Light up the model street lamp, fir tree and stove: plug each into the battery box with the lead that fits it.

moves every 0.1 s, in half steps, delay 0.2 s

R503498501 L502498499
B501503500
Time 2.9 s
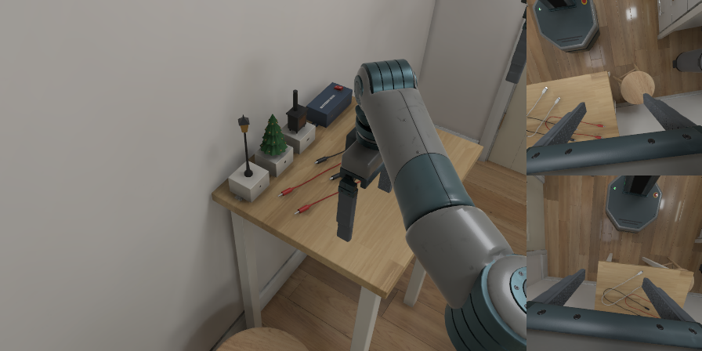C546 R631654476500600500438500421128e697605526 L539673393500600500438500421128e560617311

B505511501
R501500497 L502498499 B511522501
B516533501
B520542502
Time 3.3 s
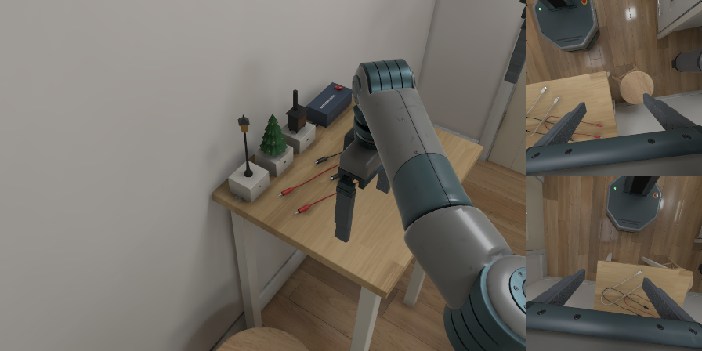C546 R628654474500600500438500421128e692605524 L536672391500600500438500421128e555617308

B523550503
B526555503
R503496497 B527559503
B528560503
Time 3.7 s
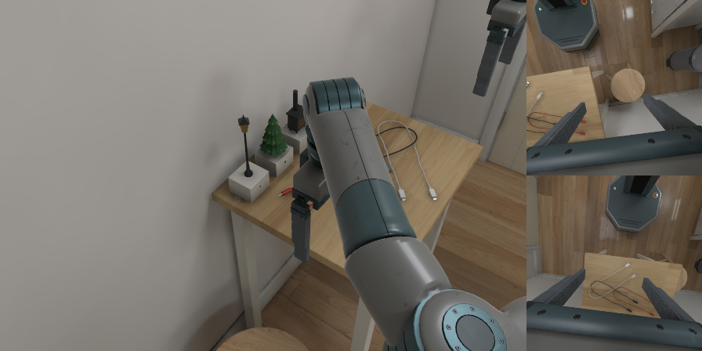C546 R606654463500600500439500421128e671606513 L514673379500600500439500421128e536617297

B527559503
B526555503
B523549503
B520542502
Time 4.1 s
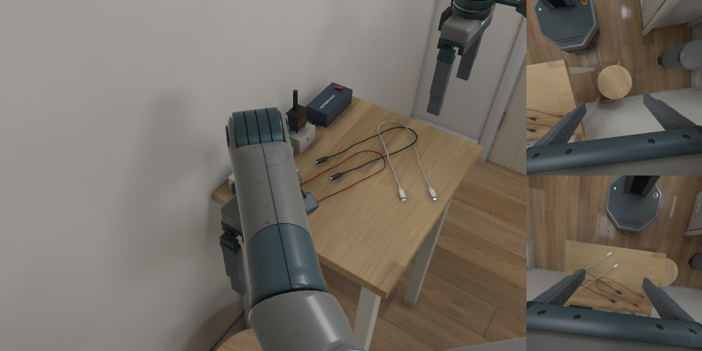C546 R577654447500600500440500420128e645605500 L487673363501600500440501420128e512617283

B515534502
B511523501
B506512501
hold
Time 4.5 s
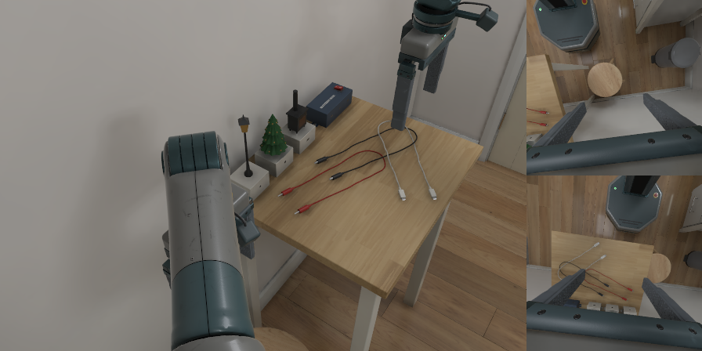C546 R565654441501600500440501420128e630605493 L475673356501600500440501420128e498617275

hold
hold
hold
hold
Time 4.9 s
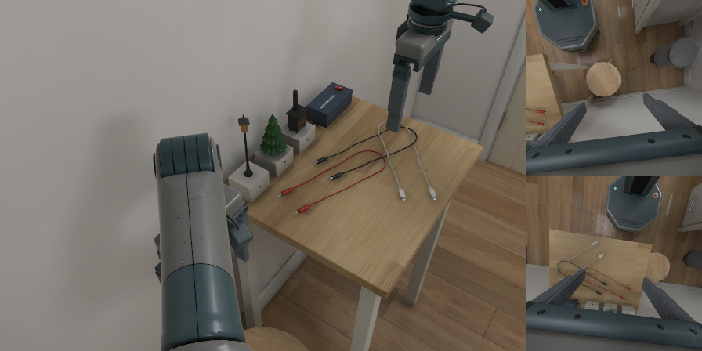C546 R565654441500600500440500420128e629605492 L475672356500600500440500420128e497617274

hold
hold
hold
R502506506499506498491
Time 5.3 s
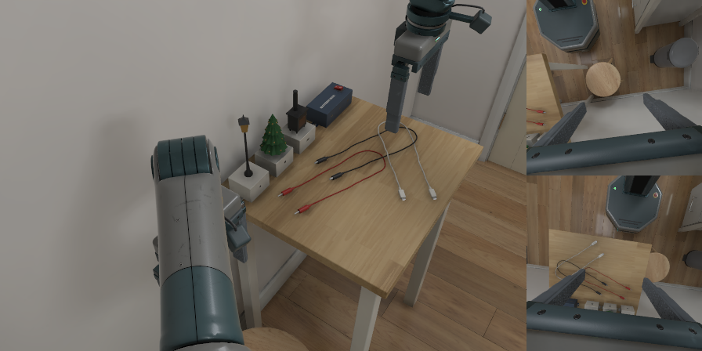C546 R564654440500600500440500420128e629605492 L474673355500600500440500420128e497617274

R496516512497514499467
R490532525496530495500
R486546537493544494464
R481564550490558491500
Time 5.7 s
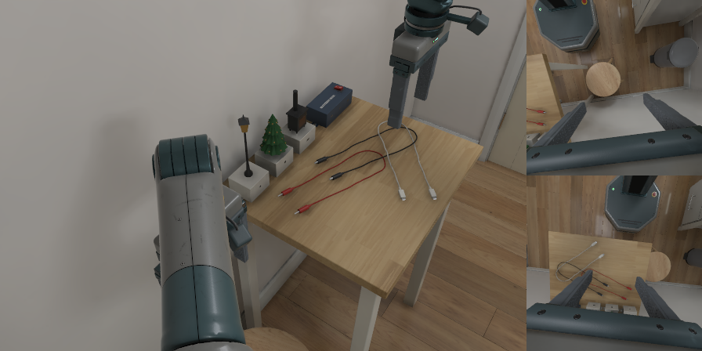C546 R563658443502600498432500427081e629607493 L474673355500600500440500420128e497617274

R477578558486570490470
R471586565484578491500e517556521
R468590568483582494492
R464592569481584496500
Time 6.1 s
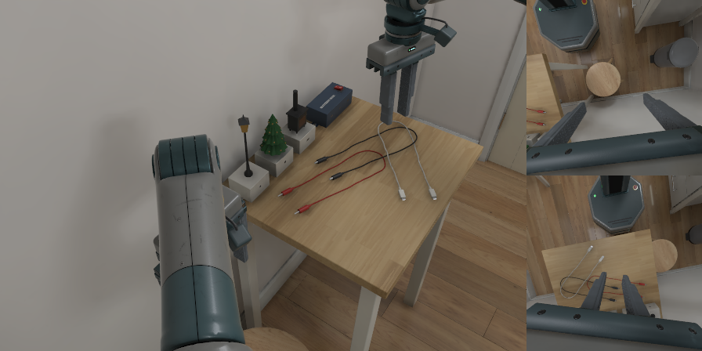C546 R559669451505599490411500455035e631615496 L474673355500600500440500420128e497617274

R463594570482586498500
R461596571481588501500
R460598573480588503500
R456598577481590505500e539566517
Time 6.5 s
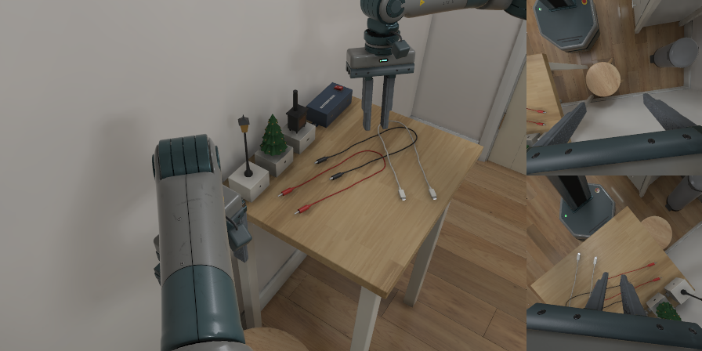C546 R551687465498597476401501510027e635626500 L474673355500600500440500420128e497617274

R455598577482590509500e535562514
R455596577483590511500e540558515
R455594577484588515500
R459582571487580516500
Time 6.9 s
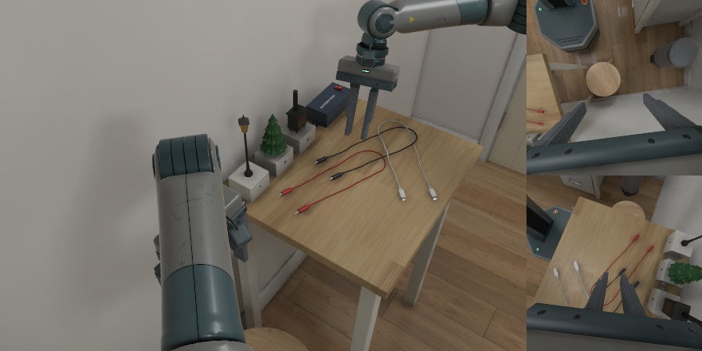C546 R545702476483594471416501554027e642637502 L474673355500600500440500420128e497617274

R464570563490568514500
R473550547494550513500
R482534531497534510500
R489516517
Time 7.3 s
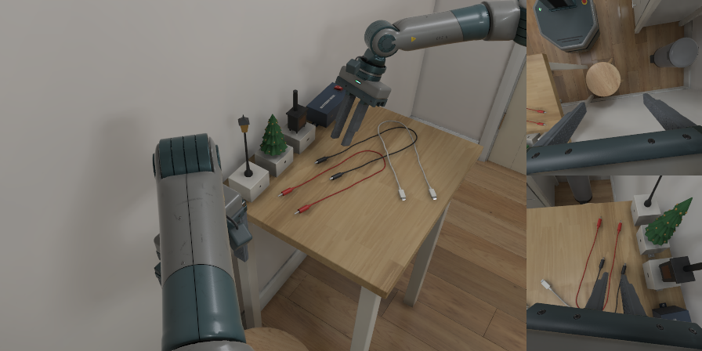C546 R538716488464590475445501584027e647645504 L474673356500600500440500420128e497617274

R496506506499508503500
hold
R502498499
hold
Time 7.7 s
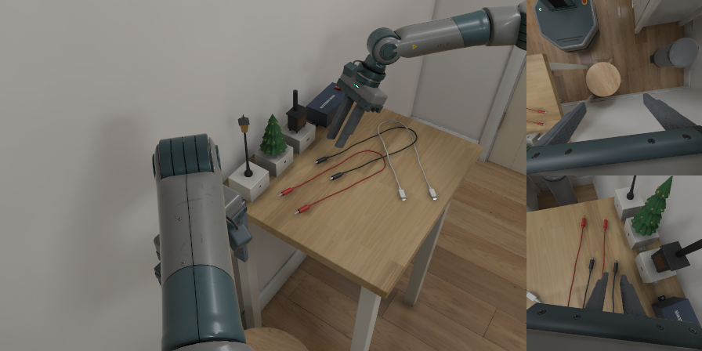C546 R537718490461589478452501588027e648646504 L474673356500600500440500420128e497617274

hold
hold
hold
R501496497
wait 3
R497502497
R489506494
R478518487
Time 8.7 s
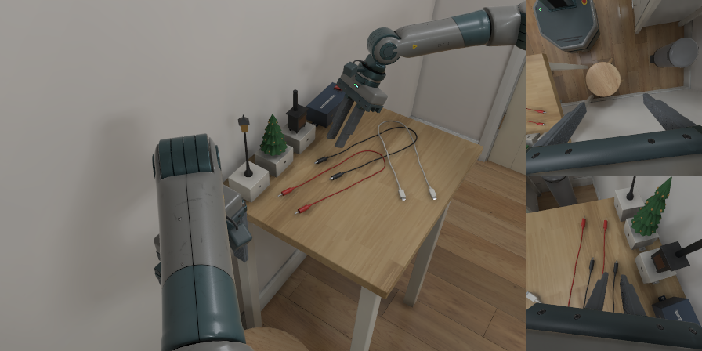C546 R536718489461589478452501588027e648646504 L474673356500600500440500420128e497617274

R468526484
R466534483
R469536486
R481530490503502501500
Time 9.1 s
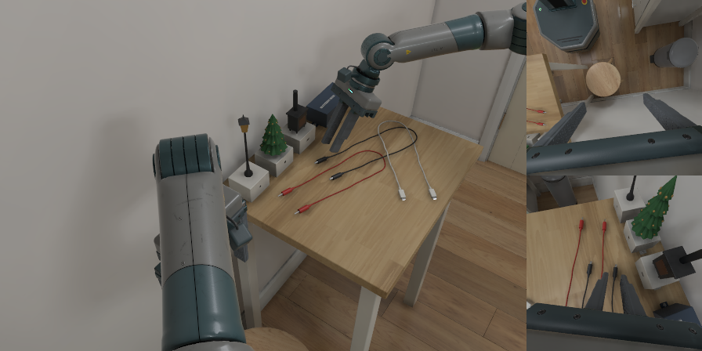C546 R532722487461589477452501588027e643649502 L474673356500600500440500420128e497617274

R492522495
R499512496
hold
R502500499
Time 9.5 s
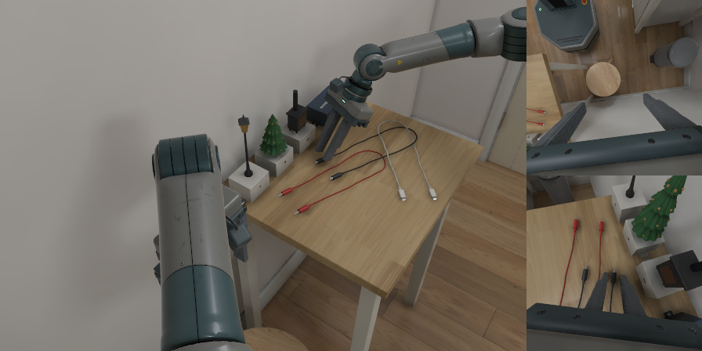C546 R529727486460589479453500588027e640651501 L474673356500600500440500420128e497617274

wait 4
R502500499
R502502499
R502504499
R502506499
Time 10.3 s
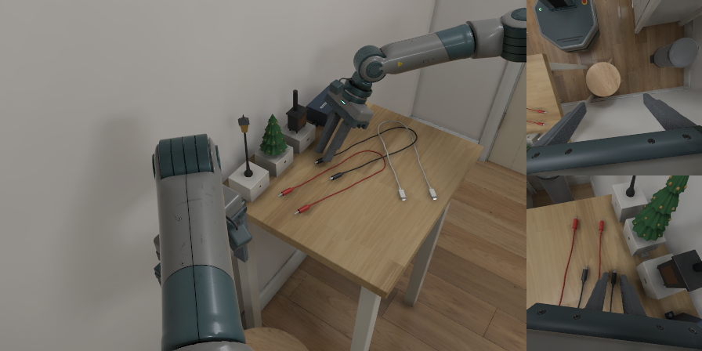C546 R529727486460589479453500588027e640651501 L474673355500600500440500420128e497617274

R502506499
R502506499
R502504499
R502504499
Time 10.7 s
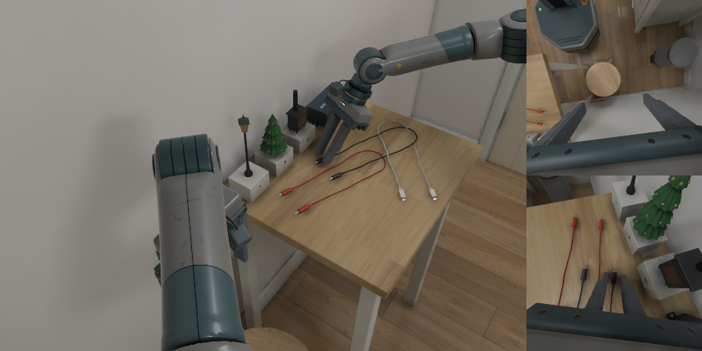C546 R529729486460589479453500588027e640652501 L474673356500600500440500420128e497617274

R502504499
R502506499
R502506499
R502506499
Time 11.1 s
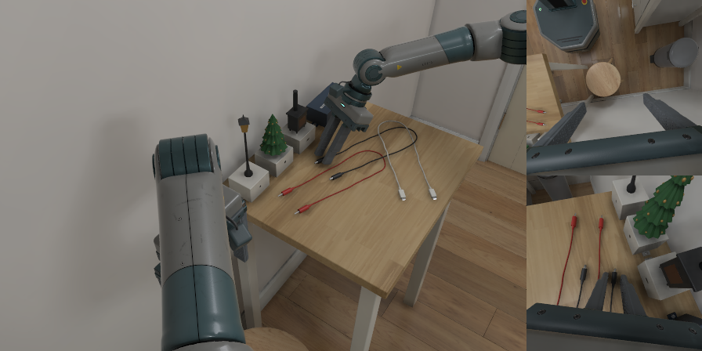C546 R529730486460589479453500588027e640653501 L474673356500600500440500420128e497617274

R502504499
R502506499
R502508499
R502498499
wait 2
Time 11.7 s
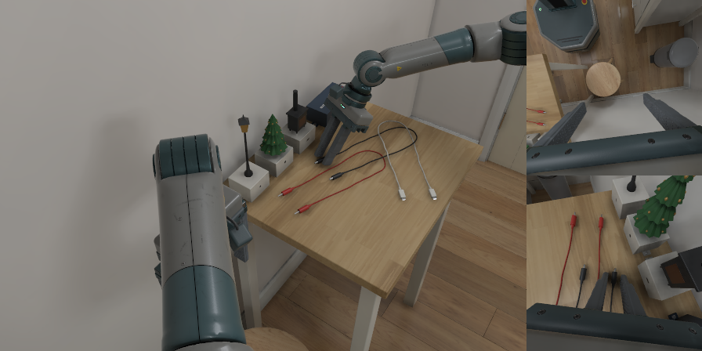C546 R529730486460589479453500588027e640653501 L475673355500600500440500420128e497617274

hold
hold
hold
hold
R501498497500500500473
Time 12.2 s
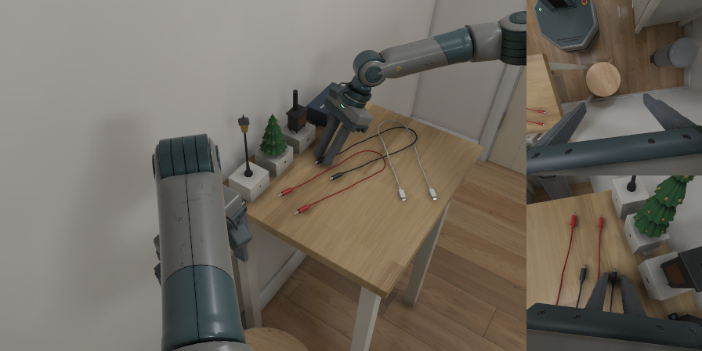C546 R529730486460589479453500588027e640653501 L474673356500600500440500420128e497617274

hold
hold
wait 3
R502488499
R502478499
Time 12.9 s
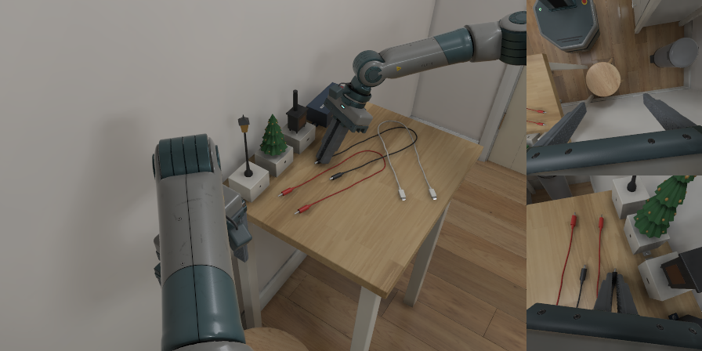C546 R529730486460589479453500588011e639653501 L474673356500600500440500420128e497617274

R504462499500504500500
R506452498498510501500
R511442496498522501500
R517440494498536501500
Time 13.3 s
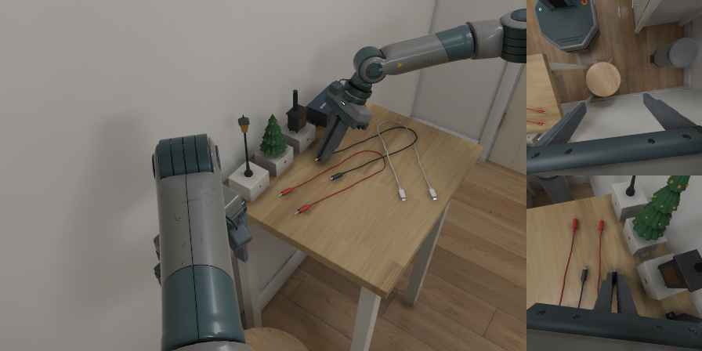C546 R529725486460589480455500589011e641650501 L474673356500600500440500420128e497617274

R524444491500554500500
R532454488500568500500
R535466486500576500500e524490506
R539476485499582503500e519506504
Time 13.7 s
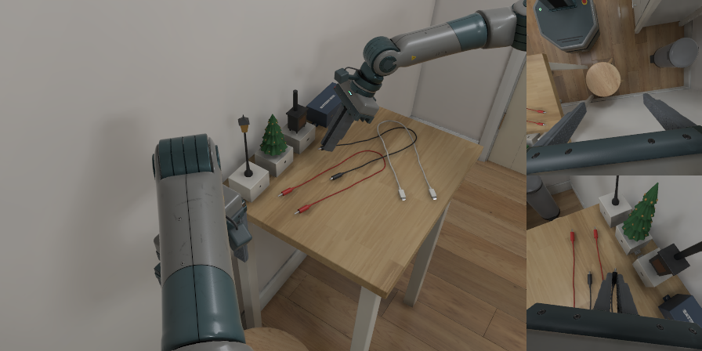C546 R532716485455589491481500598011e646644503 L474673356500600500440500420128e497617274

R539484485499584503500
R540490487501584502500
R538498488500576500500
R532500490501564502500
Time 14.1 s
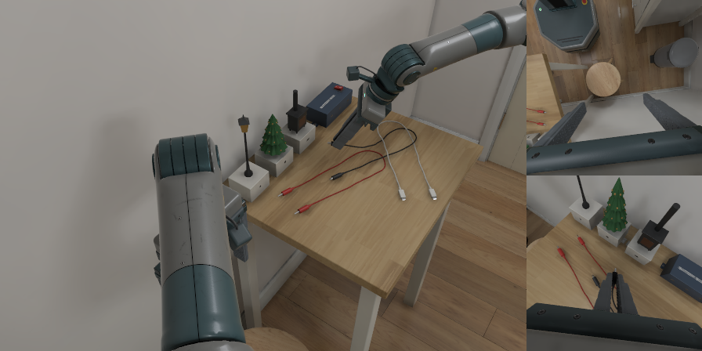C546 R539713482455589513528500596011e648644504 L475673356500600500440500420128e497617274

R525500493501546502500
R517500494500532500500
R511498496500518500500
hold
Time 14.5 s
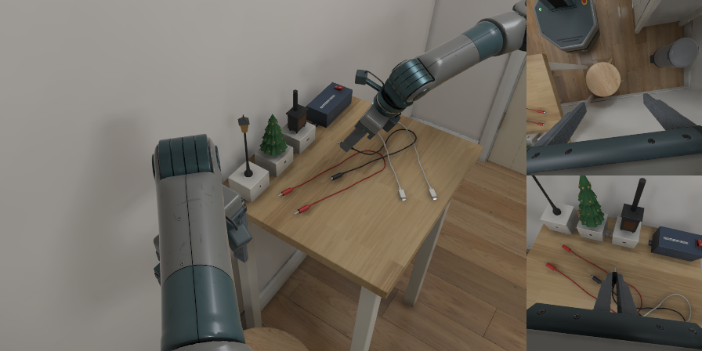C546 R543713481461588526556500583011e645646503 L474673355500600500440500420128e497617274

hold
hold
R506500510
R511502524
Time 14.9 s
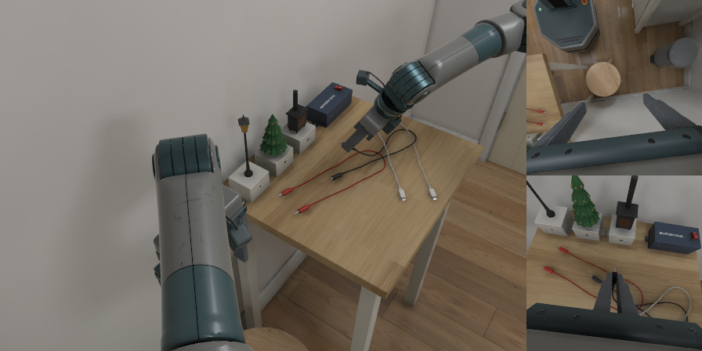C546 R544713481462588528560500580011e644646503 L474673356500600500440500420128e497617274

R520504546e531494508
R528506567
R538508593500500500500
R547512611
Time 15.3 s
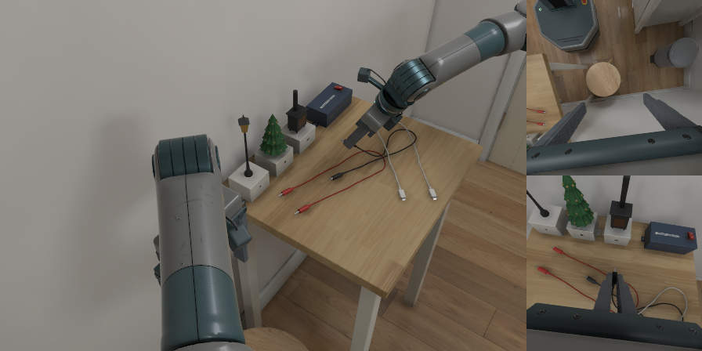C546 R546714487462588528560500580011e649646504 L474673355500600500440500420128e497617274

R552514626
R554514629e578502507
R554514631e568500504
R551514628e556500502
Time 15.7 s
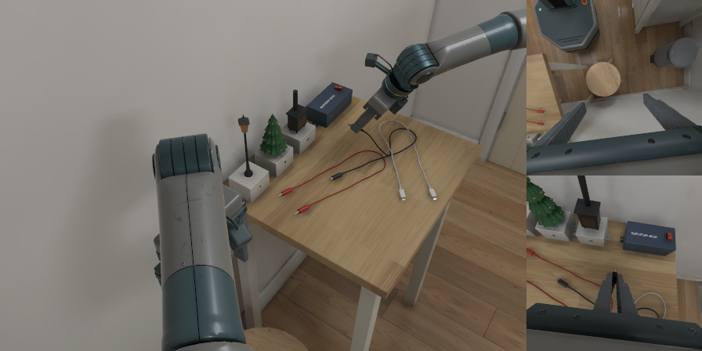C546 R554717507462589527559500580011e662646506 L474673356500600500440500420128e497617274

R541520619e537502501
R527522605
R512524583
R502524561503502501500
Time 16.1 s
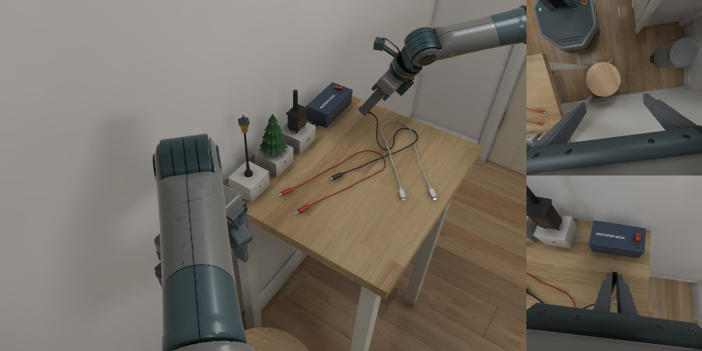C546 R561720528462589527559501580011e671646506 L475673356500600500440500420128e497617274

R495520538
R491514521
hold
R496502501
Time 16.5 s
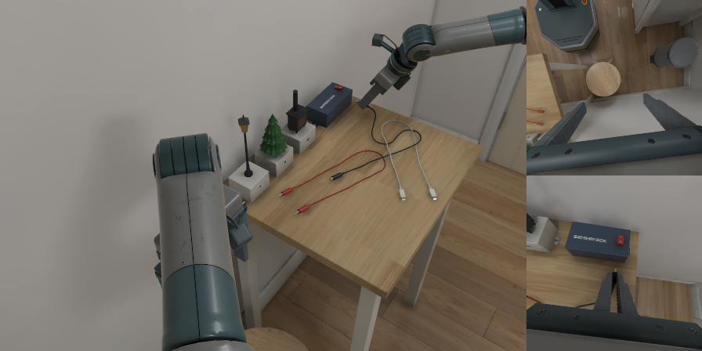C546 R561724537462588528560500580011e669648506 L474673356500600500440500420128e497617274

R500498500500500500500
hold
hold
hold
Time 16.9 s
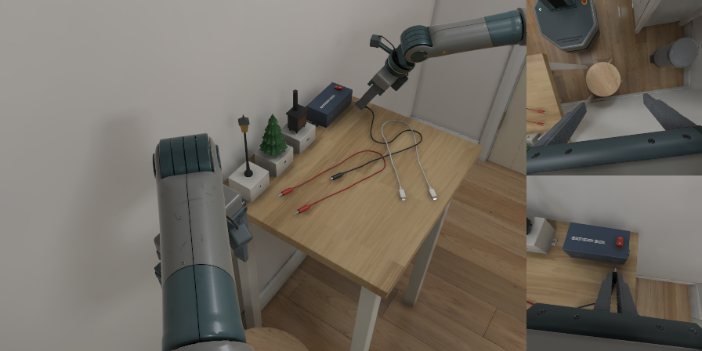C546 R560725537462588528560500580011e669648506 L475673356500600500440500420128e497617274

R499498498
R494498500
R490498502
R489498504
R489498504
R491498504
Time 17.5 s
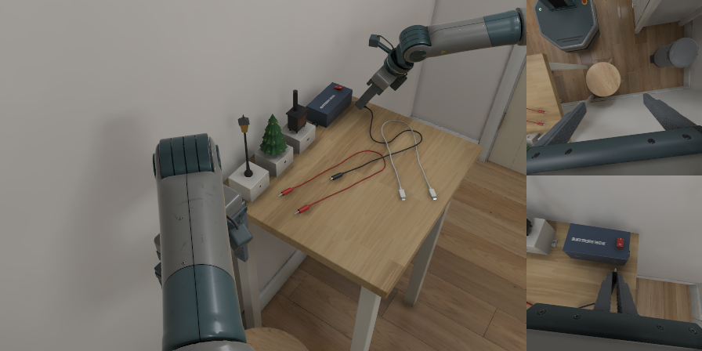C546 R559725537462588528560500580011e667648506 L474673356500600500440500420128e497617274

R493498503
R493498505
R493498505
R493498505
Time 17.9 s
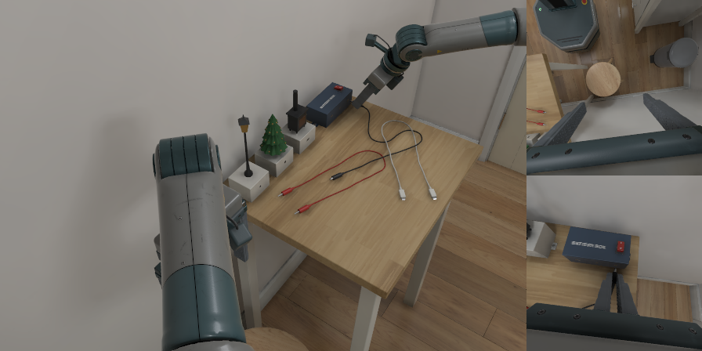C546 R557725538462588528560500580011e665649506 L474673356500600500440500420128e497617274

R493498505
R493498505
R493498505
R492498507
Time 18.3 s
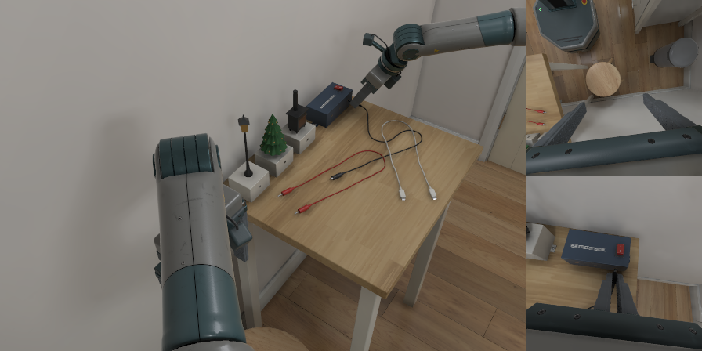C546 R556725539462588528560500580011e664649505 L475673356500600500440500420128e497617274

R492498507
R490498508
R488498509
R486498509
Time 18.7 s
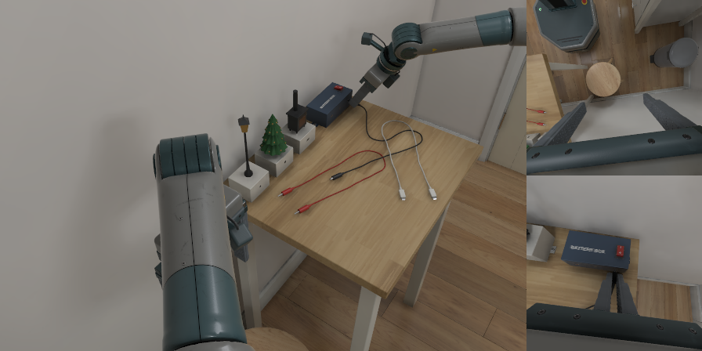C546 R555725540463589527560500580011e663649505 L475673355500600500440500420128e497617274

R487498511
R487498511
R500498500500500500500
R500498500503500501500
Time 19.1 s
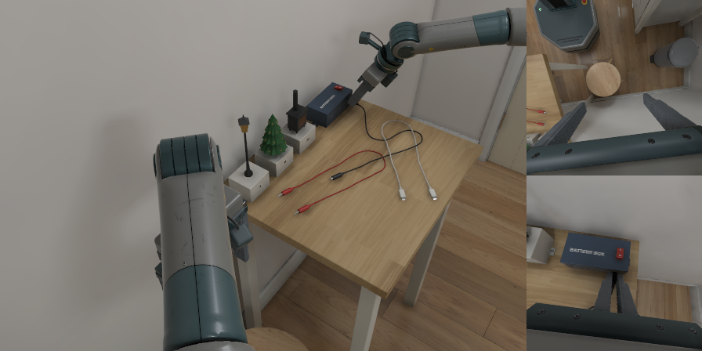C546 R554725540463589527560500580011e661649505 L475673356500600500440500420128e497617274

hold
hold
hold
hold
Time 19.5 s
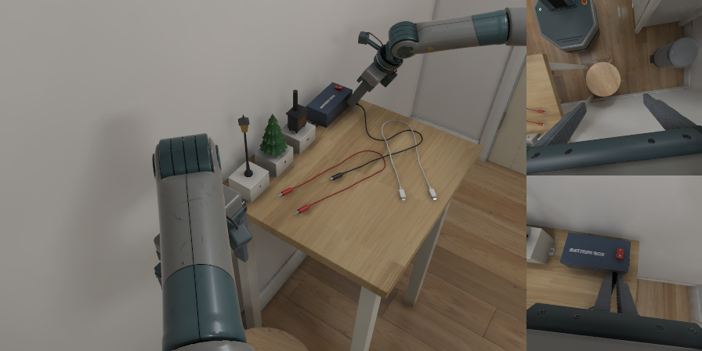C546 R554725540464589528560500580011e661649505 L474673356500600500440500420128e497617274

R502498499500500500500
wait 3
R501498497500500500516
hold
hold
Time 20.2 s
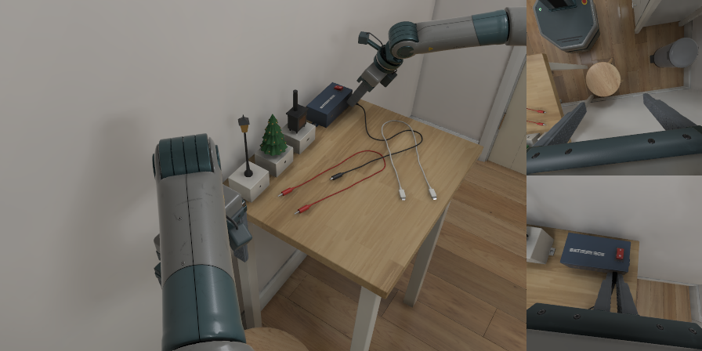C546 R554725540464589528560500580026e661649505 L474673356500600500440500420128e497617274

R502498499
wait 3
R504492499501500502500
R505484496501500504500
R505470485501496504500
R505460468501492502500
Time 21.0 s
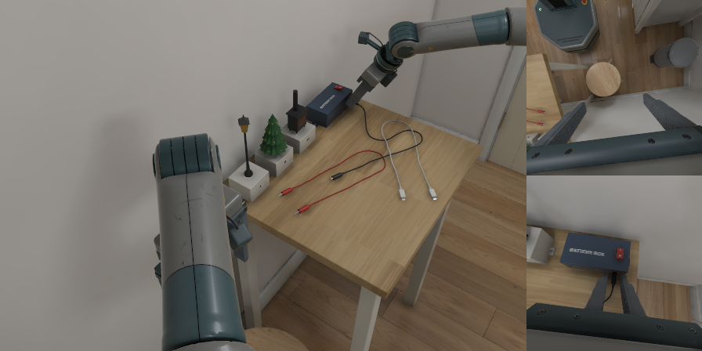C546 R554724540463589528560500580027e662649505 L474673356500600500440500420128e497617274

R498456443500484500500
R486456418500474500500
R469464392500462500500
R455474372499454498500e474488499
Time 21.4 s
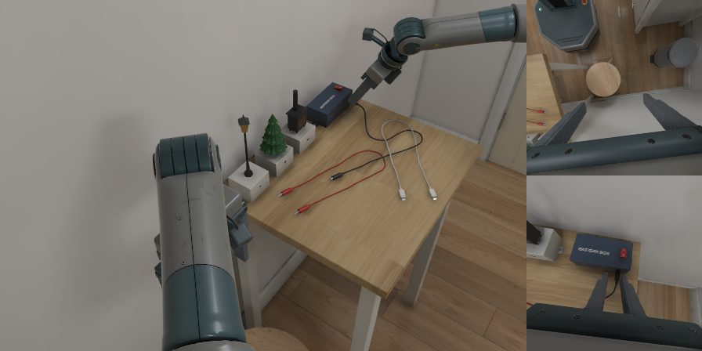C546 R555718534461588526555500583027e665646506 L475673356500600500440500420128e497617274

R444482359499448498500
R436486355499446498500
R431492357497444499500
R427498361497444499500
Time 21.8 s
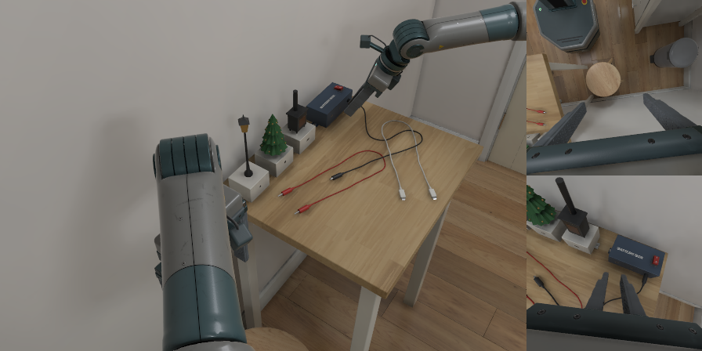C546 R547714513456589515531499595027e660645506 L475673356500600500440500420128e497618274

R420506368498444501500e413508484
R412510371500444500500
R408516377500444500500
R409518379500444500500
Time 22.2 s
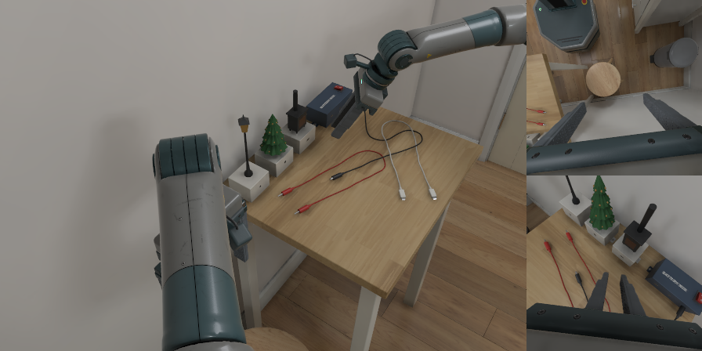C546 R533714490454589499499500600027e646646503 L474673356500600500440500420128e497617274

R418516392498450501500
R431514409498458501500
R448508432500470500500
R465504453500480500500
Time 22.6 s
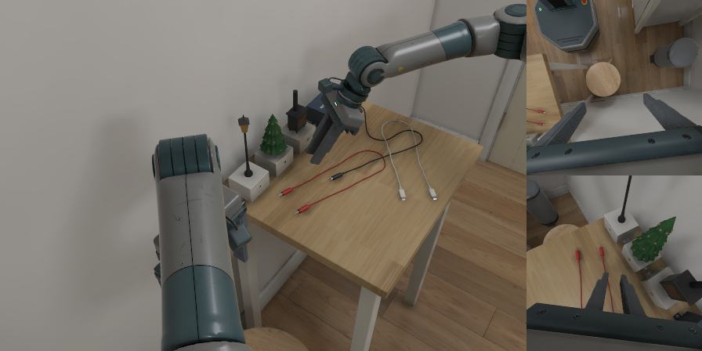C546 R518718470457589485467500595027e628649497 L474673355500600500440500420128e497617274

R482500475501488502500
hold
hold
hold
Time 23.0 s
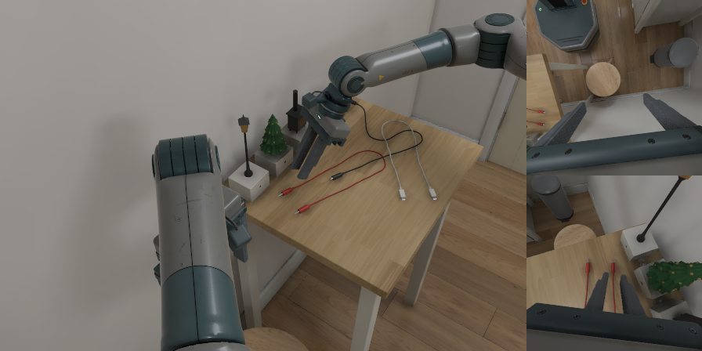C546 R512719463460589480456500590027e622651494 L474673355500600500440500420128e497617274

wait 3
R503498501
R503500503
hold
hold
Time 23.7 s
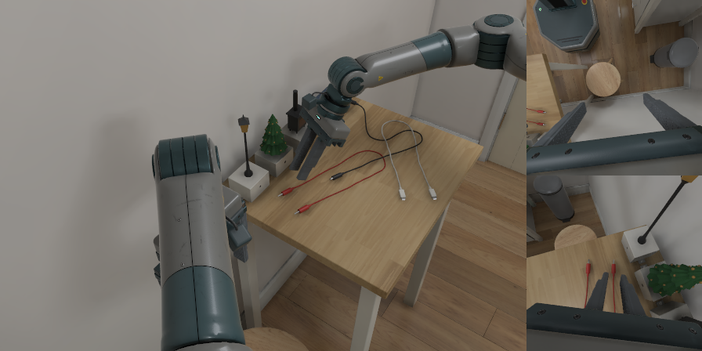C546 R512719463459589480456500590027e622651494 L474673355500600500440500420128e497617274

hold
R497502497
R491506493
R479516484500498500500
R471526481
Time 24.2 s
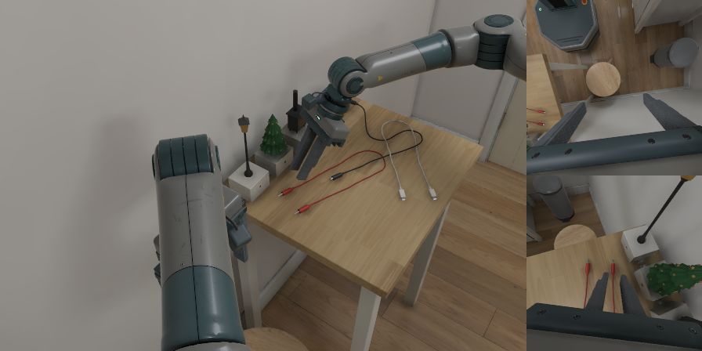C546 R511719463459589480456500590027e622651494 L474673355500600500440500420128e497617274

R471536479500496500500
R475542484
R485538489
R493532494
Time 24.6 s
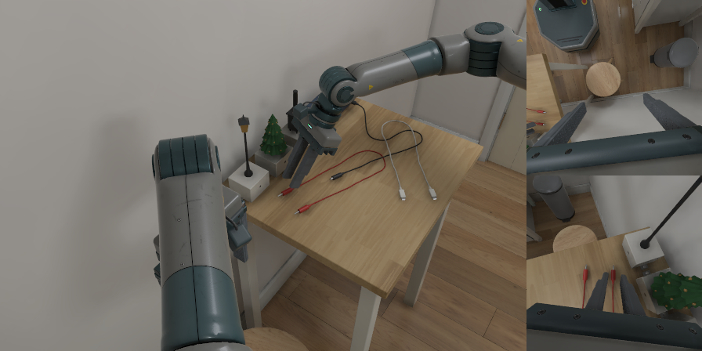C546 R505726459460589479454500589027e616655491 L474673355500600500440500420128e497617274

R499520498e491508493
hold
hold
hold
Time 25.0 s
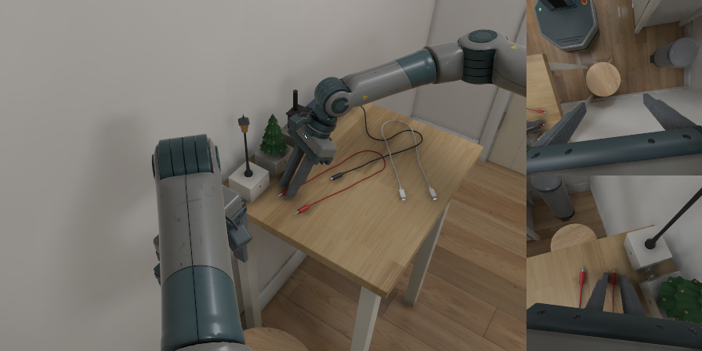C546 R505730459460589479454500589027e615656489 L474673355500600500440500420128e497617274

hold
R503498501500500500473
hold
hold
hold
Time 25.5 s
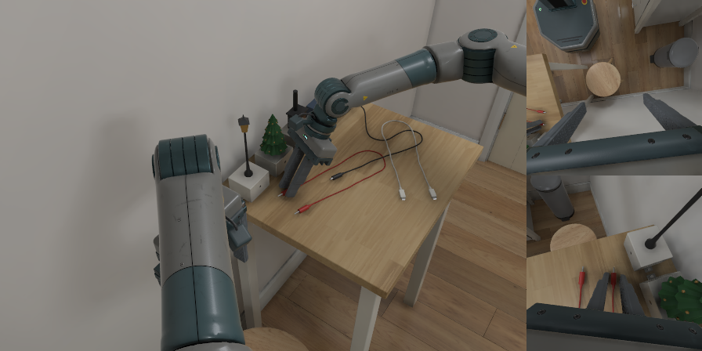C546 R505730459460589479454500589011e615656489 L474673355500600500440500420128e497617274

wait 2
R502488499
R504478500
R508462505500504500500
R518450514500508500500
R534442534500518500500
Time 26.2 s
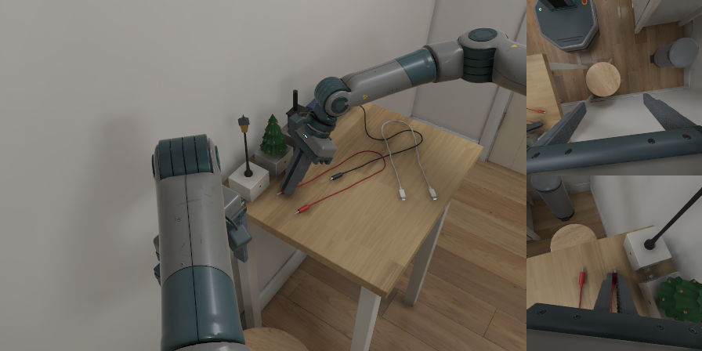C546 R505728459460589479454500589011e615655490 L474673355500600500440500420128e497617274

R552442553498528501500
R574450577498540501500
R593462593498548501500
R604472604500554500500
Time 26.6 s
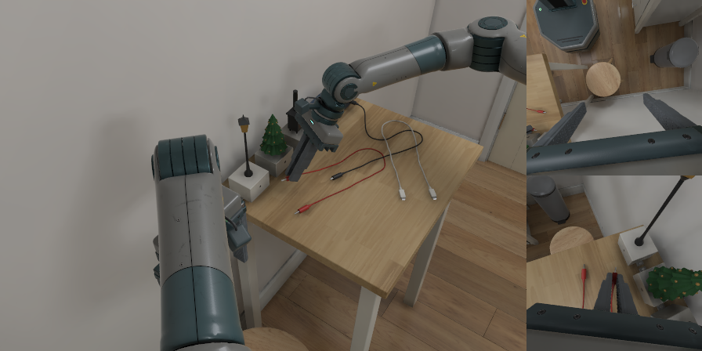C546 R511719465457589484465500594011e625649496 L474673355500600500440500420128e497617274

R609480611500556500500e609480538
R607486613500558500500e608482531
R604492616500560500500e599486524
R603500617500560500500
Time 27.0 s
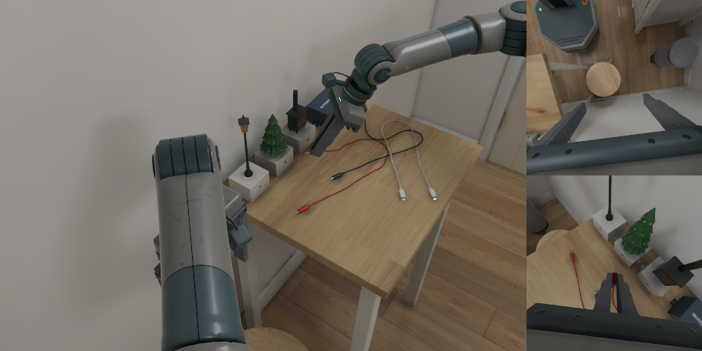C546 R528714483454589498496500600011e644645503 L474673355500600500440500420128e497617274

R601508620500560500500
R598514621500558500500
R590518618502556499500
R571524608502548499500e546510502
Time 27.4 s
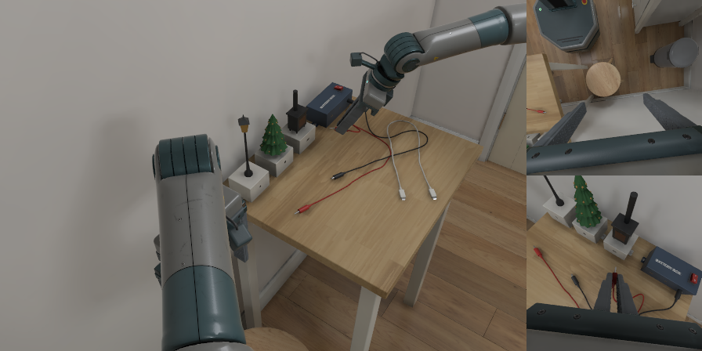C546 R547715506456589515535501594011e661645506 L474673356500600500440500420128e497617274

R548530593502540499500e522508500
R523534572502528499500
R503534552502516499500
R491526531503508501500
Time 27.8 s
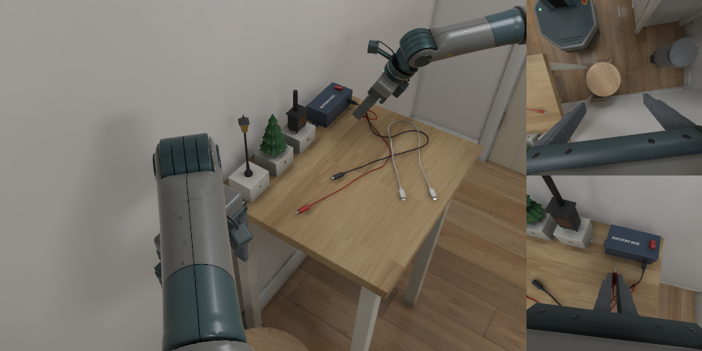C546 R556719521461589525556501583011e667647506 L475673356500600500440500420128e497617274

R487518518
R492510507
R497504503500500500500
R500500500
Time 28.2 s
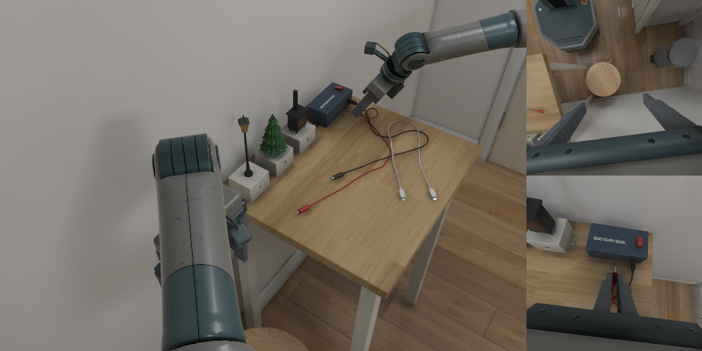C546 R555724527463588528560500580011e664649506 L474673356500600500440500420128e497617274

hold
hold
hold
hold
R501496497
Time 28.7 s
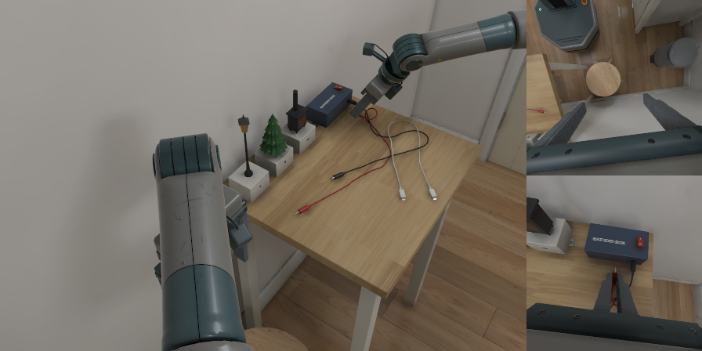C546 R555724527463588528560500580011e664649505 L474673356500600500440500420128e497617274

hold
hold
R501498497
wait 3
R496498501
R493498503
R489498504
R489498504
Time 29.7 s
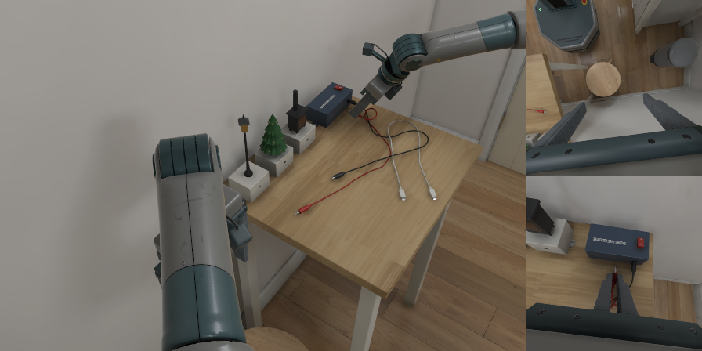C546 R554724527463588528560500580011e663649505 L475673356500600500440500420128e497617274

R491498505
R494498507
R493498505
R493498505
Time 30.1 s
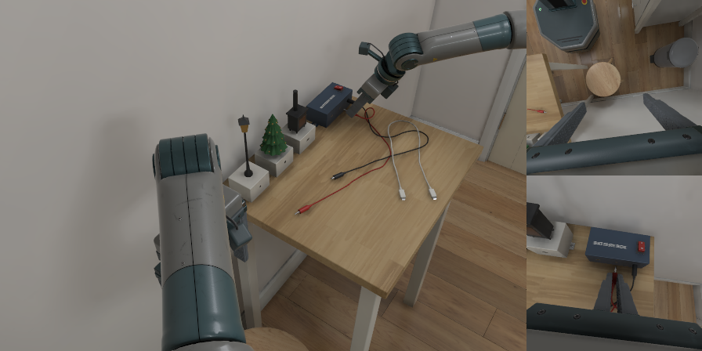C546 R552724528463589528560500580011e661649505 L474673356500600500440500420128e497617274

R493498505
R493498505
R493498505
R493496505
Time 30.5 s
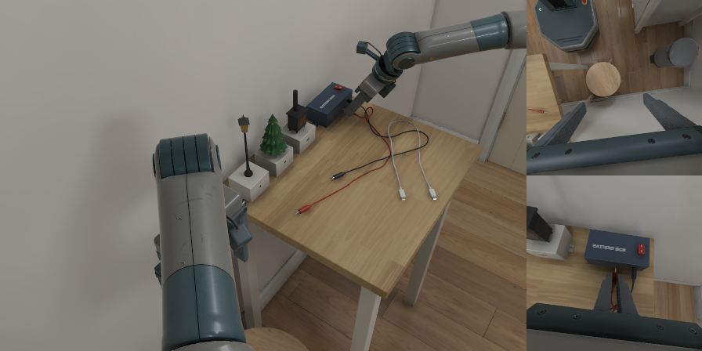C546 R551724529463589528560500580011e660649505 L474673356500600500440500420128e497617274

R495496504
R495496504
R493496505
R491496505501500502500
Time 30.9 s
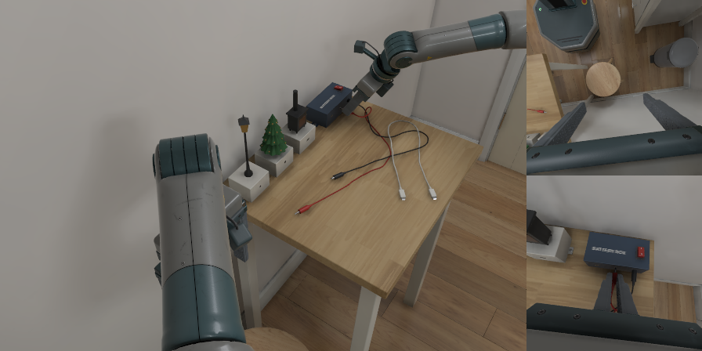C546 R550724530463589528560500580011e659649505 L475673356500600500440500420128e497617274

R490496508
R490496508
R492496507
R490496508
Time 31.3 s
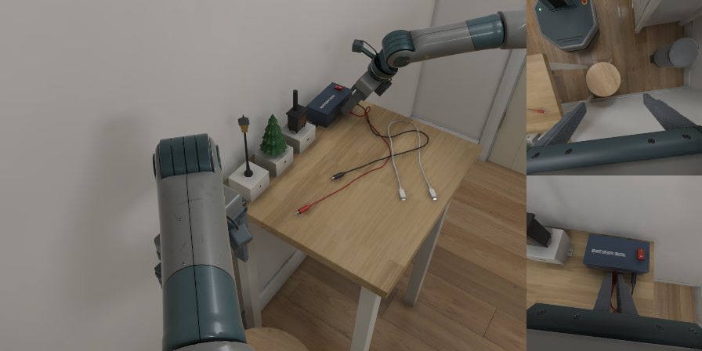C546 R549724531463589527560500580011e657649505 L475673356500600500440500420128e497617274

R488496509
R486496509
R485496512
R485496512
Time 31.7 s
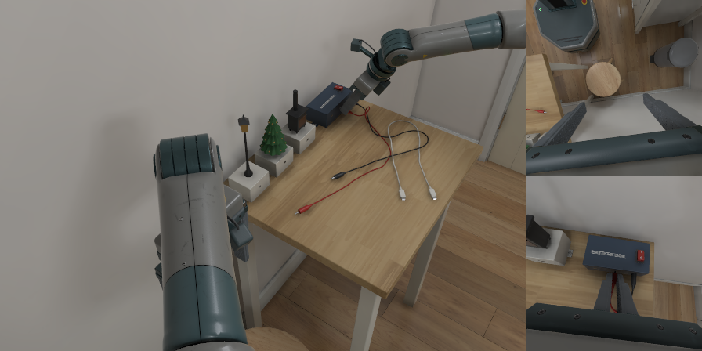C546 R548724531464589527560500580011e656649505 L475673355500600500440500420128e497617274

R502498499500500500500
R500498500501500504500
hold
hold
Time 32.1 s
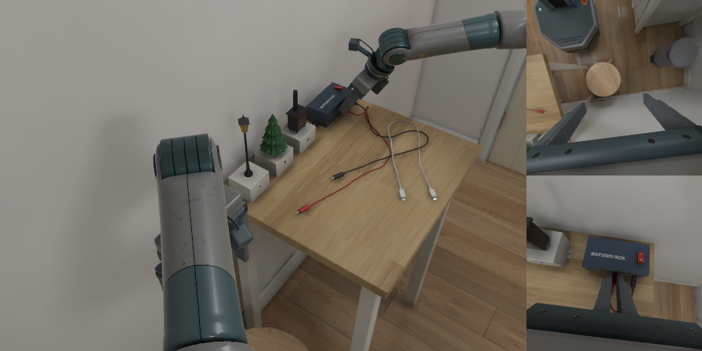C546 R547724532464589527560500580011e655649505 L474673356500600500440500420128e497617274

hold
hold
R502498499500500500500
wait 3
R502498499500500500516
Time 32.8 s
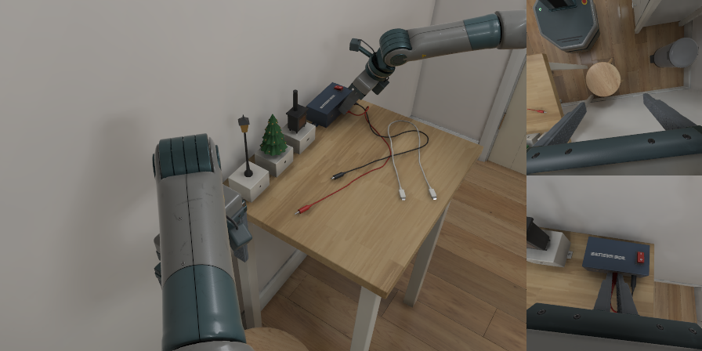C546 R547724532463589527560501580011e656650505 L474673356500600500440500420128e497617274

hold
hold
hold
R501490497503500501500
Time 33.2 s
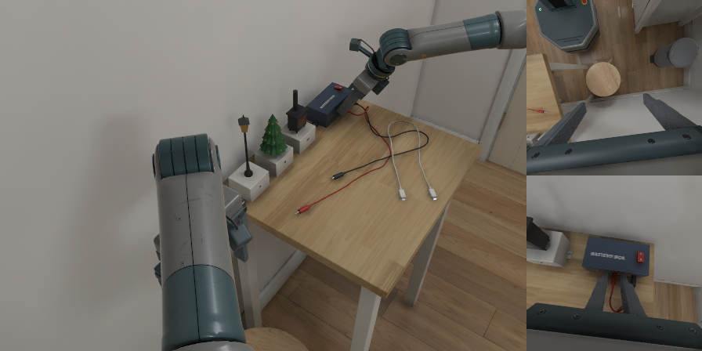C546 R547724532463589527560501580027e656650505 L474673356500600500440500420128e497617274

R502482495
R505470485503496501500
R506462472501492502500
R502458448500482500500
R492458424500472500500
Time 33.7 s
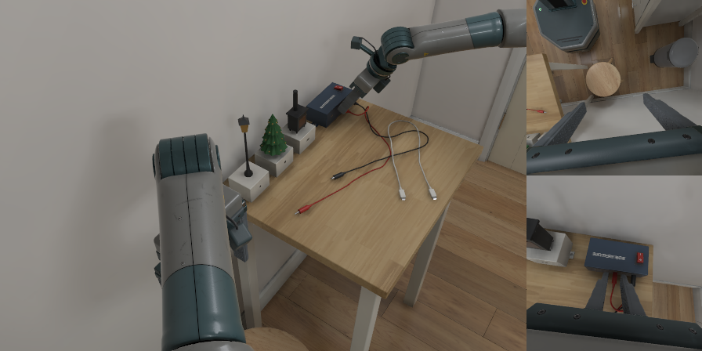C546 R548720529462588527558500582027e658648505 L474673356500600500440500420128e497617274

R477464395500458500500
R463474375500446500500
R453482361497438499500e464490496
R449488357497434499500
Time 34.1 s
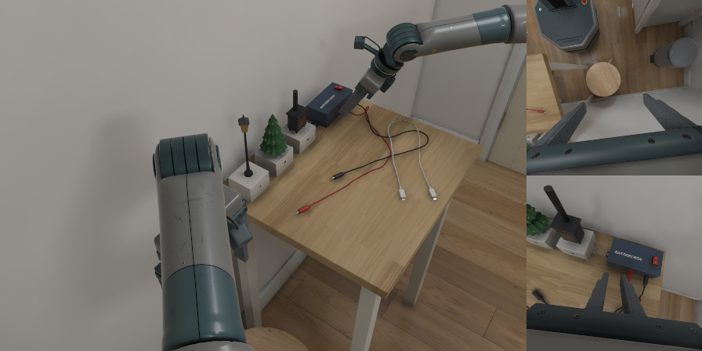C546 R545715514457588519540500592027e659646505 L475673356500600500440500420128e497617274

R449492355499434498500
R448498353500434500500
R448504353500434500500
R451512354497434499500
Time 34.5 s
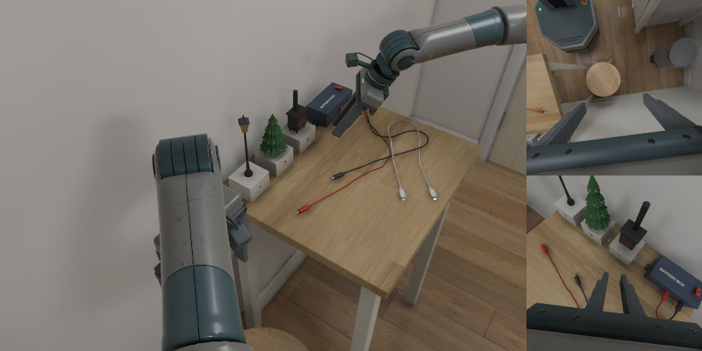C546 R536713490454589501502499600027e650645504 L474673356500600500440500420128e497617274

R451516356497434499500e416512476
R453518361498436501500e415514473
R458516375500442500500e420516471
R468514394500452500500e427520470
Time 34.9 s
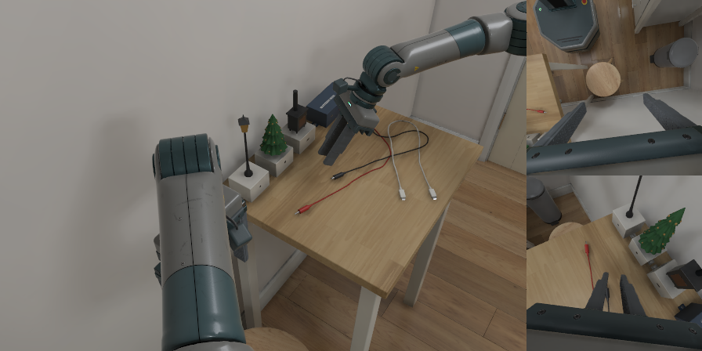C546 R527716466458589483464500593027e637647501 L474673356500600500440500420128e497617274

R476510421500464500500e441514475
R486506447500476500500e461510483
R494500472
R499498487
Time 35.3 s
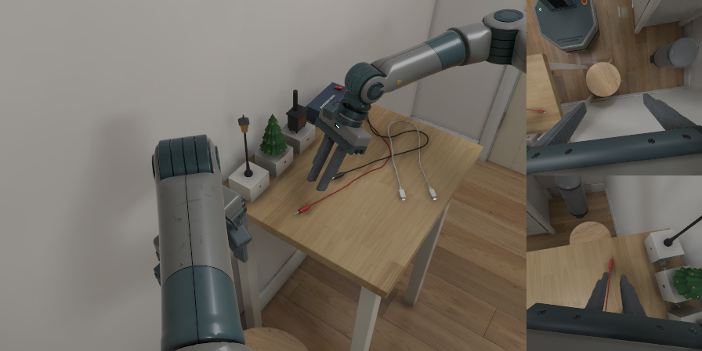C546 R522718450463589474443500582027e627650496 L474673355500600500440500420128e497618274

hold
hold
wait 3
R503498503
hold
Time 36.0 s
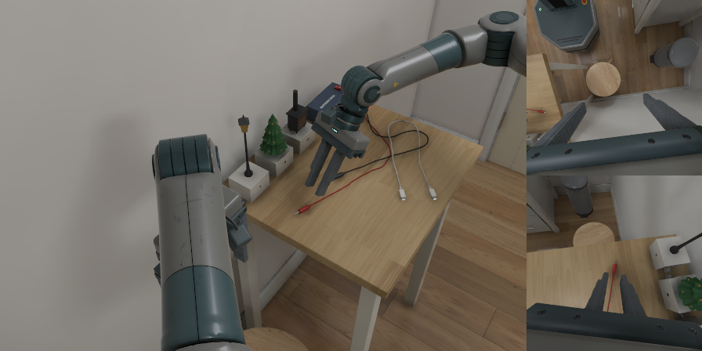C546 R521719449464589473441500581027e626650496 L474673355500600500440500420128e497617274

hold
hold
R496502495
R490508491
R480520482
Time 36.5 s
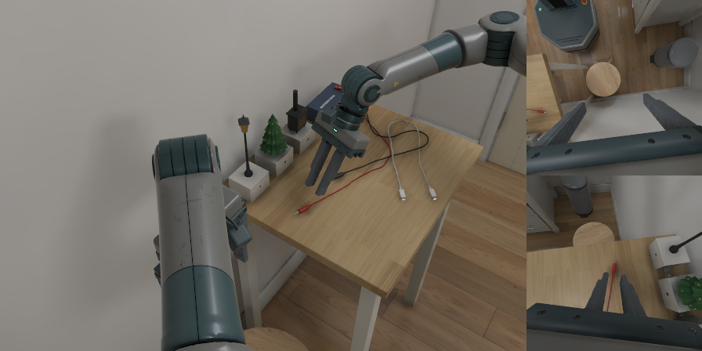C546 R521719449464589473441500581027e626650496 L474673355500600500440500420128e497617274

R474530478
R474538476500502500500
R478542481
R486540486
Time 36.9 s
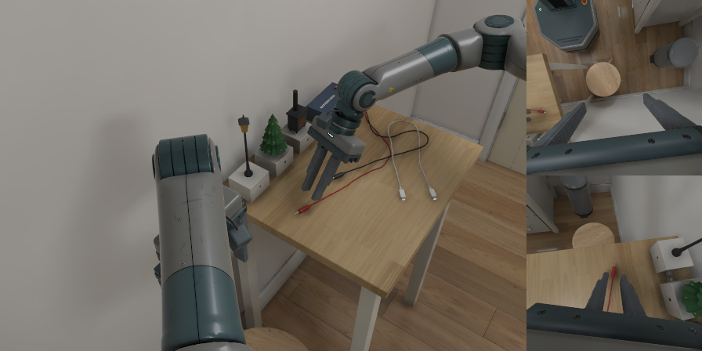C546 R518722446464589473441500581027e621653493 L474673355500600500440500420128e497617274

R493532494
R499520498
R502510499
R502502499
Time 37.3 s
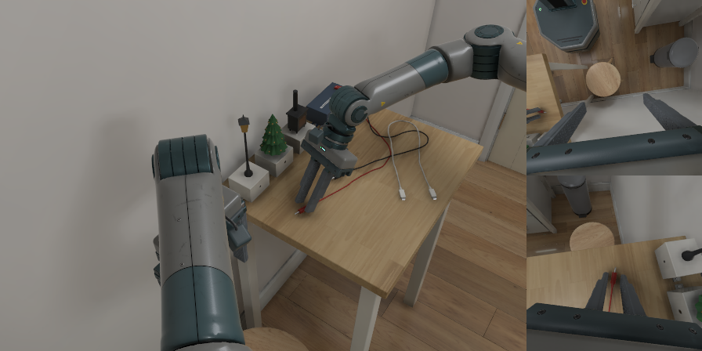C546 R515729444464589473442501581027e618656491 L474673355500600500440500420128e497617274

hold
hold
R503498501501500502473
hold
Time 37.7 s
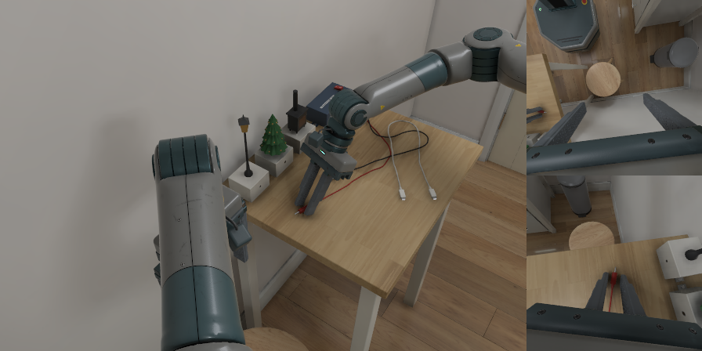C546 R515730444464589473442500581027e618657491 L474673355500600500440500420128e497617274

hold
hold
R502498499
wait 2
R502490499
R502480499
R500464500500504500500
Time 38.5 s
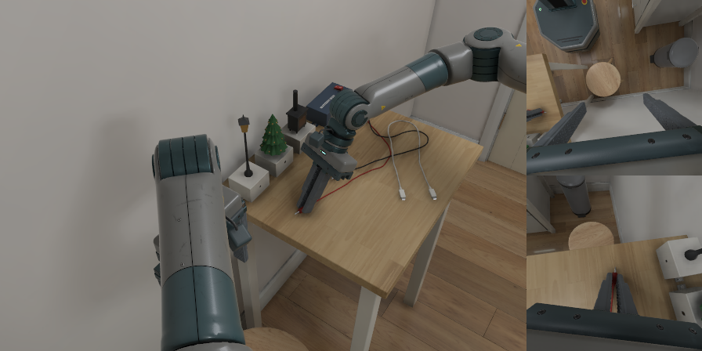C546 R515730444463589474442500581011e619657492 L474673355500600500440500420128e497617274

R498452501500510500500
R494444502498522501500
R490444502498534501500
R484450504498552501500
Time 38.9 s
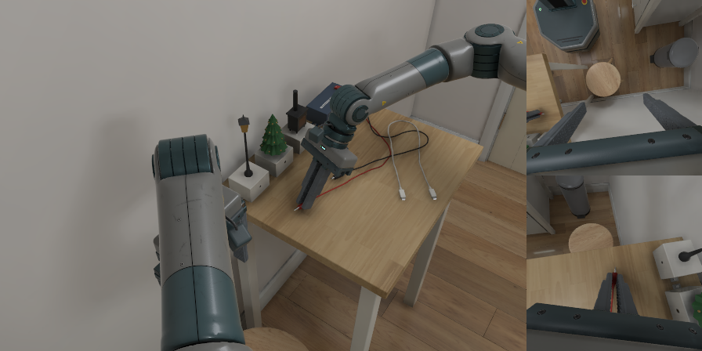C546 R514724444462589475445500583011e619653492 L474673355500600500440500420128e497617274

R480460503500566500500
R477472507501576502500
R475480507501582502500e453482473
R475490507501584502500e447492467
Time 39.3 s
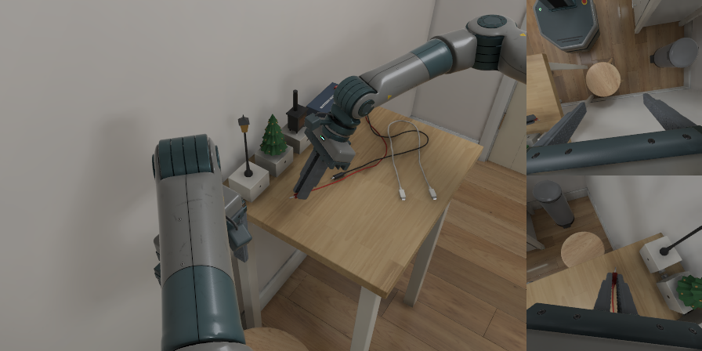C546 R511716445456589487472500596011e616648491 L474673355500600500440500420128e497617274

R475498507501584502500e437498458
R478510509501582502500
R477516513501578502500
R476524516501566502500
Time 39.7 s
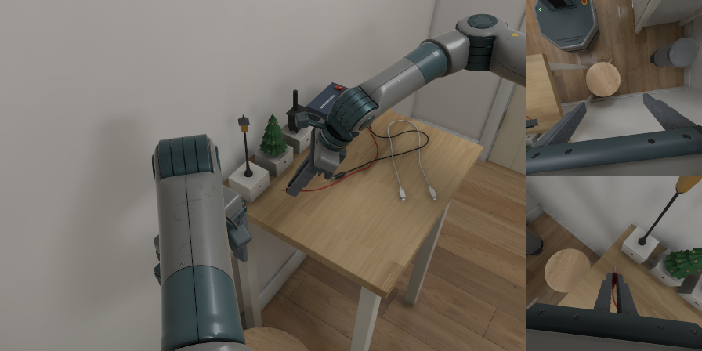C546 R507715446455589509521500598011e607647485 L474673355500600500440500420128e497617274

R473530519501552502500
R472532521503534501500
R474532521503518501500
R479524517501508502500
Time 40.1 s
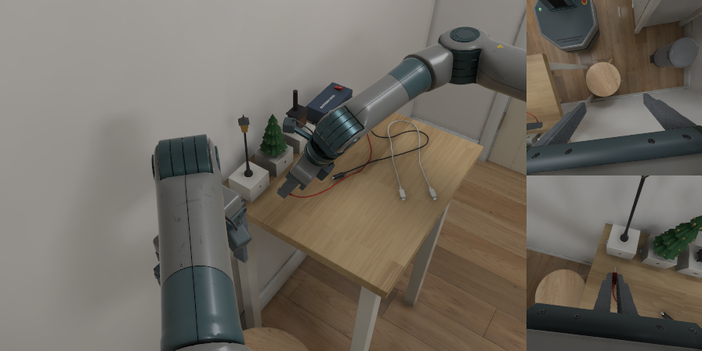C546 R501721449462589526557500582011e598651478 L474673355500600500440500420128e497617274

R487518511
R494508507
hold
hold
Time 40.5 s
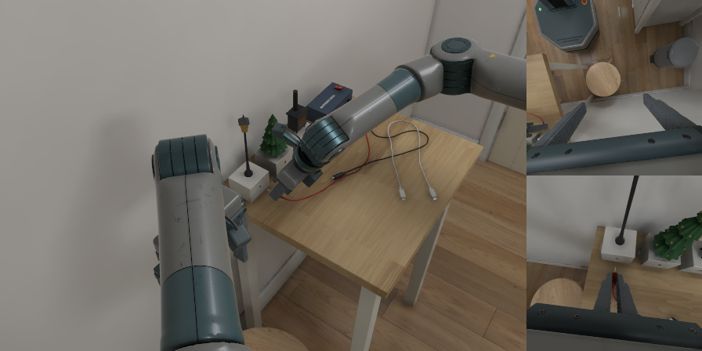C546 R498725452462588528560500580011e596654476 L474673355500600500440500420128e497617274

hold
hold
hold
hold
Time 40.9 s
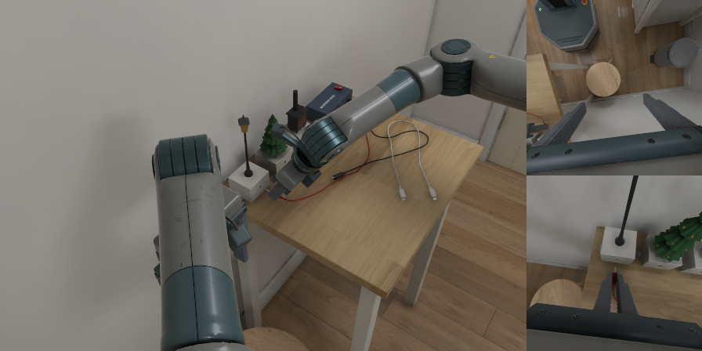C546 R498725452462588528560500580011e596654476 L474673355500600500440500420128e497617274

hold
hold
hold
R501498502
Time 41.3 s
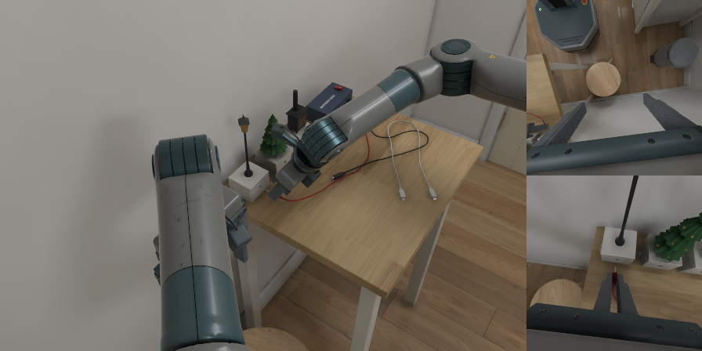C546 R498725452462588528560500580011e596654476 L474673355500600500440500420128e497617274

R496498506
R492498507
R493498509
R493498509
R495498508
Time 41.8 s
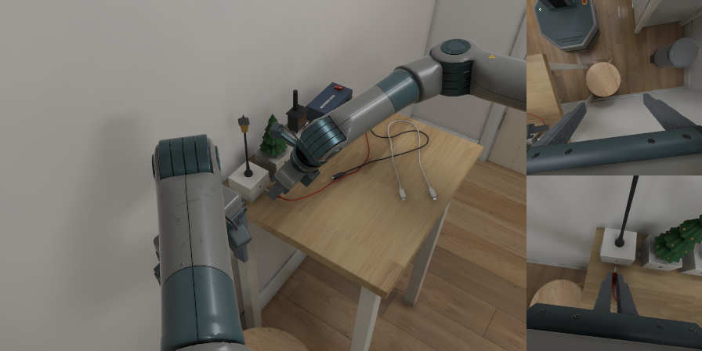C546 R496725453462588528560500580011e596654475 L474673355500600500440500420128e497617274

R494498507
R492498507
R492498507
R494496507
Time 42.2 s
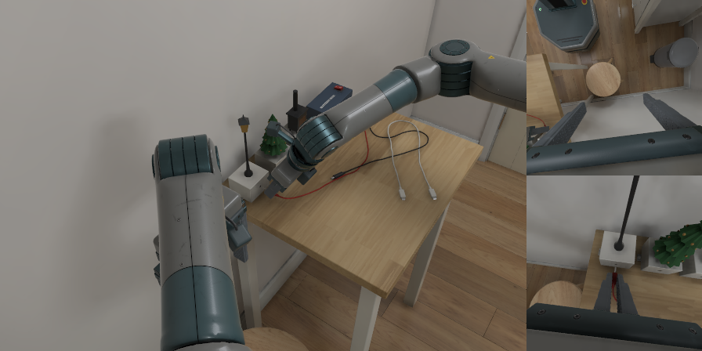C546 R495725454462588528560500580011e595654475 L474673355500600500440500420128e497617274

R496496506
R496496506
R494498507
R492498507
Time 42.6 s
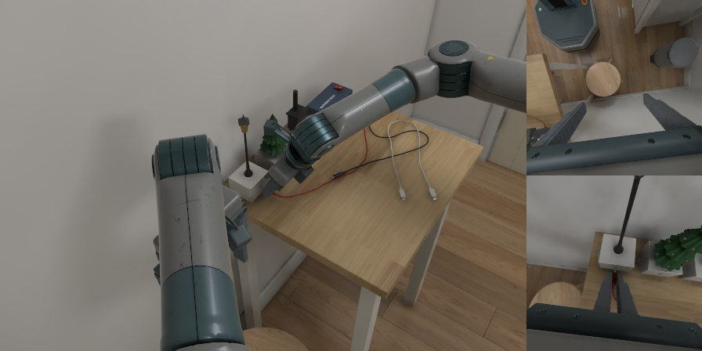C546 R494724455462588528560500580011e595654474 L474673355500600500440500420128e497617274

R490498508
R491498510
R492498507
R491498510
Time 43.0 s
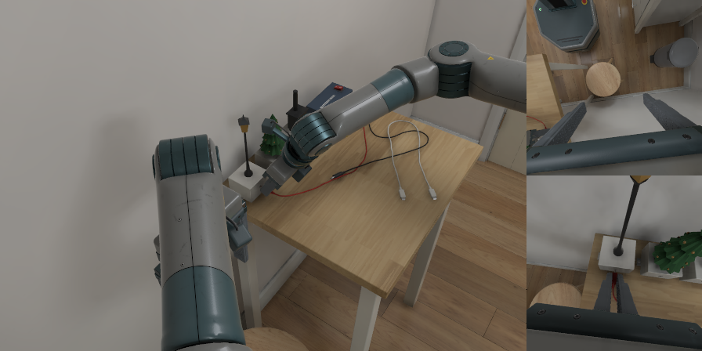C546 R493724456463589528560500580011e594654473 L474673355500600500440500420128e497617274

R489498511
R487498511
R486498514
R487498511
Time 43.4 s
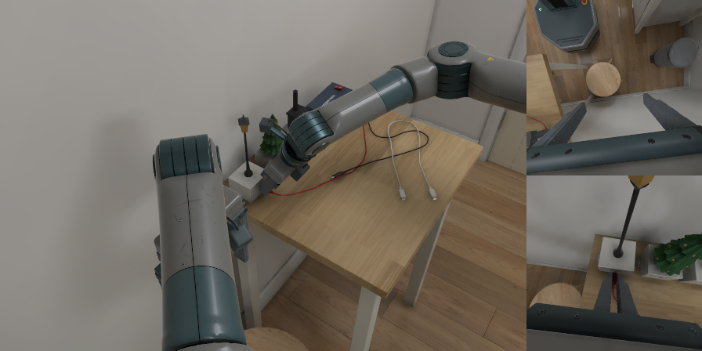C546 R492724456463589527560500580011e594654473 L475673355500600500440500420128e497617274

R486498514
R501500502500500500500
R501498502501500504500
hold
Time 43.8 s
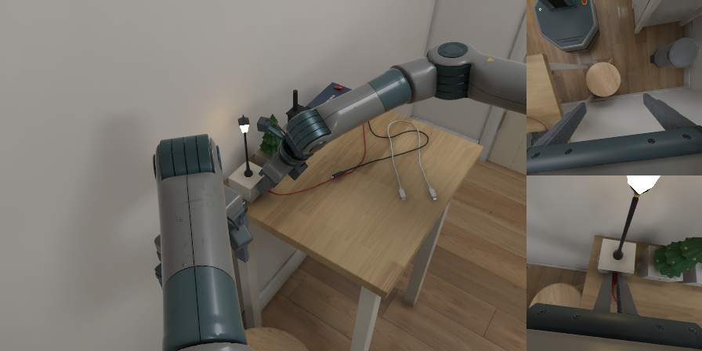C546 R491724457464589527560500580011e593654472 L475672355500600500440500420128e497617274

hold
hold
hold
R502498499500500500500
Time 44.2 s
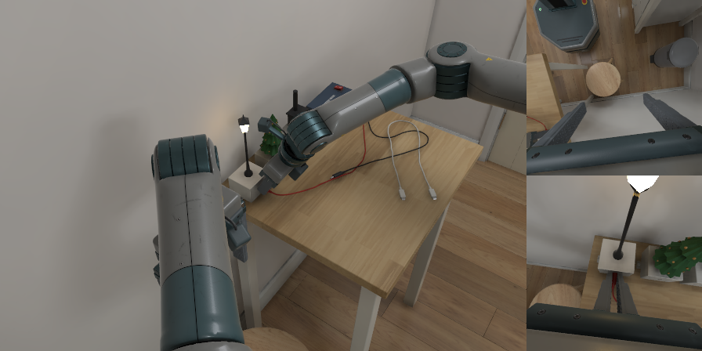C546 R491725457463589527560500580011e594654473 L474673355500600500440500420128e497617274

hold
hold
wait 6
R503498501500500500517
hold
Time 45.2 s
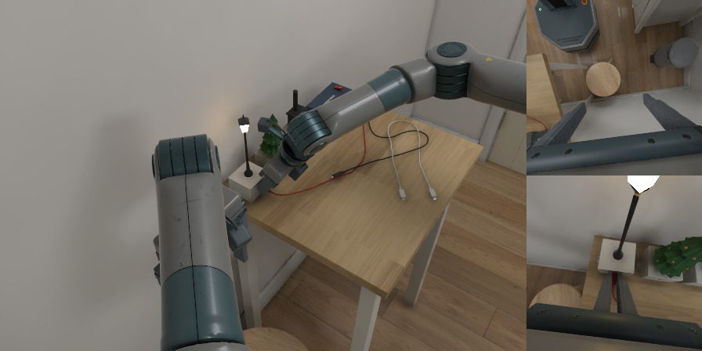C546 R491725457463589528560500580011e593654473 L474673355500600500440500420128e497617274

hold
hold
hold
hold
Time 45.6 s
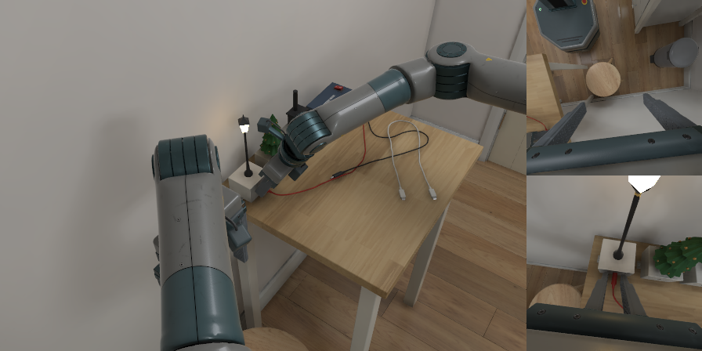C546 R491725457463589528560500580028e593654473 L474673355500600500440500420128e497617274

R504490499501500502500
R506484498
R516472498501496502500
R530462499501490502500
R553456505501478502500
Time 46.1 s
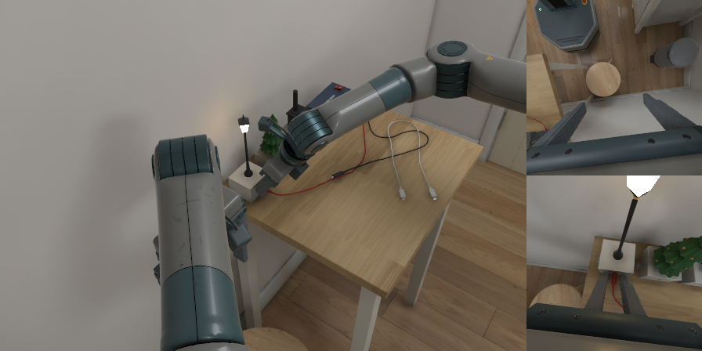C546 R492723456463588528559500580028e594653474 L474673355500600500440500420128e497617274

R573454513500464500500
R596462527499448498500
R612472541497434499500
R624486549497424499500
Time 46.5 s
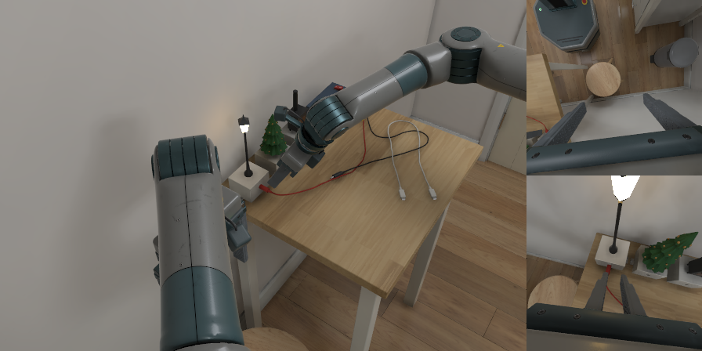C546 R502715458458588521544500590028e606649485 L474673355500600500440500420128e497617274

R630496553499420498500
R631508553499418498500e658496566
R630516553499420498500e648498551
R617520547499428498500
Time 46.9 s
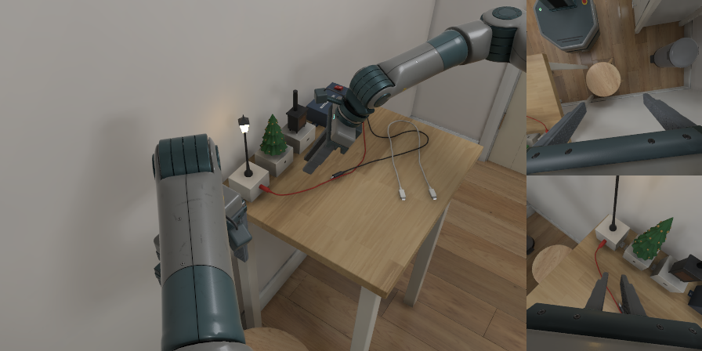C546 R523714467453589501500499600028e633647499 L474673356500600500440500420128e497617274

R599520541499440498500
R573516530497454499500
R551512521497470499500
R528506511499482498500
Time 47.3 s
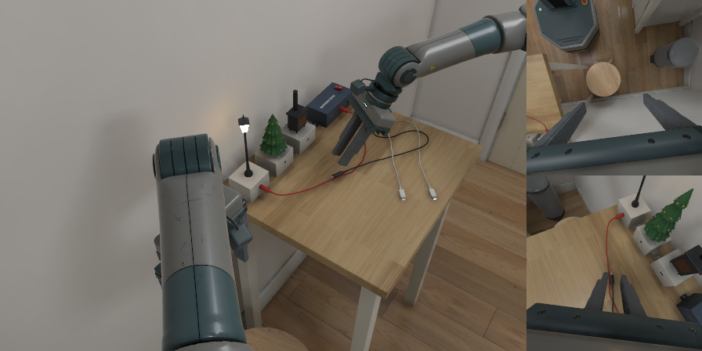C546 R541718474457589484463499593028e652648504 L475673356500600500440500420128e497617274

hold
hold
R502498499500500500500
hold
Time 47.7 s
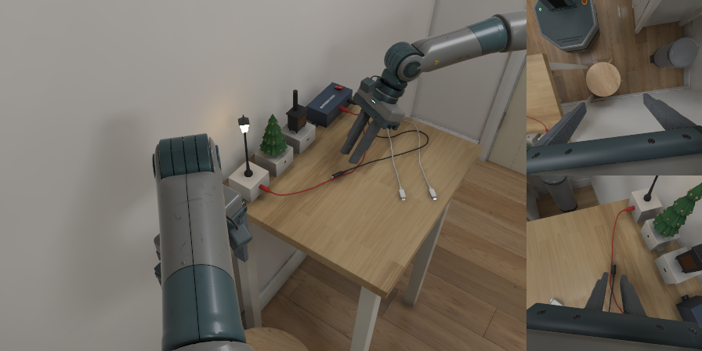C546 R544719476459589480456500590028e655648505 L474673356500600500440500420128e497617274

hold
R499502496500498500500
R491508493500494500500
R480518486500490500500
R474526482500488500500
R474534482500488500500
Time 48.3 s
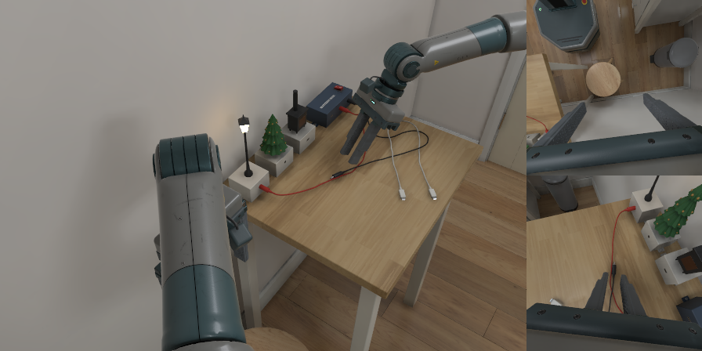C546 R543719475459589479455500589028e653649504 L475673356500600500440500420128e497617274

R477538485500490500500
R486536490
R493530494501496502500
R499518498
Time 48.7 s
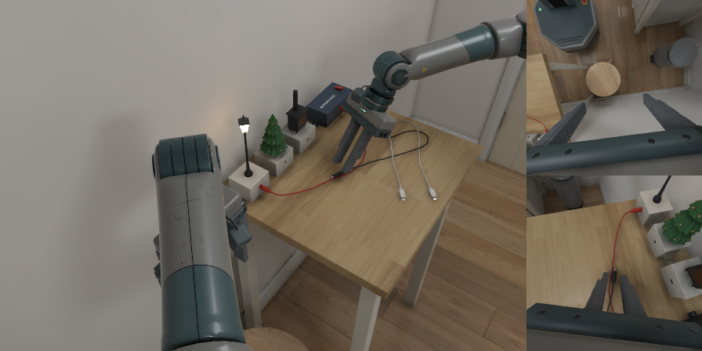C546 R539726472461589476449501586028e648653503 L474673356500600500440500420128e497617274

hold
R502504499
hold
R502500499500500500472
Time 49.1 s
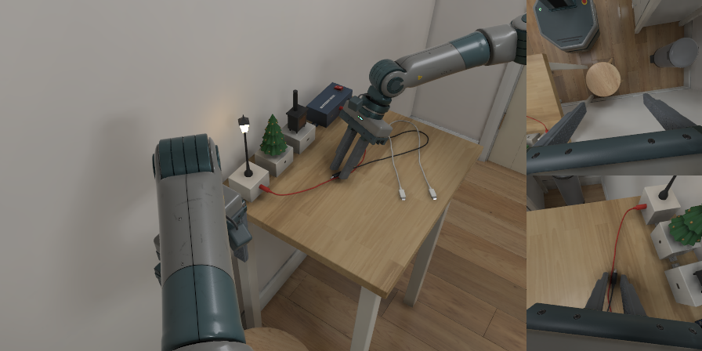C546 R538729472461589476448500585028e647655503 L474673356500600500440500420128e497617274

hold
hold
hold
hold
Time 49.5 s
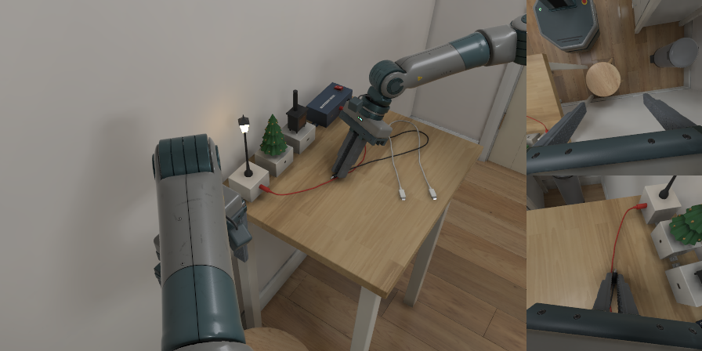C546 R538729472461589476448500585012e647655503 L474673355500600500440500420128e497617274

hold
R502506499
hold
hold
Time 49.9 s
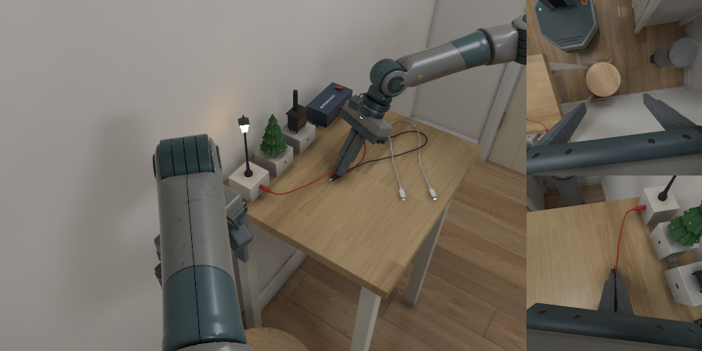C546 R538728472461589476448500585002e647654503 L475673355500600500440500420128e497617274

hold
R503500497
R504494494
R507488485
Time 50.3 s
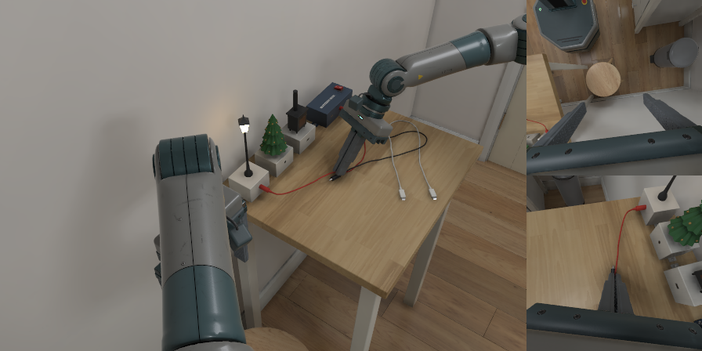C546 R538728472461589476448500585002e647654503 L474673355500600500440500420128e497617274

R511486472
R515490462
R518500457e498492501
R517510461e493500498
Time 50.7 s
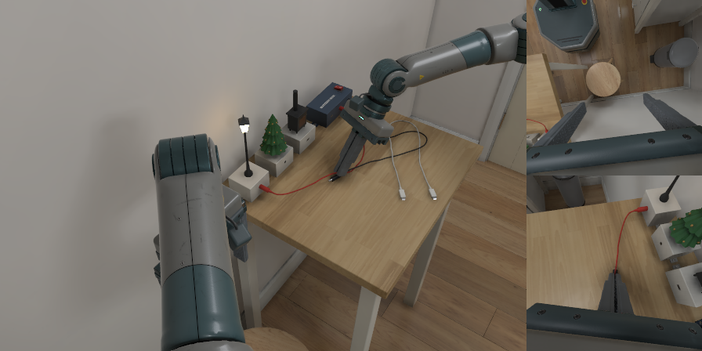C546 R539727469461589476448500585002e648654503 L474673356500600500440500420128e497617274

R514518469
R510518481
R505514490500500500516
R503506497
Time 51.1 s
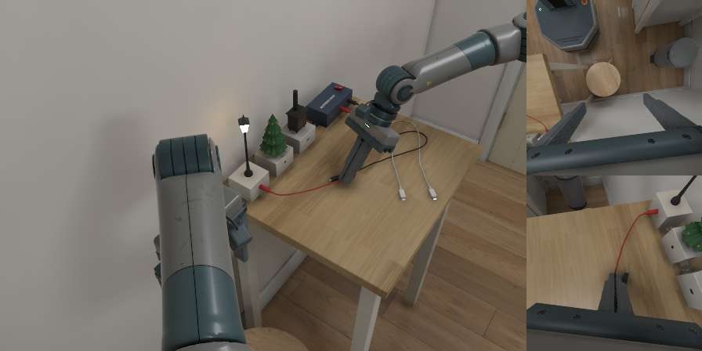C546 R541729463461589476448500585002e648654503 L474673355500600500440500420128e497617274

hold
hold
hold
hold
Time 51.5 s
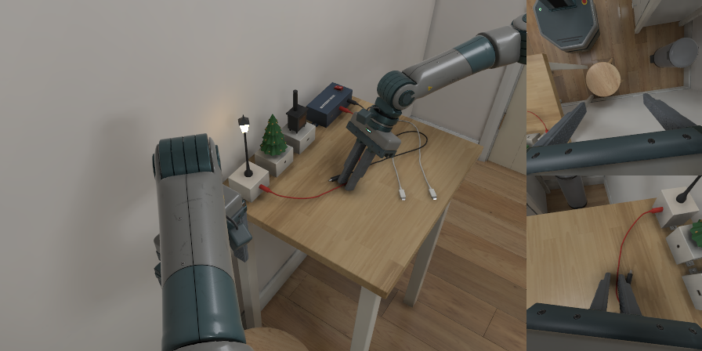C546 R542730462461589476448500585018e648654503 L474673355500600500440500420128e497617274

R504494500
R505486502500500500503
R509470514500504500500
R514456525500510500504
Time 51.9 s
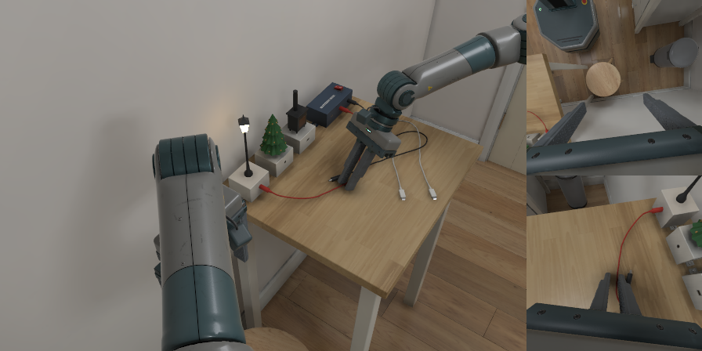C546 R542730462461589476448500585018e648654503 L474673356500600500440500420128e497617274

R516448537500516500500
R516450541500518500500
R511462541500518500500
R505474536500518500500
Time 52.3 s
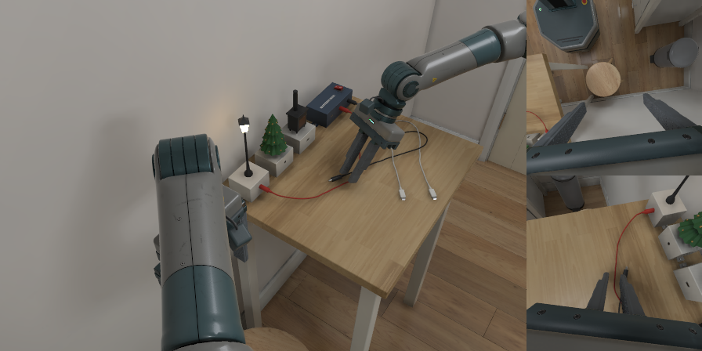C546 R544723467460589479453500588025e653650504 L474673356500600500440500420128e497617274

R502486523
R500494511500506500503
hold
hold
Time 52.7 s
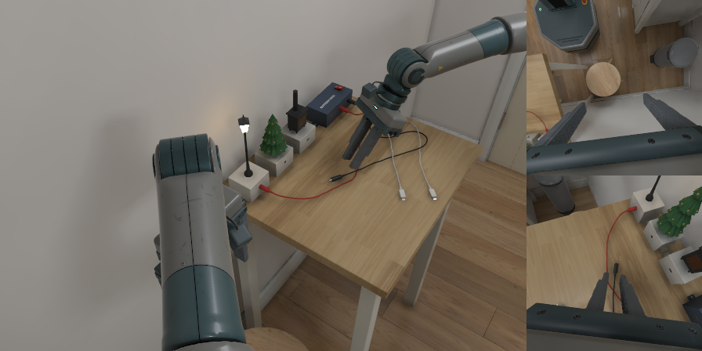C546 R544719472458589482461500592025e655649505 L474673356500600500440500420128e497617274

hold
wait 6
R496502495500500500497
R488508492500500500494
R476518488
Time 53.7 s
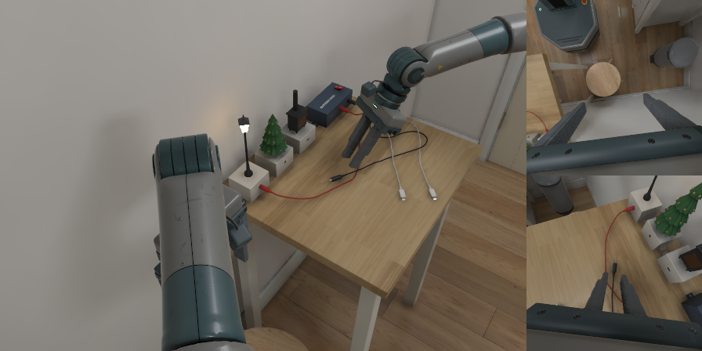C546 R544719472458589482461500592027e655649505 L474673356500600500440500420128e497617274

R466528485500498500500
R465536486
R470540488
R481538490
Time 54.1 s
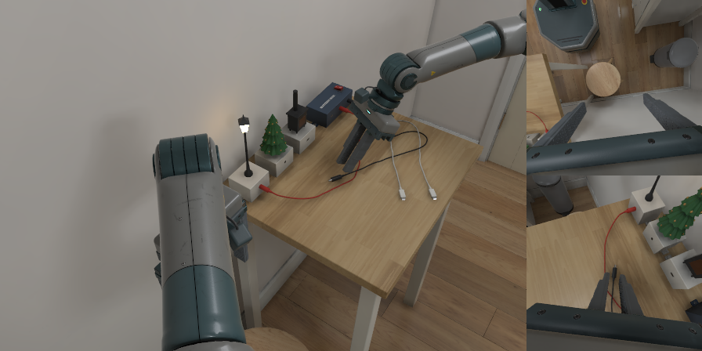C546 R539724470459589482461500592022e649651503 L474673356500600500440500420128e497617274

R492532495500500500497
R497520497
R500510500
hold
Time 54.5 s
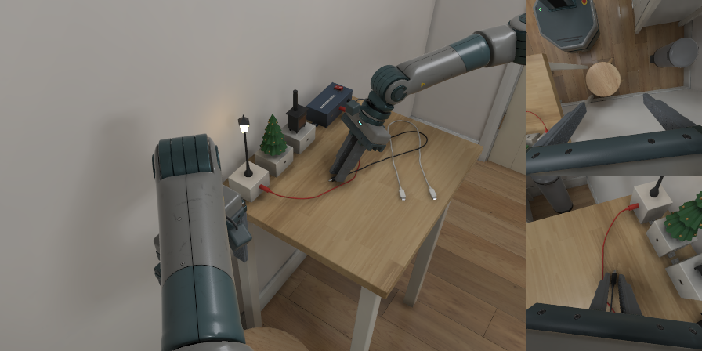C546 R536730469459589482460501592019e646655502 L474673356500600500440500420128e497617274

hold
R502500499500500500481
hold
hold
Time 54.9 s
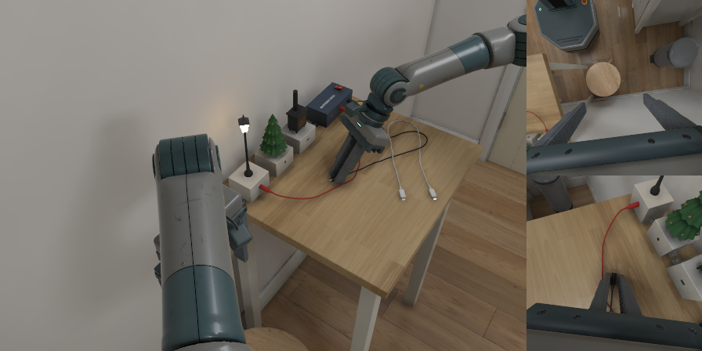C546 R536730469459589482460501592011e646655502 L474673355500600500440500420128e497617274

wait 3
R502490499e494488500
R502480499e496484501
R499464498501504502500
R496452500501512502500
R487442499500524500500
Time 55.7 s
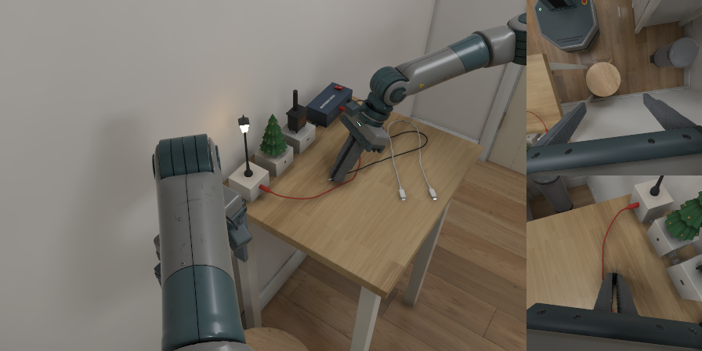C546 R536728469458589482461501592011e646653503 L474673356500600500440500420128e497617274

R478438498500538500500
R465446498500554500500
R459458499501568502500
R452474499501578502500
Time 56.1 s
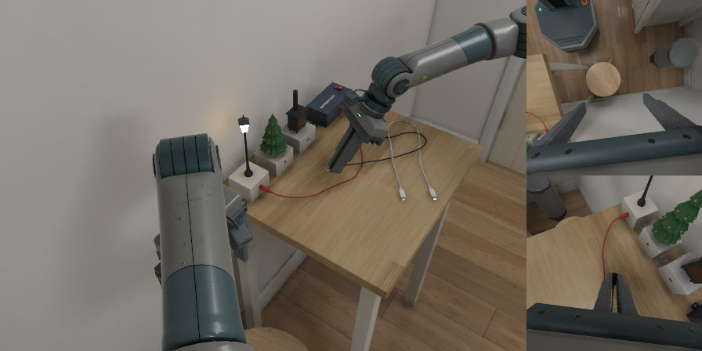C546 R534719469456589488475501597011e643648502 L474673356500600500440500420128e497617274

R452488499501582502500
R452502499501582502500
R453514501503578501500e405512459
R453524507503568501500
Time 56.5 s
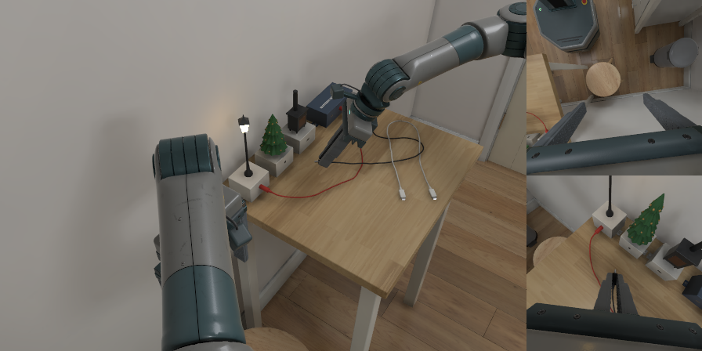C546 R524716469456589511525501597011e631648498 L474673355500600500440500420128e497617274

R456532513503554501500
R461534517501536502500
R467532519501520502500
R477526517501510502500
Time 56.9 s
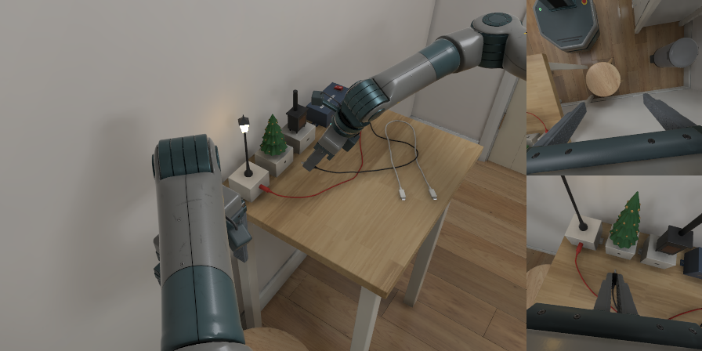C546 R517720470462589525555500584011e617651492 L474673355500600500440500420128e497617274

R483518513
R492510507
hold
hold
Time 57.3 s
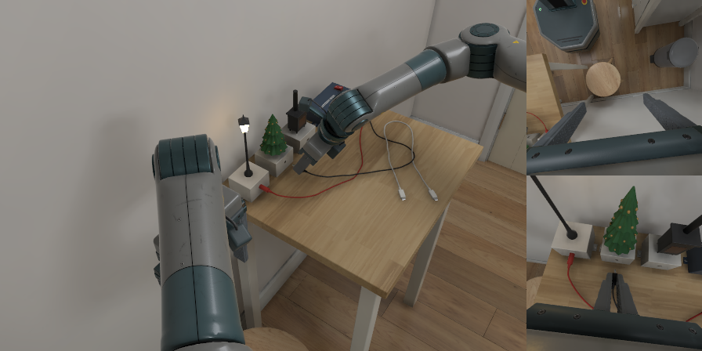C546 R513725473463589528560500580011e614654490 L474673355500600500440500420128e497617274

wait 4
R504496500
hold
hold
R503498501
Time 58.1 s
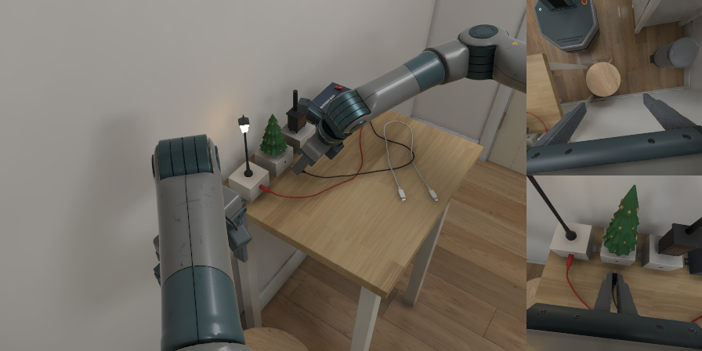C546 R513725473463588528560500580011e615654490 L474673355500600500440500420128e497617274

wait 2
R501498502
R497498503
R493498505
R492498507
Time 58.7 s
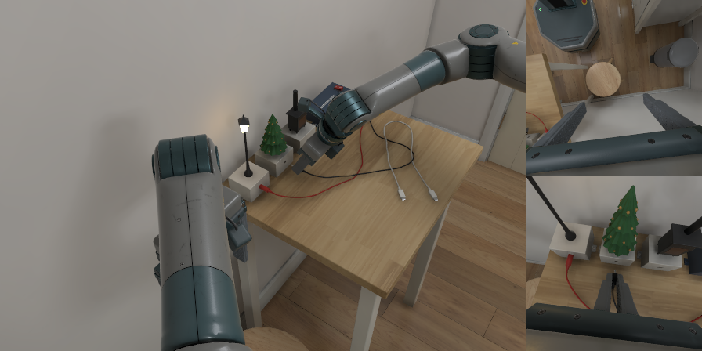C546 R512725474463588528560500580011e615654490 L474673355500600500440500420128e497617274

R492498507
R492498507
R492498507
R492498507
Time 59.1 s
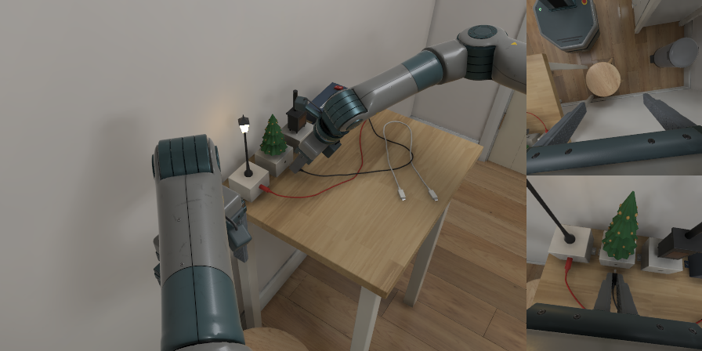C546 R510725475463589528560500580011e614654489 L474673355500600500440500420128e497617274

R492496507
R492496507
R494496507
R493498505
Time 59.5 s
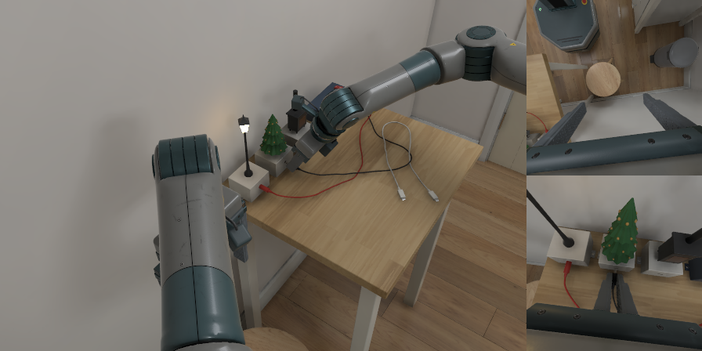C546 R509725476463589528560500580011e613654488 L474673355500600500440500420128e497617274

R492500507
R492500507
R492500507
R489500511
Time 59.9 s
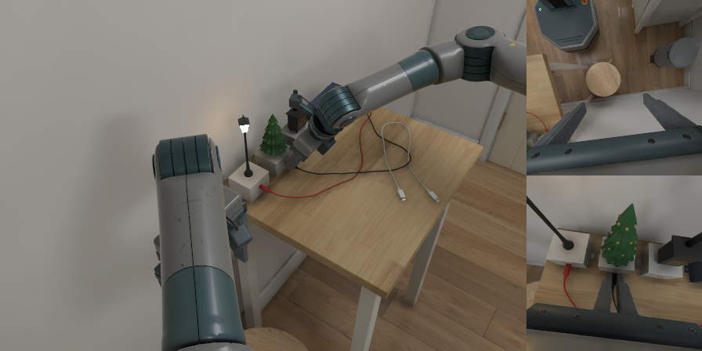C546 R508725477463589528560500580011e612654488 L475673355500600500440500420128e497617274

R489500511
R487500511
R485500512
R489500511
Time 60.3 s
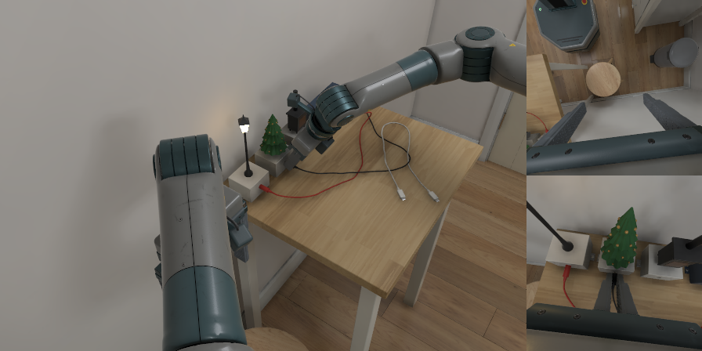C546 R507725478464589528560500580011e611654487 L475673355500600500440500420128e497617274

R487500511
R483500513
R501500502501500502500
R501500502501500504500
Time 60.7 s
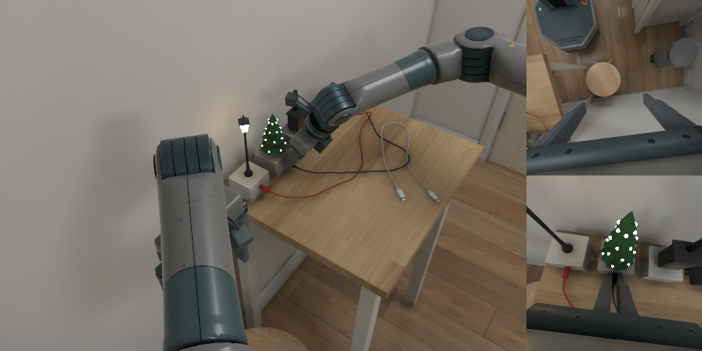C546 R507725478465590527560500580011e610654487 L475672355500600500440500420128e497617274

hold
hold
hold
hold
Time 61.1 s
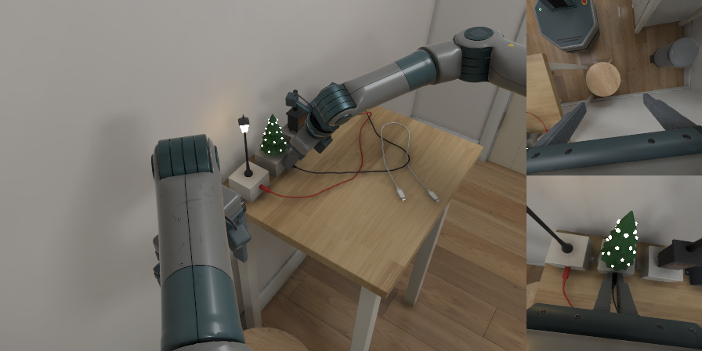C546 R507725478464589527560500580011e611654487 L474673355500600500440500420128e497617274

R502498499500500500500
hold
hold
hold
hold
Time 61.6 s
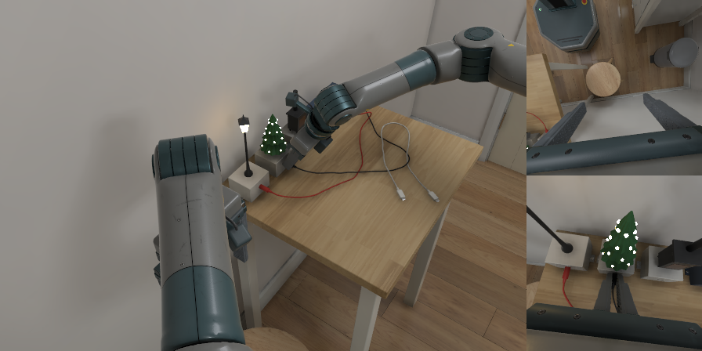C546 R507725478464589528560500580011e611654487 L474673355500600500440500420128e497617274

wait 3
R504498499500500500516
hold
hold
R503498501
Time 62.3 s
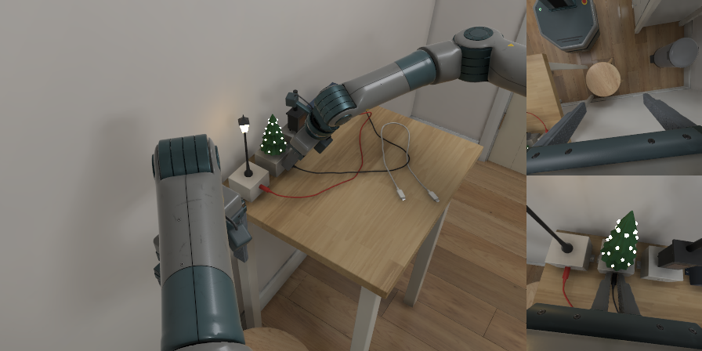C546 R507725478464589528560500580027e611654487 L474673355500600500440500420128e497617274

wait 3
R503492501501500502500
R504484499501498504500
R513472495501494504500
R524462491501488502500
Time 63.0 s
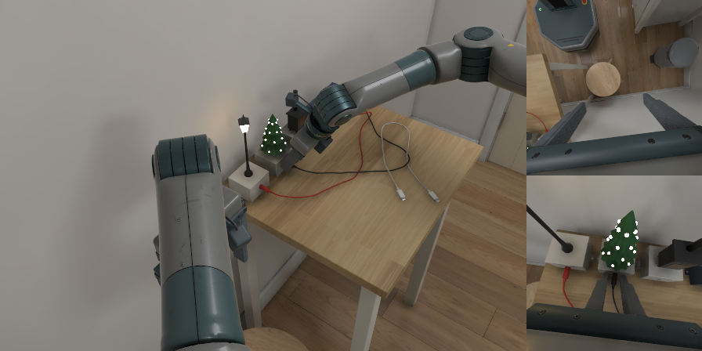C546 R507724478464589528560500580027e611654488 L474673355500600500440500420128e497617274

R540456487500474500500
R553456486500460500500
R566464488500442500500
R574472491498428501500
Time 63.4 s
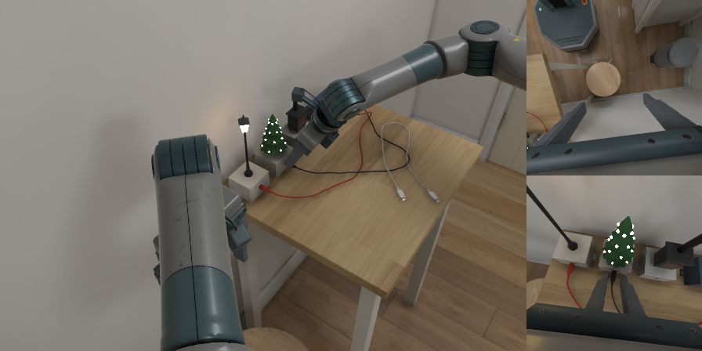C546 R511718476460588525552500585027e618650492 L474673355500600500440500420128e497617274

R580480491497416499500
R583484492497412499500
R583488492499410498500e598492531
R585492493500410500500e584494524
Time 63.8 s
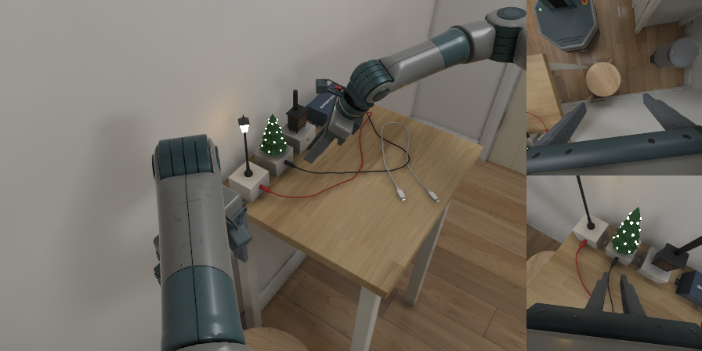C546 R525714474454589503506500600027e636648500 L474673355500600500440500420128e497617274

R587494492500408500500e575498518
R590498494498408501500
R590498495497408499500
R590502495497410499500
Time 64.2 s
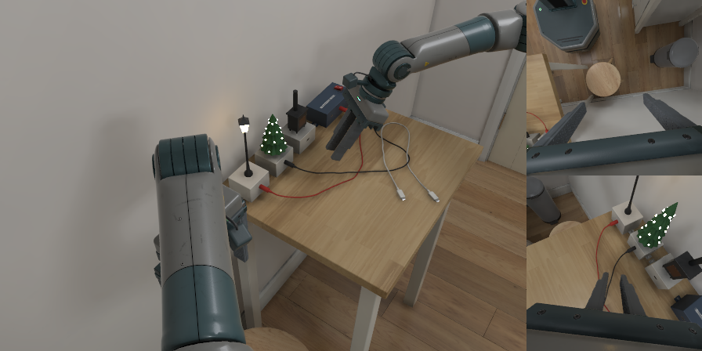C546 R537713473457589483461499592027e651647504 L474673355500600500440500420128e497617274

R590504495499410498500
R593508497499410498500
R594510498499410498500
R592510499499412498500
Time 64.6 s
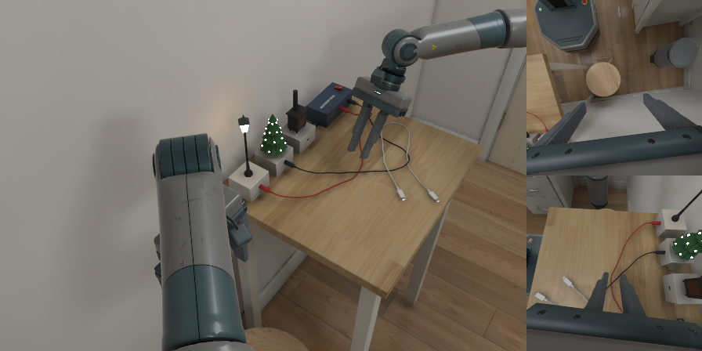C546 R554714473475589462416500554027e656649505 L474673356500600500440500420128e497617274

R584510500500420500500e491500499
R572510503500432500500e491498499
R555506503499448498500e489502498
R539504500501464497500e489504498
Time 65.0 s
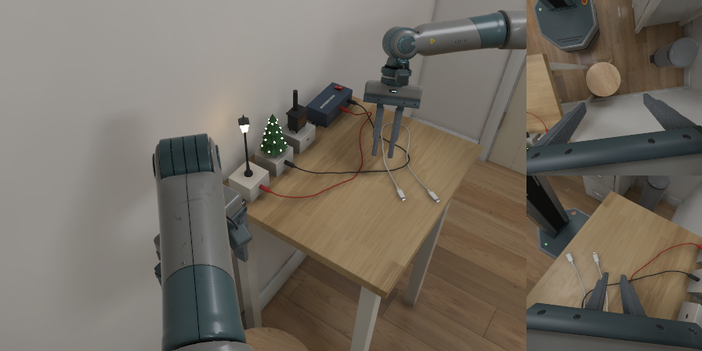C546 R569716473495589454400499509027e657650505 L474673356500600500440500420128e497617274

R521502498
hold
hold
hold
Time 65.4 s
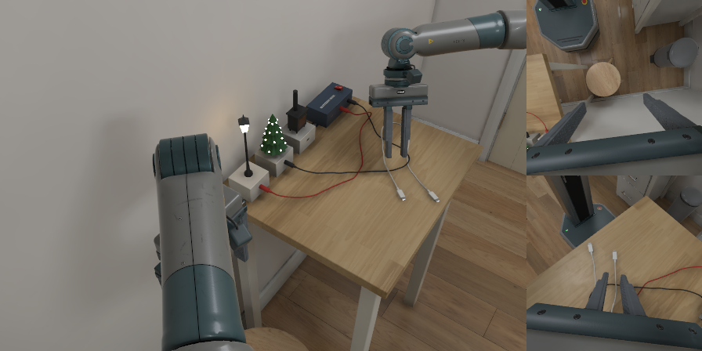C546 R573716473503589455400500494027e657650505 L474673356500600500440500420128e497617274

R502498499500500500500
hold
R503502490500498500500
R504506481500496500500
R505514462500492500500
R505520447500488500500
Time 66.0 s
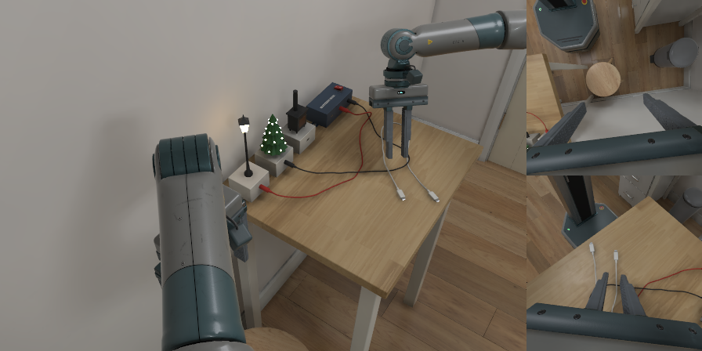C546 R573717472504589455400500492027e656651505 L474673356500600500440500420128e497617274

R506528431500486500500
R506532427500484500500
R507538435500486500500
R506540448500490500500
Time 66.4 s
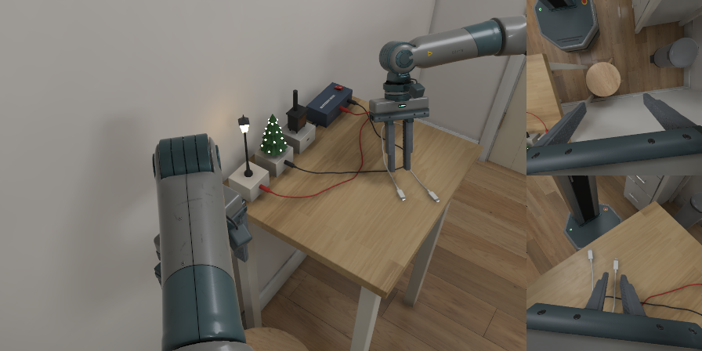C546 R574721462507589455401500485027e653653504 L474673356500600500440500420128e497617274

R505540468
R504534481
R503524492
R501512497
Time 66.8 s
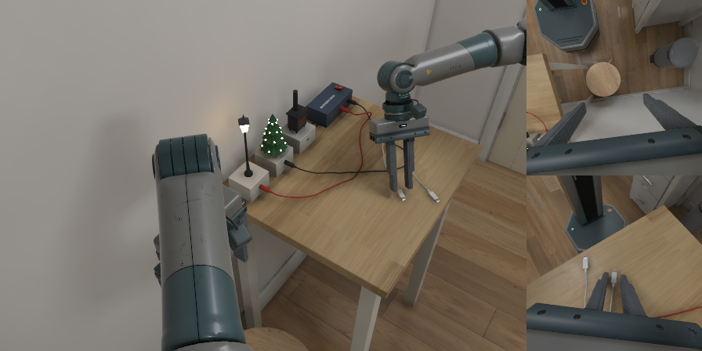C546 R575728455509589456402501481027e651657503 L474673356500600500440500420128e497617274

hold
hold
hold
R502498499500498500473
hold
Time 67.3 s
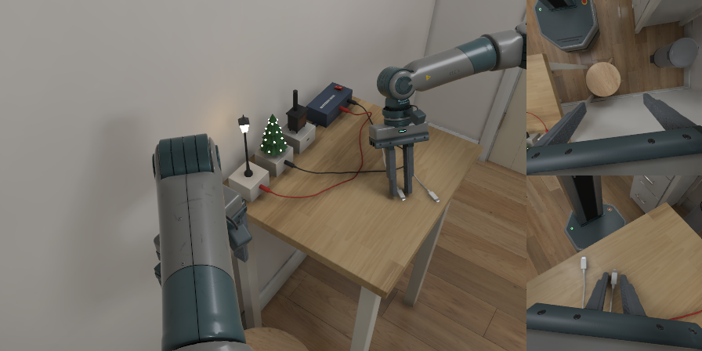C546 R575730455509589456402501481027e651658503 L474673356500600500440500420128e497617274

hold
hold
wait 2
R502490499
R502480499501502502500
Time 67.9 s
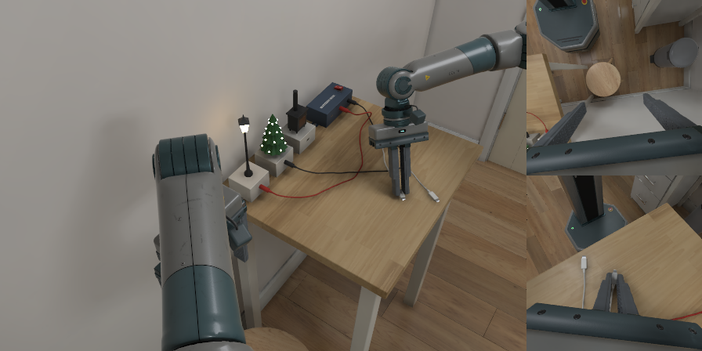C546 R575730455510589456402501480012e651658503 L474673356500600500440500420128e497617274

R501464504501506502500
R497452508500512500500e511472506
R490442519498524501500
R485442529498540501500
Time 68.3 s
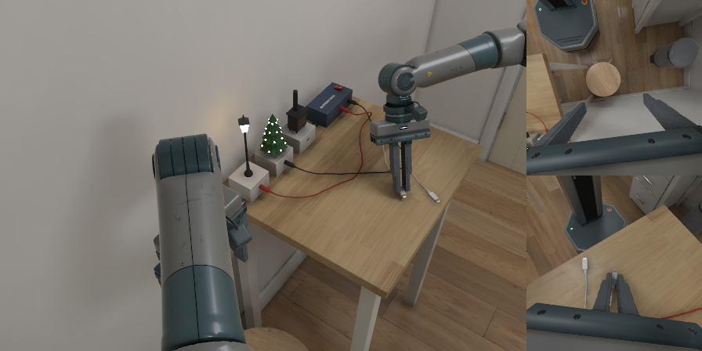C546 R575725455508589456402500483012e652656503 L474673356500600500440500420128e497617274

R479450545498558501500
R474460555500570500500
R469470565500580500500
R469476570500586500500
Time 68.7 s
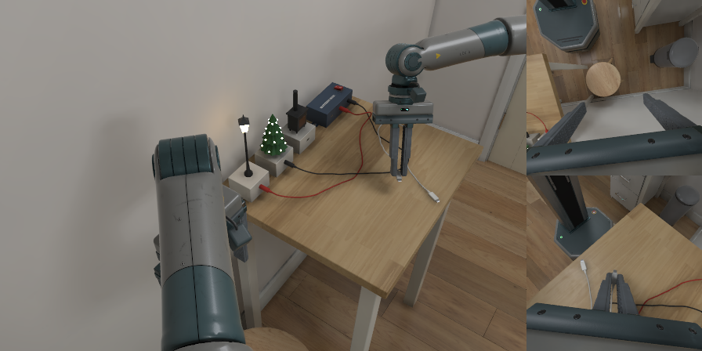C546 R571717462495589455401500512012e659651505 L474673356500600500440500420128e497617274

R468480572498588501500e551484504
R468484574499588503500
R469488576499588503500
R469494576501588502500
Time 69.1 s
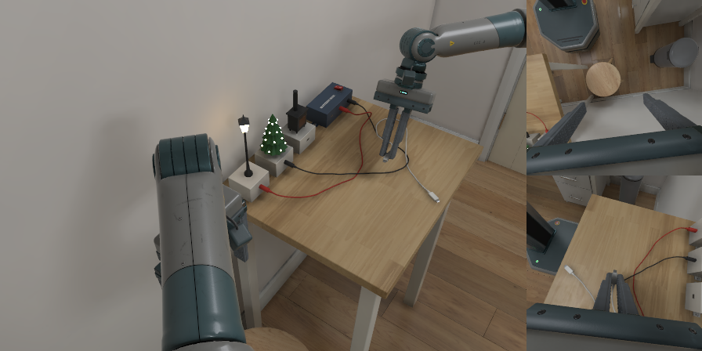C546 R565713476471589464423501564012e668648506 L474673356500600500440500420128e497617274

R470496578501588502500
R472498577501588502500
R474500578501590502500
R474504578501590502500e492492501
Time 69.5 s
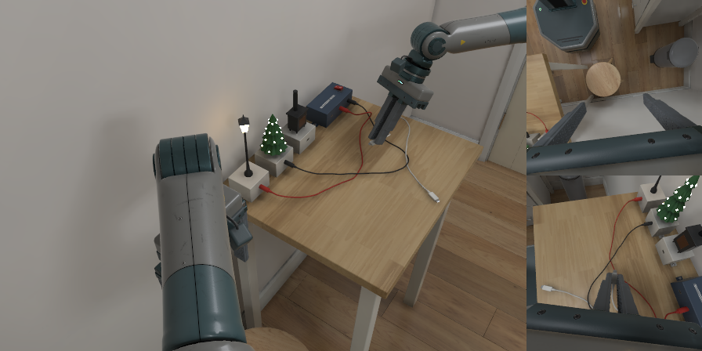C546 R560713488458589481459501591012e673647506 L474673356500600500440500420128e497617274

R477508580500590500500
R477510580500588500500
R478514577501586502500
R478518577503582501500
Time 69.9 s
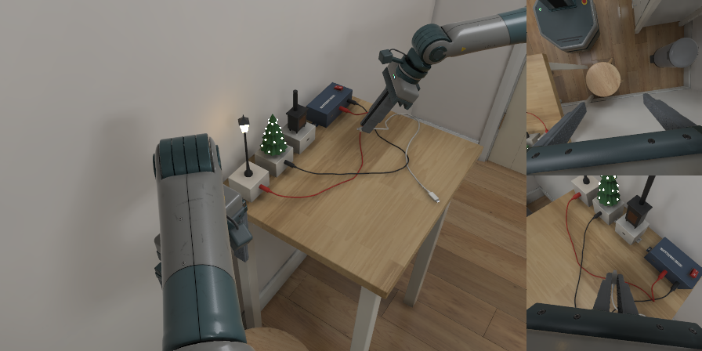C546 R555715503454589507517501599012e671646506 L474673356500600500440500420128e497618274

R475524569503570501500
R472530562502556499500
R472534549502538499500
R472532539502524499500
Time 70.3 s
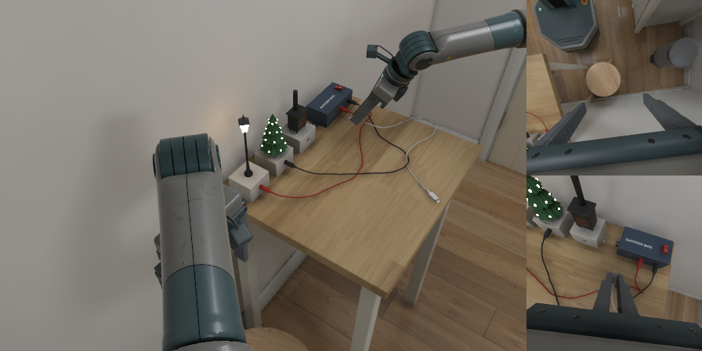C546 R551718514460588523551501586012e663649505 L474673356500600500440500420128e497617274

R480526525
R486518514
R492510507501502502500
hold
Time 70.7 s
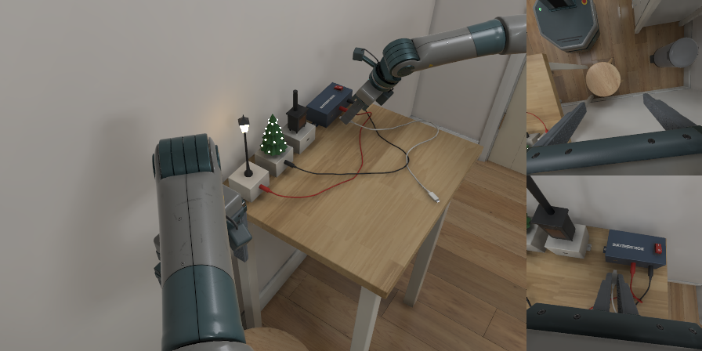C546 R547723519463588528560500580012e657652505 L474673356500600500440500420128e497617274

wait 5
R501498497
hold
hold
R499498498
R494498502
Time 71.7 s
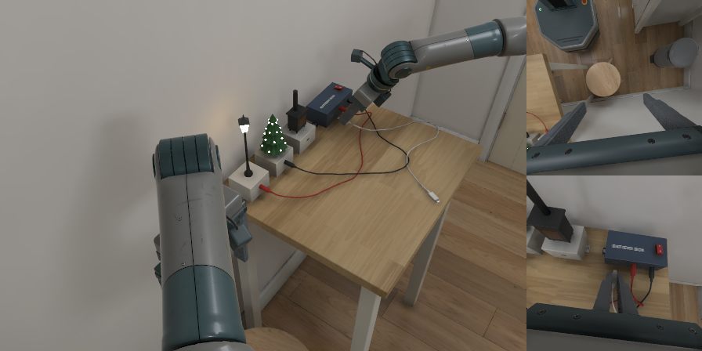C546 R546724520462588528560500580012e656653504 L474673356500600500440500420128e497617274

R491496504
R489496504
R489496504
R490498506
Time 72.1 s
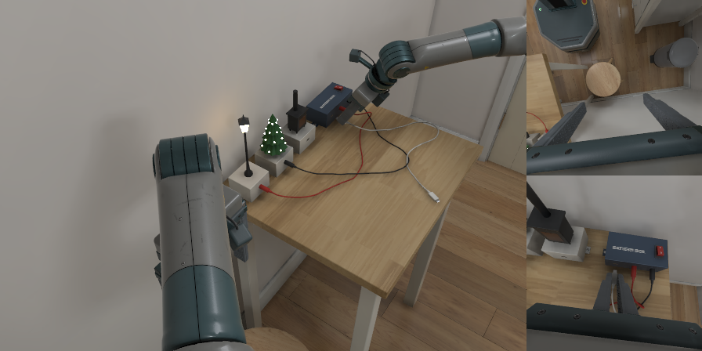C546 R545724520462588528560500580012e655653504 L474673356500600500440500420128e497617274

R490498508
R492498507
R491498505
R491496505
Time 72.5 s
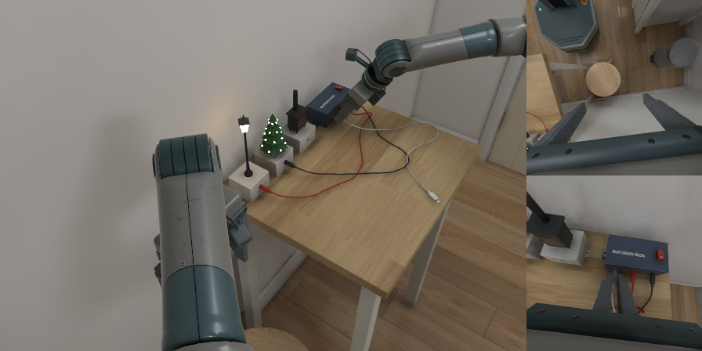C546 R543724522462588528560500580012e653653504 L474673356500600500440500420128e497617274

R493496505
R492498507
R490498508e484494498
R488498509e484494498
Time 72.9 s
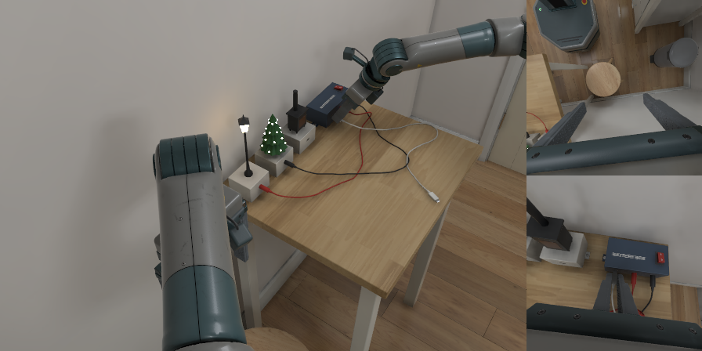C546 R542724522463589528560500580012e652653504 L475673355500600500440500420128e497617274

R486498509e486500497
R486498509e486504497
R485498512
R502498499500500500500
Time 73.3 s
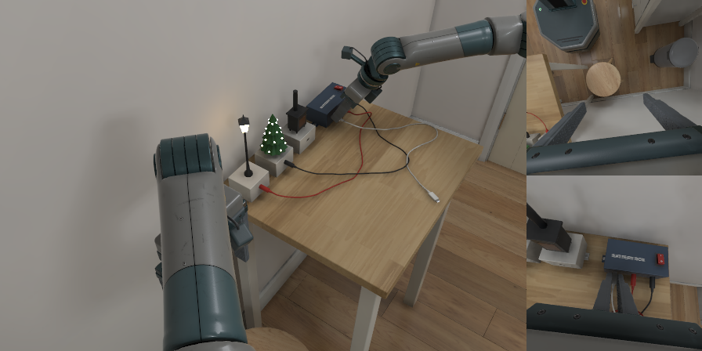C546 R541724523463589528560500580012e650652503 L475673356500600500440500420128e497617274

R500498500501500502500
hold
hold
hold
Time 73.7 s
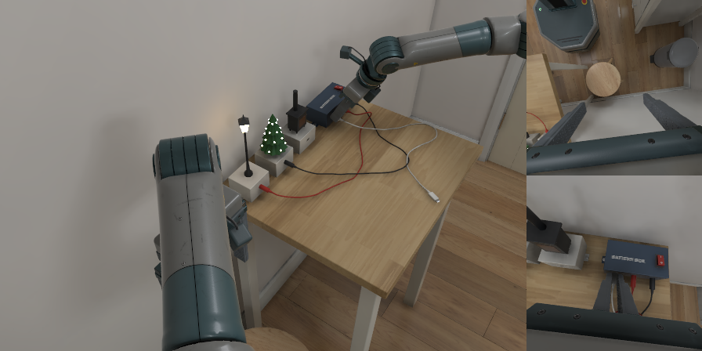C546 R541724523464589527560500580012e650652504 L474673356500600500440500420128e497617274

hold
R502498499500500500500
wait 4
R502498499500500500515
hold
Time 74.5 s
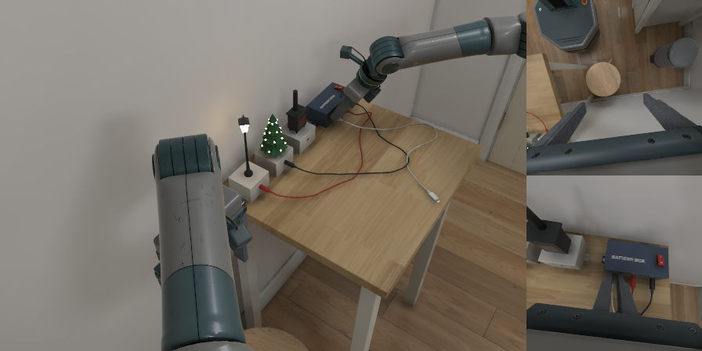C546 R541724523464589527560500580012e650652504 L474673356500600500440500420128e497617274

hold
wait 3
R501492497501500502500
R502484495503498503500
R509472490503496503500
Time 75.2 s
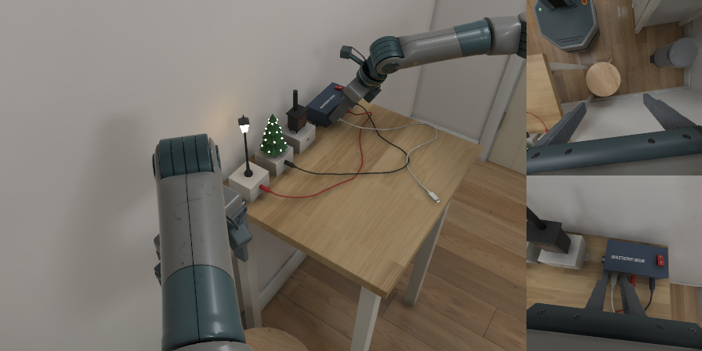C546 R541724523464589527560500580027e650652504 L474673356500600500440500420128e497617274

R519464482501490502500
R529458470500478500500
R536458459500464500500
R539464445500446500500
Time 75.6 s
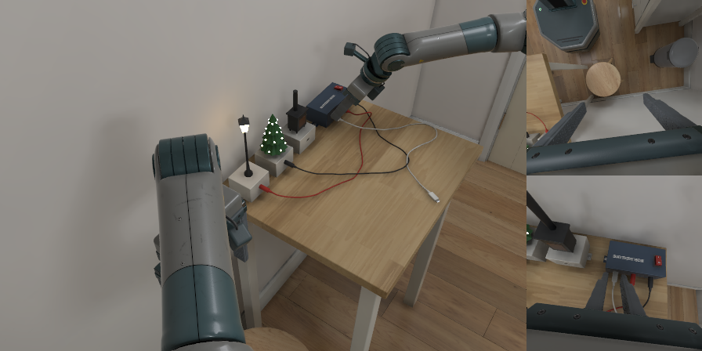C546 R543719520461588526556500583027e655650504 L474673356500600500440500420128e497617274

R542472437498432501500
R545480432497422499500
R546486429497418499500
R547490426499414498500e541492501
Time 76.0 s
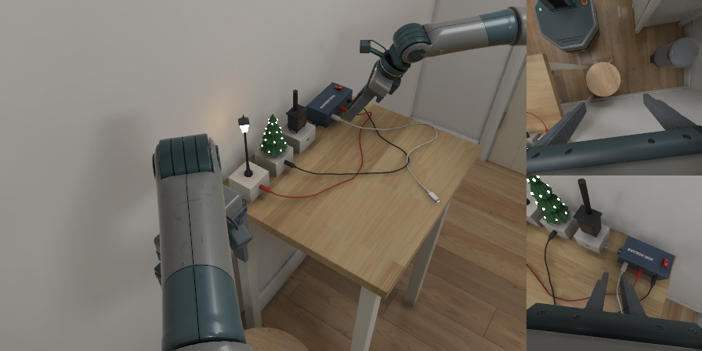C546 R551713509454588508517500599027e666648506 L475673356500600500440500420128e497617274

R549494426500414500500
R551494425500412500500
R553498426497414499500
R553498426497412499500
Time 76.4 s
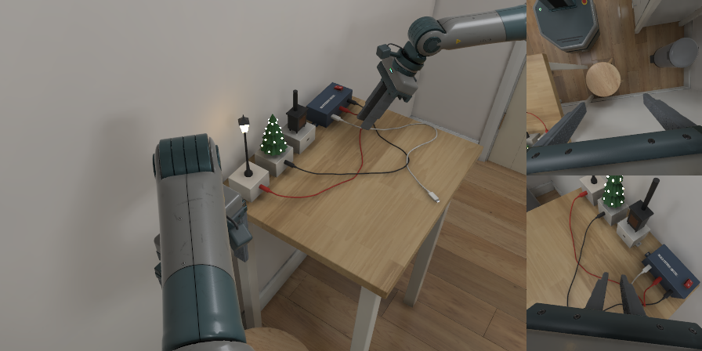C546 R559712497456589486467499595027e673647506 L474673356500600500440500420128e497617274

R554500428497412499500
R554498428499412498500
R556498429499414498500
R556500429500414500500e472506500
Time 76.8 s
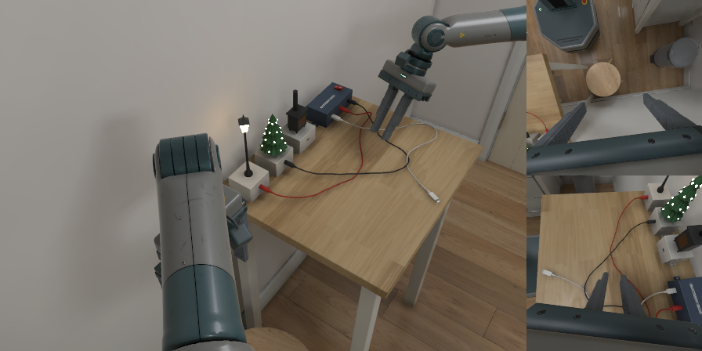C546 R567713486467589468429500571027e674648506 L474673356500600500440500420128e497617274

R558504433500414500500e466502500
R559508435500414500500
R559512437499414498500
R559516437499414498500
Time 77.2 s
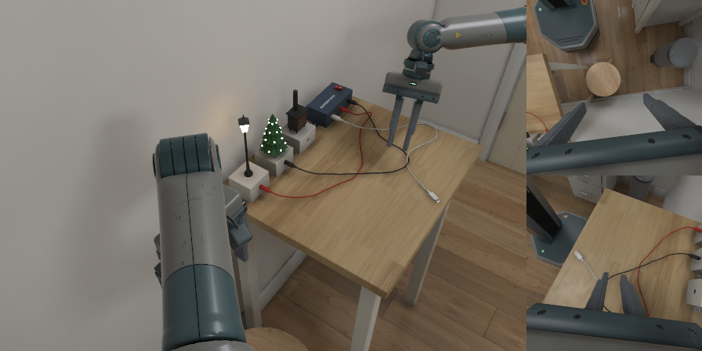C546 R577714474489589456402499522027e670649506 L475673356500600500440500420128e497617274

R556520440499416498500
R549520449500426500500
R542518458502438499500
R532512471502454499500
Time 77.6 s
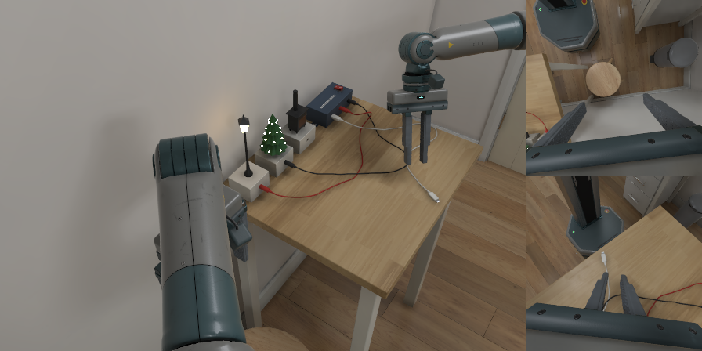C546 R586717465509589455402500479027e664651505 L474673356500600500440500420128e497617274

R524508478499468498500
hold
hold
hold
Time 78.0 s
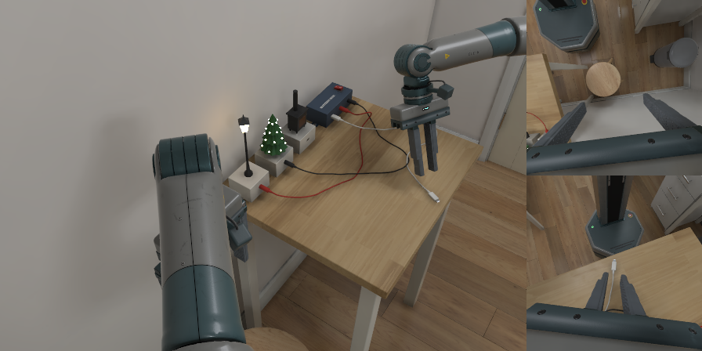C546 R590719461519589459409500458027e660652505 L474673356500600500440500420128e497617274

hold
R505502492
R509508484
R515518473501498502500e502504499
R519528465
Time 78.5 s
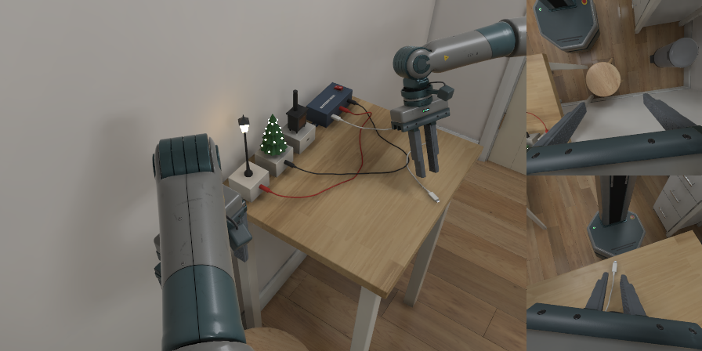C546 R590719459520589458409500458027e660653505 L474673356500600500440500420128e497617274

R520536462
R517542466500498500500
R513540478
R508534486
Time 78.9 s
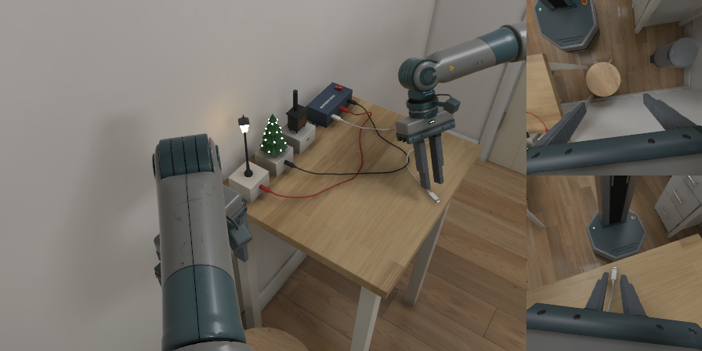C546 R593725454520589459410500456027e661655505 L474673355500600500440500420128e497617274

R503520497
R502510499
hold
hold
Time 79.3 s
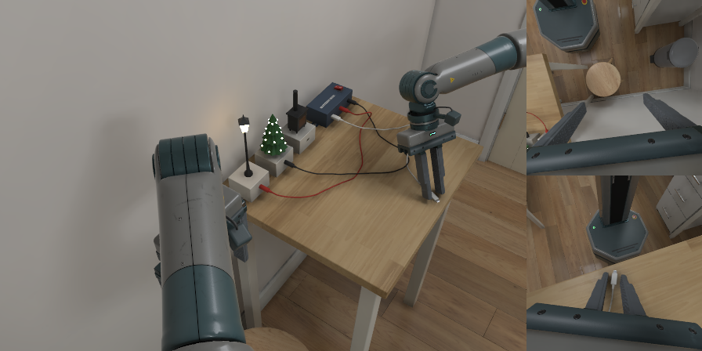C546 R594730452520589459410500456027e661657504 L474673356500600500440500420128e497617274

R502500499500500500473
hold
hold
hold
hold
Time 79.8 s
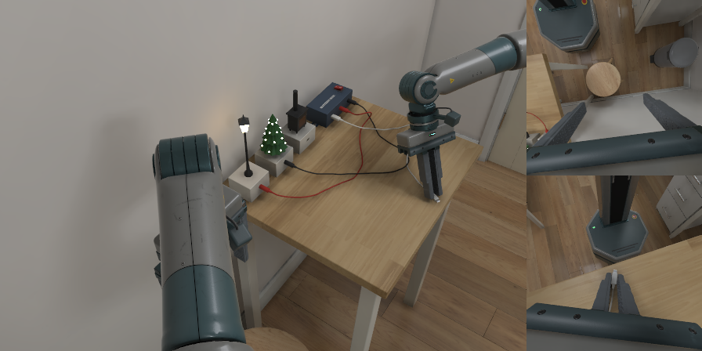C546 R594730452520589459410500456012e661658504 L474673356500600500440500420128e497617274

hold
R502490499
R500480500
R496462501500504500500
R493450503500512500500
R481442507500526500500
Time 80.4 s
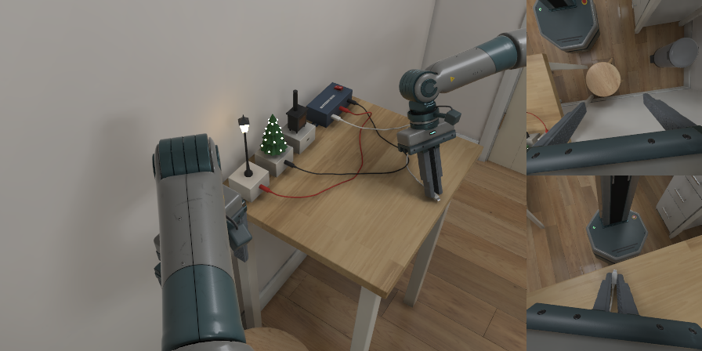C546 R594727453520589459410500457012e661656504 L474673356500600500440500420128e497617274

R468440512500540500500
R452448520500556500500e517476504
R442458527498570501500e523478504
R433468532498580501500e525482503
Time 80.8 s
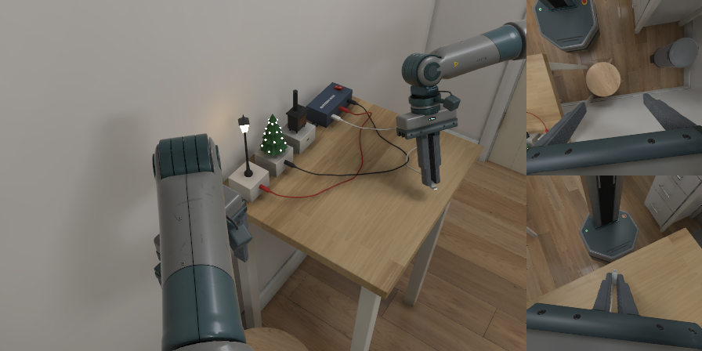C546 R587717455509589456402501481012e663652505 L474673356500600500440500420128e497617274

R428476536498586501500
R427482539500588500500
R426486541501588502500
R428492540501588502500
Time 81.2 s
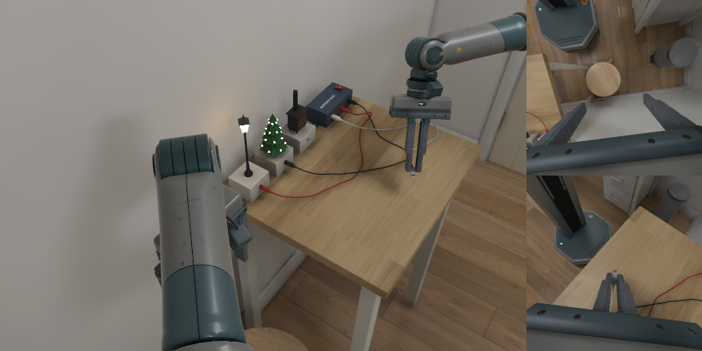C546 R577713460490589455403501524012e667650506 L474673356500600500440500420128e497617274

R428494542501588502500
R429496544501590502500
R431498544501590502500e492492501
R432498545501588502500e481492501
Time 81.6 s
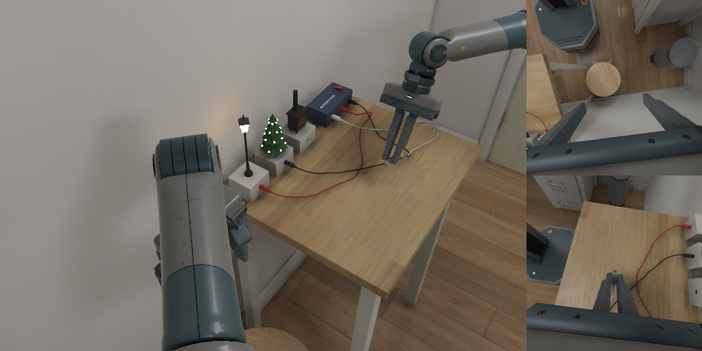C546 R564713468469589467428501569012e669649506 L474673356500600500440500420128e497617274

R432498545501588502500e468496500
R434500547501588502500e452500497
R434502547501590502500e443502496
R437506548501590502500
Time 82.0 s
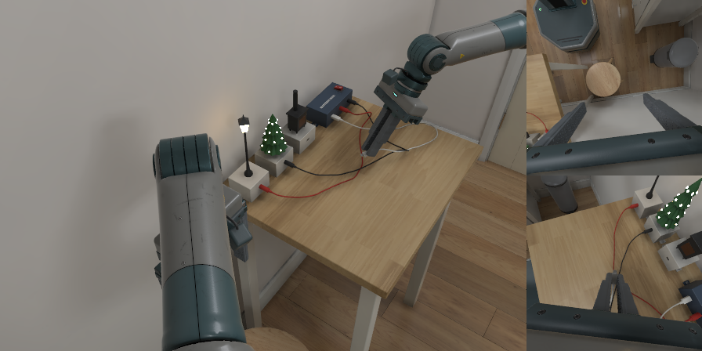C546 R551713477455589489478501598012e664648506 L474673356500600500440500420128e497617274

R437510548503588501500
R439514549503586501500
R443520547503582501500
R444526545503570501500
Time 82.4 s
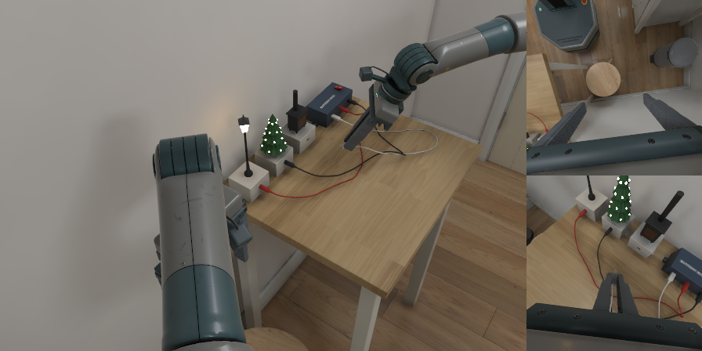C546 R541715484455589510523501597012e652650504 L474673356500600500440500420128e497617274

R449532541503556501500
R456534536503538501500
R465534531502524499500e448518481
R474526523e467514487
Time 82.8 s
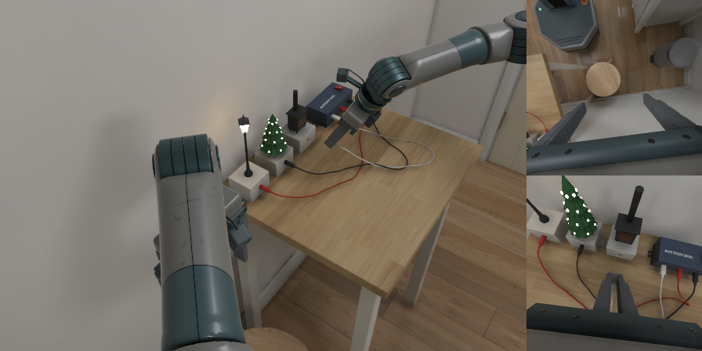C546 R532720492461588526556500583012e639654501 L474673356500600500440500420128e497617274

R482520515500504500500e475508490
hold
hold
hold
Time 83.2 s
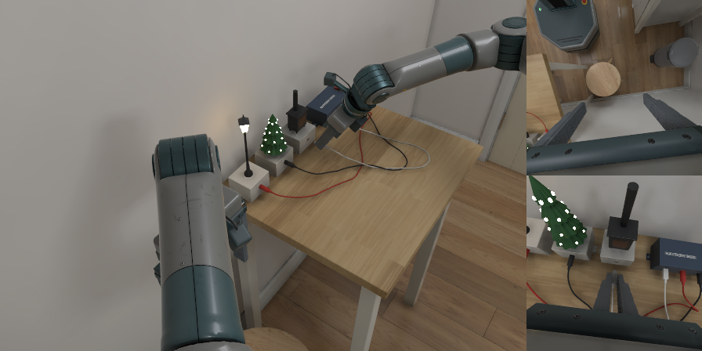C546 R528724495463589528560500580012e635655499 L474673355500600500440500420128e497617274

R502498499
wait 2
R500498500
R497498503
R493498505
R490498508
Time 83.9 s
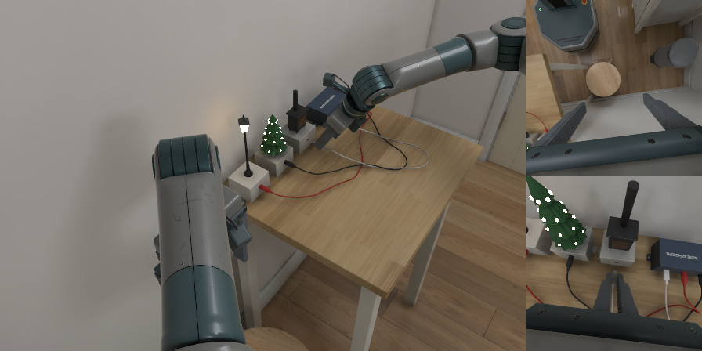C546 R528724495463589528560500580012e635655499 L474673355500600500440500420128e497617274

R490498508501500502500
R490498508
R492498507
R492498507
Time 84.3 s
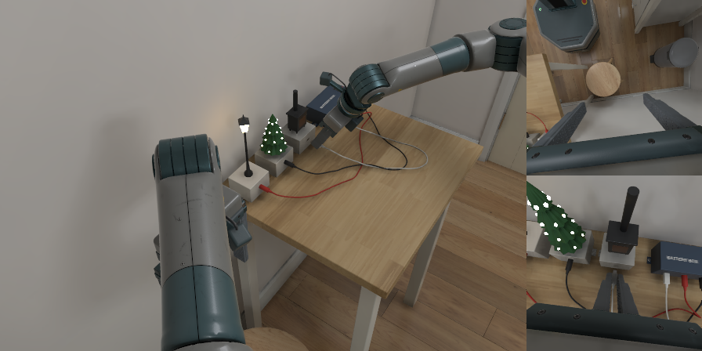C546 R526724496462588528560500580012e633656498 L474673355500600500440500420128e497617274

R492498507
R492498507
R494498507
R494498507
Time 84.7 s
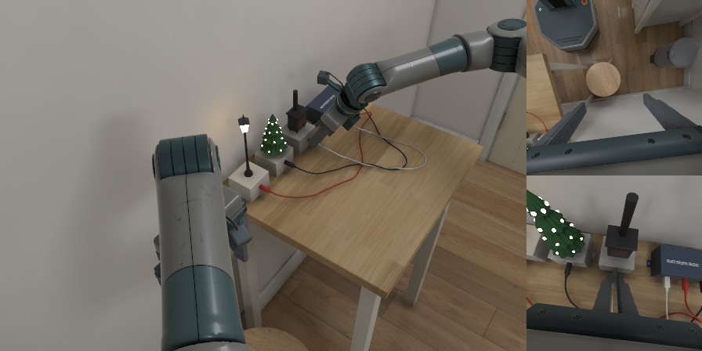C546 R524724498462588528560500580012e632656498 L474673355500600500440500420128e497617274

R492498507
R490498508
R488498509
R486498509
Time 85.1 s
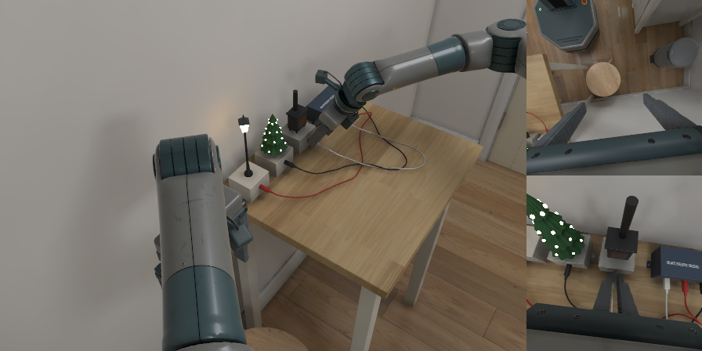C546 R524724498463589528560500580012e631656498 L475673355500600500440500420128e497617274

R485498512
R485498512
R502498499501500502500
R500498500
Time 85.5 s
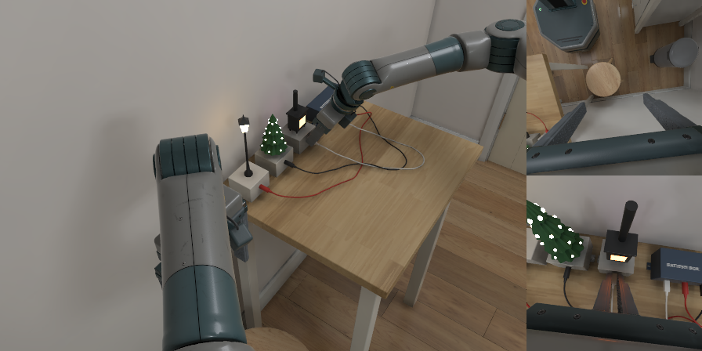C546 R523724499464589527560500580012e630655497 L475673355500600500440500420128e497617274

hold
hold
hold
hold
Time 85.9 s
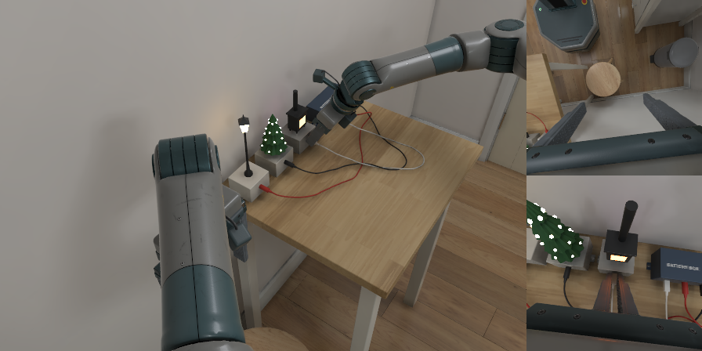C546 R523724499463589527560500580012e631656497 L474673356500600500440500420128e497617274

R502498499500500500500
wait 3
R502498499500500500515
hold
hold
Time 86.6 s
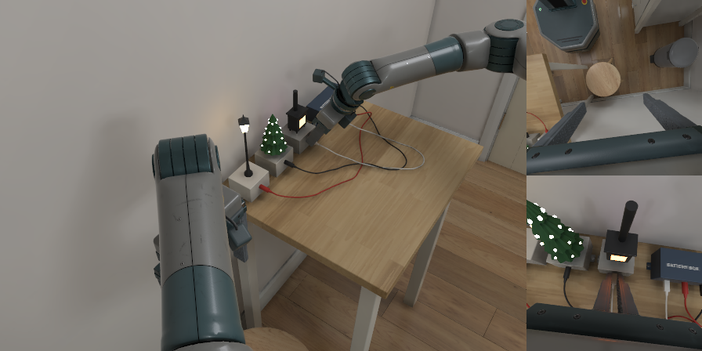C546 R523724499464589528560500580012e631655497 L474673355500600500440500420128e497617274

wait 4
R502492499501500502500
R505484496501500504500
R512470491
R523458483501500502509
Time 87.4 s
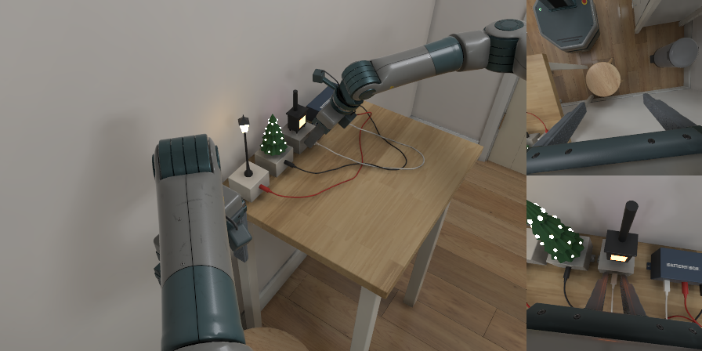C546 R523723499463589528560500580027e631655498 L474673355500600500440500420128e497617274

R540444470
R556436457500500500516
R573432444
R582436434500500500509
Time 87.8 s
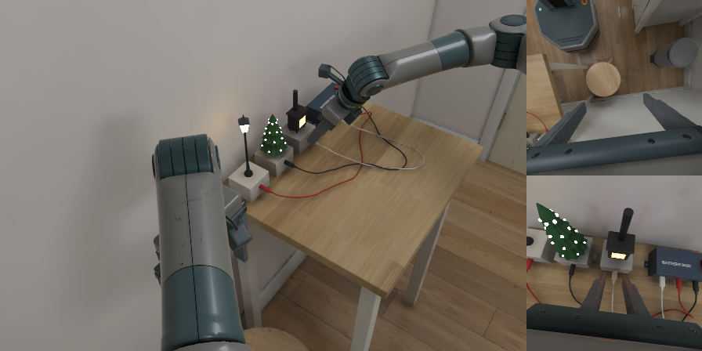C546 R528715494462588528560500580048e636652500 L474673355500600500440500420128e497617274

R581444437e540468515
R572456442499500498503e532474511
R556468457
R540480470
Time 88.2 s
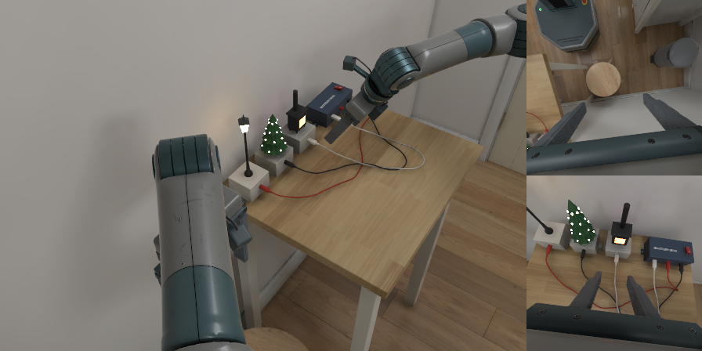C546 R540706485461588529560500580060e643647503 L475673355500600500440500420128e497618274

R521490483
hold
hold
R504498499
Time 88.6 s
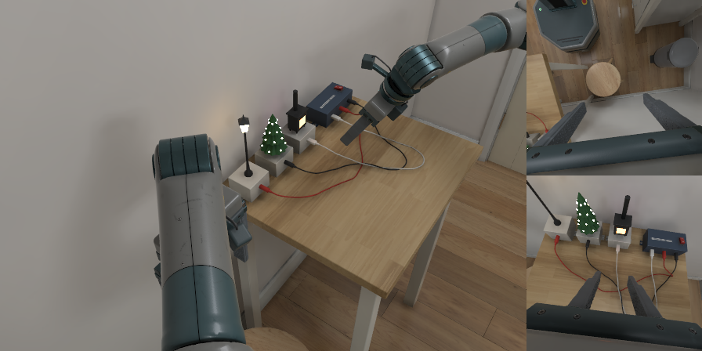C546 R546703480462588528560500580060e645645503 L474673355500600500440500420128e497617274

hold
hold
hold
hold
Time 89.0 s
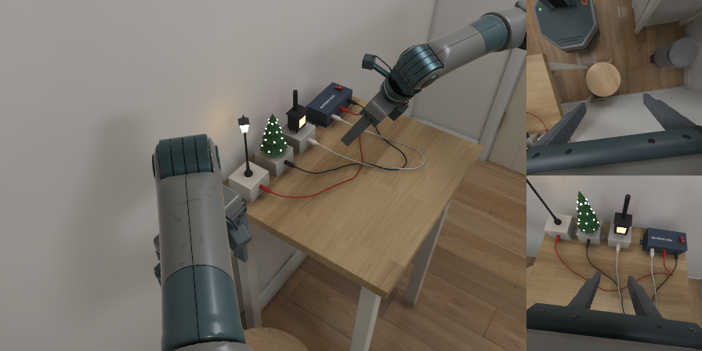C546 R546703480462588528560500580060e645645503 L474673356500600500440500420128e497617274

hold
hold
hold
hold
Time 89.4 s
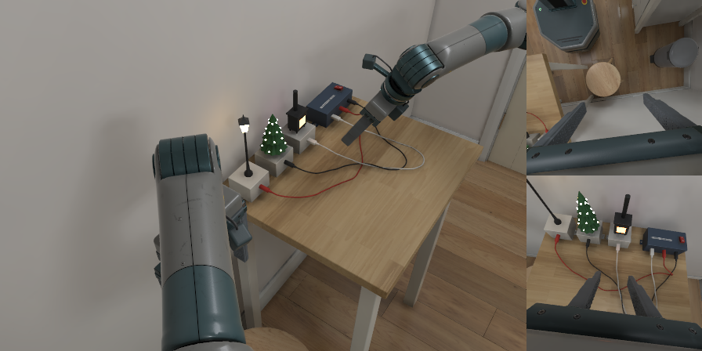C546 R546703480462588528560500580060e645645503 L474673356500600500440500420128e497617274

done
